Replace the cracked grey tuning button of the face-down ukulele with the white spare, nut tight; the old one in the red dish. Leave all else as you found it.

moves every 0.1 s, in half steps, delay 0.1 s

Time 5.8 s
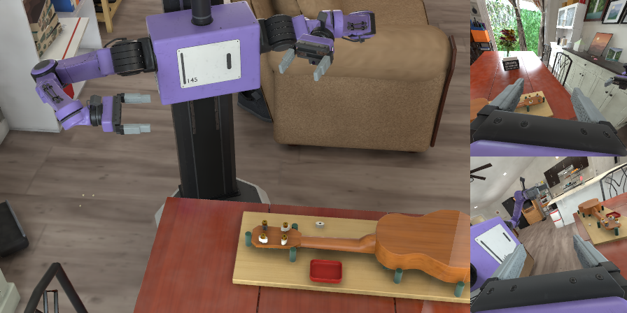C542 R432769596599507509507527404094e340782664 L536738595451517415415509551094e597768707

hold
B505500504
B517500513
B534501525
B548502536
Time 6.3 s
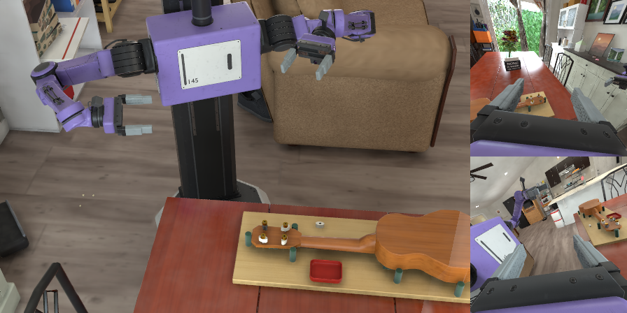C542 R436769590599507512510527404094e342782654 L540737593454517413413510548094e598768705

R507504488 L507506488 B556502542
B556502541
B549502536
B536501528
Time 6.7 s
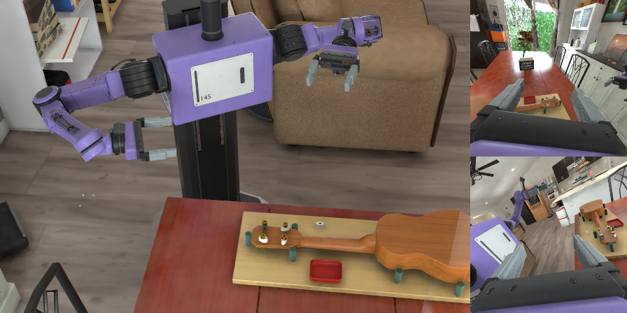C542 R453770567597507522519527406094e351782627 L556738580463518409409509539094e601768701

B520500514
R493498508 L494496506
R493498508
hold
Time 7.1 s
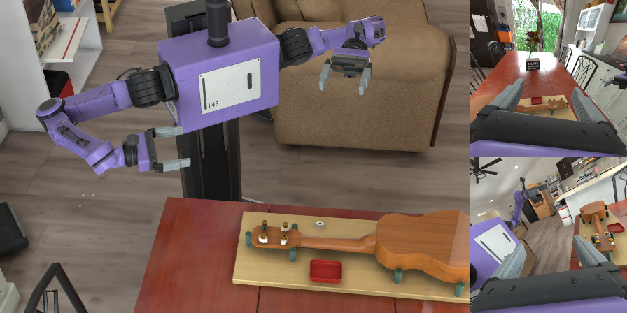C542 R459769560596507526523527407094e357782612 L561738577466517408407509536094e603768698

L500500500
hold
R501500498
hold
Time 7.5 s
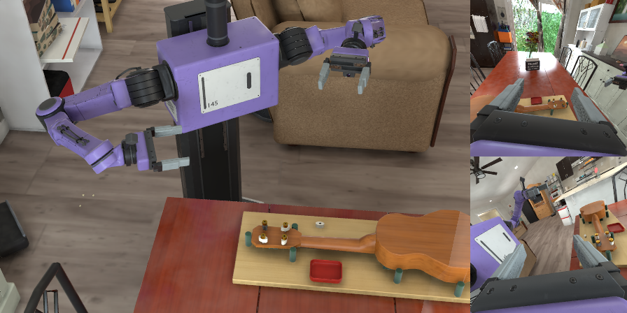C542 R459769560596507526523527407094e356782612 L562738577466517408407509536094e603768698

hold
hold
hold
R505504499498500503460 L500506496502498501460
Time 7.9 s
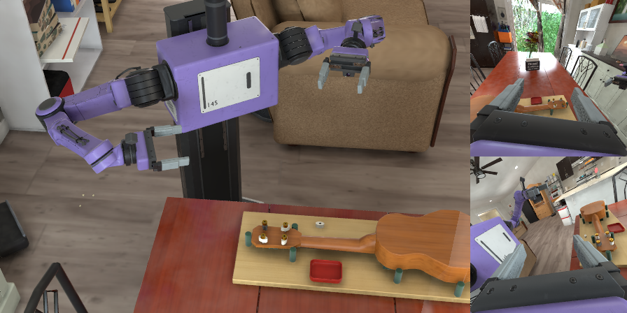C542 R459769560596507526523527407094e356782612 L561738577466517408407509536094e603768698

R512508495494500506460 L498514492503498499460
R528518488487498515460 L494532478509494501461
R545530478476498525480 L492554461513490501500
R571546465465494540500 L490584437521484500500
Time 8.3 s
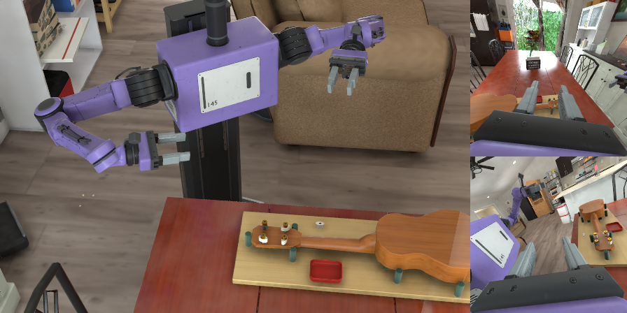C542 R462771559596514526522523405044e356779607 L561741575468520407406508534041e604766697

R592556452458492550500 L486610416525478501500
R612564442451488557500 L482628402530474501500
R622566436448486562500 L479636396531472502500
R627566432447482564500 L479640396531470502500
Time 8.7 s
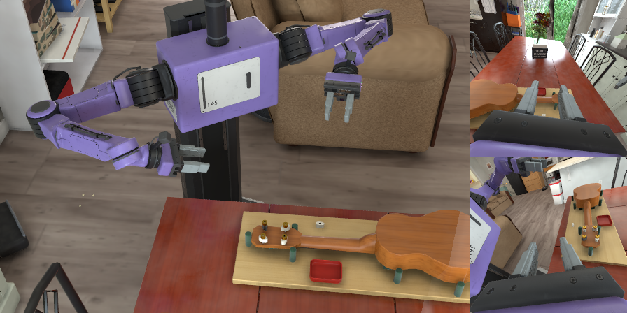C542 R477781551586546525524508403044e361764584 L558759561479534408403503523041e608754685

R627564432446478566500 L482642399531468502500
R623564435449474565500 L485646410531466502500
R615566437452472567500 L487646423530466501500
R603568441454470568500 L491626447526470499500e485484374
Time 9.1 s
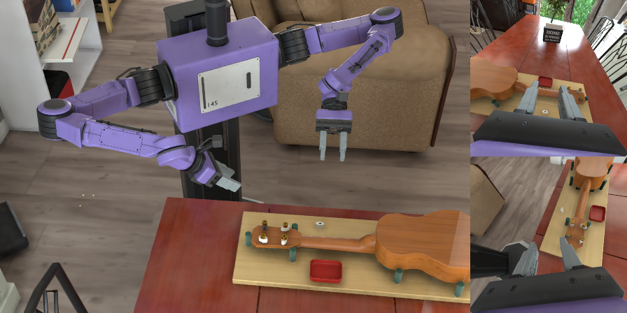C542 R496791541561577518537493407044e383743559 L556781546494549413400500507041e609743662

R591568446458468568500 L495600469521474500500e485496406
R574570455463466569500 L499564486514482499500
R558570464466466568500e692458474 L500540496
R537566473472468560500e664478488
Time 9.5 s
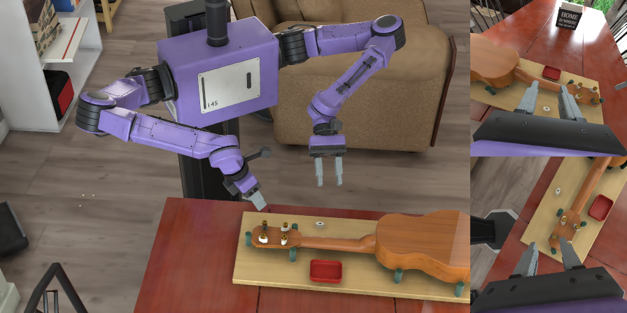C542 R507800534531594510554492416044e407732551 L555793542503556417400500496041e607743651

R520558481477474552500e629492496
R507542488485480538500 L499502502500498500500
R501528494491488525500
R498516496495492513500
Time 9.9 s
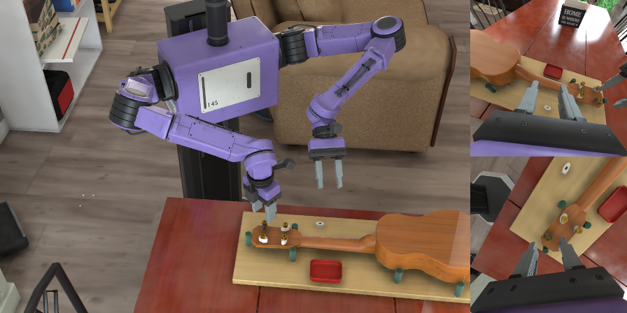C542 R511809531504600502566499425044e429730550 L556795542504557418400500495041e606743649

hold
hold
R500500500499500502500
L500500500
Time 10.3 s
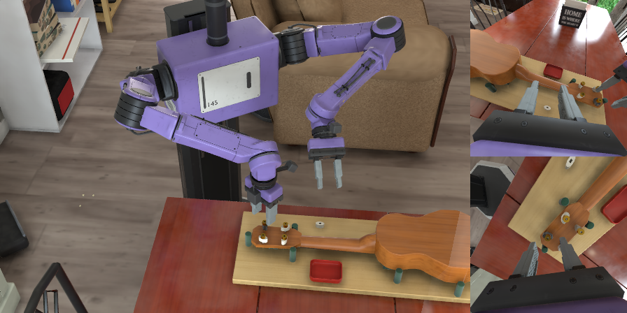C542 R511810531500600500568500427044e433730550 L555795542505557418400500494041e606743649

hold
hold
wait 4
R499504502500500500479
R501510503
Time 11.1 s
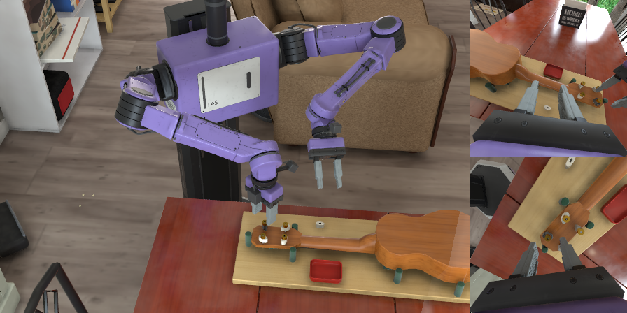C542 R511810531500600500568500427044e433730550 L555795542504557418400500494041e606743649

R501524505
R503534506499500497500
R503538506
R502534504
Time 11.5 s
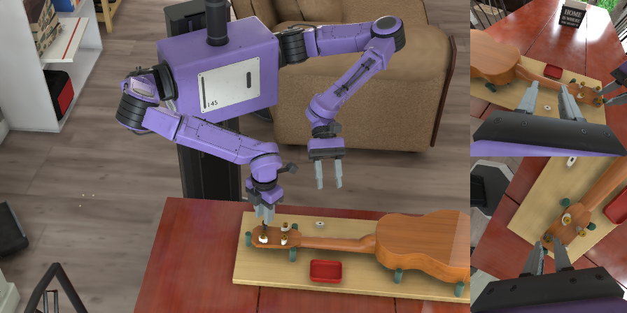C542 R511814532500600500568500426023e434731549 L555795542505557418400500494041e606743649

R501524503
R500516500
R500508500
hold
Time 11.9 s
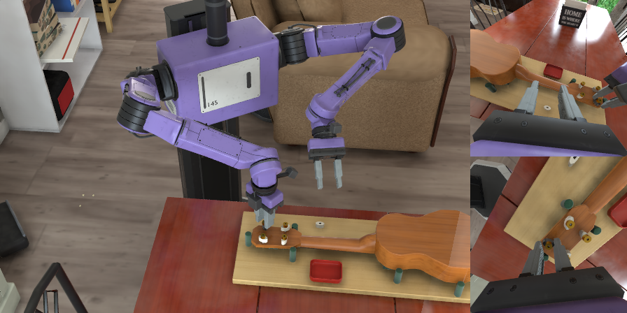C542 R511817532501600500568499426023e434732549 L555795542505557418400500494041e606743649

hold
hold
R500500500500500500477
hold
hold
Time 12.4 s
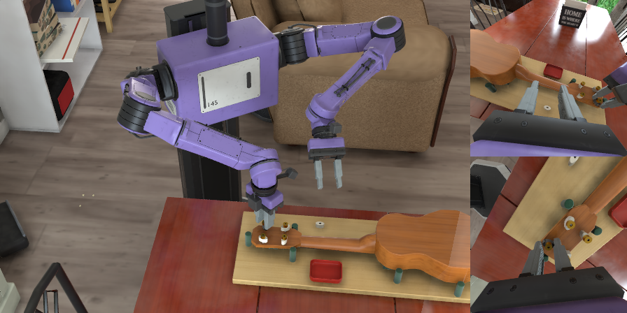C542 R511818532501600500568499427015e435732549 L555795542504557418400500494041e606743649

hold
R500500500500490500500e498508496
R500500500500472500500e494514494
R500500500500438500500
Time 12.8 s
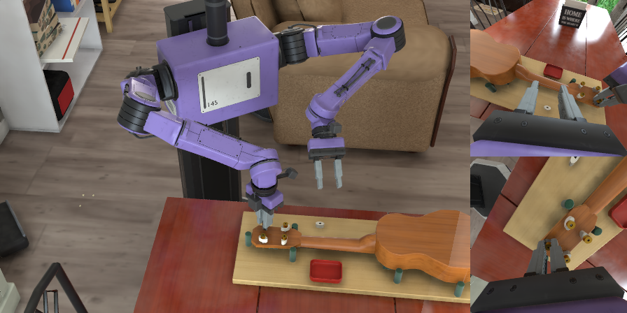C542 R511818532501600500569499428012e435732549 L555795542504557418400500494041e606743649

R500500500500398500500e486536485
R500500500500366500500
R500500500500346500500e483552481
R500500500500338500500
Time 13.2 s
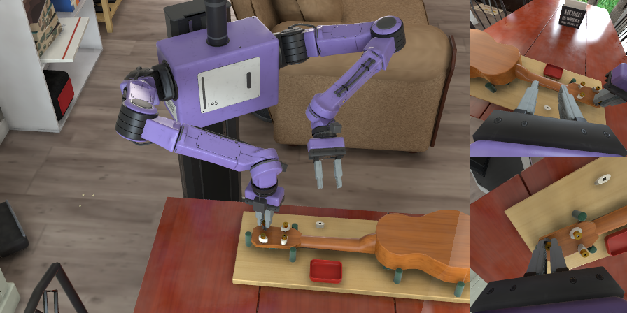C542 R511818532501600500596499472012e433737547 L555795542504557418400500494041e606743649

R500500500500336500500e484554484
R500500500500336500500
R500500500500336500500e486554488
R500500500498336499500
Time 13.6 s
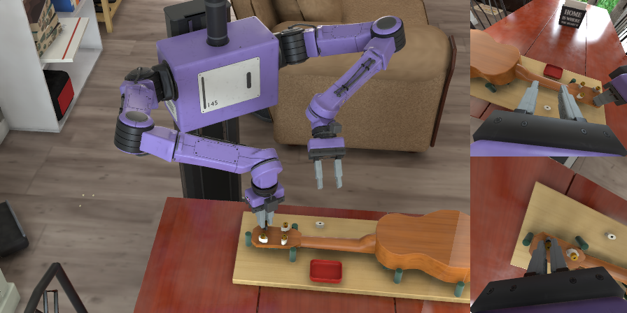C542 R511818532500600500584500554012e430744545 L555795542504557418400500494041e606743649

R500500500498334499500e489550491
R500500500498334499500
R500500500500334500500e494550494
R500500500500336500500
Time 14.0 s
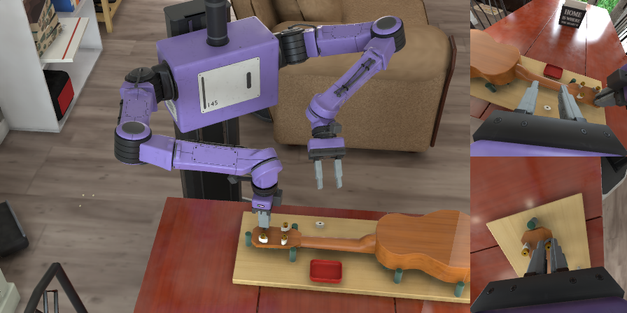C542 R511818532501600500501500600012e428753543 L555795542504557418400500494041e606743649

R500500500500336500500e498550496
R500500500498336499500
R500500500498334499500e498544499
R500500500498334499500e500542500
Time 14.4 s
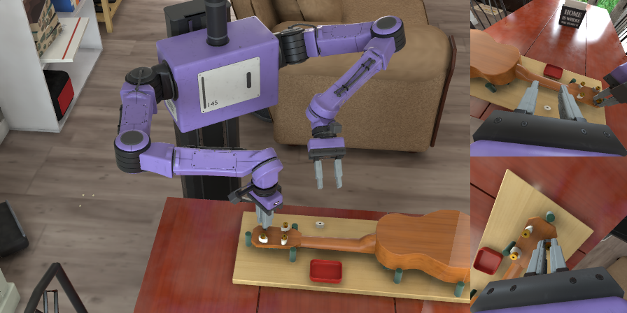C542 R511818532500600500424500565012e428760543 L555795542504557418400500494041e606743649

R500500500498334499500e502548501
R500500500498336499500
R501500503498336499500e505546503
R502500501500336500500
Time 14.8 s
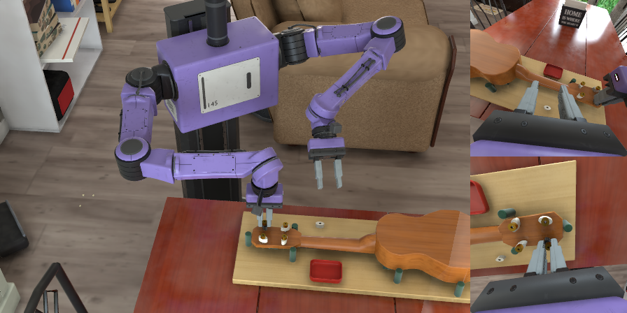C542 R511818532500600500401500484012e428767543 L555795542504557418400500494041e606743649

R502500501500334500500e506546506
R500500500500334500500 L500500500
R500500500500334500500e505546507
R500500500500362500500
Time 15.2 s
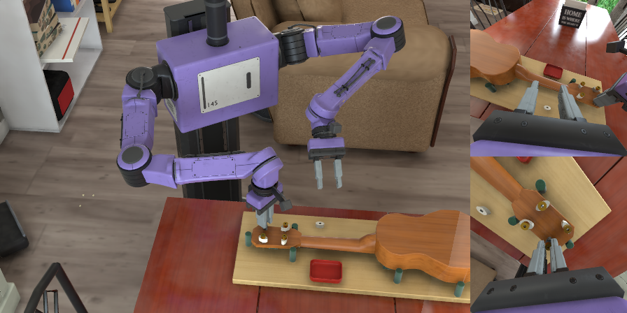C542 R511818532500600500440500420012e429772543 L555795542504557418400500494041e606743649

R500500500500408500500
hold
hold
hold
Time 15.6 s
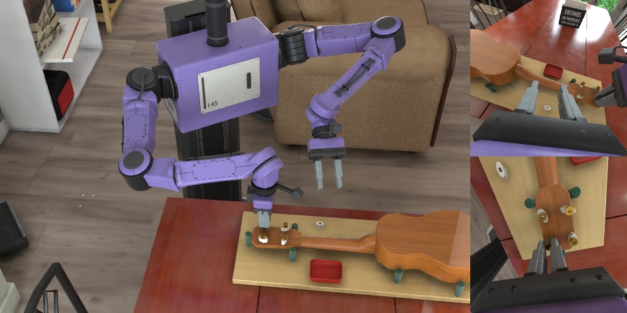C542 R511818532500600500486500401012e429776544 L555795542504557418400500494041e606743649

hold
hold
R500500500500518500510
R500500500500542500509
R500500500500584500500e495482497
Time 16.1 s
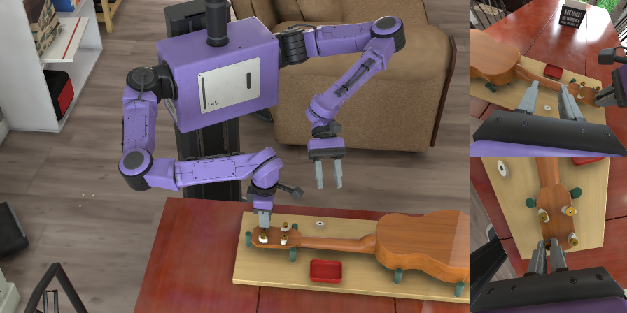C542 R511818532500600500486500401017e429776544 L555795542505557418400500494041e606743649

R500500500500620500500
R500500500500646500500e496470495
R500500500500658500500
R500500500500664500500e496462495
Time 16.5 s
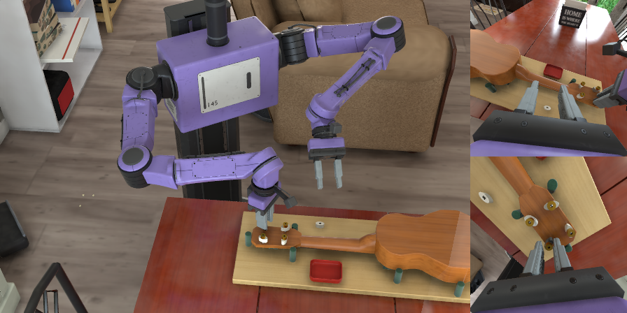C542 R511818532500600500430500428021e429771543 L555795542505557418400500494041e606743649

R500500500500666500500
R499500502500666500500e495460497
R497500501500664500500
R498498499500664500500e499460497
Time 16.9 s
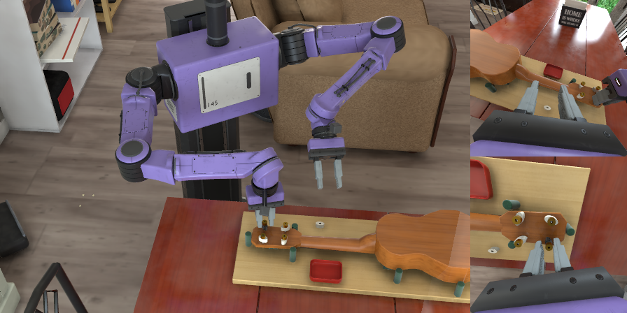C542 R512818532500600500400500496021e428766543 L555795542505557418400500494041e606743649

R498500499500664500500
R500498500500666500500e502458501
R500500500500666500500
R500498500501666498500e501458503
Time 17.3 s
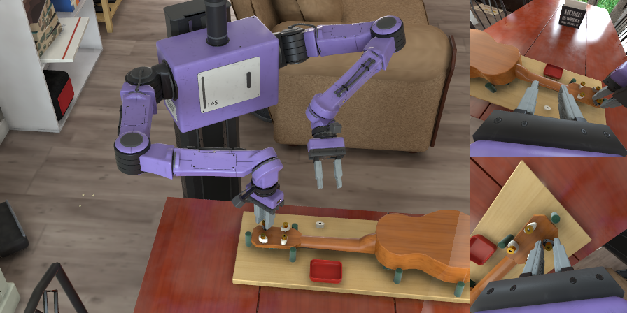C542 R511818532500600500441500581021e428757543 L555795542505557418400500494041e606743649

R500498500501664498500
R500498500501664498500e504458505
R500500500500664500500
R500500500502666501500e509458508
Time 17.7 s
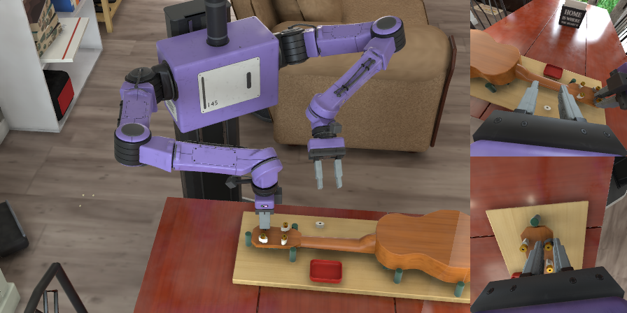C542 R511818532501600500524500597021e429750543 L555795542505557418400500494041e606743649

R500500500502666501500
R500498500501666498500e510454510
R500498500500664500500e512454511
R498498499500664500500
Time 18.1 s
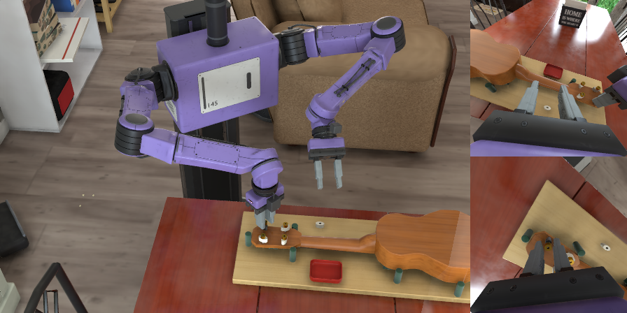C542 R512818532500600500585500553021e430745545 L555795542505557418400500494041e606743649

R498500499500664500500e514452515
R500500500500666500500
R500500500500658500500e517454519
R500500500500616500500
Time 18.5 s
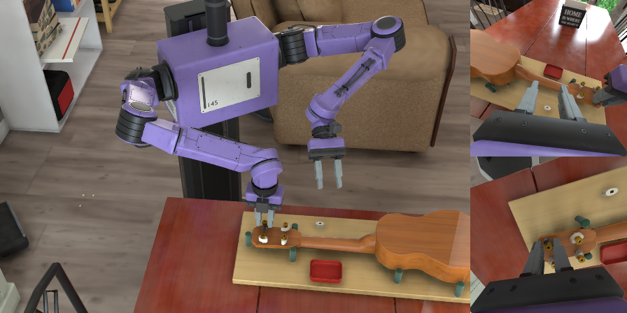C542 R511818532500600500591500459021e434735548 L555795542505557418400500494041e606743649

R498498499500570500500
hold
hold
hold
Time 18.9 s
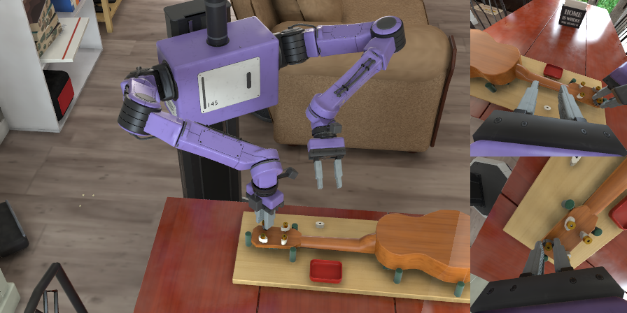C542 R511818532500600500568500426021e435733549 L555795542504557418400500494041e606743649

hold
R500500500500480500487
R500500500500456500500
R500500500500414500500e485530487
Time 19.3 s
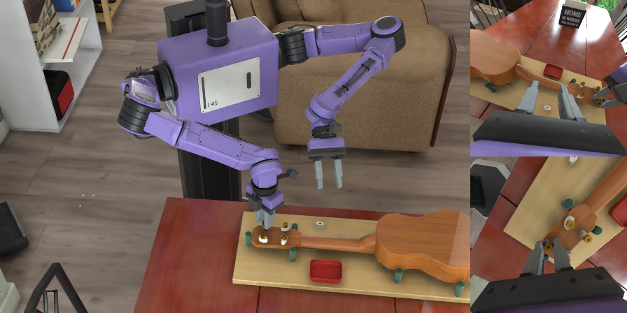C542 R511818532500600500570500429013e434733549 L555795542504557418400500494041e606743649

R500500500500378500500
R500500500500354500500e479550481
R500500500500342500496
R500500500500338500500e482554483
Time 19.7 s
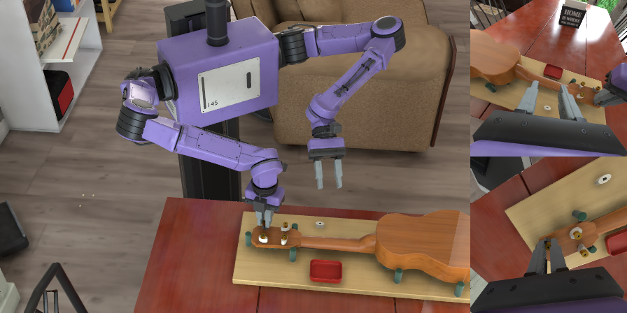C542 R511818532500600500596500472012e432738547 L555795542504557418400500494041e606743649

R500500500500336500500
R500500500500334500500e486550488
R500502500500334500500e490550490
R500502500500334500500
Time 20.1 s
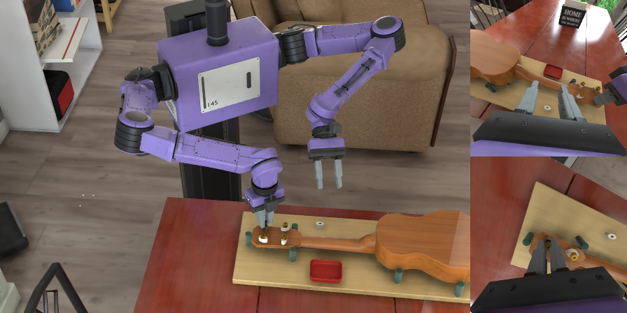C542 R511818532500600500577500563012e430747544 L555795542504557418400500494041e606743649

R500502500500336500504e491550492
R500502500500336500500
R500502500500336500500e491550495
R500502500500334500500
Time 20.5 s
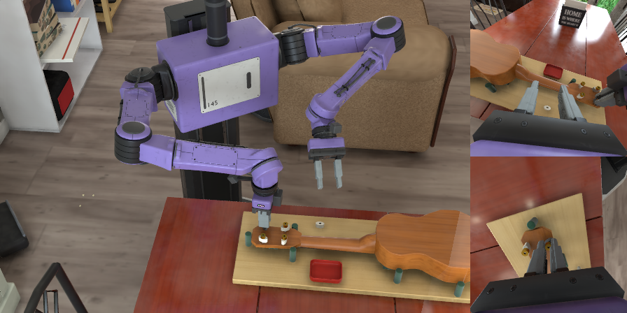C542 R511818532500600500501500600012e428754543 L555795542504557418400500494041e606743649

R500502500500334500500e495550497
R500502500500334500500
R500502500498336499500e496548500
R500502500498336499500
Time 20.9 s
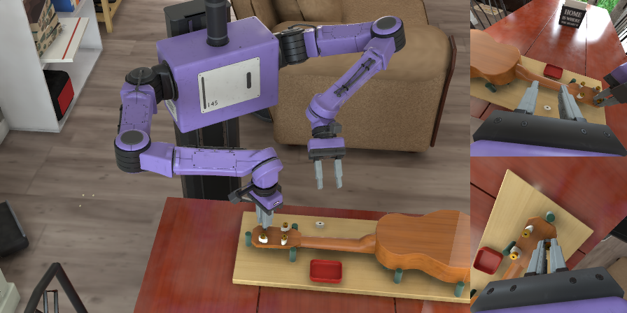C542 R511818532500600500424500565012e428761543 L555795542504557418400500494041e606743649

R502502501498336499500e499546502
R502502501500334500500e505546503
R502502501500334500500
R502502501500334500500e504544505
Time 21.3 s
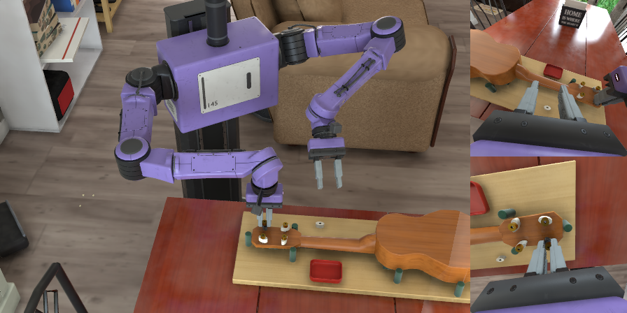C542 R511818532500600500401500484012e428767543 L555795542505557418400500494041e606743649

R502502501500334500500e503546506
R501502503500334500500
R502502501500342500500e507546508
R502502501500384500500
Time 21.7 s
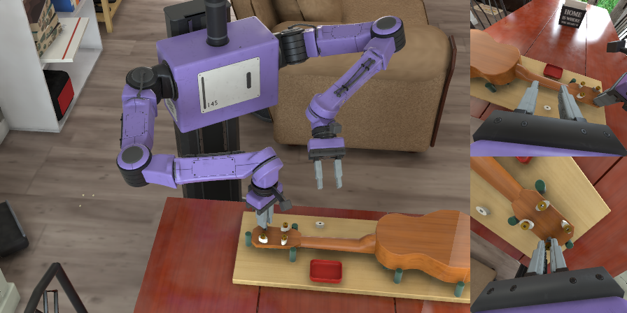C542 R511818532500600500449500414012e429774544 L555795542504557418400500494041e606743649

R502502501500430500500
hold
hold
hold
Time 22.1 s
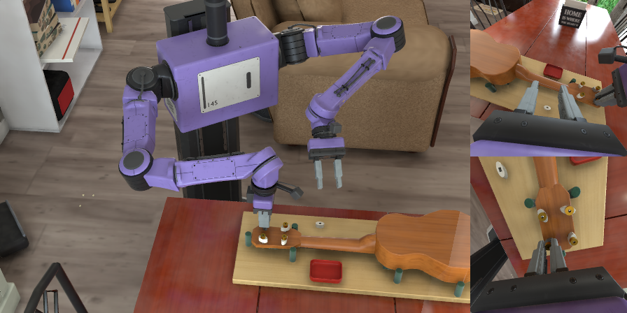C542 R511818532500600500487500401012e429776544 L555795542505557418400500494041e606743649

hold
R502502501500520500510
R502502501500546500500
R500502500500586500500e493480496
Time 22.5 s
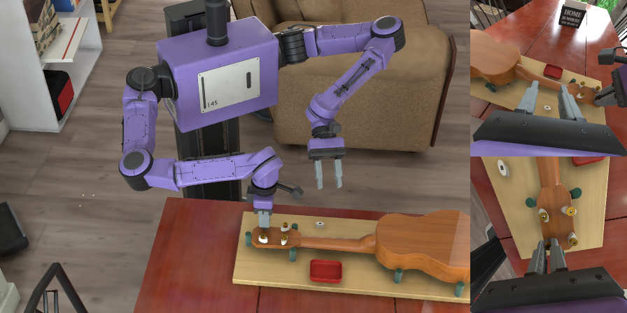C542 R511818532500600500487500401020e429776544 L555795542505557418400500494041e606743649

R499498502501622498500
R499498502501646498500e494468494
R499498502500658500500
R500500500500662500500e496460495
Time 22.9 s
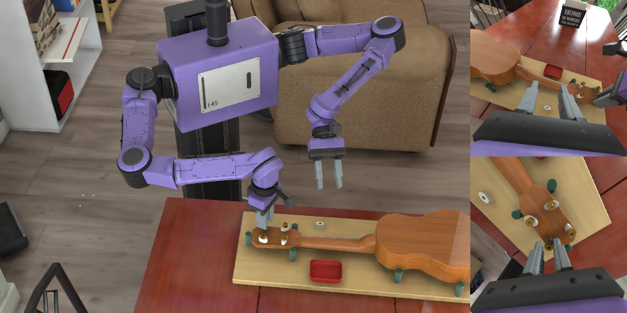C542 R511818532500600500430500428022e428771543 L555795542505557418400500494041e606743649

R500500500500664500500
R500500500500666500500e495460497
R500500500500666500500
R500500500500666500500e498462499
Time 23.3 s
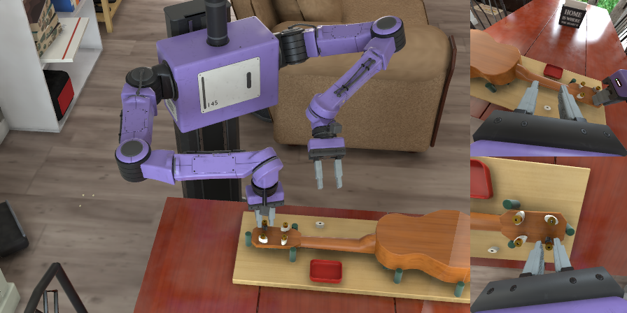C542 R511818532500600500400500507022e428764543 L555795542505557418400500494041e606743649

R500498500500664500500
R500498500501664498500e497460501
R500498500501664498500
R498500499501666498500e503462502
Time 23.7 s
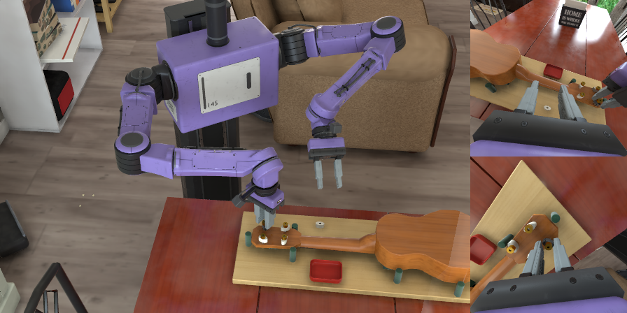C542 R511818532500600500433501574022e428759543 L555795542505557418400500494041e606743649

R498500499500666500500
R500500500502666501500e506456506
R500498500502664501500e508454507
R500498500501664498500
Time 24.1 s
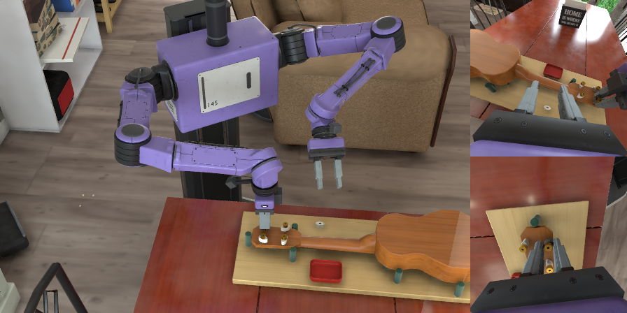C542 R511818532500600500525500597022e429751543 L555795542505557418400500494041e606743649

R500500500501664498500e507456508
R500500500500666500500
R500500500500666500500e512456511
R498498499500666500500
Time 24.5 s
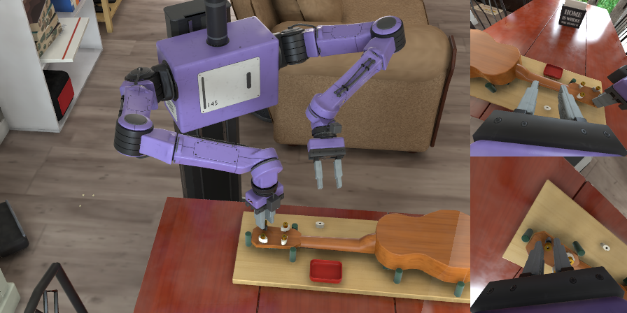C542 R511818532500600500590500544022e431743545 L555795542505557418400500494041e606743649

R500498500500664500500e514454515
R498500499501664498500
R500500500501656498500e517454519
R500500500501616498500
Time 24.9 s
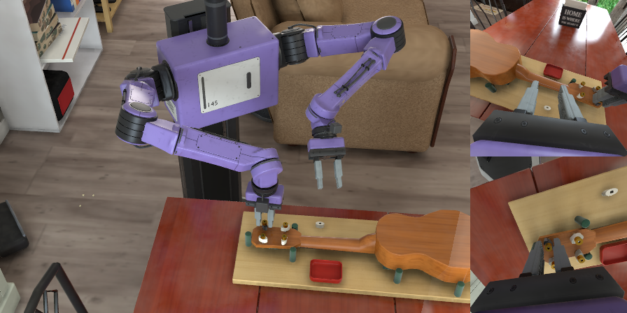C542 R511818532500600500591500459022e433736548 L555795542505557418400500494041e606743649

R500498500500570500500
hold
hold
hold
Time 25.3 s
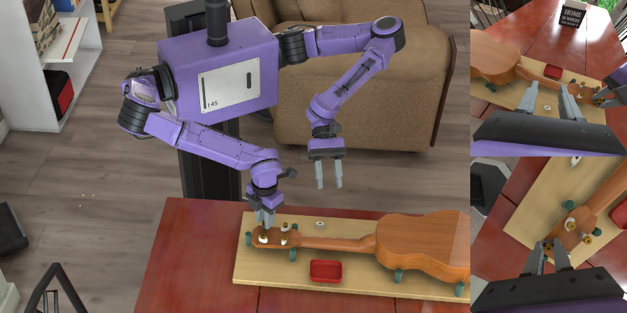C542 R512818532500600500568499427022e435733549 L555795542504557418400500494041e606743649

hold
R499500502500480500486
R499500502500456500500e492518491
R499500502500414500500
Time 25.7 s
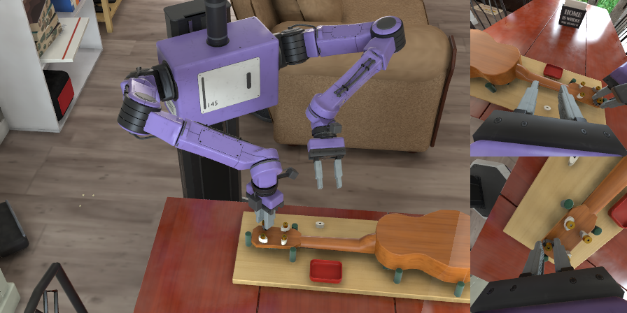C542 R512818532500600500570499429012e434733549 L555795542504557418400500494041e606743649

R498500499500380500500e482540483
R498500499500354500500e480548482
R500500500500342500500
R500500500500338500500e484554484
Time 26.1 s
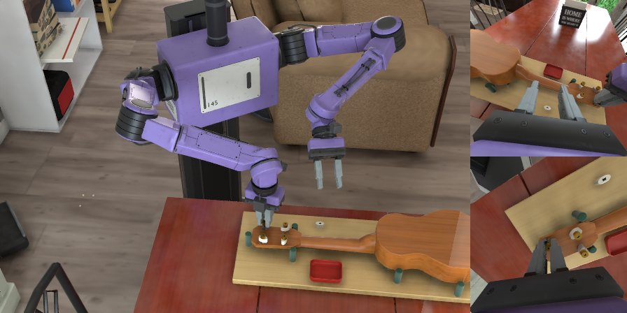C542 R511818532500600500596500472012e432738547 L555795542504557418400500494041e606743649

R500502500500336500500
R500502500500334500500e489554487
R501502498500334500500
R501502498500334500500e492550491
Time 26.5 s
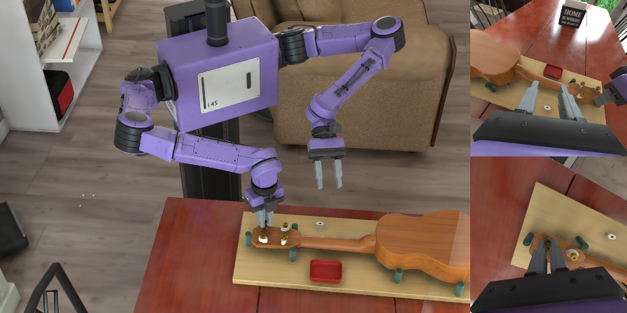C542 R511818532500600500577500563012e429747544 L555795542504557418400500494041e606743649

R503502499500336500500
R502502501498336499500e492550493
R502502501498336499500
R502502501500334500500e493552496
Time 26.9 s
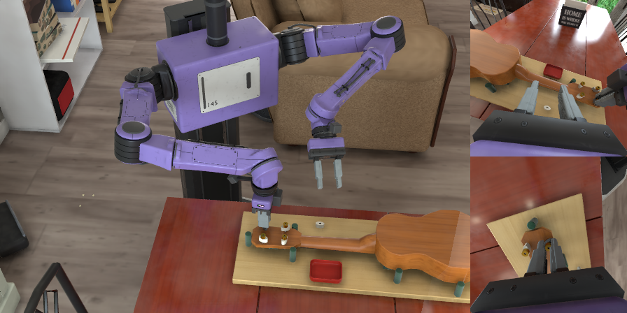C542 R511818532500600500502500600012e428754543 L555795542504557418400500494041e606743649

R502502501500334500500
R502502501500334500500e499548497
R500502500500336500500e500546500
R500502500500336500500
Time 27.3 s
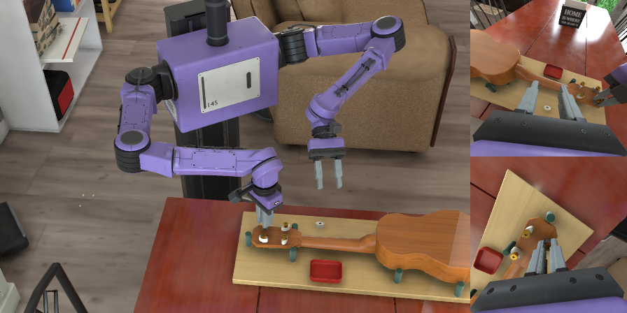C542 R511818532500600500432500573012e428759543 L555795542504557418400500494041e606743649

R500502500500334500500e499544502
R499502502500334500500e501544503
R499502502500334500500e500548504
R499502502500334500500
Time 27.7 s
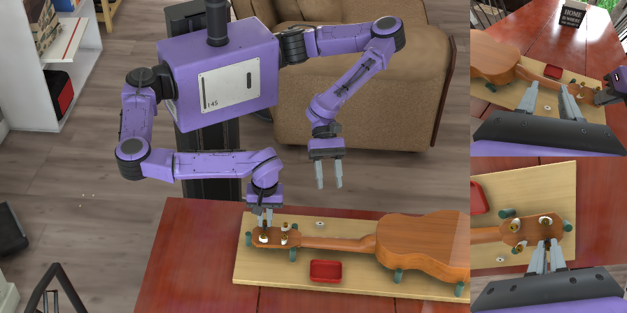C542 R511818532500600500401500484012e428768543 L555795542504557418400500494041e606743649

R499502502500334500500e503546506
R499502502500334500500
R500502500500344500500e507546508
R500502500500384500500
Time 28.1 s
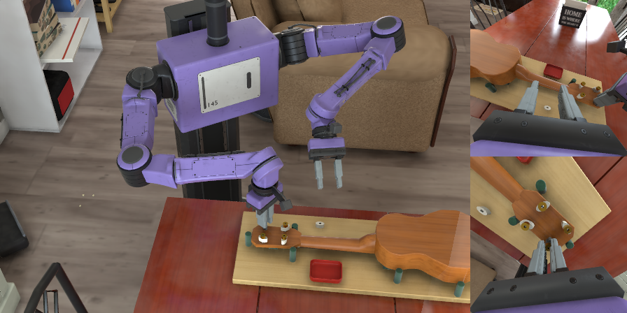C542 R511818532500600500440500420012e429772544 L556795542504557418400500494041e606743649

R500502500500432500500
R500502500500470500500
hold
hold
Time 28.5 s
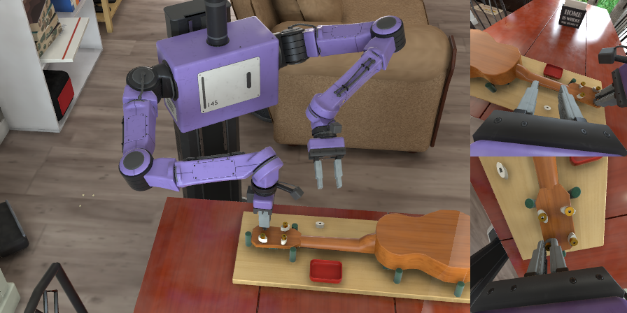C542 R511817532500600500486500401012e429776544 L555795542504557418400500494041e606743649

hold
R500502500500520500510
R500502500500544500500
R500502500500586500500e496480495
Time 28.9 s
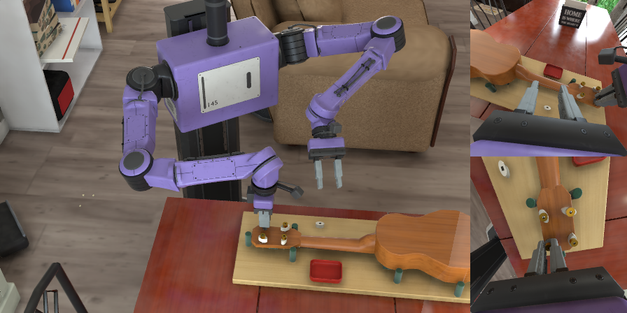C542 R511818532500600500486500401017e429776544 L555795542504557418400500494041e606743649

R500498500500620500500
R499500502500646500500e494466494
R500498500500658500500
R500500500500664500500e496460495
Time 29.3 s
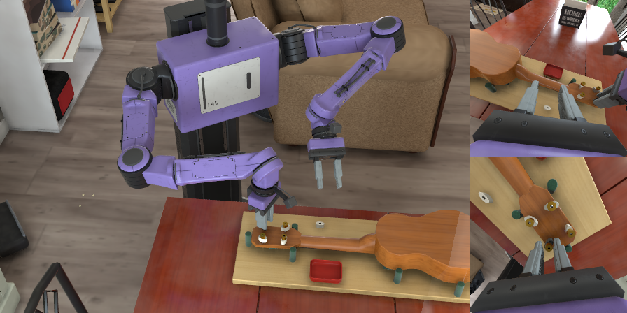C542 R511818532500600500430500428022e428771543 L555795542504557418400500494041e606743649

R500500500500666500500
R500500500500666500500e495460497
R500498500500666500500
R500498500500664500500e498462499
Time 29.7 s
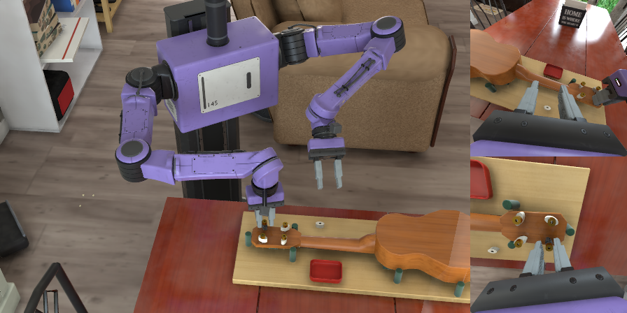C542 R511818532500600500400500496022e428766543 L555795542505557418400500494041e606743649

R498498499500664500500
R499500502501664498500e497462501
R499500502501666498500
R500500500501666498500e503462502
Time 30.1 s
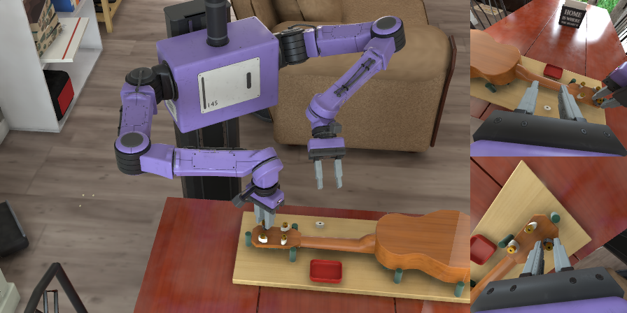C542 R511818532500600500433500574022e428759543 L555795542505557418400500494041e606743649

R500498500500666500500
R500498500502664501500e509456505
R500498500502664501500
R498500499501664498500e508456507
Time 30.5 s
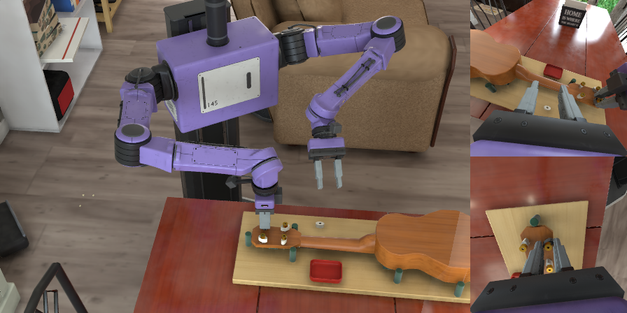C542 R511818532500600500524500597022e429751543 L555795542505557418400500494041e606743649

R498500499500666500500e507456508
R500500500500666500500
R500500500500666500500e512456511
R500498500501664498500
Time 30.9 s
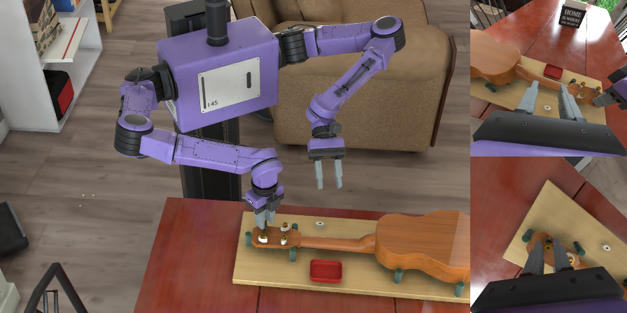C542 R511818532500600500590500543022e431743545 L555795542505557418400500494041e606743649

R500500500501664498500e513456514
R500498500501664498500
R498500499500658500500e520454518
R500498500500616500500
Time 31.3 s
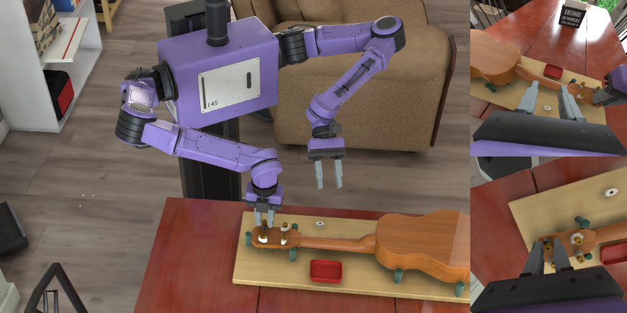C542 R511818532501600500595500469022e432738547 L555795542505557418400500494041e606743649

R498500499500570500500
hold
hold
hold
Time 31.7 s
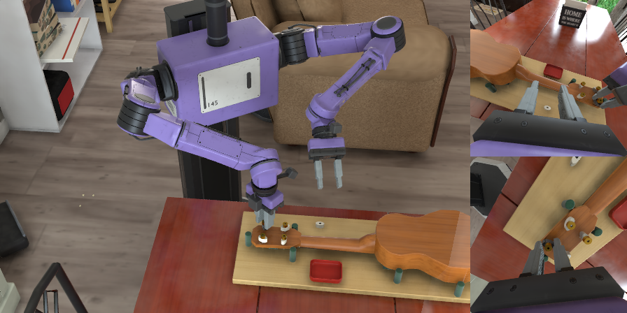C542 R511818532500600500568500427022e434733548 L555795542504557418400500494041e606743649

hold
R500498500500480500486
R500498500500456500500
R500500500500414500500e488528489
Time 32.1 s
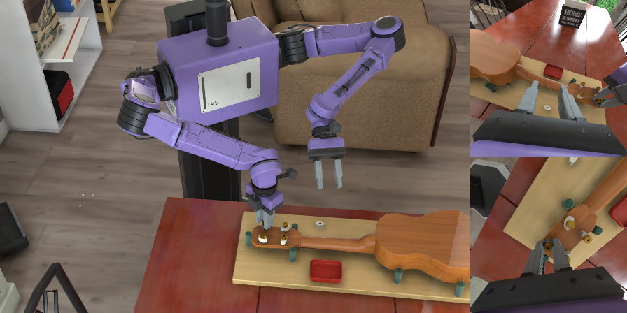C542 R511818532500600500570500429012e434734548 L555795542504557418400500494041e606743649

R500500500500380500500
R502500501500354500500e483550481
R500500500500342500500
R500500500500338500500e482556483
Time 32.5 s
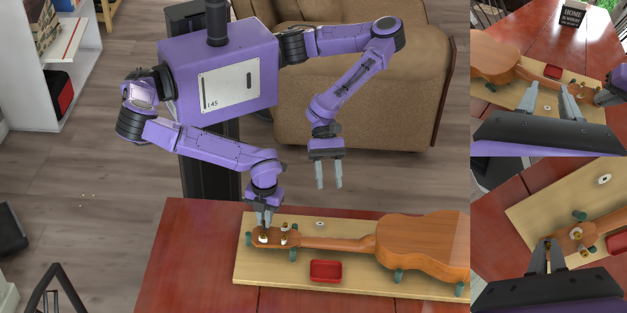C542 R511818532500600500598500482012e432740546 L555795542504557418400500494041e606743649

R500500500500336500500
R500500500500334500500e486552488
R500500500498334499500
R500500500498334499500e489548491
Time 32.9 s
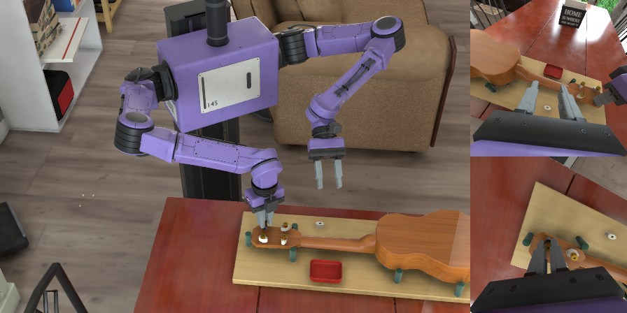C542 R511818532500600500577500563012e429748544 L555795542504557418400500494041e606743649

R500500500498336499500
R500500500500336500500e497550494
R500500500500336500500
R500500500500334500500e500550496
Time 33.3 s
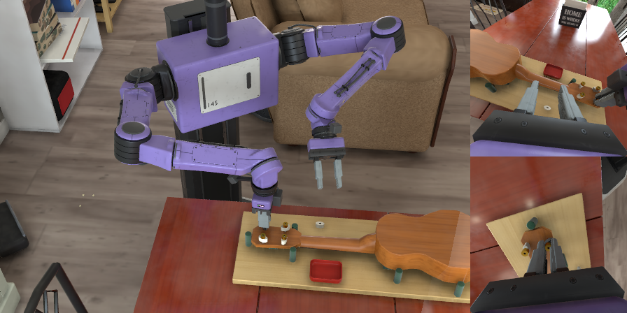C542 R511818532500600500501500600012e428755543 L555795542504557418400500494041e606743649

R500500500498334499500
R500500500498334499500e500548500
R500500500498336499500
R500500500498336499500e504546500
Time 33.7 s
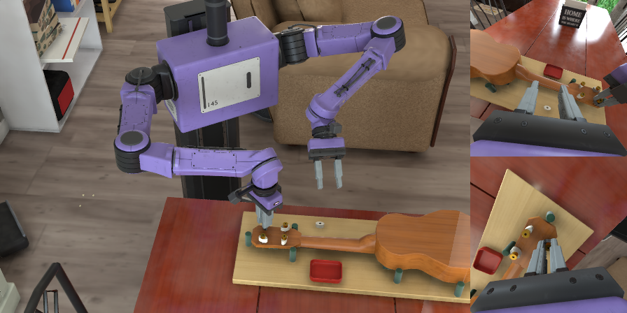C542 R511818532500600500432500573012e428759543 L555795542504557418400500494041e606743649

R502500501500336500500
R502500501500334500500e505546503
R502500501498334499500
R500500500498334499500e501548505
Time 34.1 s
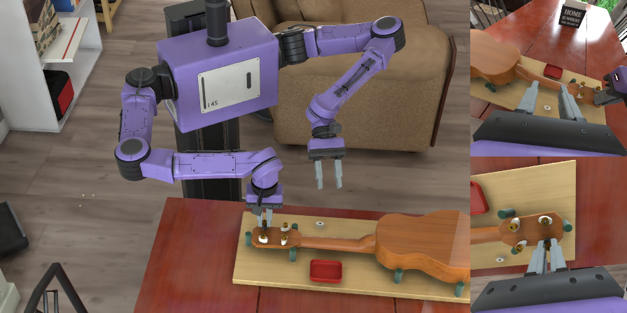C542 R511818532500600500401500484012e428768543 L555795542504557418400500494041e606743649

R500500500498334499500
R500500500500336500500e505546507
R500500500500344500500
R500500500500384500500
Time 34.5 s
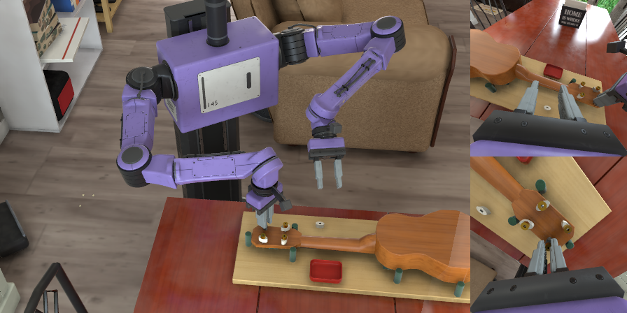C542 R511818532500600500440500420012e429772544 L555795542504557418400500494041e606743649

R500500500500430500500
hold
hold
hold
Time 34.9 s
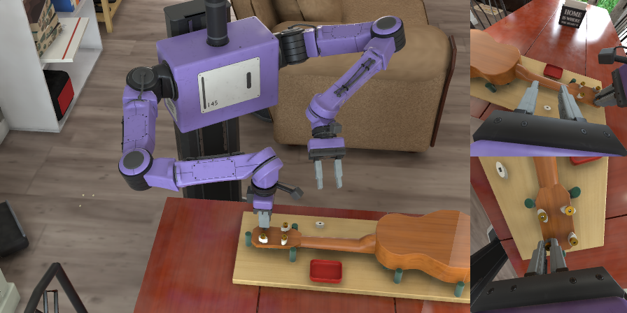C542 R511818532500600500487500401012e429776544 L555795542505557418400500494041e606743649

hold
R500500500500520500510e500500500
R500500500500544500500
R500498500500586500500e498482496
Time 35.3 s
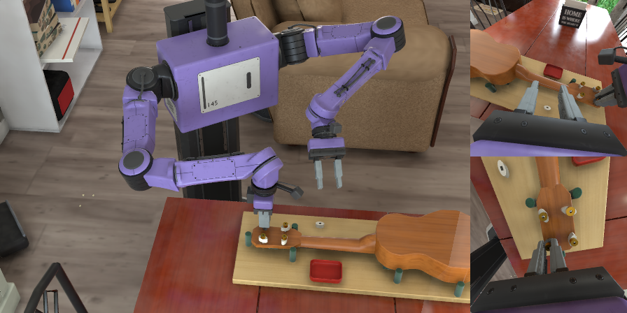C542 R511818532500600500483500401022e429776544 L555795542505557418400500494041e606743649

R500498500500620500500
R499498502500646500500e494466494
R500498500500658500500
R500500500500662500500e496462495
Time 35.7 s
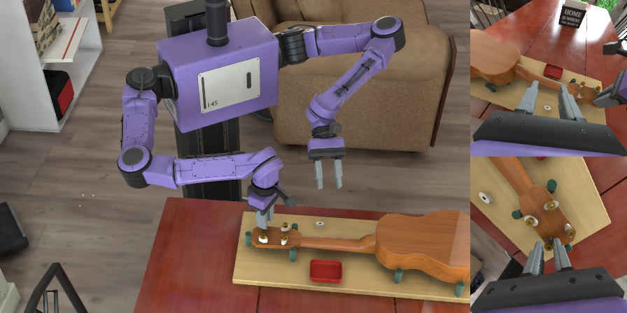C542 R511818532500600500438500422022e429772544 L555795542505557418400500494041e606743649

R500500500500664500500
R500500500500666500500e495460497
R500500500500666500500
R500500500500666500500e499462497
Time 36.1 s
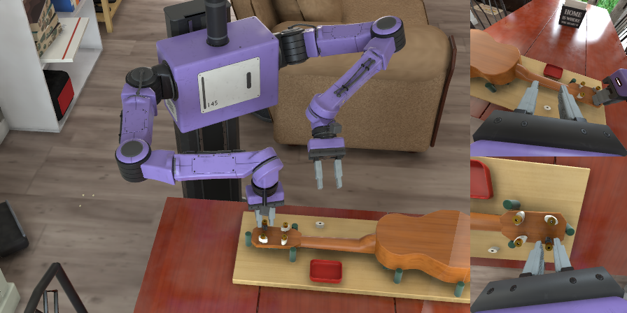C542 R511818532500600500400500496022e428766543 L555795542505557418400500494041e606743649

R500500500500664500500
R500498500501664498500e497460501
R500498500501664498500
R499498502501666498500e501456503
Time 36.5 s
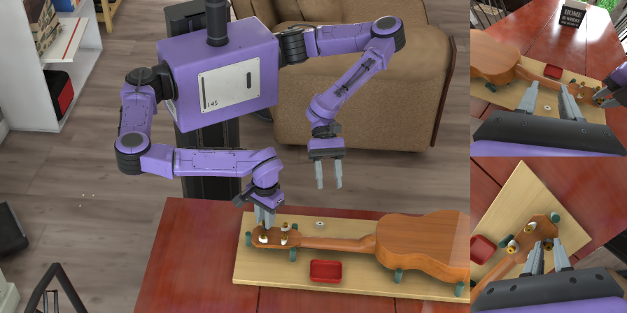C542 R512818532500600500441501581022e428758543 L555795542505557418400500494041e606743649

R498500499500666500500
R499500502502666501500e504460505
R500500500502664501500
R500498500501664498500e508458507
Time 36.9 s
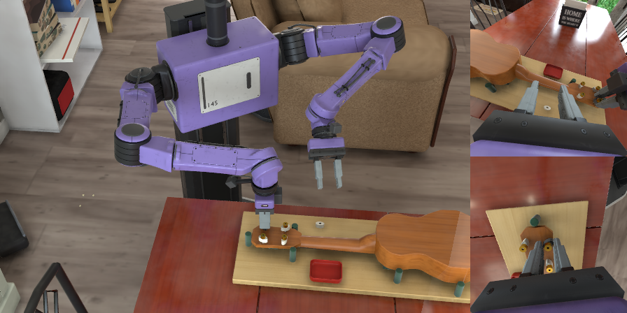C542 R511818532500600500525500597022e429751543 L555795542505557418400500494041e606743649

R500498500500664500500
R500498500500666500500e510454510
R500500500500666500500
R498500499501666498500e509456512
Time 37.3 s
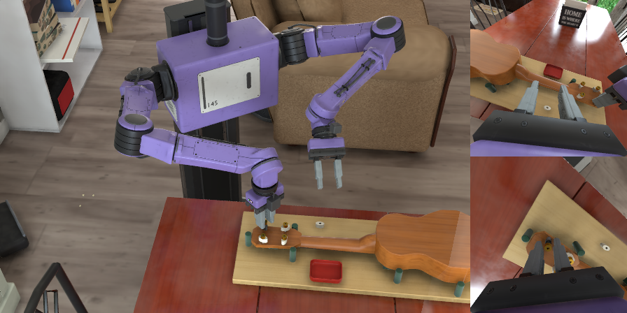C542 R511818532500600500585500553022e430745545 L555795542505557418400500494041e606743649

R498500499501664498500
R498500499501664498500e516454516
R500498500500656500500
R500498500500616500500
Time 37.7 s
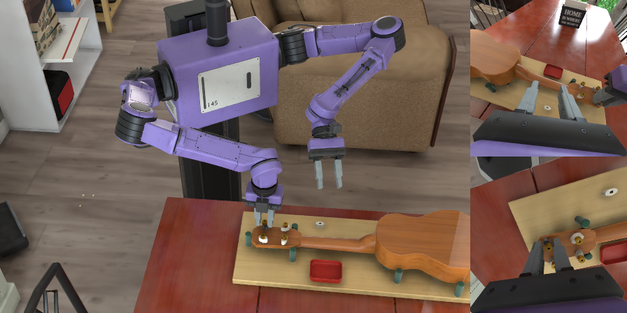C542 R511818532500600500591500459022e433736547 L555795542505557418400500494041e606743649

R500498500500570500500
hold
hold
hold
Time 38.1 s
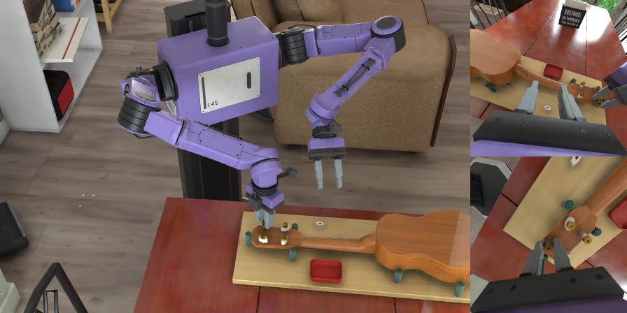C542 R511818532500600500568500426022e435732549 L555795542504557418400500494041e606743649

hold
R500500500500480500486e494512494
R500500500500456500500
R500500500500414500500e486534485
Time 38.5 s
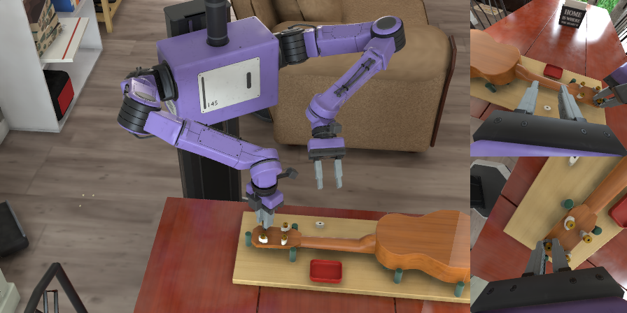C542 R511818532500600500568500427012e434733549 L555795542504557418400500494041e606743649

R500500500500380500500
R500500500500354500500e480550482
R500500500500342500500
R500500500500338500500e484554484
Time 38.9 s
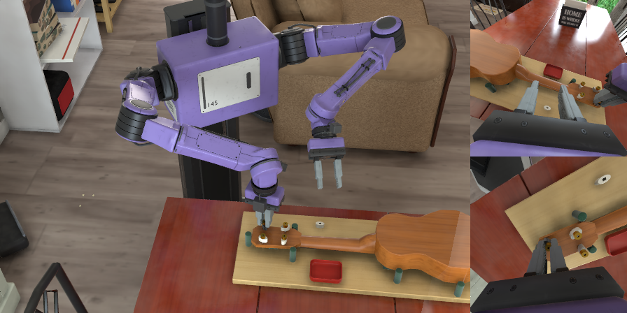C542 R511818532500600500598500482012e431740546 L555795542504557418400500494041e606743649

R500500500500336500500
R500500500500334500500e486550488
R500500500498334499500e488552489
R500500500498334499500
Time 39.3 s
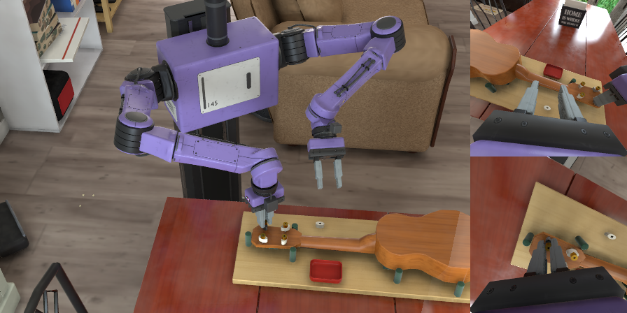C542 R511817532500600500577500563012e429747544 L555795542504557418400500494041e606743649

R500500500498336499500e491550492
R500500500500336500500
R500500500499336502500e496550495
R500500500500334500500
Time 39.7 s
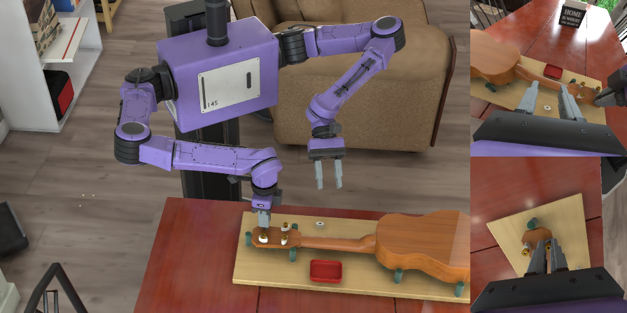C542 R511817532500600500501500600012e428754543 L555795542504557418400500494041e606743649

R500500500498334499500e495548497
R500500500498334499500
R500500500498336499500e500546500
R500498500500336500500
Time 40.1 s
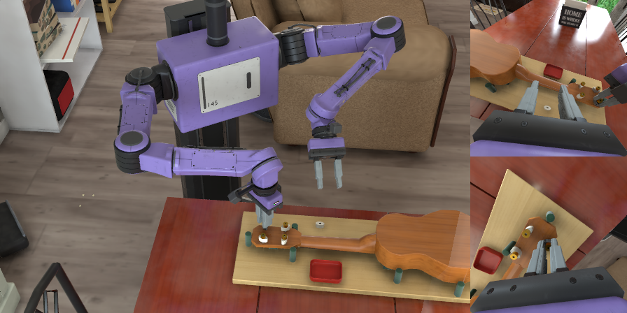C542 R511817532500600500424500565012e428761543 L555795542504557418400500494041e606743649

R500498500500336500500e503548502
R500500500500334500500
R500500500498334499500e502546504
R500500500498334499500
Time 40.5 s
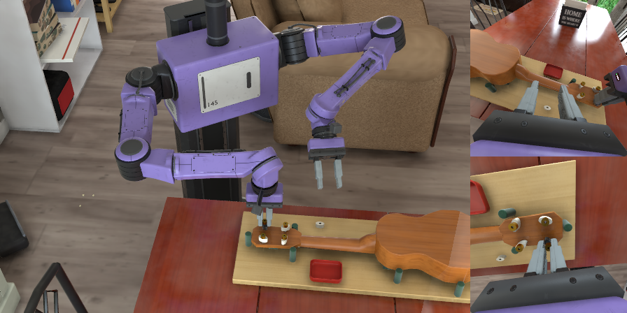C542 R511817532500600500401500484012e428768543 L555795542504557418400500494041e606743649

R500498500498336499500e506542506
R500496500500336500500
R500494500499344502500e509540508
R500492500500384500500
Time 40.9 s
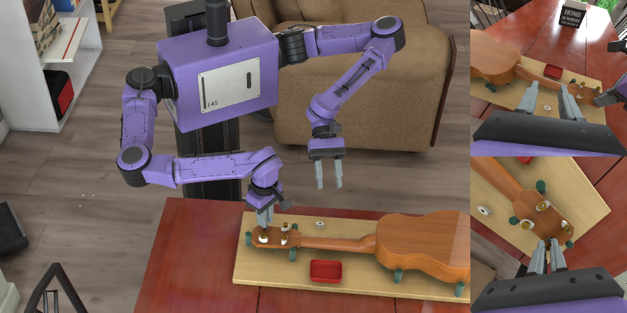C542 R511817532501600500449500414012e429774544 L555795542505557418400500494041e606743649

R499488502500430500500
R499486502
R499486502
R500490500
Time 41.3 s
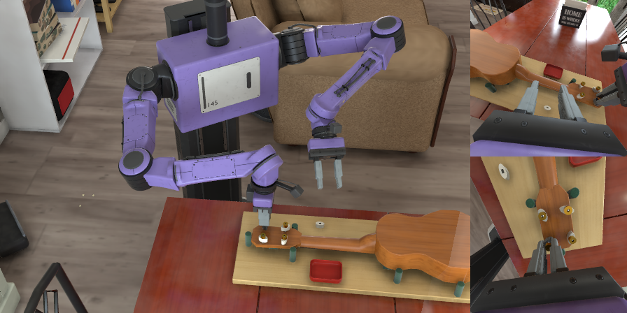C542 R511815532500600500487500401012e429775544 L555795542504557418400500494041e606743649

hold
hold
hold
R500490500 L492502498500500500486
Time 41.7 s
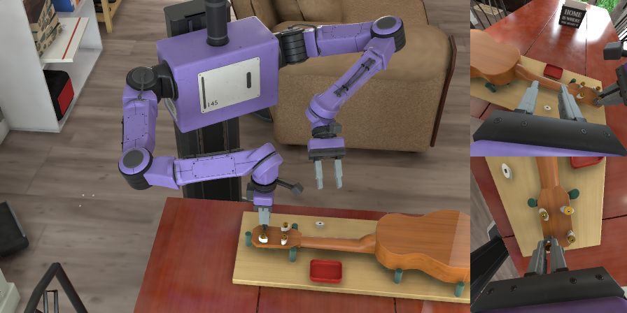C542 R511814532500600500487500401012e429775544 L555795542504557418400500494041e606743649

R500478496497502498500 L477506496
R498456476484510491500 L447518488
R493438452473520482500e470484496 L414528481500498500500
R489434422459530472500e454496499 L380538472500494500500
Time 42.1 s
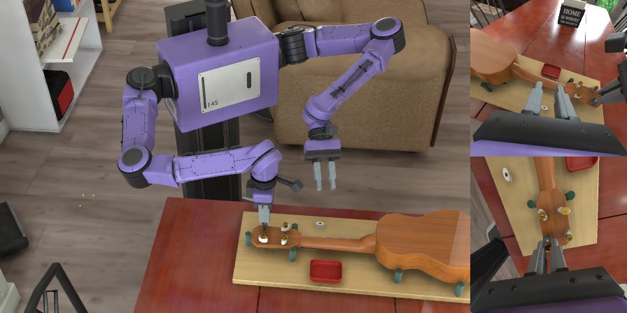C542 R511809530504600494483495402012e428772544 L550797541505557418400500494027e604742642

R483440400448536461500e438512504 L357544468500492500500
R481454385444540454500e430532510 L344548466500490500500
R478464374441540450500 L345550469500490500500
R477470364442540444500 L359548472500490500500
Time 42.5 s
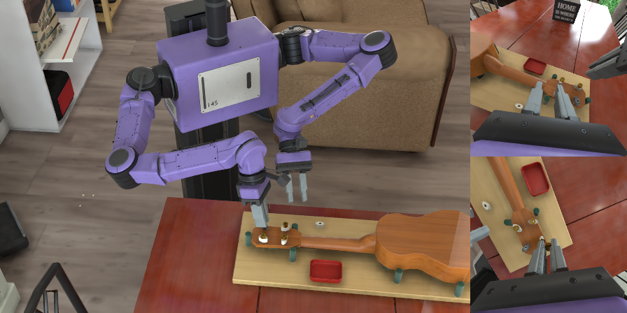C542 R509802516518594470464478409012e421774544 L531803536508558419400500490027e595741625

R474472356443536442500e424540523 L381546478500490500500
R472470352450532443500e430538525 L417538484
R472470357454524451500e446530522 L449528492
R475474382468516463500e466520515 L477516496
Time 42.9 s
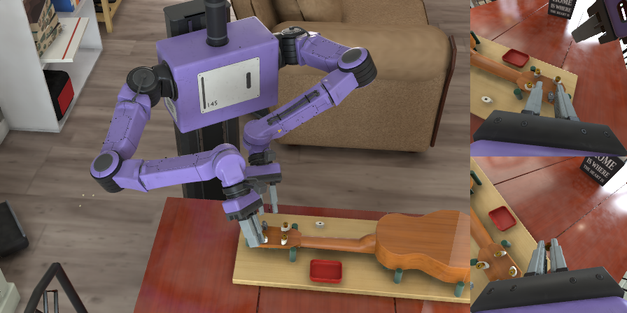C542 R505798494534574441440469426012e410780547 L513810533512558419401500485027e578743608

R480480415480510479500
R488486452
R493492475496502495500
hold
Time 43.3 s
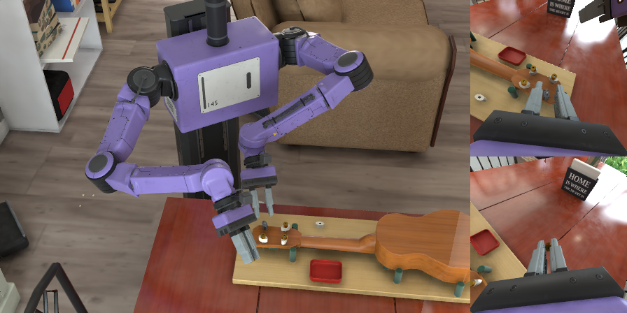C542 R502795481539562431432469434012e406782549 L511812532512558419401500485027e575744606

hold
hold
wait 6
L500504500500498500500
L499510497500496500500
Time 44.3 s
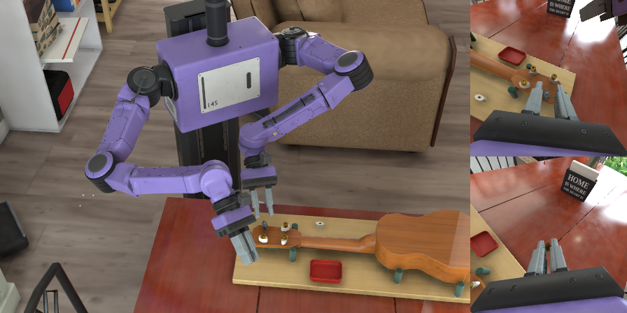C542 R502794480539561431432469434012e406782549 L511812532512558419401500485027e575744606

L501522494500486500500
L503530490500476500500
L503536490500474500500
L502534492500478500500
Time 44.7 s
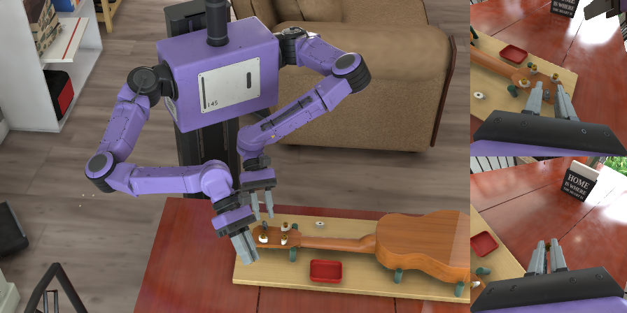C542 R502794480539561431432469434012e406782549 L512815531518558420403500478027e571746603

L502526497500486500500
L501516498500492500500
hold
hold
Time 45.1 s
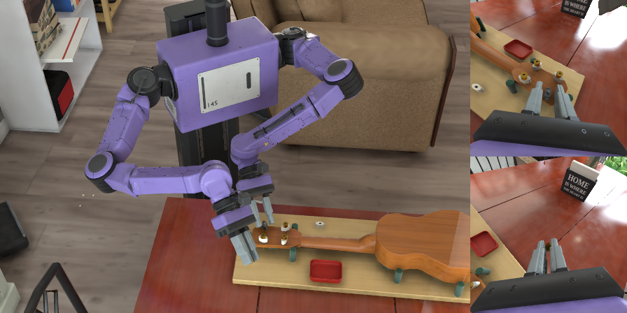C542 R502794480539561431432469434012e406782549 L512819531524558422405500470027e567748601

L500502500
hold
hold
L500500500500500500482
hold
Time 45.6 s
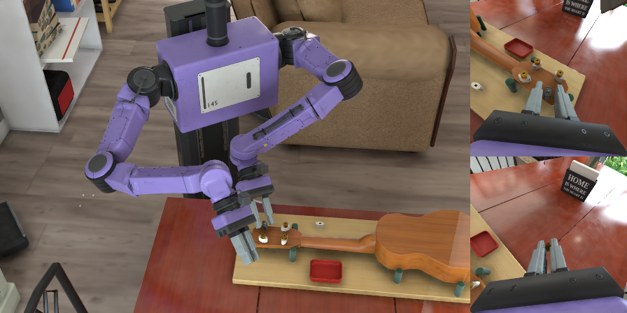C542 R502794480539561431432469434012e406782549 L512819531525558422405500470027e567748601

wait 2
L499498502
L499496502
L499490502
L500482500
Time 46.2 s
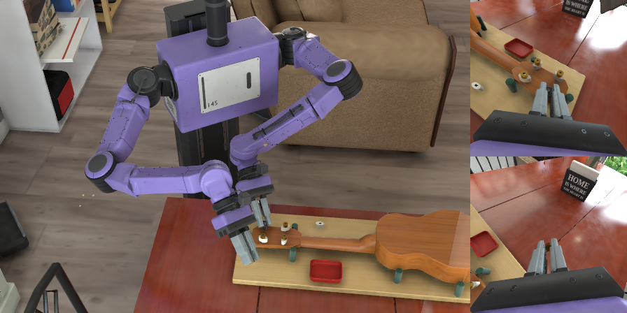C542 R502794480539561431432469434012e406782549 L512819531525558422405500470012e567748601

L500472500
L500466500
L500466500
L500472500
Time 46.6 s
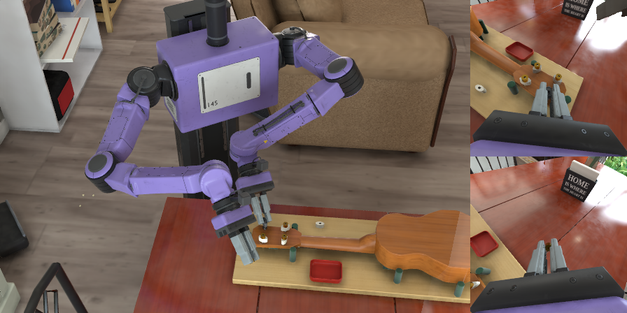C542 R502794480539561431432469434012e406782549 L512815531525558422405500470012e568746601

L500482500
L500488500
hold
hold
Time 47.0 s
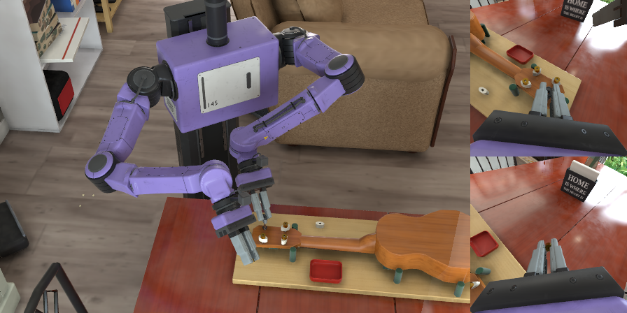C542 R502794480539561431432469434012e406782549 L512812531525558422405500470012e568744602

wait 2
L502492501
L506480497
L525464480506504501500
L552456458511506504500
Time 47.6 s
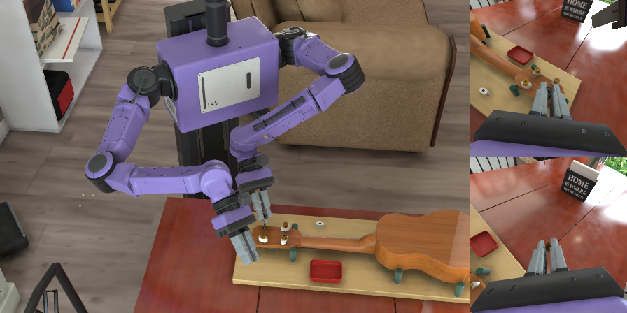C542 R502794480539561431432469434012e406782549 L512810530525558422405500470012e570743603

L583472432519510506500
L604496415524512507500
L618526407527514509500
L621544401527514509500
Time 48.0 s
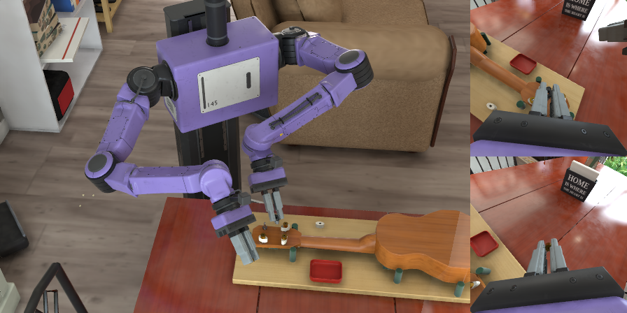C542 R502794480539561431432469434012e406782549 L524807521520566427403501474012e579746608

L622560404527514509500
L618568407527514506500
L605570417522514506500
L587566432519512504500
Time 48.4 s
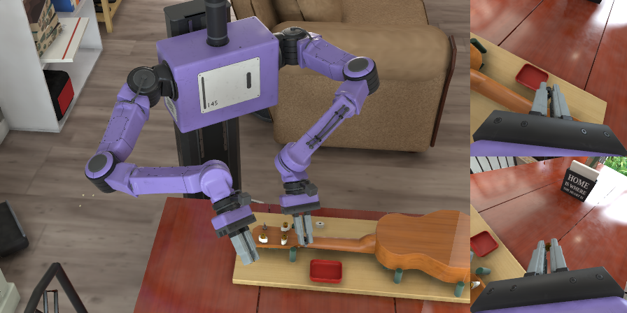C542 R502794480539561431432469434012e406782549 L542815506512577437402500481012e581755608

L561552454512508503500
L537536473
L517520487504502500500
hold
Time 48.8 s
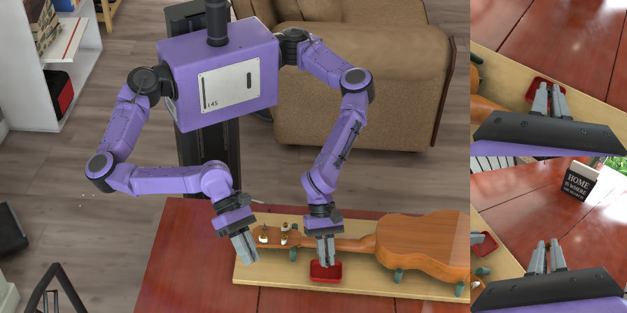C542 R502794480539561431432469434012e406782549 L552823498508581442401500486012e579760606

hold
hold
hold
L498508503
L495516504
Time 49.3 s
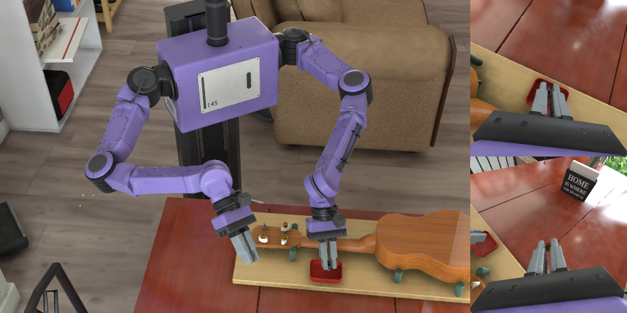C542 R502794480539561431432469434012e406782549 L552824498508582443401500486012e578760605

L494528506
L494534506
L495532504
L496522502
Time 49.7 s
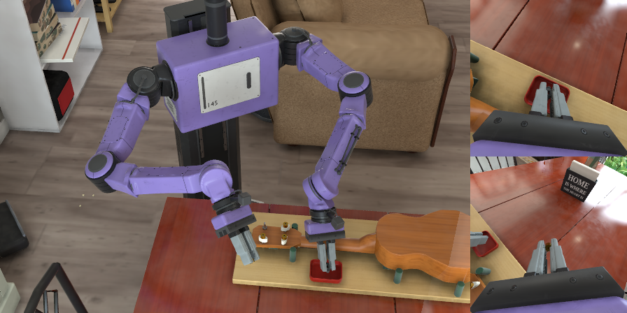C542 R502794480539561431432469434012e406782549 L551828499508582443401500486012e578762605

L499512502
hold
hold
hold
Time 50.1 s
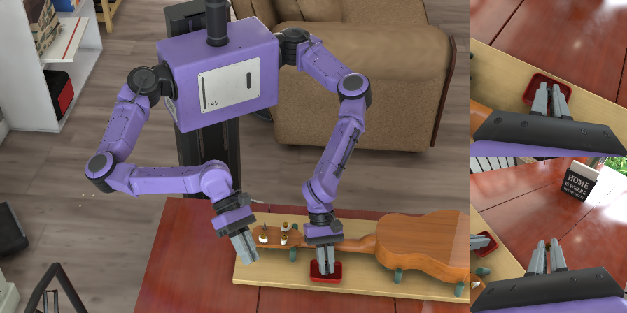C542 R502794480539561431432469434012e406782549 L551830499508582443401500486012e578763605

L500500500500500500520
hold
hold
hold
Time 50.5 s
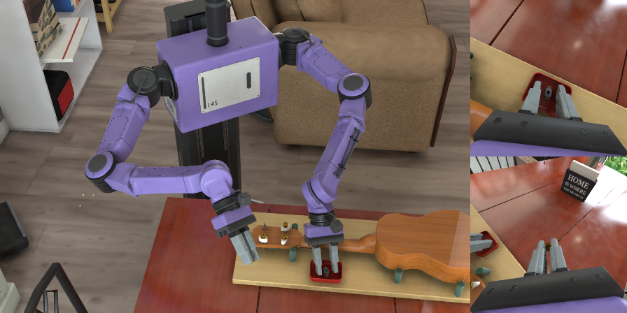C542 R502794480539561431432469434012e406782549 L551830499508582443401500486032e578763605

hold
L500494500
L501484503500498500500
L500462512500488500500
L501440526500476500500
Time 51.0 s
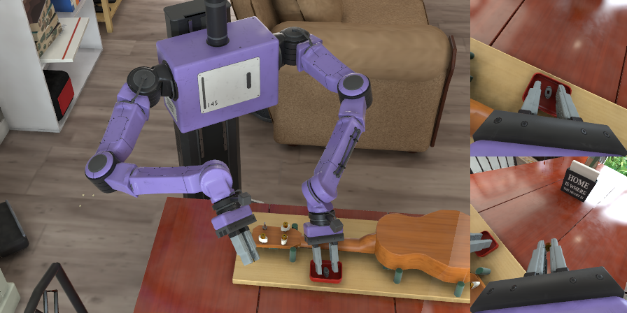C542 R502794480539561431432469434012e406782549 L551828499509582443401500485032e578762605

L500426553500452500500
L501424579500430500500
L501438599500412500500
L502454609500404500500
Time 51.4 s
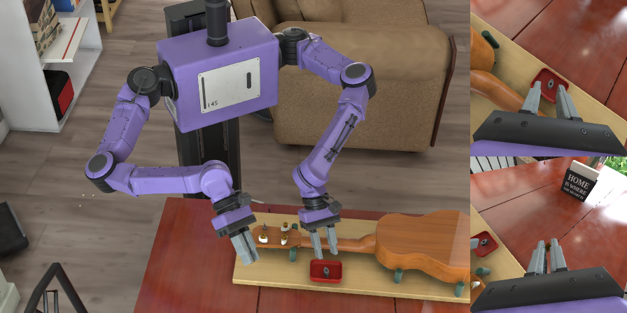C542 R502794480539561431432469434012e406782549 L551819507522582447408500462032e580755607

L501474614501402498500
L500488616501400498500
L499504617503400499500
L495518617503402499500
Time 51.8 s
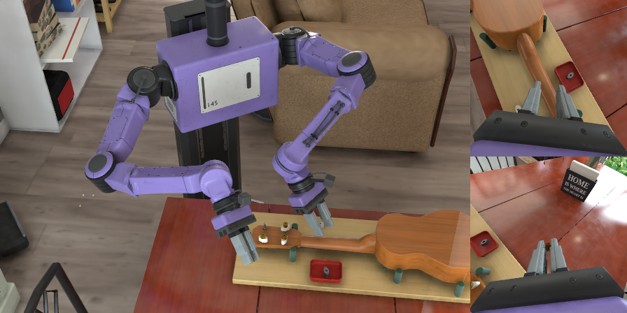C542 R502794480539561431432469434012e406782549 L551814524544582464438499422032e577746607

L494538607503410499500
L494552591501424498500
L495554564501446498500
L497542537
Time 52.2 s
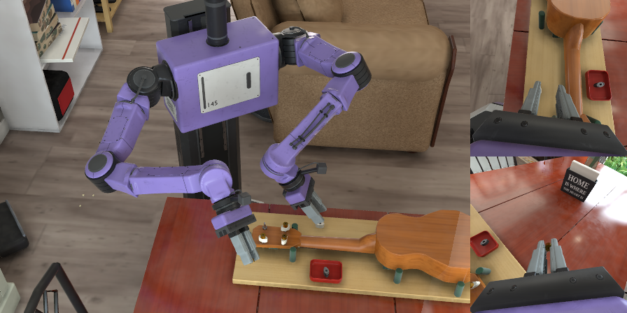C542 R502794480539561431432469434012e406782549 L550819539556582487478499402032e573745605

L499526518
hold
hold
hold
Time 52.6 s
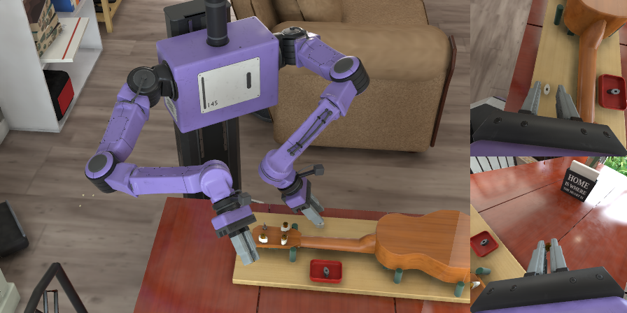C542 R502794480539561431432469434012e406782549 L550824543557582493488500401032e572747603

hold
L502504501500500500494
L504510500
L509522501502498501500
L514534499
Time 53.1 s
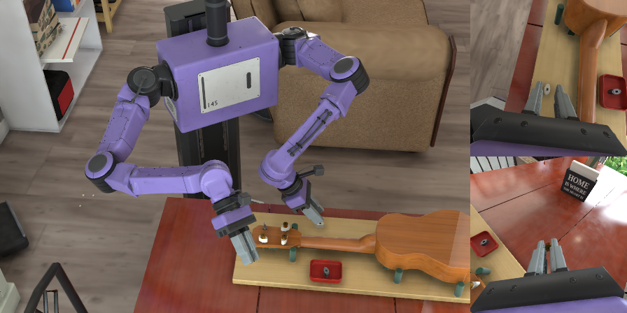C542 R502794480539561431432469434012e406782549 L550825543557582493488500401026e572748603

L516540500
L513538501
L508528502
L503518502
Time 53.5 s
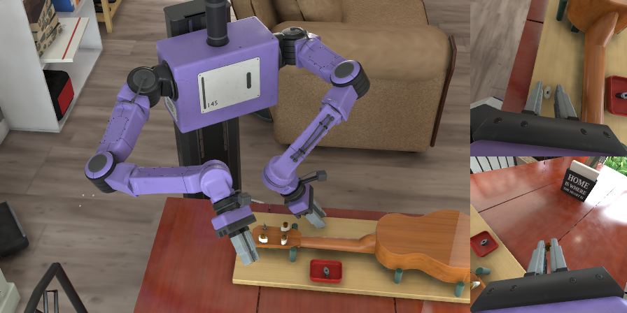C542 R502794480539561431432469434012e406782549 L553830543557582494489501401026e573752603

hold
L500504500
hold
hold
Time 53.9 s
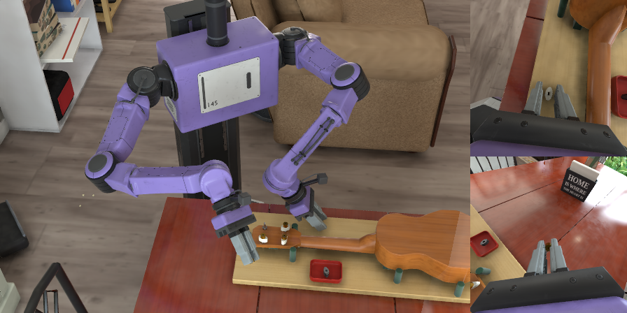C542 R502794480539561431432469434012e406782549 L553832543557582494488501401026e573752603

hold
L500500500500500500482
hold
hold
hold
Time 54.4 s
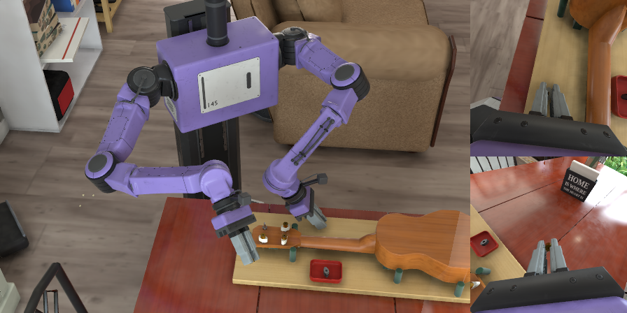C542 R502794480539561431432469434012e406782549 L553832543557582494488501401012e573752603

L500496500
L500492500
L500480500
L499464502
L499454502
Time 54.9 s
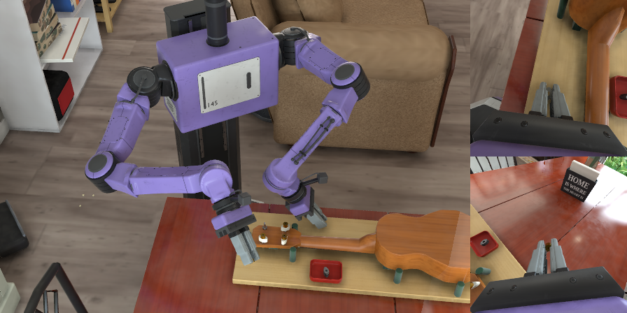C542 R502794480539561431432469434012e406782549 L553831543557582494488501401012e573752603

L500452500
L500464500
L500478500
hold
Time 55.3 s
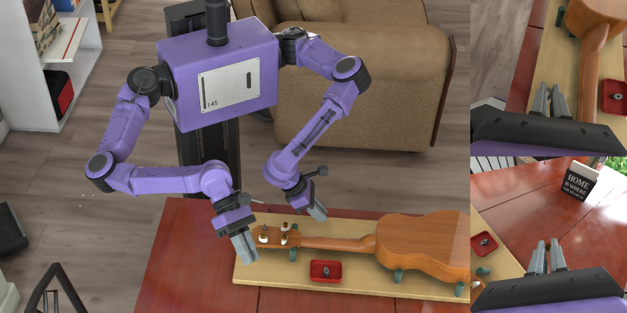C542 R502794480539561431432469434012e406782549 L553824543557582494488500401012e574747604

hold
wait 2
L497492498500504500500
L490484497500510500500
L468468488500528500500
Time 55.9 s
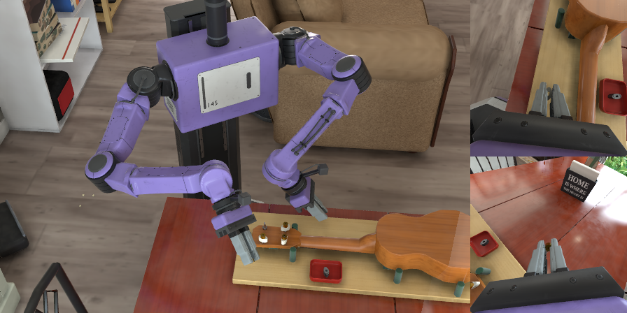C542 R502794480539561431432469434012e406782549 L553823543557582494488501401012e574747604

L444458482500546500500
L417452471500566500500
L401452468500580500500
L393458466499588502500
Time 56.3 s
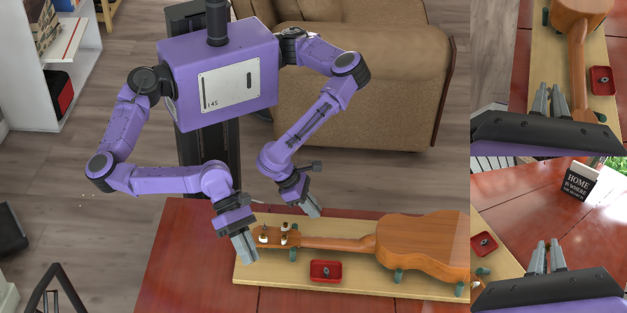C542 R502794480539561431432469434012e406782549 L546818540555582483469501405012e573743604

L388464466499590502500
L385470466497592501500
L385478466497590501500
L392492470498586499500
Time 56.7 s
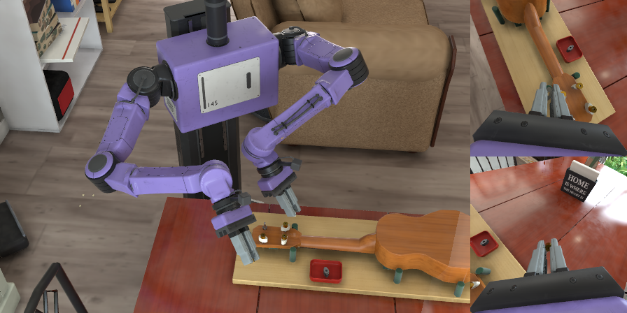C542 R502794480539561431432469434012e406782549 L530812535541582460430501429012e571741604

L404504475500574500500
L431514483499554502500
L458516489499532502500
L481514496499516502500
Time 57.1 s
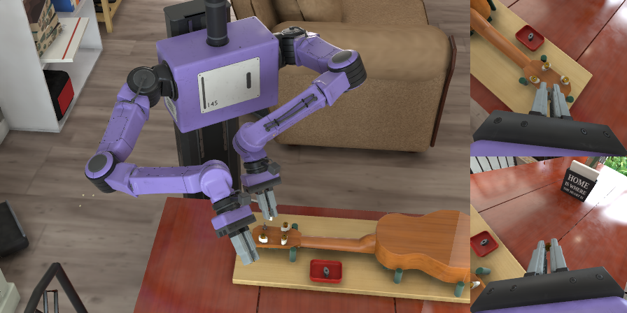C542 R502794480539561431432469434012e406782549 L513812531521582447406501465012e570743603

hold
hold
hold
hold
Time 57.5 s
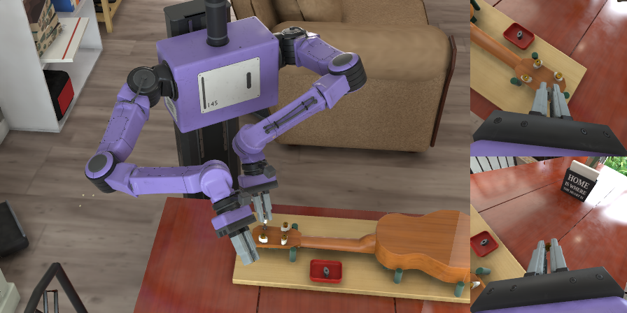C542 R502794480539561431432469434012e406782549 L512813530518582445405500469012e570744603

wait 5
L500500500
L500502500
L501504498501498498500
L500508500
L500512500
L500514500500500500500
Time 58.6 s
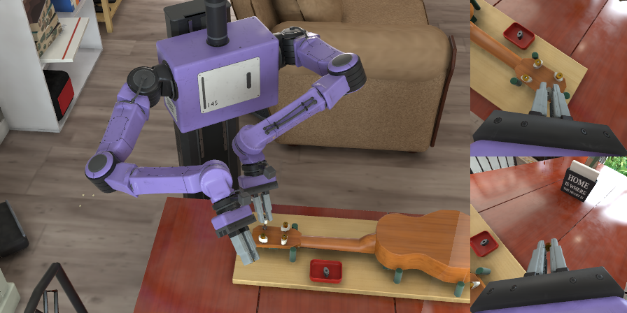C542 R502794480539561431432469434012e406782549 L512814530519582446405501469012e570744603

L500514500
L500514500
L500514500
L500514500
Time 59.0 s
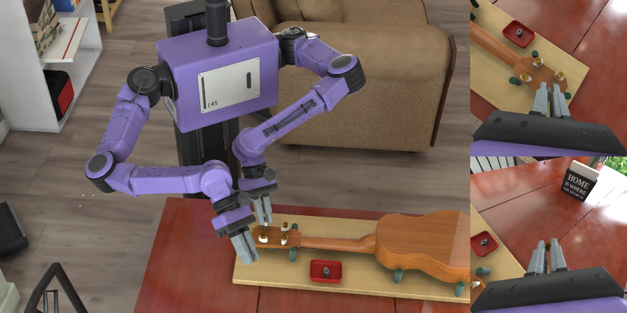C542 R502794480539561431432469434012e406782549 L512816530519582446405501469012e570745602

L500514500
L500514500
L499516502
L499516502
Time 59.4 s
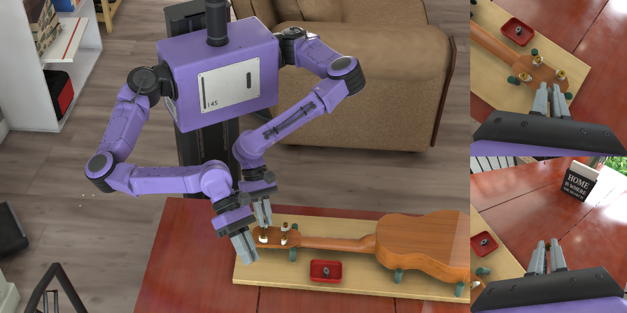C542 R502794480539561431432469434012e406782549 L512818530518582446405501469012e570746602

L499514502
hold
hold
hold
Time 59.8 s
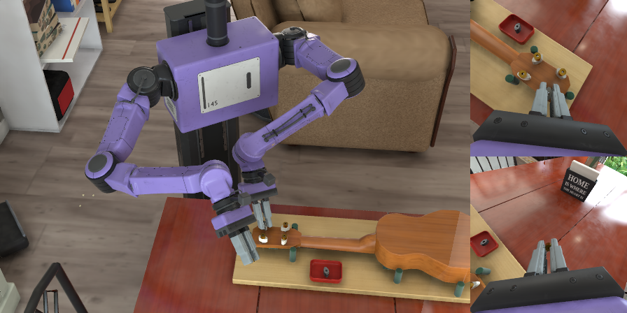C542 R502794480539561431432469434012e406782549 L512820530518582446405501469012e569748602

L500502500500500500510
hold
hold
hold
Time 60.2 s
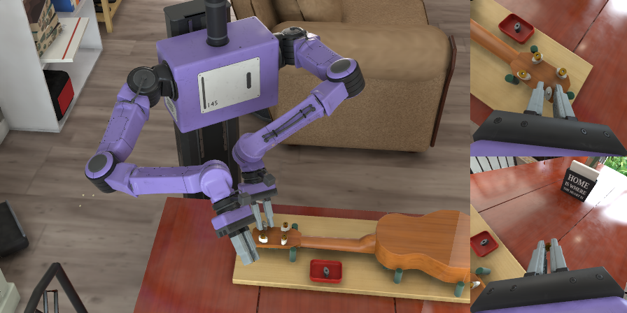C542 R502794480539561431432469434012e406782549 L512820530518582446405501469022e569748602

L500496500
L502492501
R500502504 L504482500
R504504514 L508466502498502499500
R509508537505498507500 L524444507496504500500
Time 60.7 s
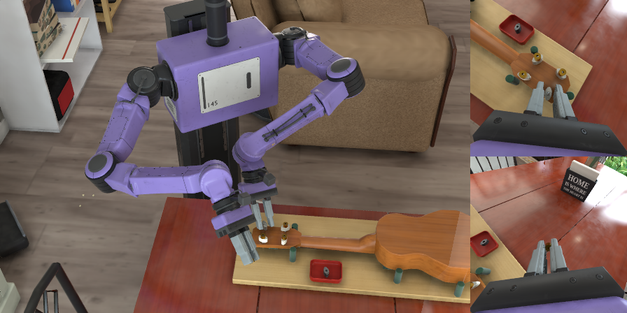C542 R502794480539561431432469434012e406782549 L512819530518582446405501469022e570747602

R516512576512492519500e515496495 L549422515490508497500
R525514613525486533500e530488487 L582408522482514495500
R529516641538476547500e550476481 L608408530476518493500
R531516651549470556500e570464475 L627418536472522493500
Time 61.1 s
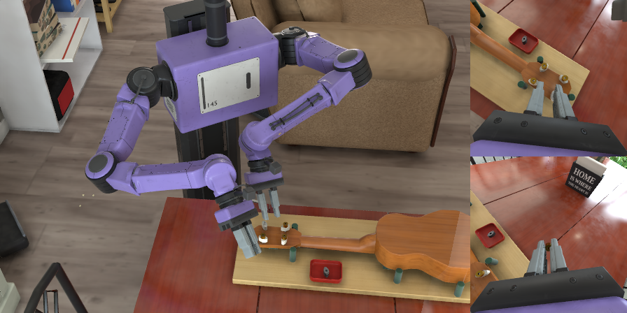C542 R504796489537567436436468430012e407781548 L518809532518579442404501472022e576742607

R527516649555462561500e579452474 L638432538469524494500
R524518643560458560500e585448477 L640446541468524495500
R521522636561456558500e589448482 L636460541470524496500
R518532626561456551500e580460489 L620474537471520497500
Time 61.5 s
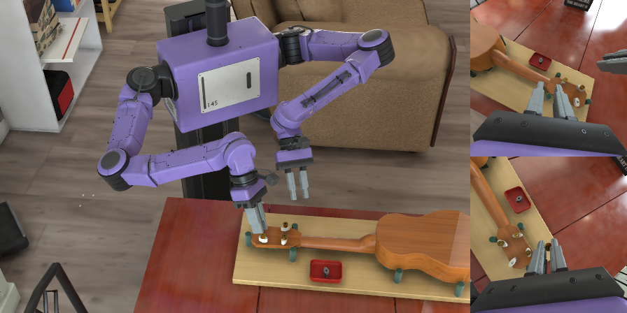C542 R508799511523589461458473413012e417776545 L538798537512569428401500484022e595739627

R514546607556460544500e572478495 L591490529479516497500
R509554581547468531500 L559500518487510499500
R503548550530480520500 L530504508
R501534526517490510500 L512502503
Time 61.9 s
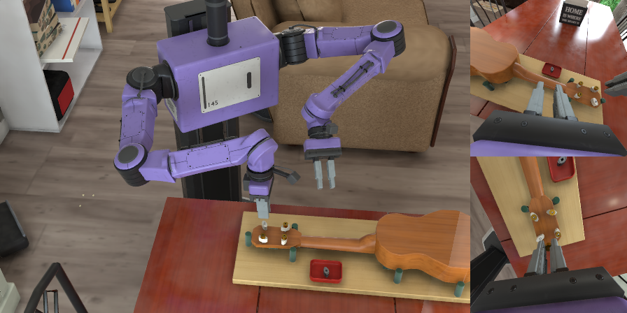C542 R511806530502600495484495401012e429771543 L555795542505558419400500494022e607745648

R500520512
hold
hold
R500500500
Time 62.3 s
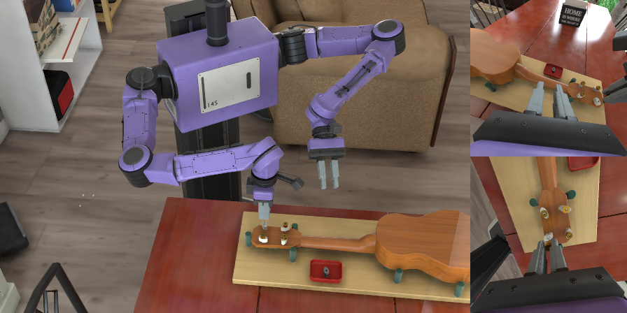C542 R511810532500600500487500401012e430772544 L555795542504558419400500495022e607746649

hold
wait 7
R500502500
R500504500
R500508500
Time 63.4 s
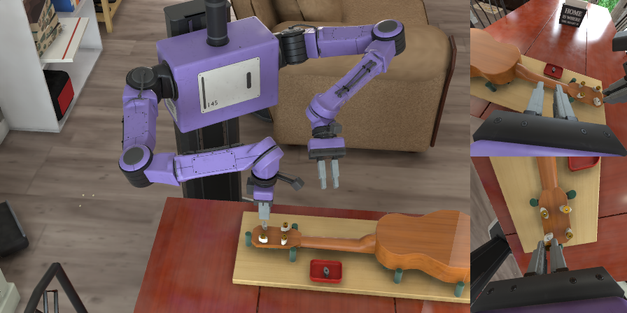C542 R511810532500600500487500401012e430772544 L555795542504558419400500494022e607746649

R500512500
R500514500
R500514500
R500514500
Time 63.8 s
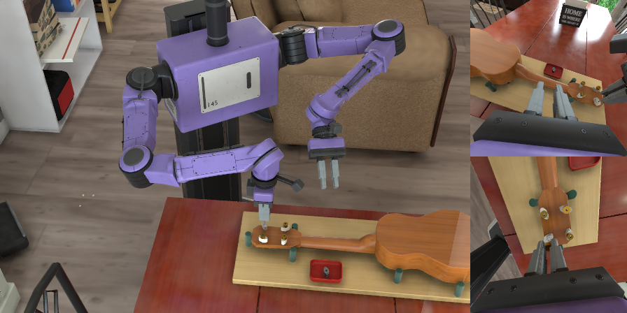C542 R511811532500600500487500401012e430773544 L555795542504558419400500494022e607746649

R500514500
R500516500
R500516500
R500516500
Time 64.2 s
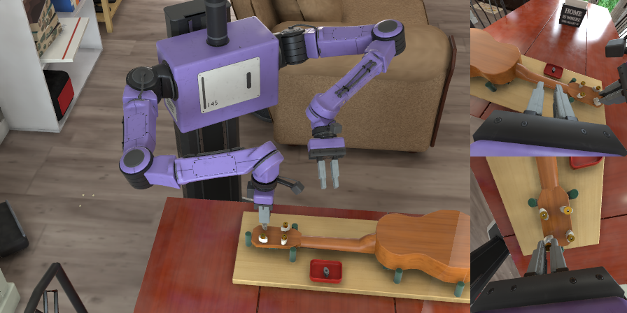C542 R511813532500600500487500401012e430774544 L555795542504558419400500494022e607746649

R500514500
R500514500
R500514500
R499514502
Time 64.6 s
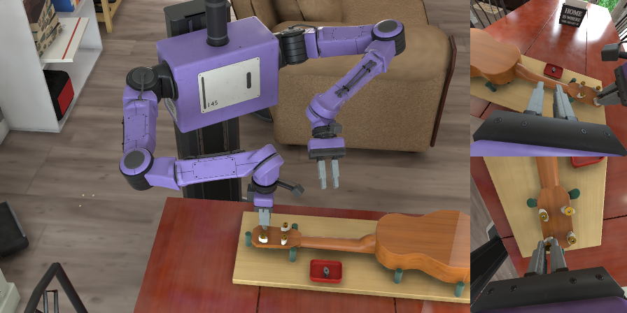C542 R511816532500600500487500401012e430776544 L555795542504558419400500494022e607746649

R500514500
hold
hold
R500500500
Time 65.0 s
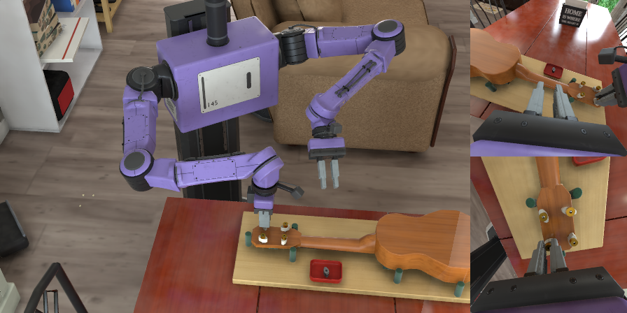C542 R511817532500600500487500401012e430777544 L555795543504558419400500494022e607746649

hold
hold
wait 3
R500500500500518500500
R500500500500544500500
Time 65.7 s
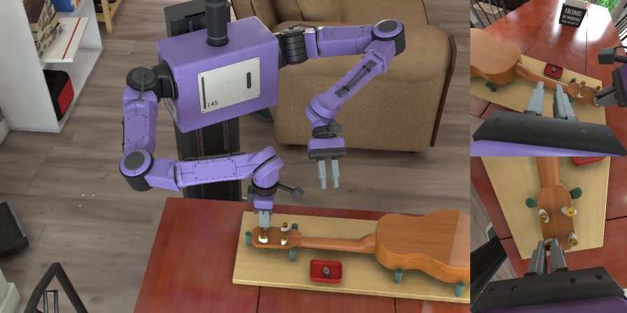C542 R511817532500600500487500401012e430776544 L555795542504558419400500494022e607746649

R500500500500584500500e496478495
R500500500498620499500
R500500500498646499500e497464494
R500500500500658500500
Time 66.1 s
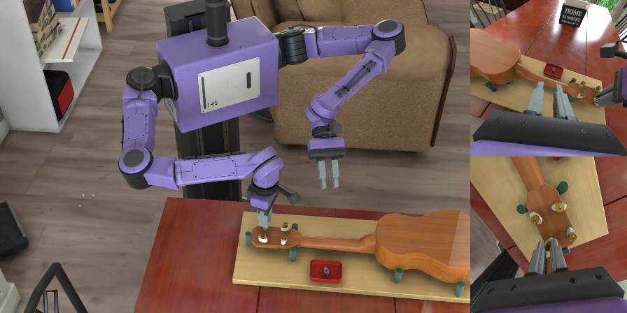C542 R511817532500600500446500416012e429772543 L555795542504558419400500494022e607746649

R500500500500662500500e496460495
R500500500500664500500
R500500500500664500500e495460497
R500500500500666500500
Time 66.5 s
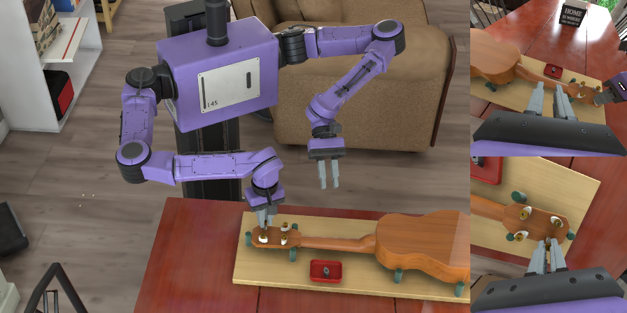C542 R511817532500600500401500485012e428765543 L555795542504558419400500494022e607746649

R500500500500666500500e497464498
R500500500500666500500
R500500500500664500500e502458501
R502500501500664500500e503456502
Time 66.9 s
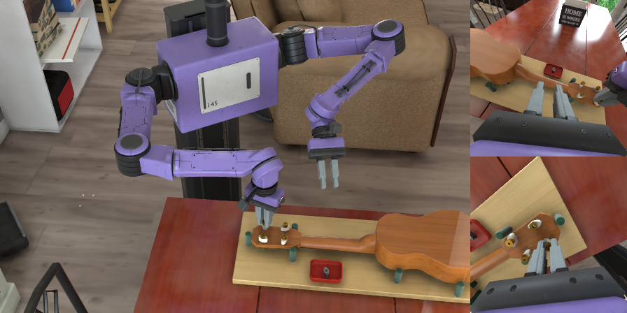C542 R511818532500600500418500558012e428761543 L555795542504558419400500494022e607746649

R502500501500664500500
R502500501500666500500e507456504
R501500498500666500500
R501500498500666500500e506460506
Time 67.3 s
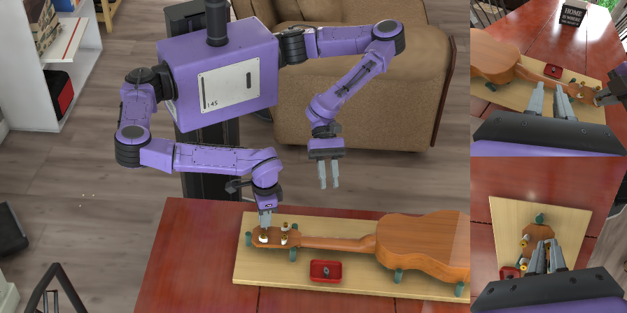C542 R511818532500600500491500600012e429754543 L555795542504558419400500494022e607746649

R501500498500666500500
R501500498500664500500e509460508
R501500498500664500500
R500500500500664500500e512454511
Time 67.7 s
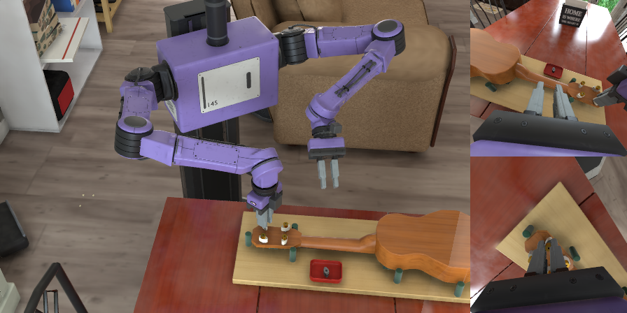C542 R511818532500600500578500562012e430745544 L555795543504558419400500494022e607746649

R500502500500666500500
R500502500500666500500e516452516
R500502500500666500500e518452517
R498502499499656502500
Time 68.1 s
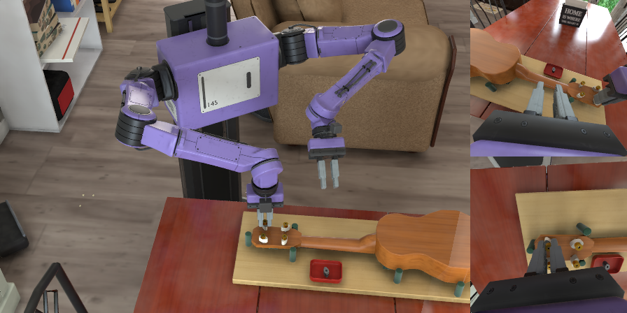C542 R512818532500600500598500480012e433737547 L555795543504558419400500494022e607746649

R498502499499616502500
R498502499499570502500
hold
hold
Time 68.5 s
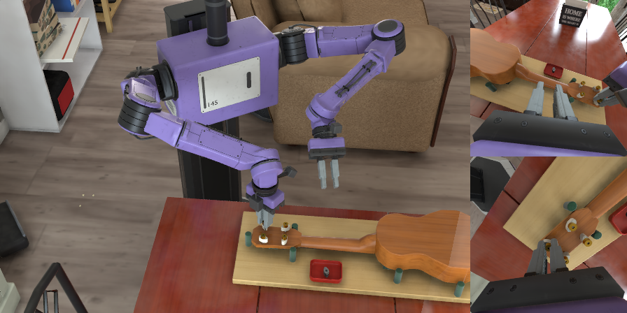C542 R512818532500600500570500428012e435732549 L556795543504558419400500494022e607746649

R498500499500502500500
hold
R498500499500496500510e495508497
R498500499500480500500e494512494
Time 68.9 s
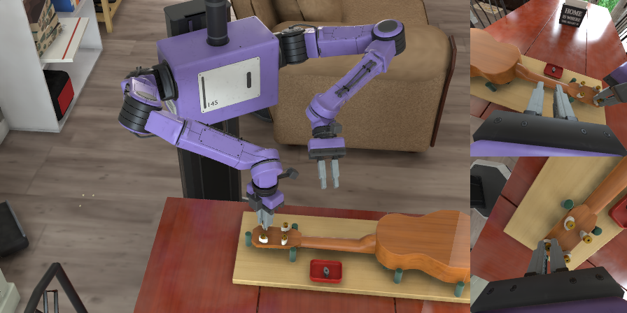C542 R512818532500600500568500426012e435732549 L556795543504558419400500494022e607746649

R498500499500456500500
R500498500500416500500e486528488
R500498500500380500500
R500500500500354500500e480548482
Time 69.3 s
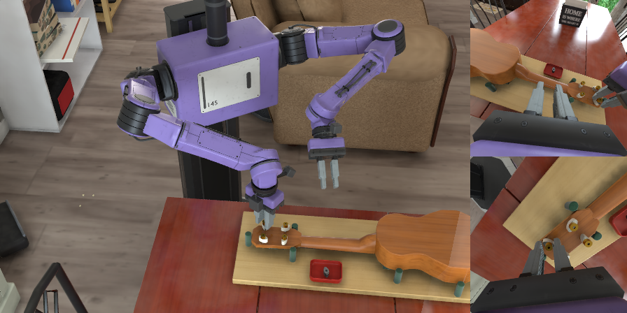C542 R511818532500600500580500440022e434734548 L555795542504558419400500494022e607746649

R500500500500342500500
R500500500500338500500e482556483
R500500500500336500500
R500500500500336500500e486552488
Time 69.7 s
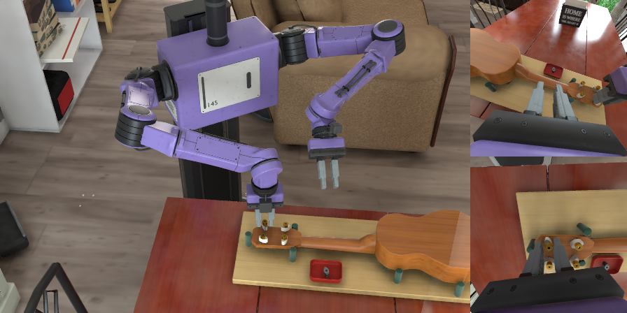C542 R511817532500600500597500525022e431744545 L555795542504558419400500494022e607746649

R500500500500336500500
R498500499500336500500e492550491
R498500499500334500500
R500502500500334500500e492550493
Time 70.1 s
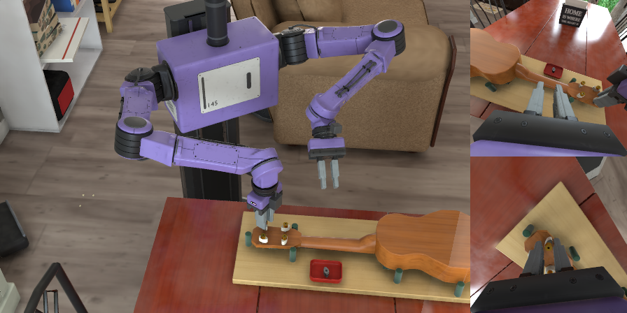C542 R511817532500600500543500590022e429751543 L555795542504558419400500494022e607746649

R500500500500334500500
R500500500500336500500e498546496
R500500500500336500500
R500500500500336500500e498548496
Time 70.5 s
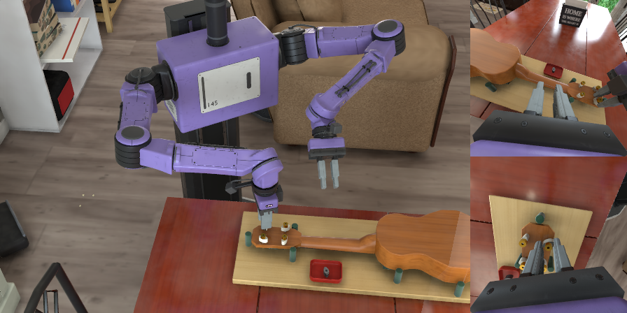C542 R511817532500600500459500591022e428757543 L555795542504558419400500494022e607746649

R500500500500336500500
R500500500500334500500e502550501
R500500500500334500500
R500502500500334500500e498548503
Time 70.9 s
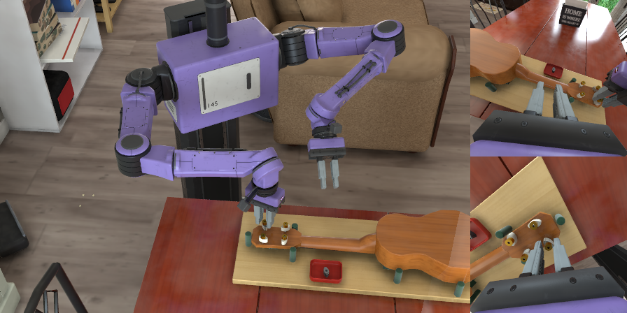C542 R511817532500600500404500527022e428764543 L555795542504558419400500494022e607746649

R500502500500336500500
R500502500500336500500e501546505
R500500500500336500500
R500500500500336500500e505546507
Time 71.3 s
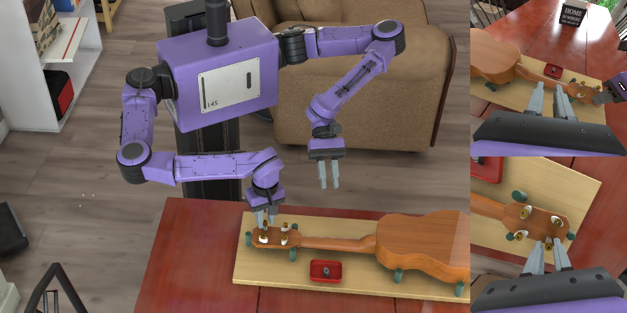C542 R511818532499600500417500444022e429771543 L555795542504558419400500494022e607746649

R500500500500344500500
R500500500500384500500
R500500500500430500500
hold
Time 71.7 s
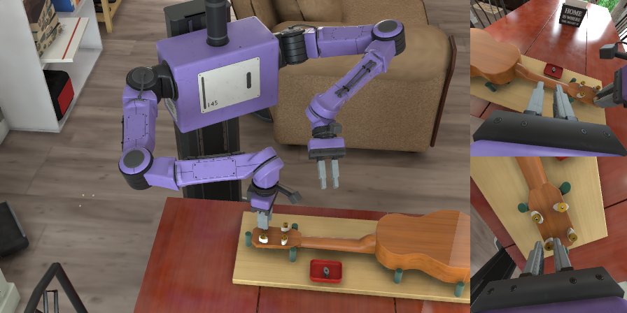C542 R511818532500600500479500402022e430776544 L555795542504558419400500494022e607746649

hold
hold
hold
R500500500500520500486e497502501
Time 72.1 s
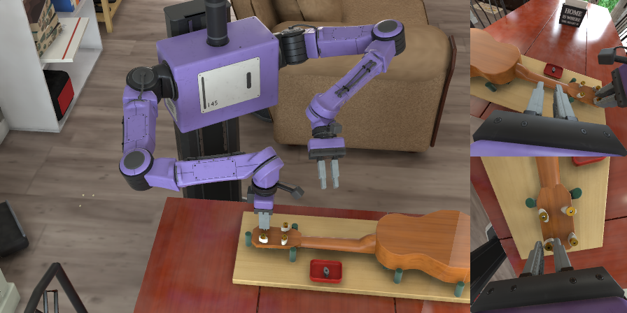C542 R511818532500600500487500401022e430776544 L555795542504558419400500494022e607746649

R500500500500544500500
R499500502500586500500
R499500502500620500500e494470494
R500500500500646500500
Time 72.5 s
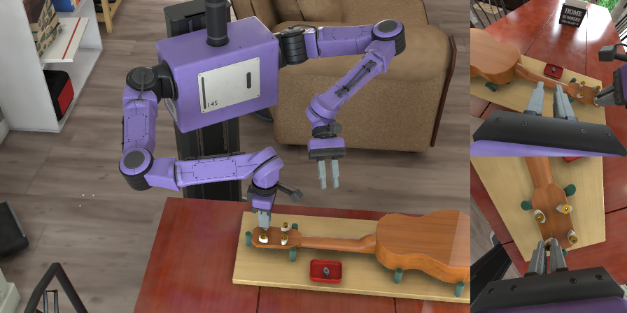C542 R511818532500600500463500407012e429773544 L555795542504558419400500494022e607746649

R500500500500658500500e491464495
R500500500500662500500
R500500500498664499500e493458496
R500500500498666499500e495460497
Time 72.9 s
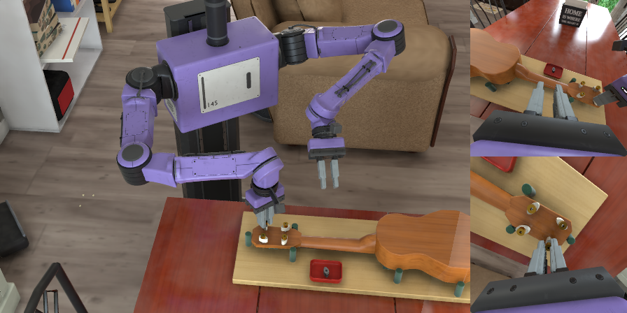C542 R511818532500600500407500464012e428767543 L555795542504558419400500494022e607746649

R500500500500666500500
R500500500500666500500e497462498
R500500500500666500500
R500500500500664500500e502456501
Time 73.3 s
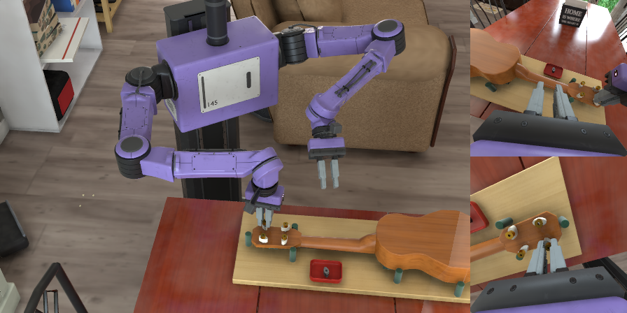C542 R511818532500600500413500549012e428761543 L555795542504558419400500494022e607746649

R500500500500664500500e503454502
R500498500500664500500e501458503
R500498500500666500500
R500498500500666500500e504458505
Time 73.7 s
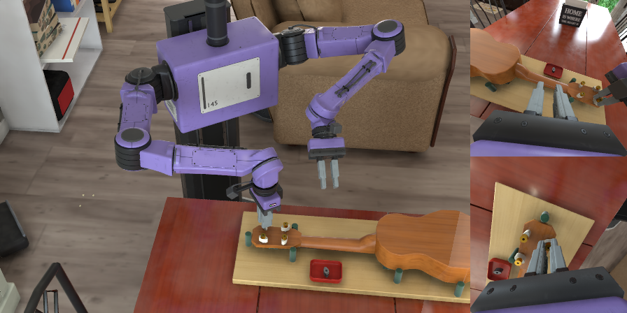C542 R511818532500600500481500598012e429754543 L555795542504558419400500494022e607746649

R500498500500666500500
R498498499500666500500e509454508
R498498499500664500500
R498498499500664500500e510454510
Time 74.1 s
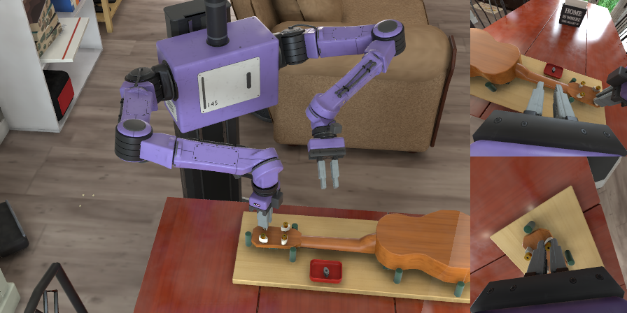C542 R511818532500600500563500578012e430747544 L555795542504558419400500494022e607746649

R500498500500664500500
R500498500500666500500e515454513
R500498500500666500500
R500498500500666500500e518452517
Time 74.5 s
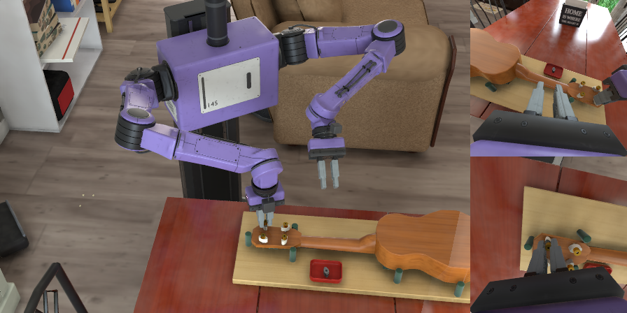C542 R511818532500600500600500502012e432740546 L555795542504558419400500494022e607746649

R500498500499658502500
R498498499499616502500
R498498499499570502500e508480509
hold
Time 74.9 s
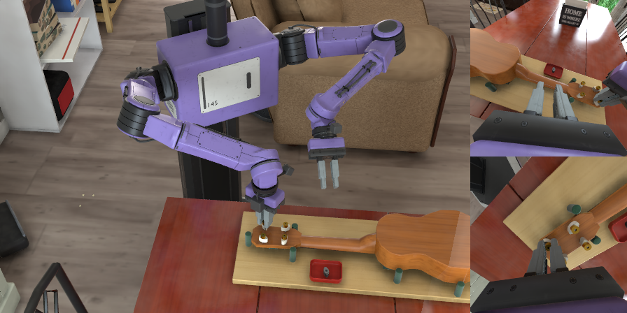C542 R511818532500600500573500432012e435733549 L555795542504558419400500494022e607746649

R498500499498510499500
hold
hold
R499498502
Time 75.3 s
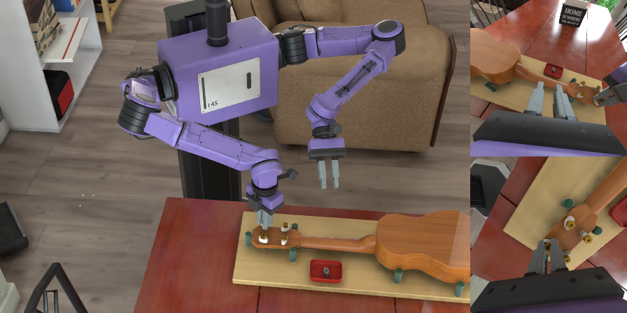C542 R511818532500600500568500426012e435733549 L555795542504558419400500494022e607746649

R499498502500496500510
R499498502500480500500
R500498500500456500500
R500500500500416500500e491528488
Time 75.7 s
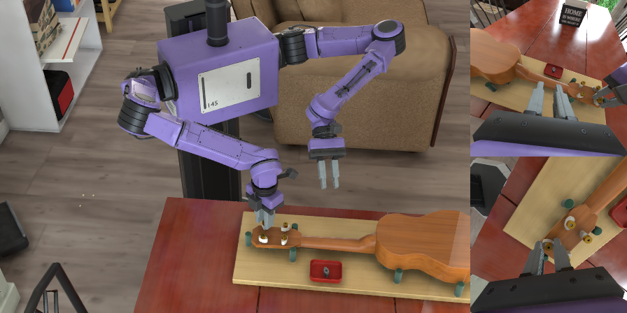C542 R511818532500600500569500428022e434733549 L555795542504558419400500494022e607746649

R500500500500380500500
R500500500500354500500e483548481
R500500500500342500500e483552481
R500500500500338500500
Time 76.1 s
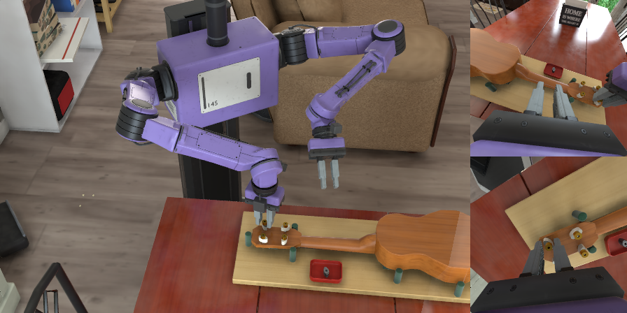C542 R511817532500600500598500482022e432740546 L555795542504558419400500494022e607746649

R498500499500336500500e487550486
R500500500500336500500e488548489
R500500500499336502500e490552490
R500500500499336502500
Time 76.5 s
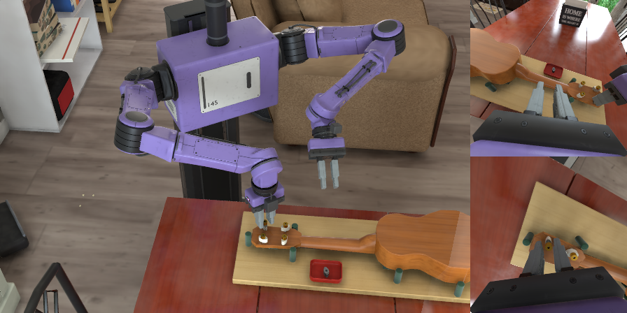C542 R511817532500600500577500564022e430747544 L555795542504558419400500494022e607746649

R500500500500336500500e495546493
R500500500500334500500e497548494
R500502500500334500500
R498502499500334500500e493550496
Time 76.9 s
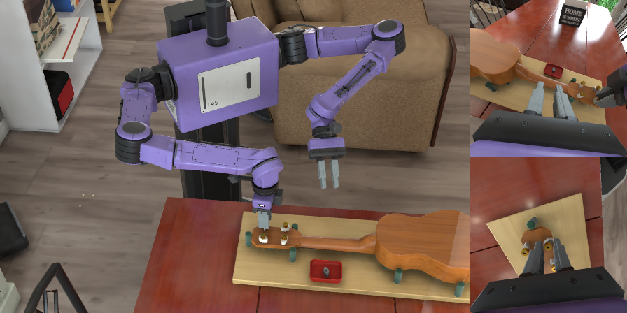C542 R511817532500600500512500599022e429753543 L555795542504558419400500494022e607746649

R498500499500336500500
R500500500500336500500e500546500
R500500500500336500500
R500500500500336500500e502548501
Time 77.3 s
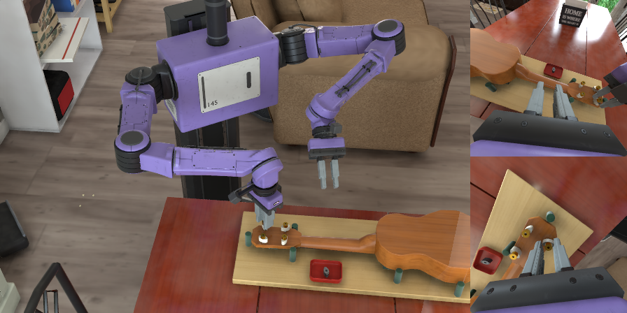C542 R511817532500600500424500565022e428761543 L555795542504558419400500494022e607746649

R500500500500336500500
R500500500500334500500e501544503
R500500500500334500500e502542504
R500500500500334500500e501546505
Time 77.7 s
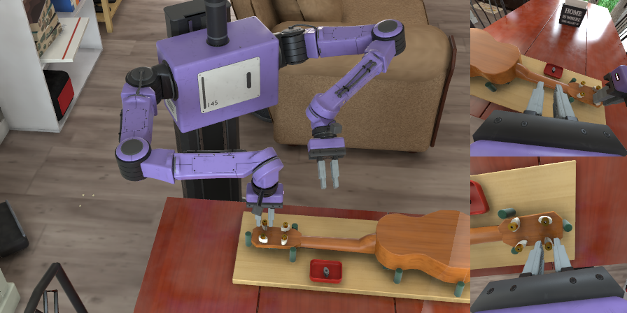C542 R511818532500600500400500495022e428766543 L555795542504558419400500494022e607746649

R500500500500336500500
R500500500500336500500e505546507
R500500500500344500500
R500502500500384500500
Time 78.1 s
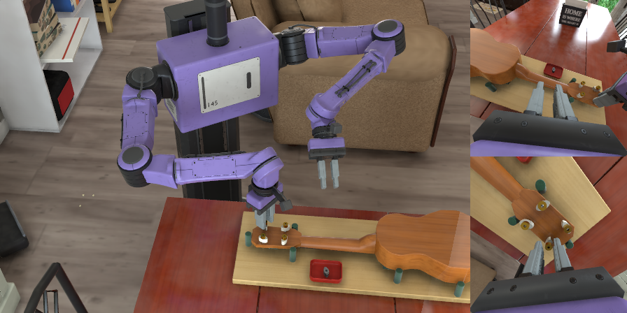C542 R511817532500600500449500414022e429774544 L555795542504558419400500494022e607746649

R500500500500430500500
hold
hold
hold
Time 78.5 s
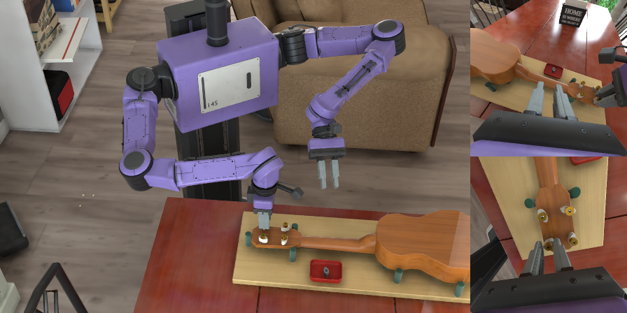C542 R511818532500600500486500401022e429776544 L555795542504558419400500494022e607746649

hold
R500500500500520500486
R500500500500544500500e498494499
R500500500500586500500
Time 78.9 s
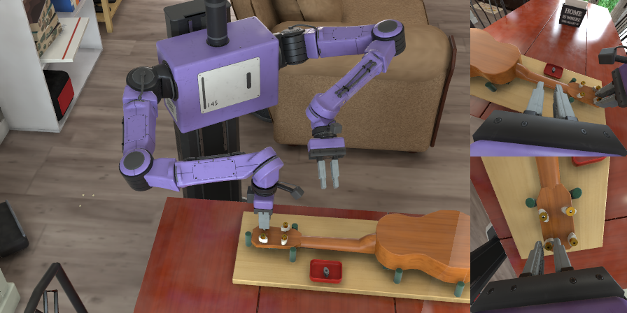C542 R511818532500600500484500401012e429776544 L555795542504558419400500494022e607746649

R500500500500620500500e496474495
R500500500500646500500
R500500500500658500500e494462494
R500500500500664500500
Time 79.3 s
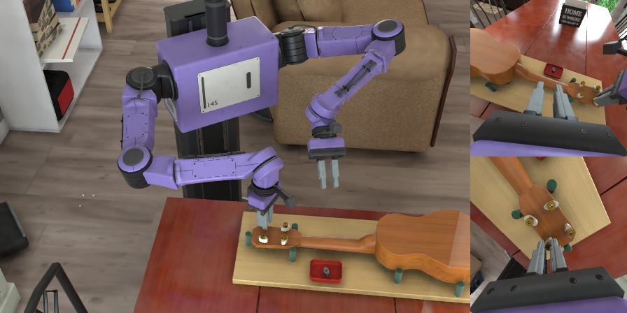C542 R511818532500600500430500428012e429771543 L555795542504558419400500494022e607746649

R500500500500664500500e493460496
R499500502500666500500
R499500502500666500500e499460497
R499500502500666500500
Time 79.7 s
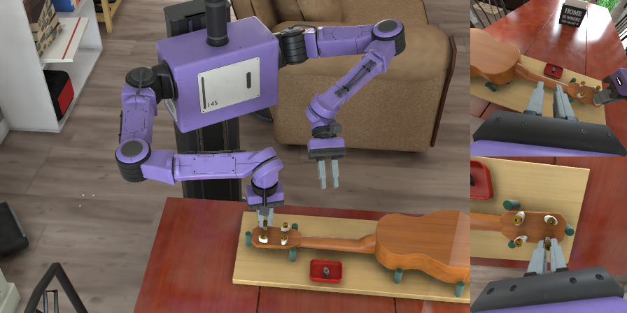C542 R511818532500600500400500496012e428766543 L555795542504558419400500494022e607746649

R500500500500664500500e503462499
R500500500500664500500
R500500500500664500500e506460501
R500500500500666500500
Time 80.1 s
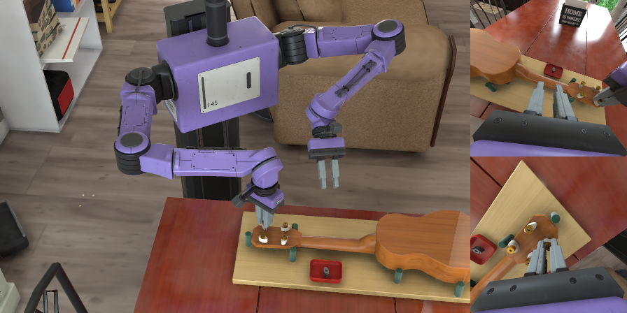C542 R511818532500600500433500574012e428759543 L555795542504558419400500494022e607746649

R500500500500666500500e507456504
R500500500500666500500e504458505
R500500500500666500500
R500500500500664500500e512456507
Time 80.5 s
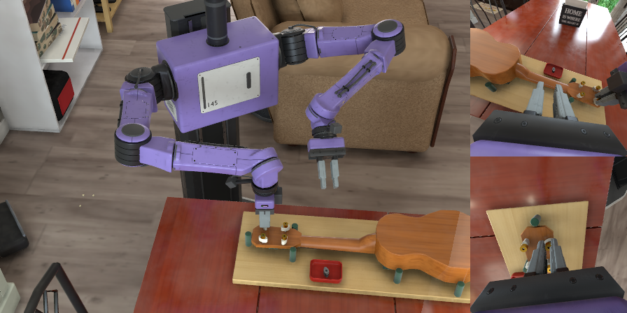C542 R511818532500600500524500597012e429751543 L555795542504558419400500494022e607746649

R500500500500664500500
R500500500500664500500e510454510
R500500500500666500500
R500500500500666500500e514456512
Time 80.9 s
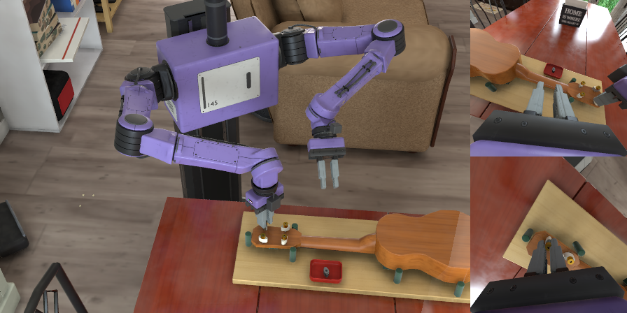C542 R511818532500600500584500554012e430745544 L555795542504558419400500494022e607746649

R500500500500666500500
R500500500500666500500e518452517
R500500500500658500500
R498500499500616500500
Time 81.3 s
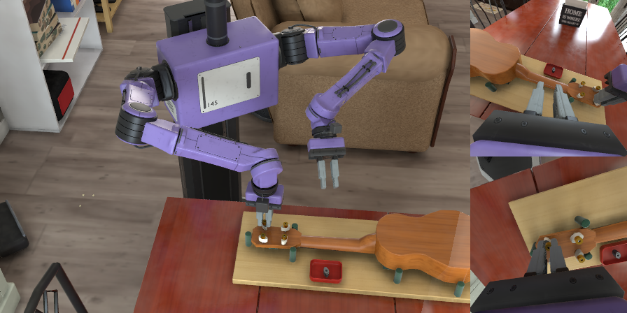C542 R511818532500600500591500459012e433736547 L555795542504558419400500494022e607746649

R498500499500568500500
hold
hold
hold
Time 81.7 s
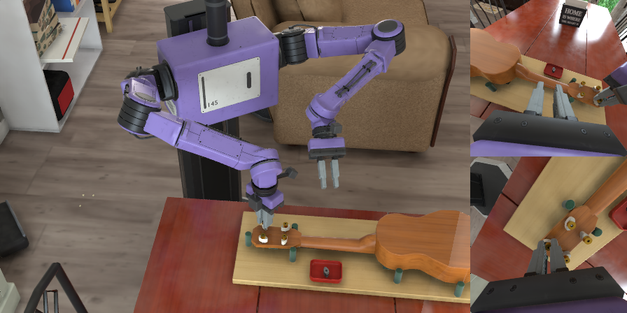C542 R511818532500600500568500427012e435733549 L556795542504558419400500494022e607746649

hold
R500500500499482502510e496512495
R500500500499458502500
R500500500500416500500
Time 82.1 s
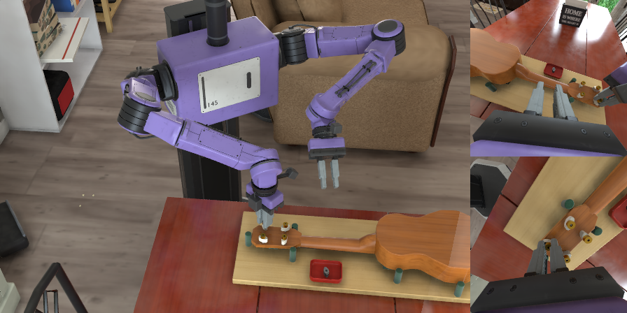C542 R511818532500600500569500428022e434733549 L556795542504558419400500494022e607746649

R500500500500380500500e484540484
R500500500500354500500
R500500500500342500500e480552482
R498500499500336500500
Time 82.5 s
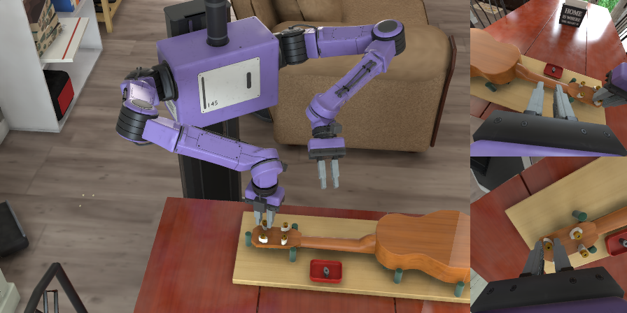C542 R511818532500600500596500472022e432738547 L555795542504558419400500494022e607746649

R500500500500336500500e486554485
R500500500500334500500
R500500500500336500500e488554489
R498500499500336500500
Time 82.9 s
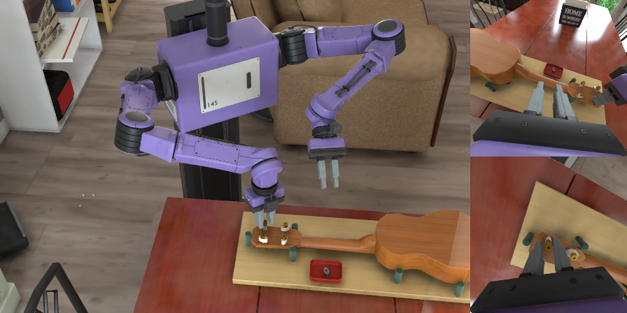C542 R511818532500600500577500564022e430747544 L555795542504558419400500494022e607746649

R500500500500336500500e491552492
R500500500500334500500
R500500500500334500500e496548495
R500500500500336500500
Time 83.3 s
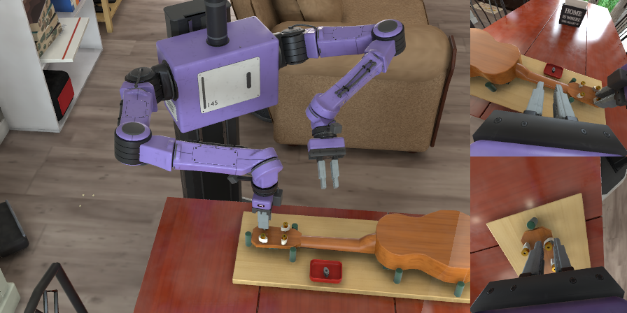C542 R511818532500600500512500599022e429753543 L555795542504558419400500494022e607746649

R500500500500336500500e499546497
R500500500500336500500
R500500500500334500500e500544500
R500500500500334500500e502544501
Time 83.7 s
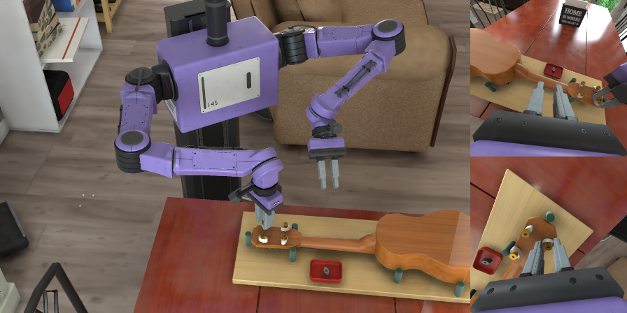C542 R511818532500600501432500573022e428760543 L555795542504558419400500494022e607746649

R500500500498334499500
R500500500500336500500e498546503
R500500500500336500500
R500500500500336500500e506550506
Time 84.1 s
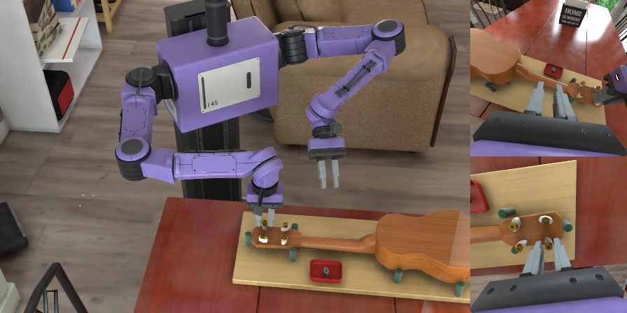C542 R511817532500600500401500484022e428768543 L555795542504558419400500494022e607746649

R500500500500336500500
R500502500500336500500e505546507
R500502500500342500500
R500502500500382500500
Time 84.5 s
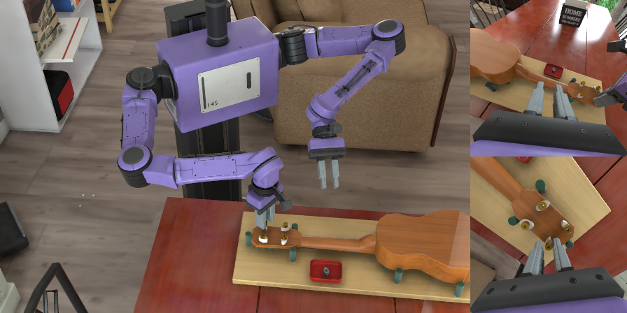C542 R511818532500600500449500414022e429774544 L555795542504558419400500494022e607746649

R500500500
hold
hold
hold
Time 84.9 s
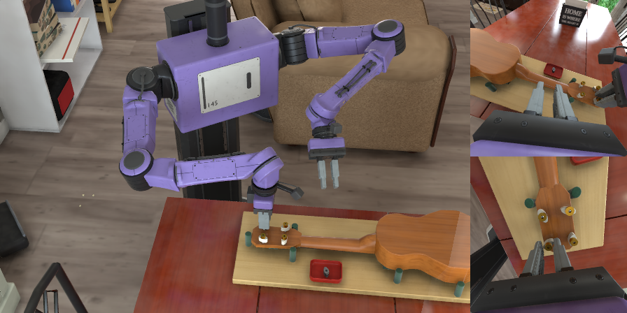C542 R511818532500600500487500401022e430776544 L555795542504558419400500494022e607746649

hold
R500500500500520500486e502504501
R500500500500544500500
R500500500500584500500
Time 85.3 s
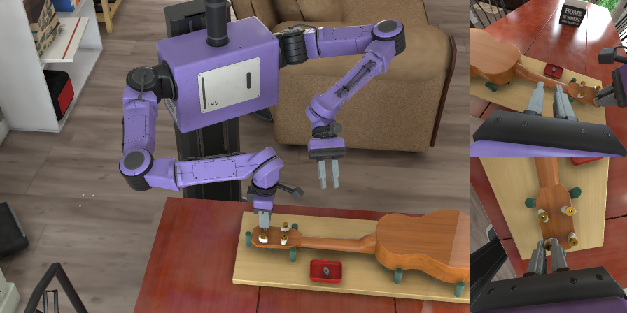C542 R511818532500600500480500402013e430776544 L555795542504558419400500494022e607746649

R500500500500620500500e494470494
R500500500500646500500
R500500500500658500500e494462494
R500500500500662500500
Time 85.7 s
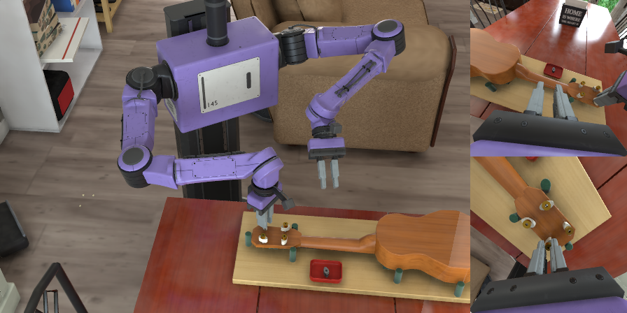C542 R511818532500600500423500436012e429771543 L555795542504558419400500494022e607746649

R500500500500664500500e493460496
R500500500500666500500
R500500500500666500500e499460497
R500500500499666502500
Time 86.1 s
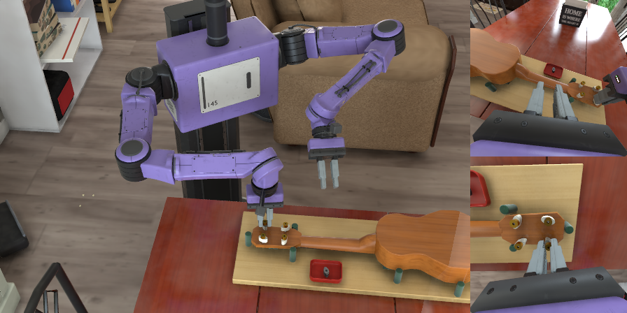C542 R511818532500600500402500518012e428764543 L555795542504558419400500494022e607746649

R500500500499664502500e500460500
R500500500499664502500
R500500500500664500500e499460502
R500500500500666500500
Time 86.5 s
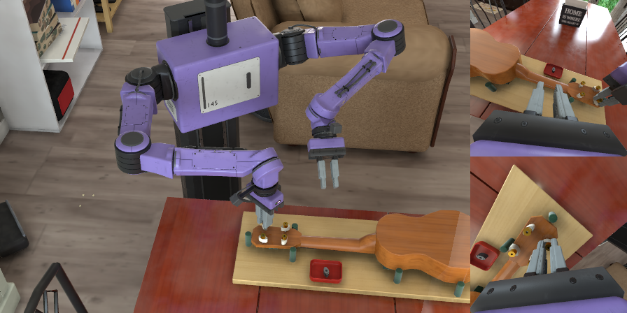C542 R511818532500600500450500587012e428757543 L555795542504558419400500494022e607746649

R500500500500666500500e502458504
R500500500500666500500
R500500500500666500500e506458506
R500500500500666500500
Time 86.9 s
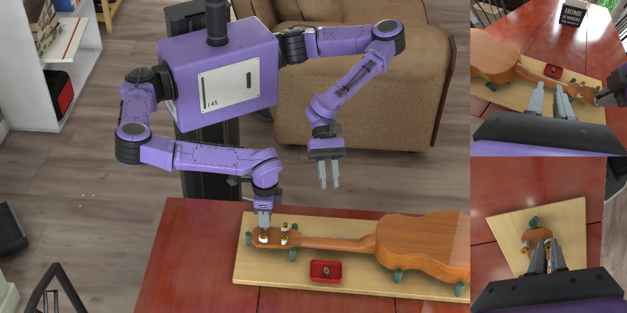C542 R511818532500600500535500594012e429751543 L555795542504558419400500494022e607746649

R500500500500664500500e509458508
R500500500500664500500
R500500500500664500500e512456511
R500500500500666500500
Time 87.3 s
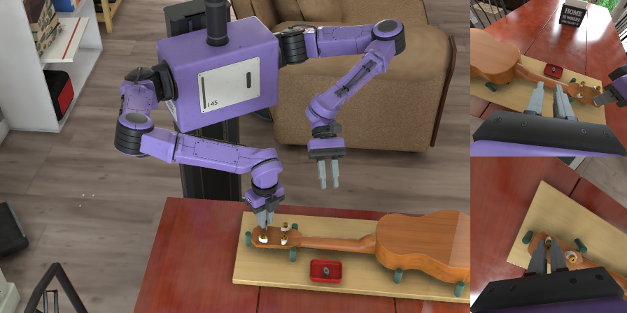C542 R511818532500600500594500534012e431743545 L555795542504558419400500494022e607746649

R500500500499666502500e516452516
R500498500499666502500
R500498500499658502500e520454518
R500498500500616500500
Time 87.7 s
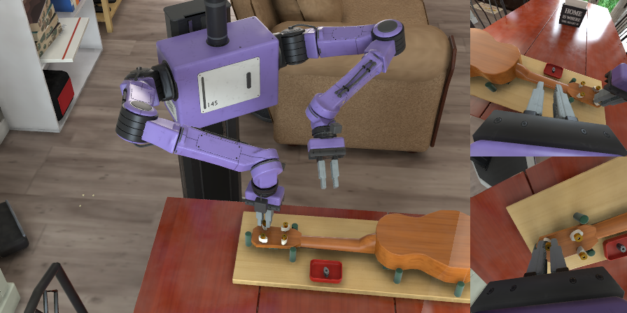C542 R511818532500600500587500450012e434736548 L555795542504558419400500494022e607746649

R498498499500570500500
hold
hold
hold
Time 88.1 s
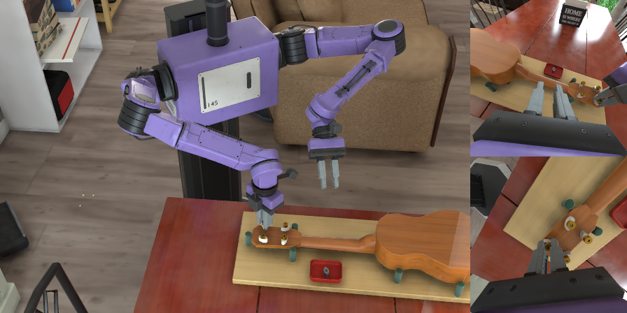C542 R511818532500600500568500426012e434734548 L556795542504558419400500494022e607746649

hold
R500498500500480500510
R500498500500456500500
R500500500500414500500e488528489
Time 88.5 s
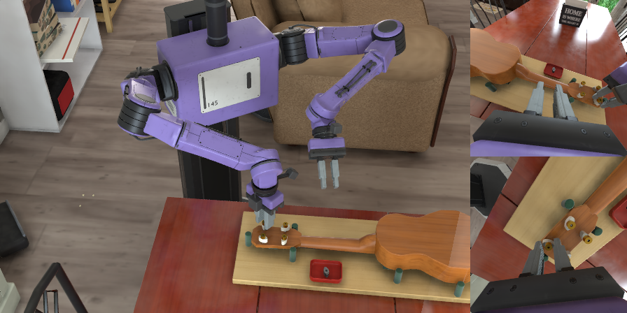C542 R511818532500600500573500431022e434734548 L555795542504558419400500494022e607746649

R500500500500380500500
R500502500500354500500e480550482
R500500500500342500500
R500500500500336500500e482554483
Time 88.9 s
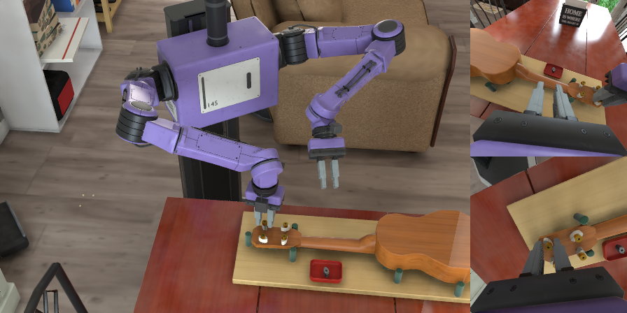C542 R511818532500600500600500492022e432740546 L555795542504558419400500494022e607746649

R500500500500336500500
R500500500500336500500e486550488
R500502500500336500500e487548490
R498500499500336500500e492552491
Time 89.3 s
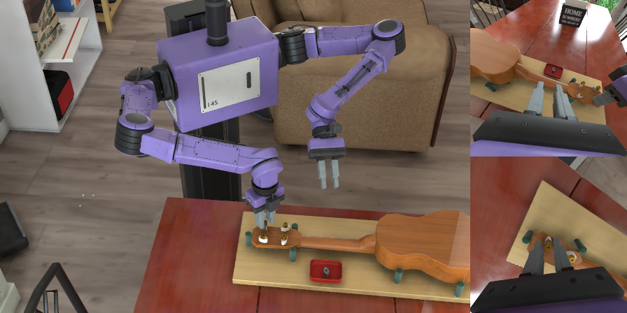C542 R511818532500600500570500571022e430747544 L555795542504558419400500494022e607746649

R500500500500334500500
R500500500500334500500e494546494
R500500500500334500500e496548495
R500500500500336500500
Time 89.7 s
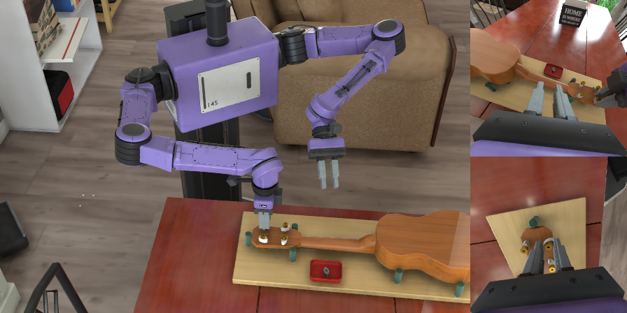C542 R511818532500600500501500600022e429753543 L555795542504558419400500494022e607746649

R498500499500336500500e495548497
R500500500500336500500
R500500500500336500500e500544500
R500500500500334500500
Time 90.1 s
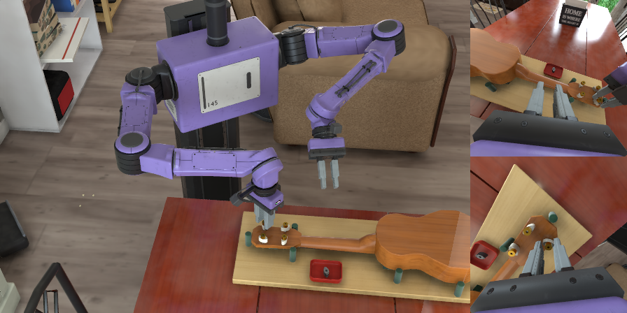C542 R511818532500600500418500557022e428761543 L555795542504558419400500494022e607746649

R500500500500334500500e503546502
R500500500500334500500
R500500500500336500500e504548505
R500502500500336500500
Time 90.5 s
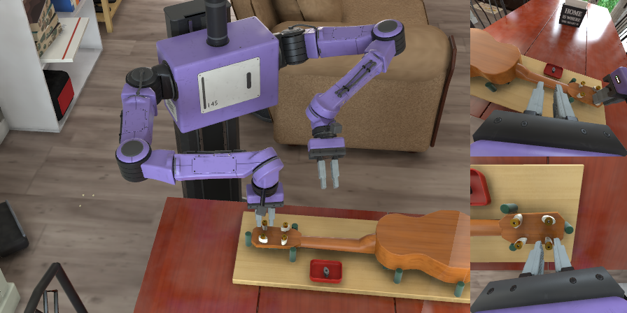C542 R511818532500600500404500473022e428768543 L555795542504558419400500494022e607746649

R500500500500336500500e503546506
R500500500500336500500
R500500500500344500500e507544508
R500500500500384500500
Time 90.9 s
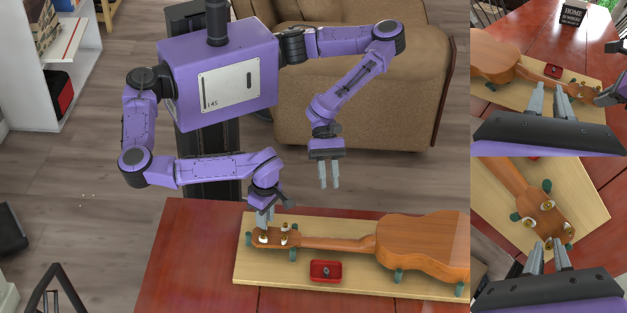C542 R511817532500600500458500409022e429774544 L555795542504558419400500494022e607746649

R499502502500430500500
hold
R500500500
hold
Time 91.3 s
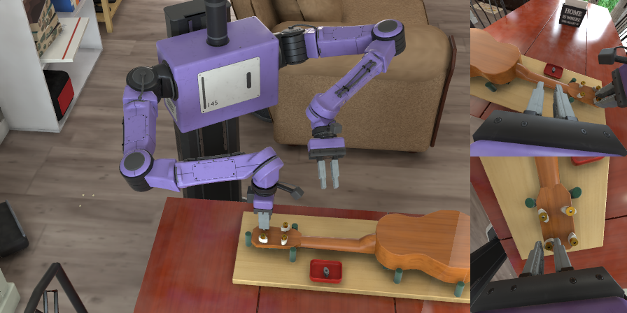C542 R511818532500600500487500401022e430777544 L555795542504558419400500494022e607746649

hold
R500500500500520500477
R500500500500544500500
R499500502500586500500e496478495
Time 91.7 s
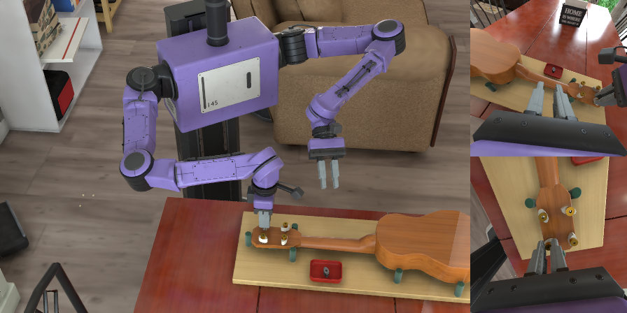C542 R511818532500600500484500401013e430777544 L555795542504558419400500494022e607746649

R500500500500620500500
R499500502500646500500e497466494
R500500500500658500500
R500500500500662500500e491460495
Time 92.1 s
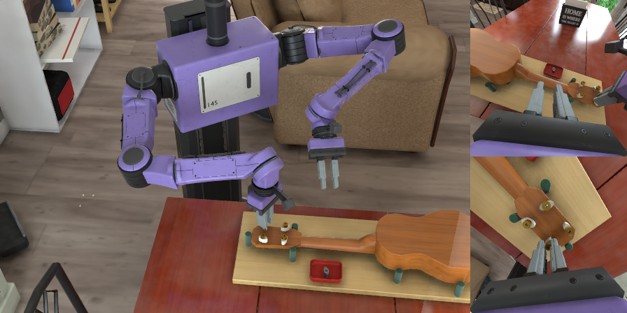C542 R511818532500600500430500428012e429773544 L555795542504558419400500494022e607746649

R500500500500664500500
R500500500500666500500e498458496
R500500500500666500500e499460497
R500500500500666500500
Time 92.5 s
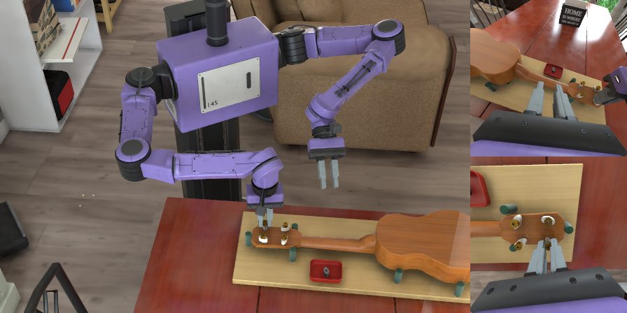C542 R511818532500600500402500518012e428764543 L555795542504558419400500494022e607746649

R500500500499664502500e500458500
R500500500499664502500
R500500500499664502500e506460501
R500500500500666500500
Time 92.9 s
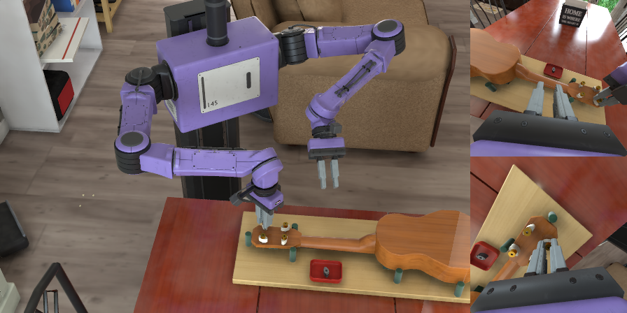C542 R511818532500600500450500587012e428758543 L555795542504558419400500494022e607746649

R500500500500666500500e502458504
R500500500500666500500e504456505
R500500500500666500500
R500500500500664500500e508456507
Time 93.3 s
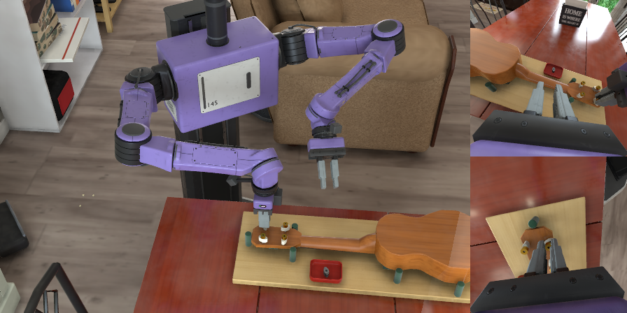C542 R511818532500600500524500597012e429753543 L555795542504558419400500494022e607746649

R500500500500664500500
R500500500499666502500e510456510
R500500500499666502500
R501500498500668500500e514456512
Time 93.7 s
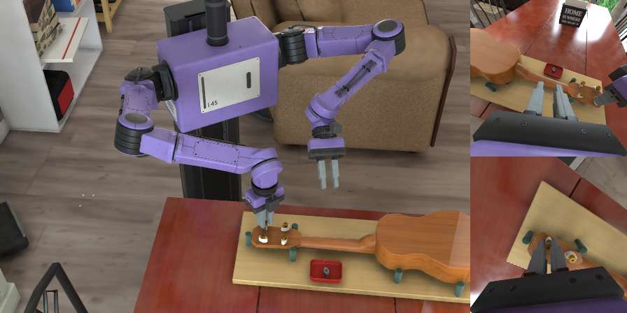C542 R511818532500600500590500544013e430745544 L555795542504558419400500494022e607746649

R501498498498660499500
R500498500498634499500
R500500500500500500500e500500500
hold
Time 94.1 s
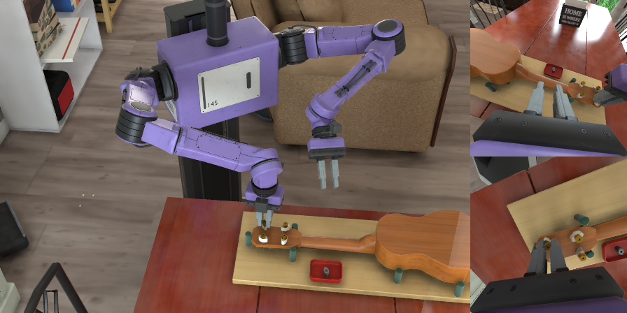C542 R511818532500600500595500467012e433737547 L555795542504558419400500494022e607746649

hold
hold
hold
R500500500500494500510
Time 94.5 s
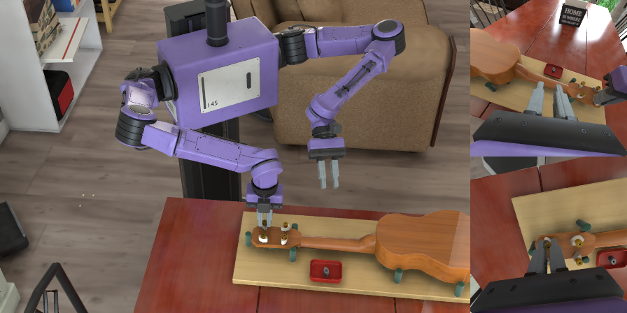C542 R511818532500600500600500491012e432740546 L555795542504558419400500494022e607746649

R500500500500478500500
R500500500500460500500
R500500500500438500500e494520494
R500500500500422500500
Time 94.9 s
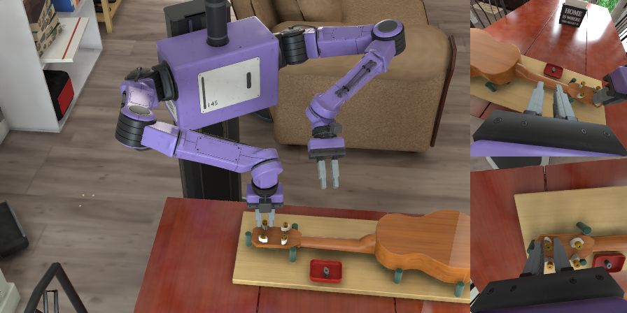C542 R511818532500600500600500507022e432741546 L555795542504558419400500494022e607746649

R500500500500412500500
R500500500500412500500e491530492
R500500500500434500500
hold
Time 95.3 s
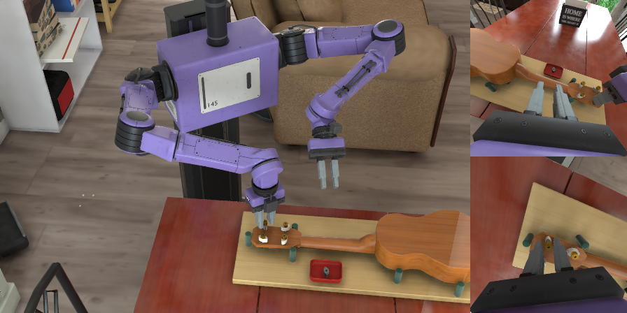C542 R512818532500600500589500546022e431744545 L555795542504558419400500494022e607746649

hold
hold
hold
hold
R500500500500520500478
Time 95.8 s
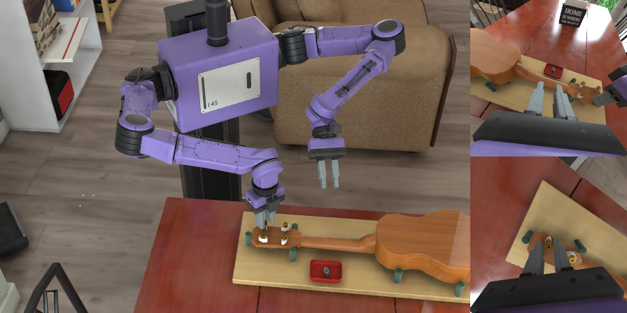C542 R512818532500600500583500555022e430746544 L555795542504558419400500494022e607746649

R500500500500544500500
R500500500500582500500e506476506
R499500502500614500500
R499500502500638500500e512460511
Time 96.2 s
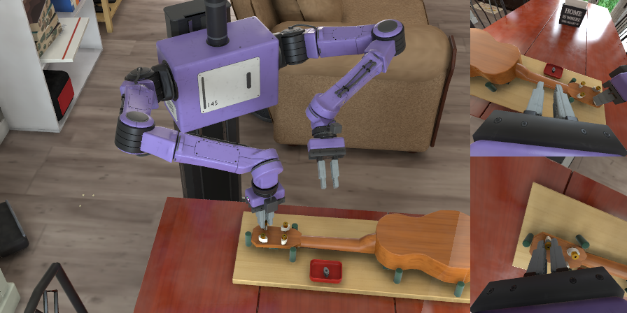C542 R511818532500600500597500526013e431743545 L555795542504558419400500494022e607746649

R499500502500648500500
R500500500500652500500e518454517
R500498500499646502500
R498498499499612502500e515468513
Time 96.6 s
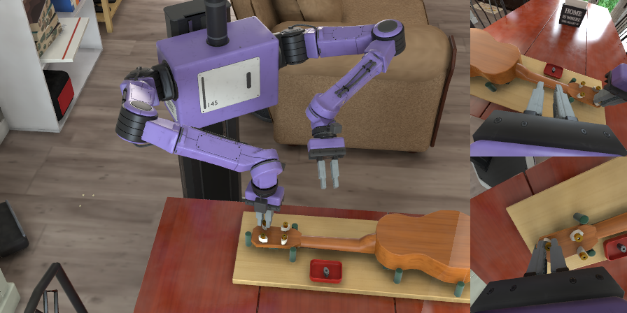C542 R511818532500600500587500451013e433736547 L555795542504558419400500494022e607746649

hold
hold
R500498500
hold
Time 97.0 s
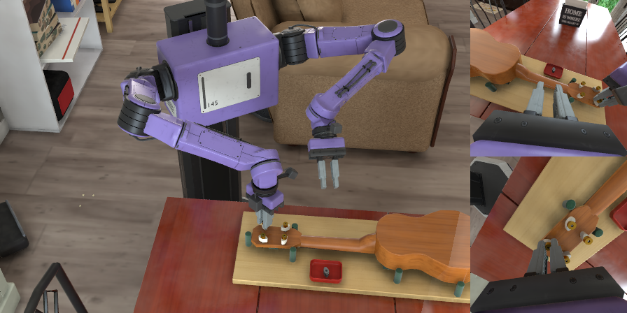C542 R511818532500600500569500428012e434734548 L555795542504558419400500494022e607746649

hold
R500498500500500500518
hold
hold
R500500500
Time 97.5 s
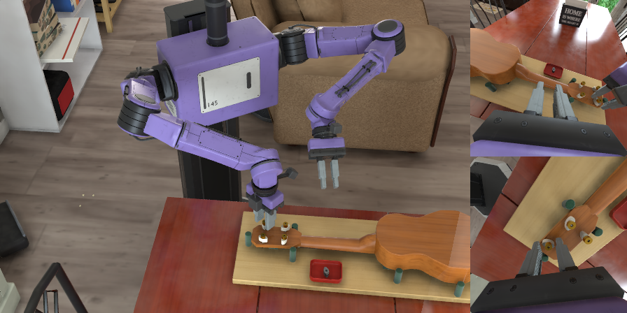C542 R511818532500600500569500428030e434734548 L555795542504558419400500494022e607746649

hold
R500492500
R498478499497496498500
R489454491486480492500
R480434482471462486500
R468430472455444481500e405470512
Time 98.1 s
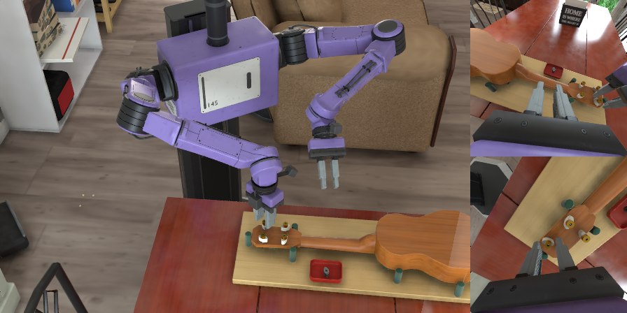C542 R511814532502600497572497431030e431731549 L556795542504558419400500494022e607746649

R460436465442432481500e388480514
R453450461433426484500e381496515
R451460460426424488500e382508517
R448466458422426495500e381520519
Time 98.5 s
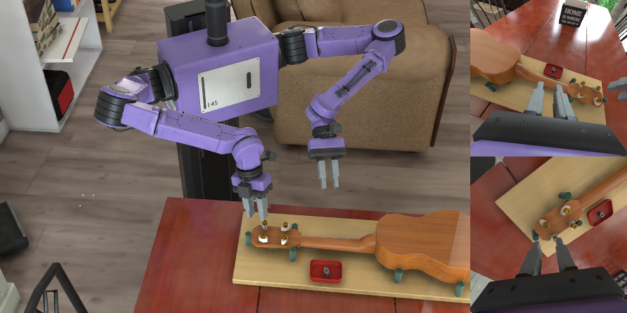C542 R505805526517594471589473464030e413729552 L555795542504558419400500494022e607746649

R443468458419430500500e381532522
R435466456418436506500
R431464456422444508500
R436464463438460508500
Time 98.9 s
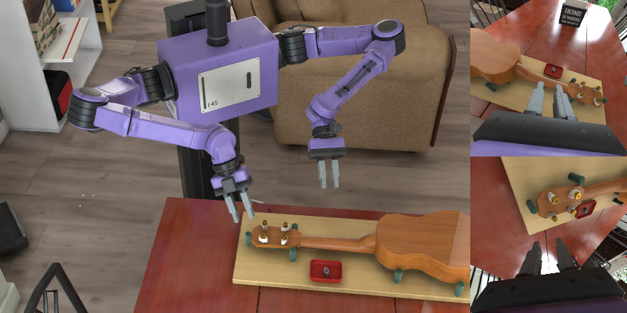C542 R497801520532579447594467507030e399732554 L555795542504558419400500494022e607746649

R447468472458474506500
R466478483
R483488490
hold
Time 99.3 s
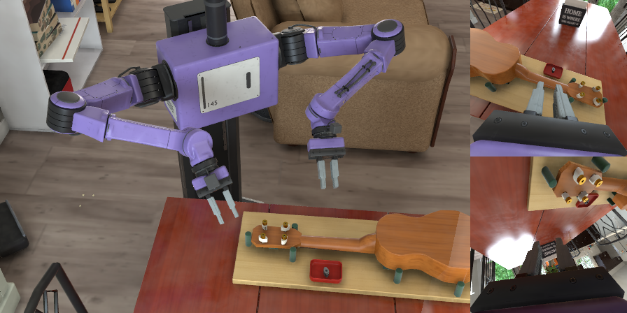C542 R487795515541563433591476533030e384739560 L555795542504558419400500494022e607746649

hold
hold
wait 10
R500500500498500499500
hold
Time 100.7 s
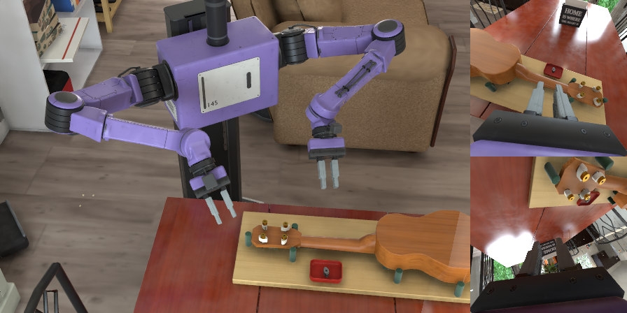C542 R487795515540562433591476533030e384739560 L555795542504558419400500494022e607746649

hold
hold
hold
hold
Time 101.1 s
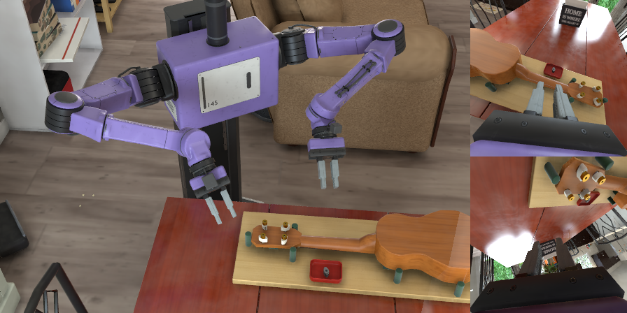C542 R487795515541562433591476533030e384739560 L555795542504558419400500494022e607746649

done
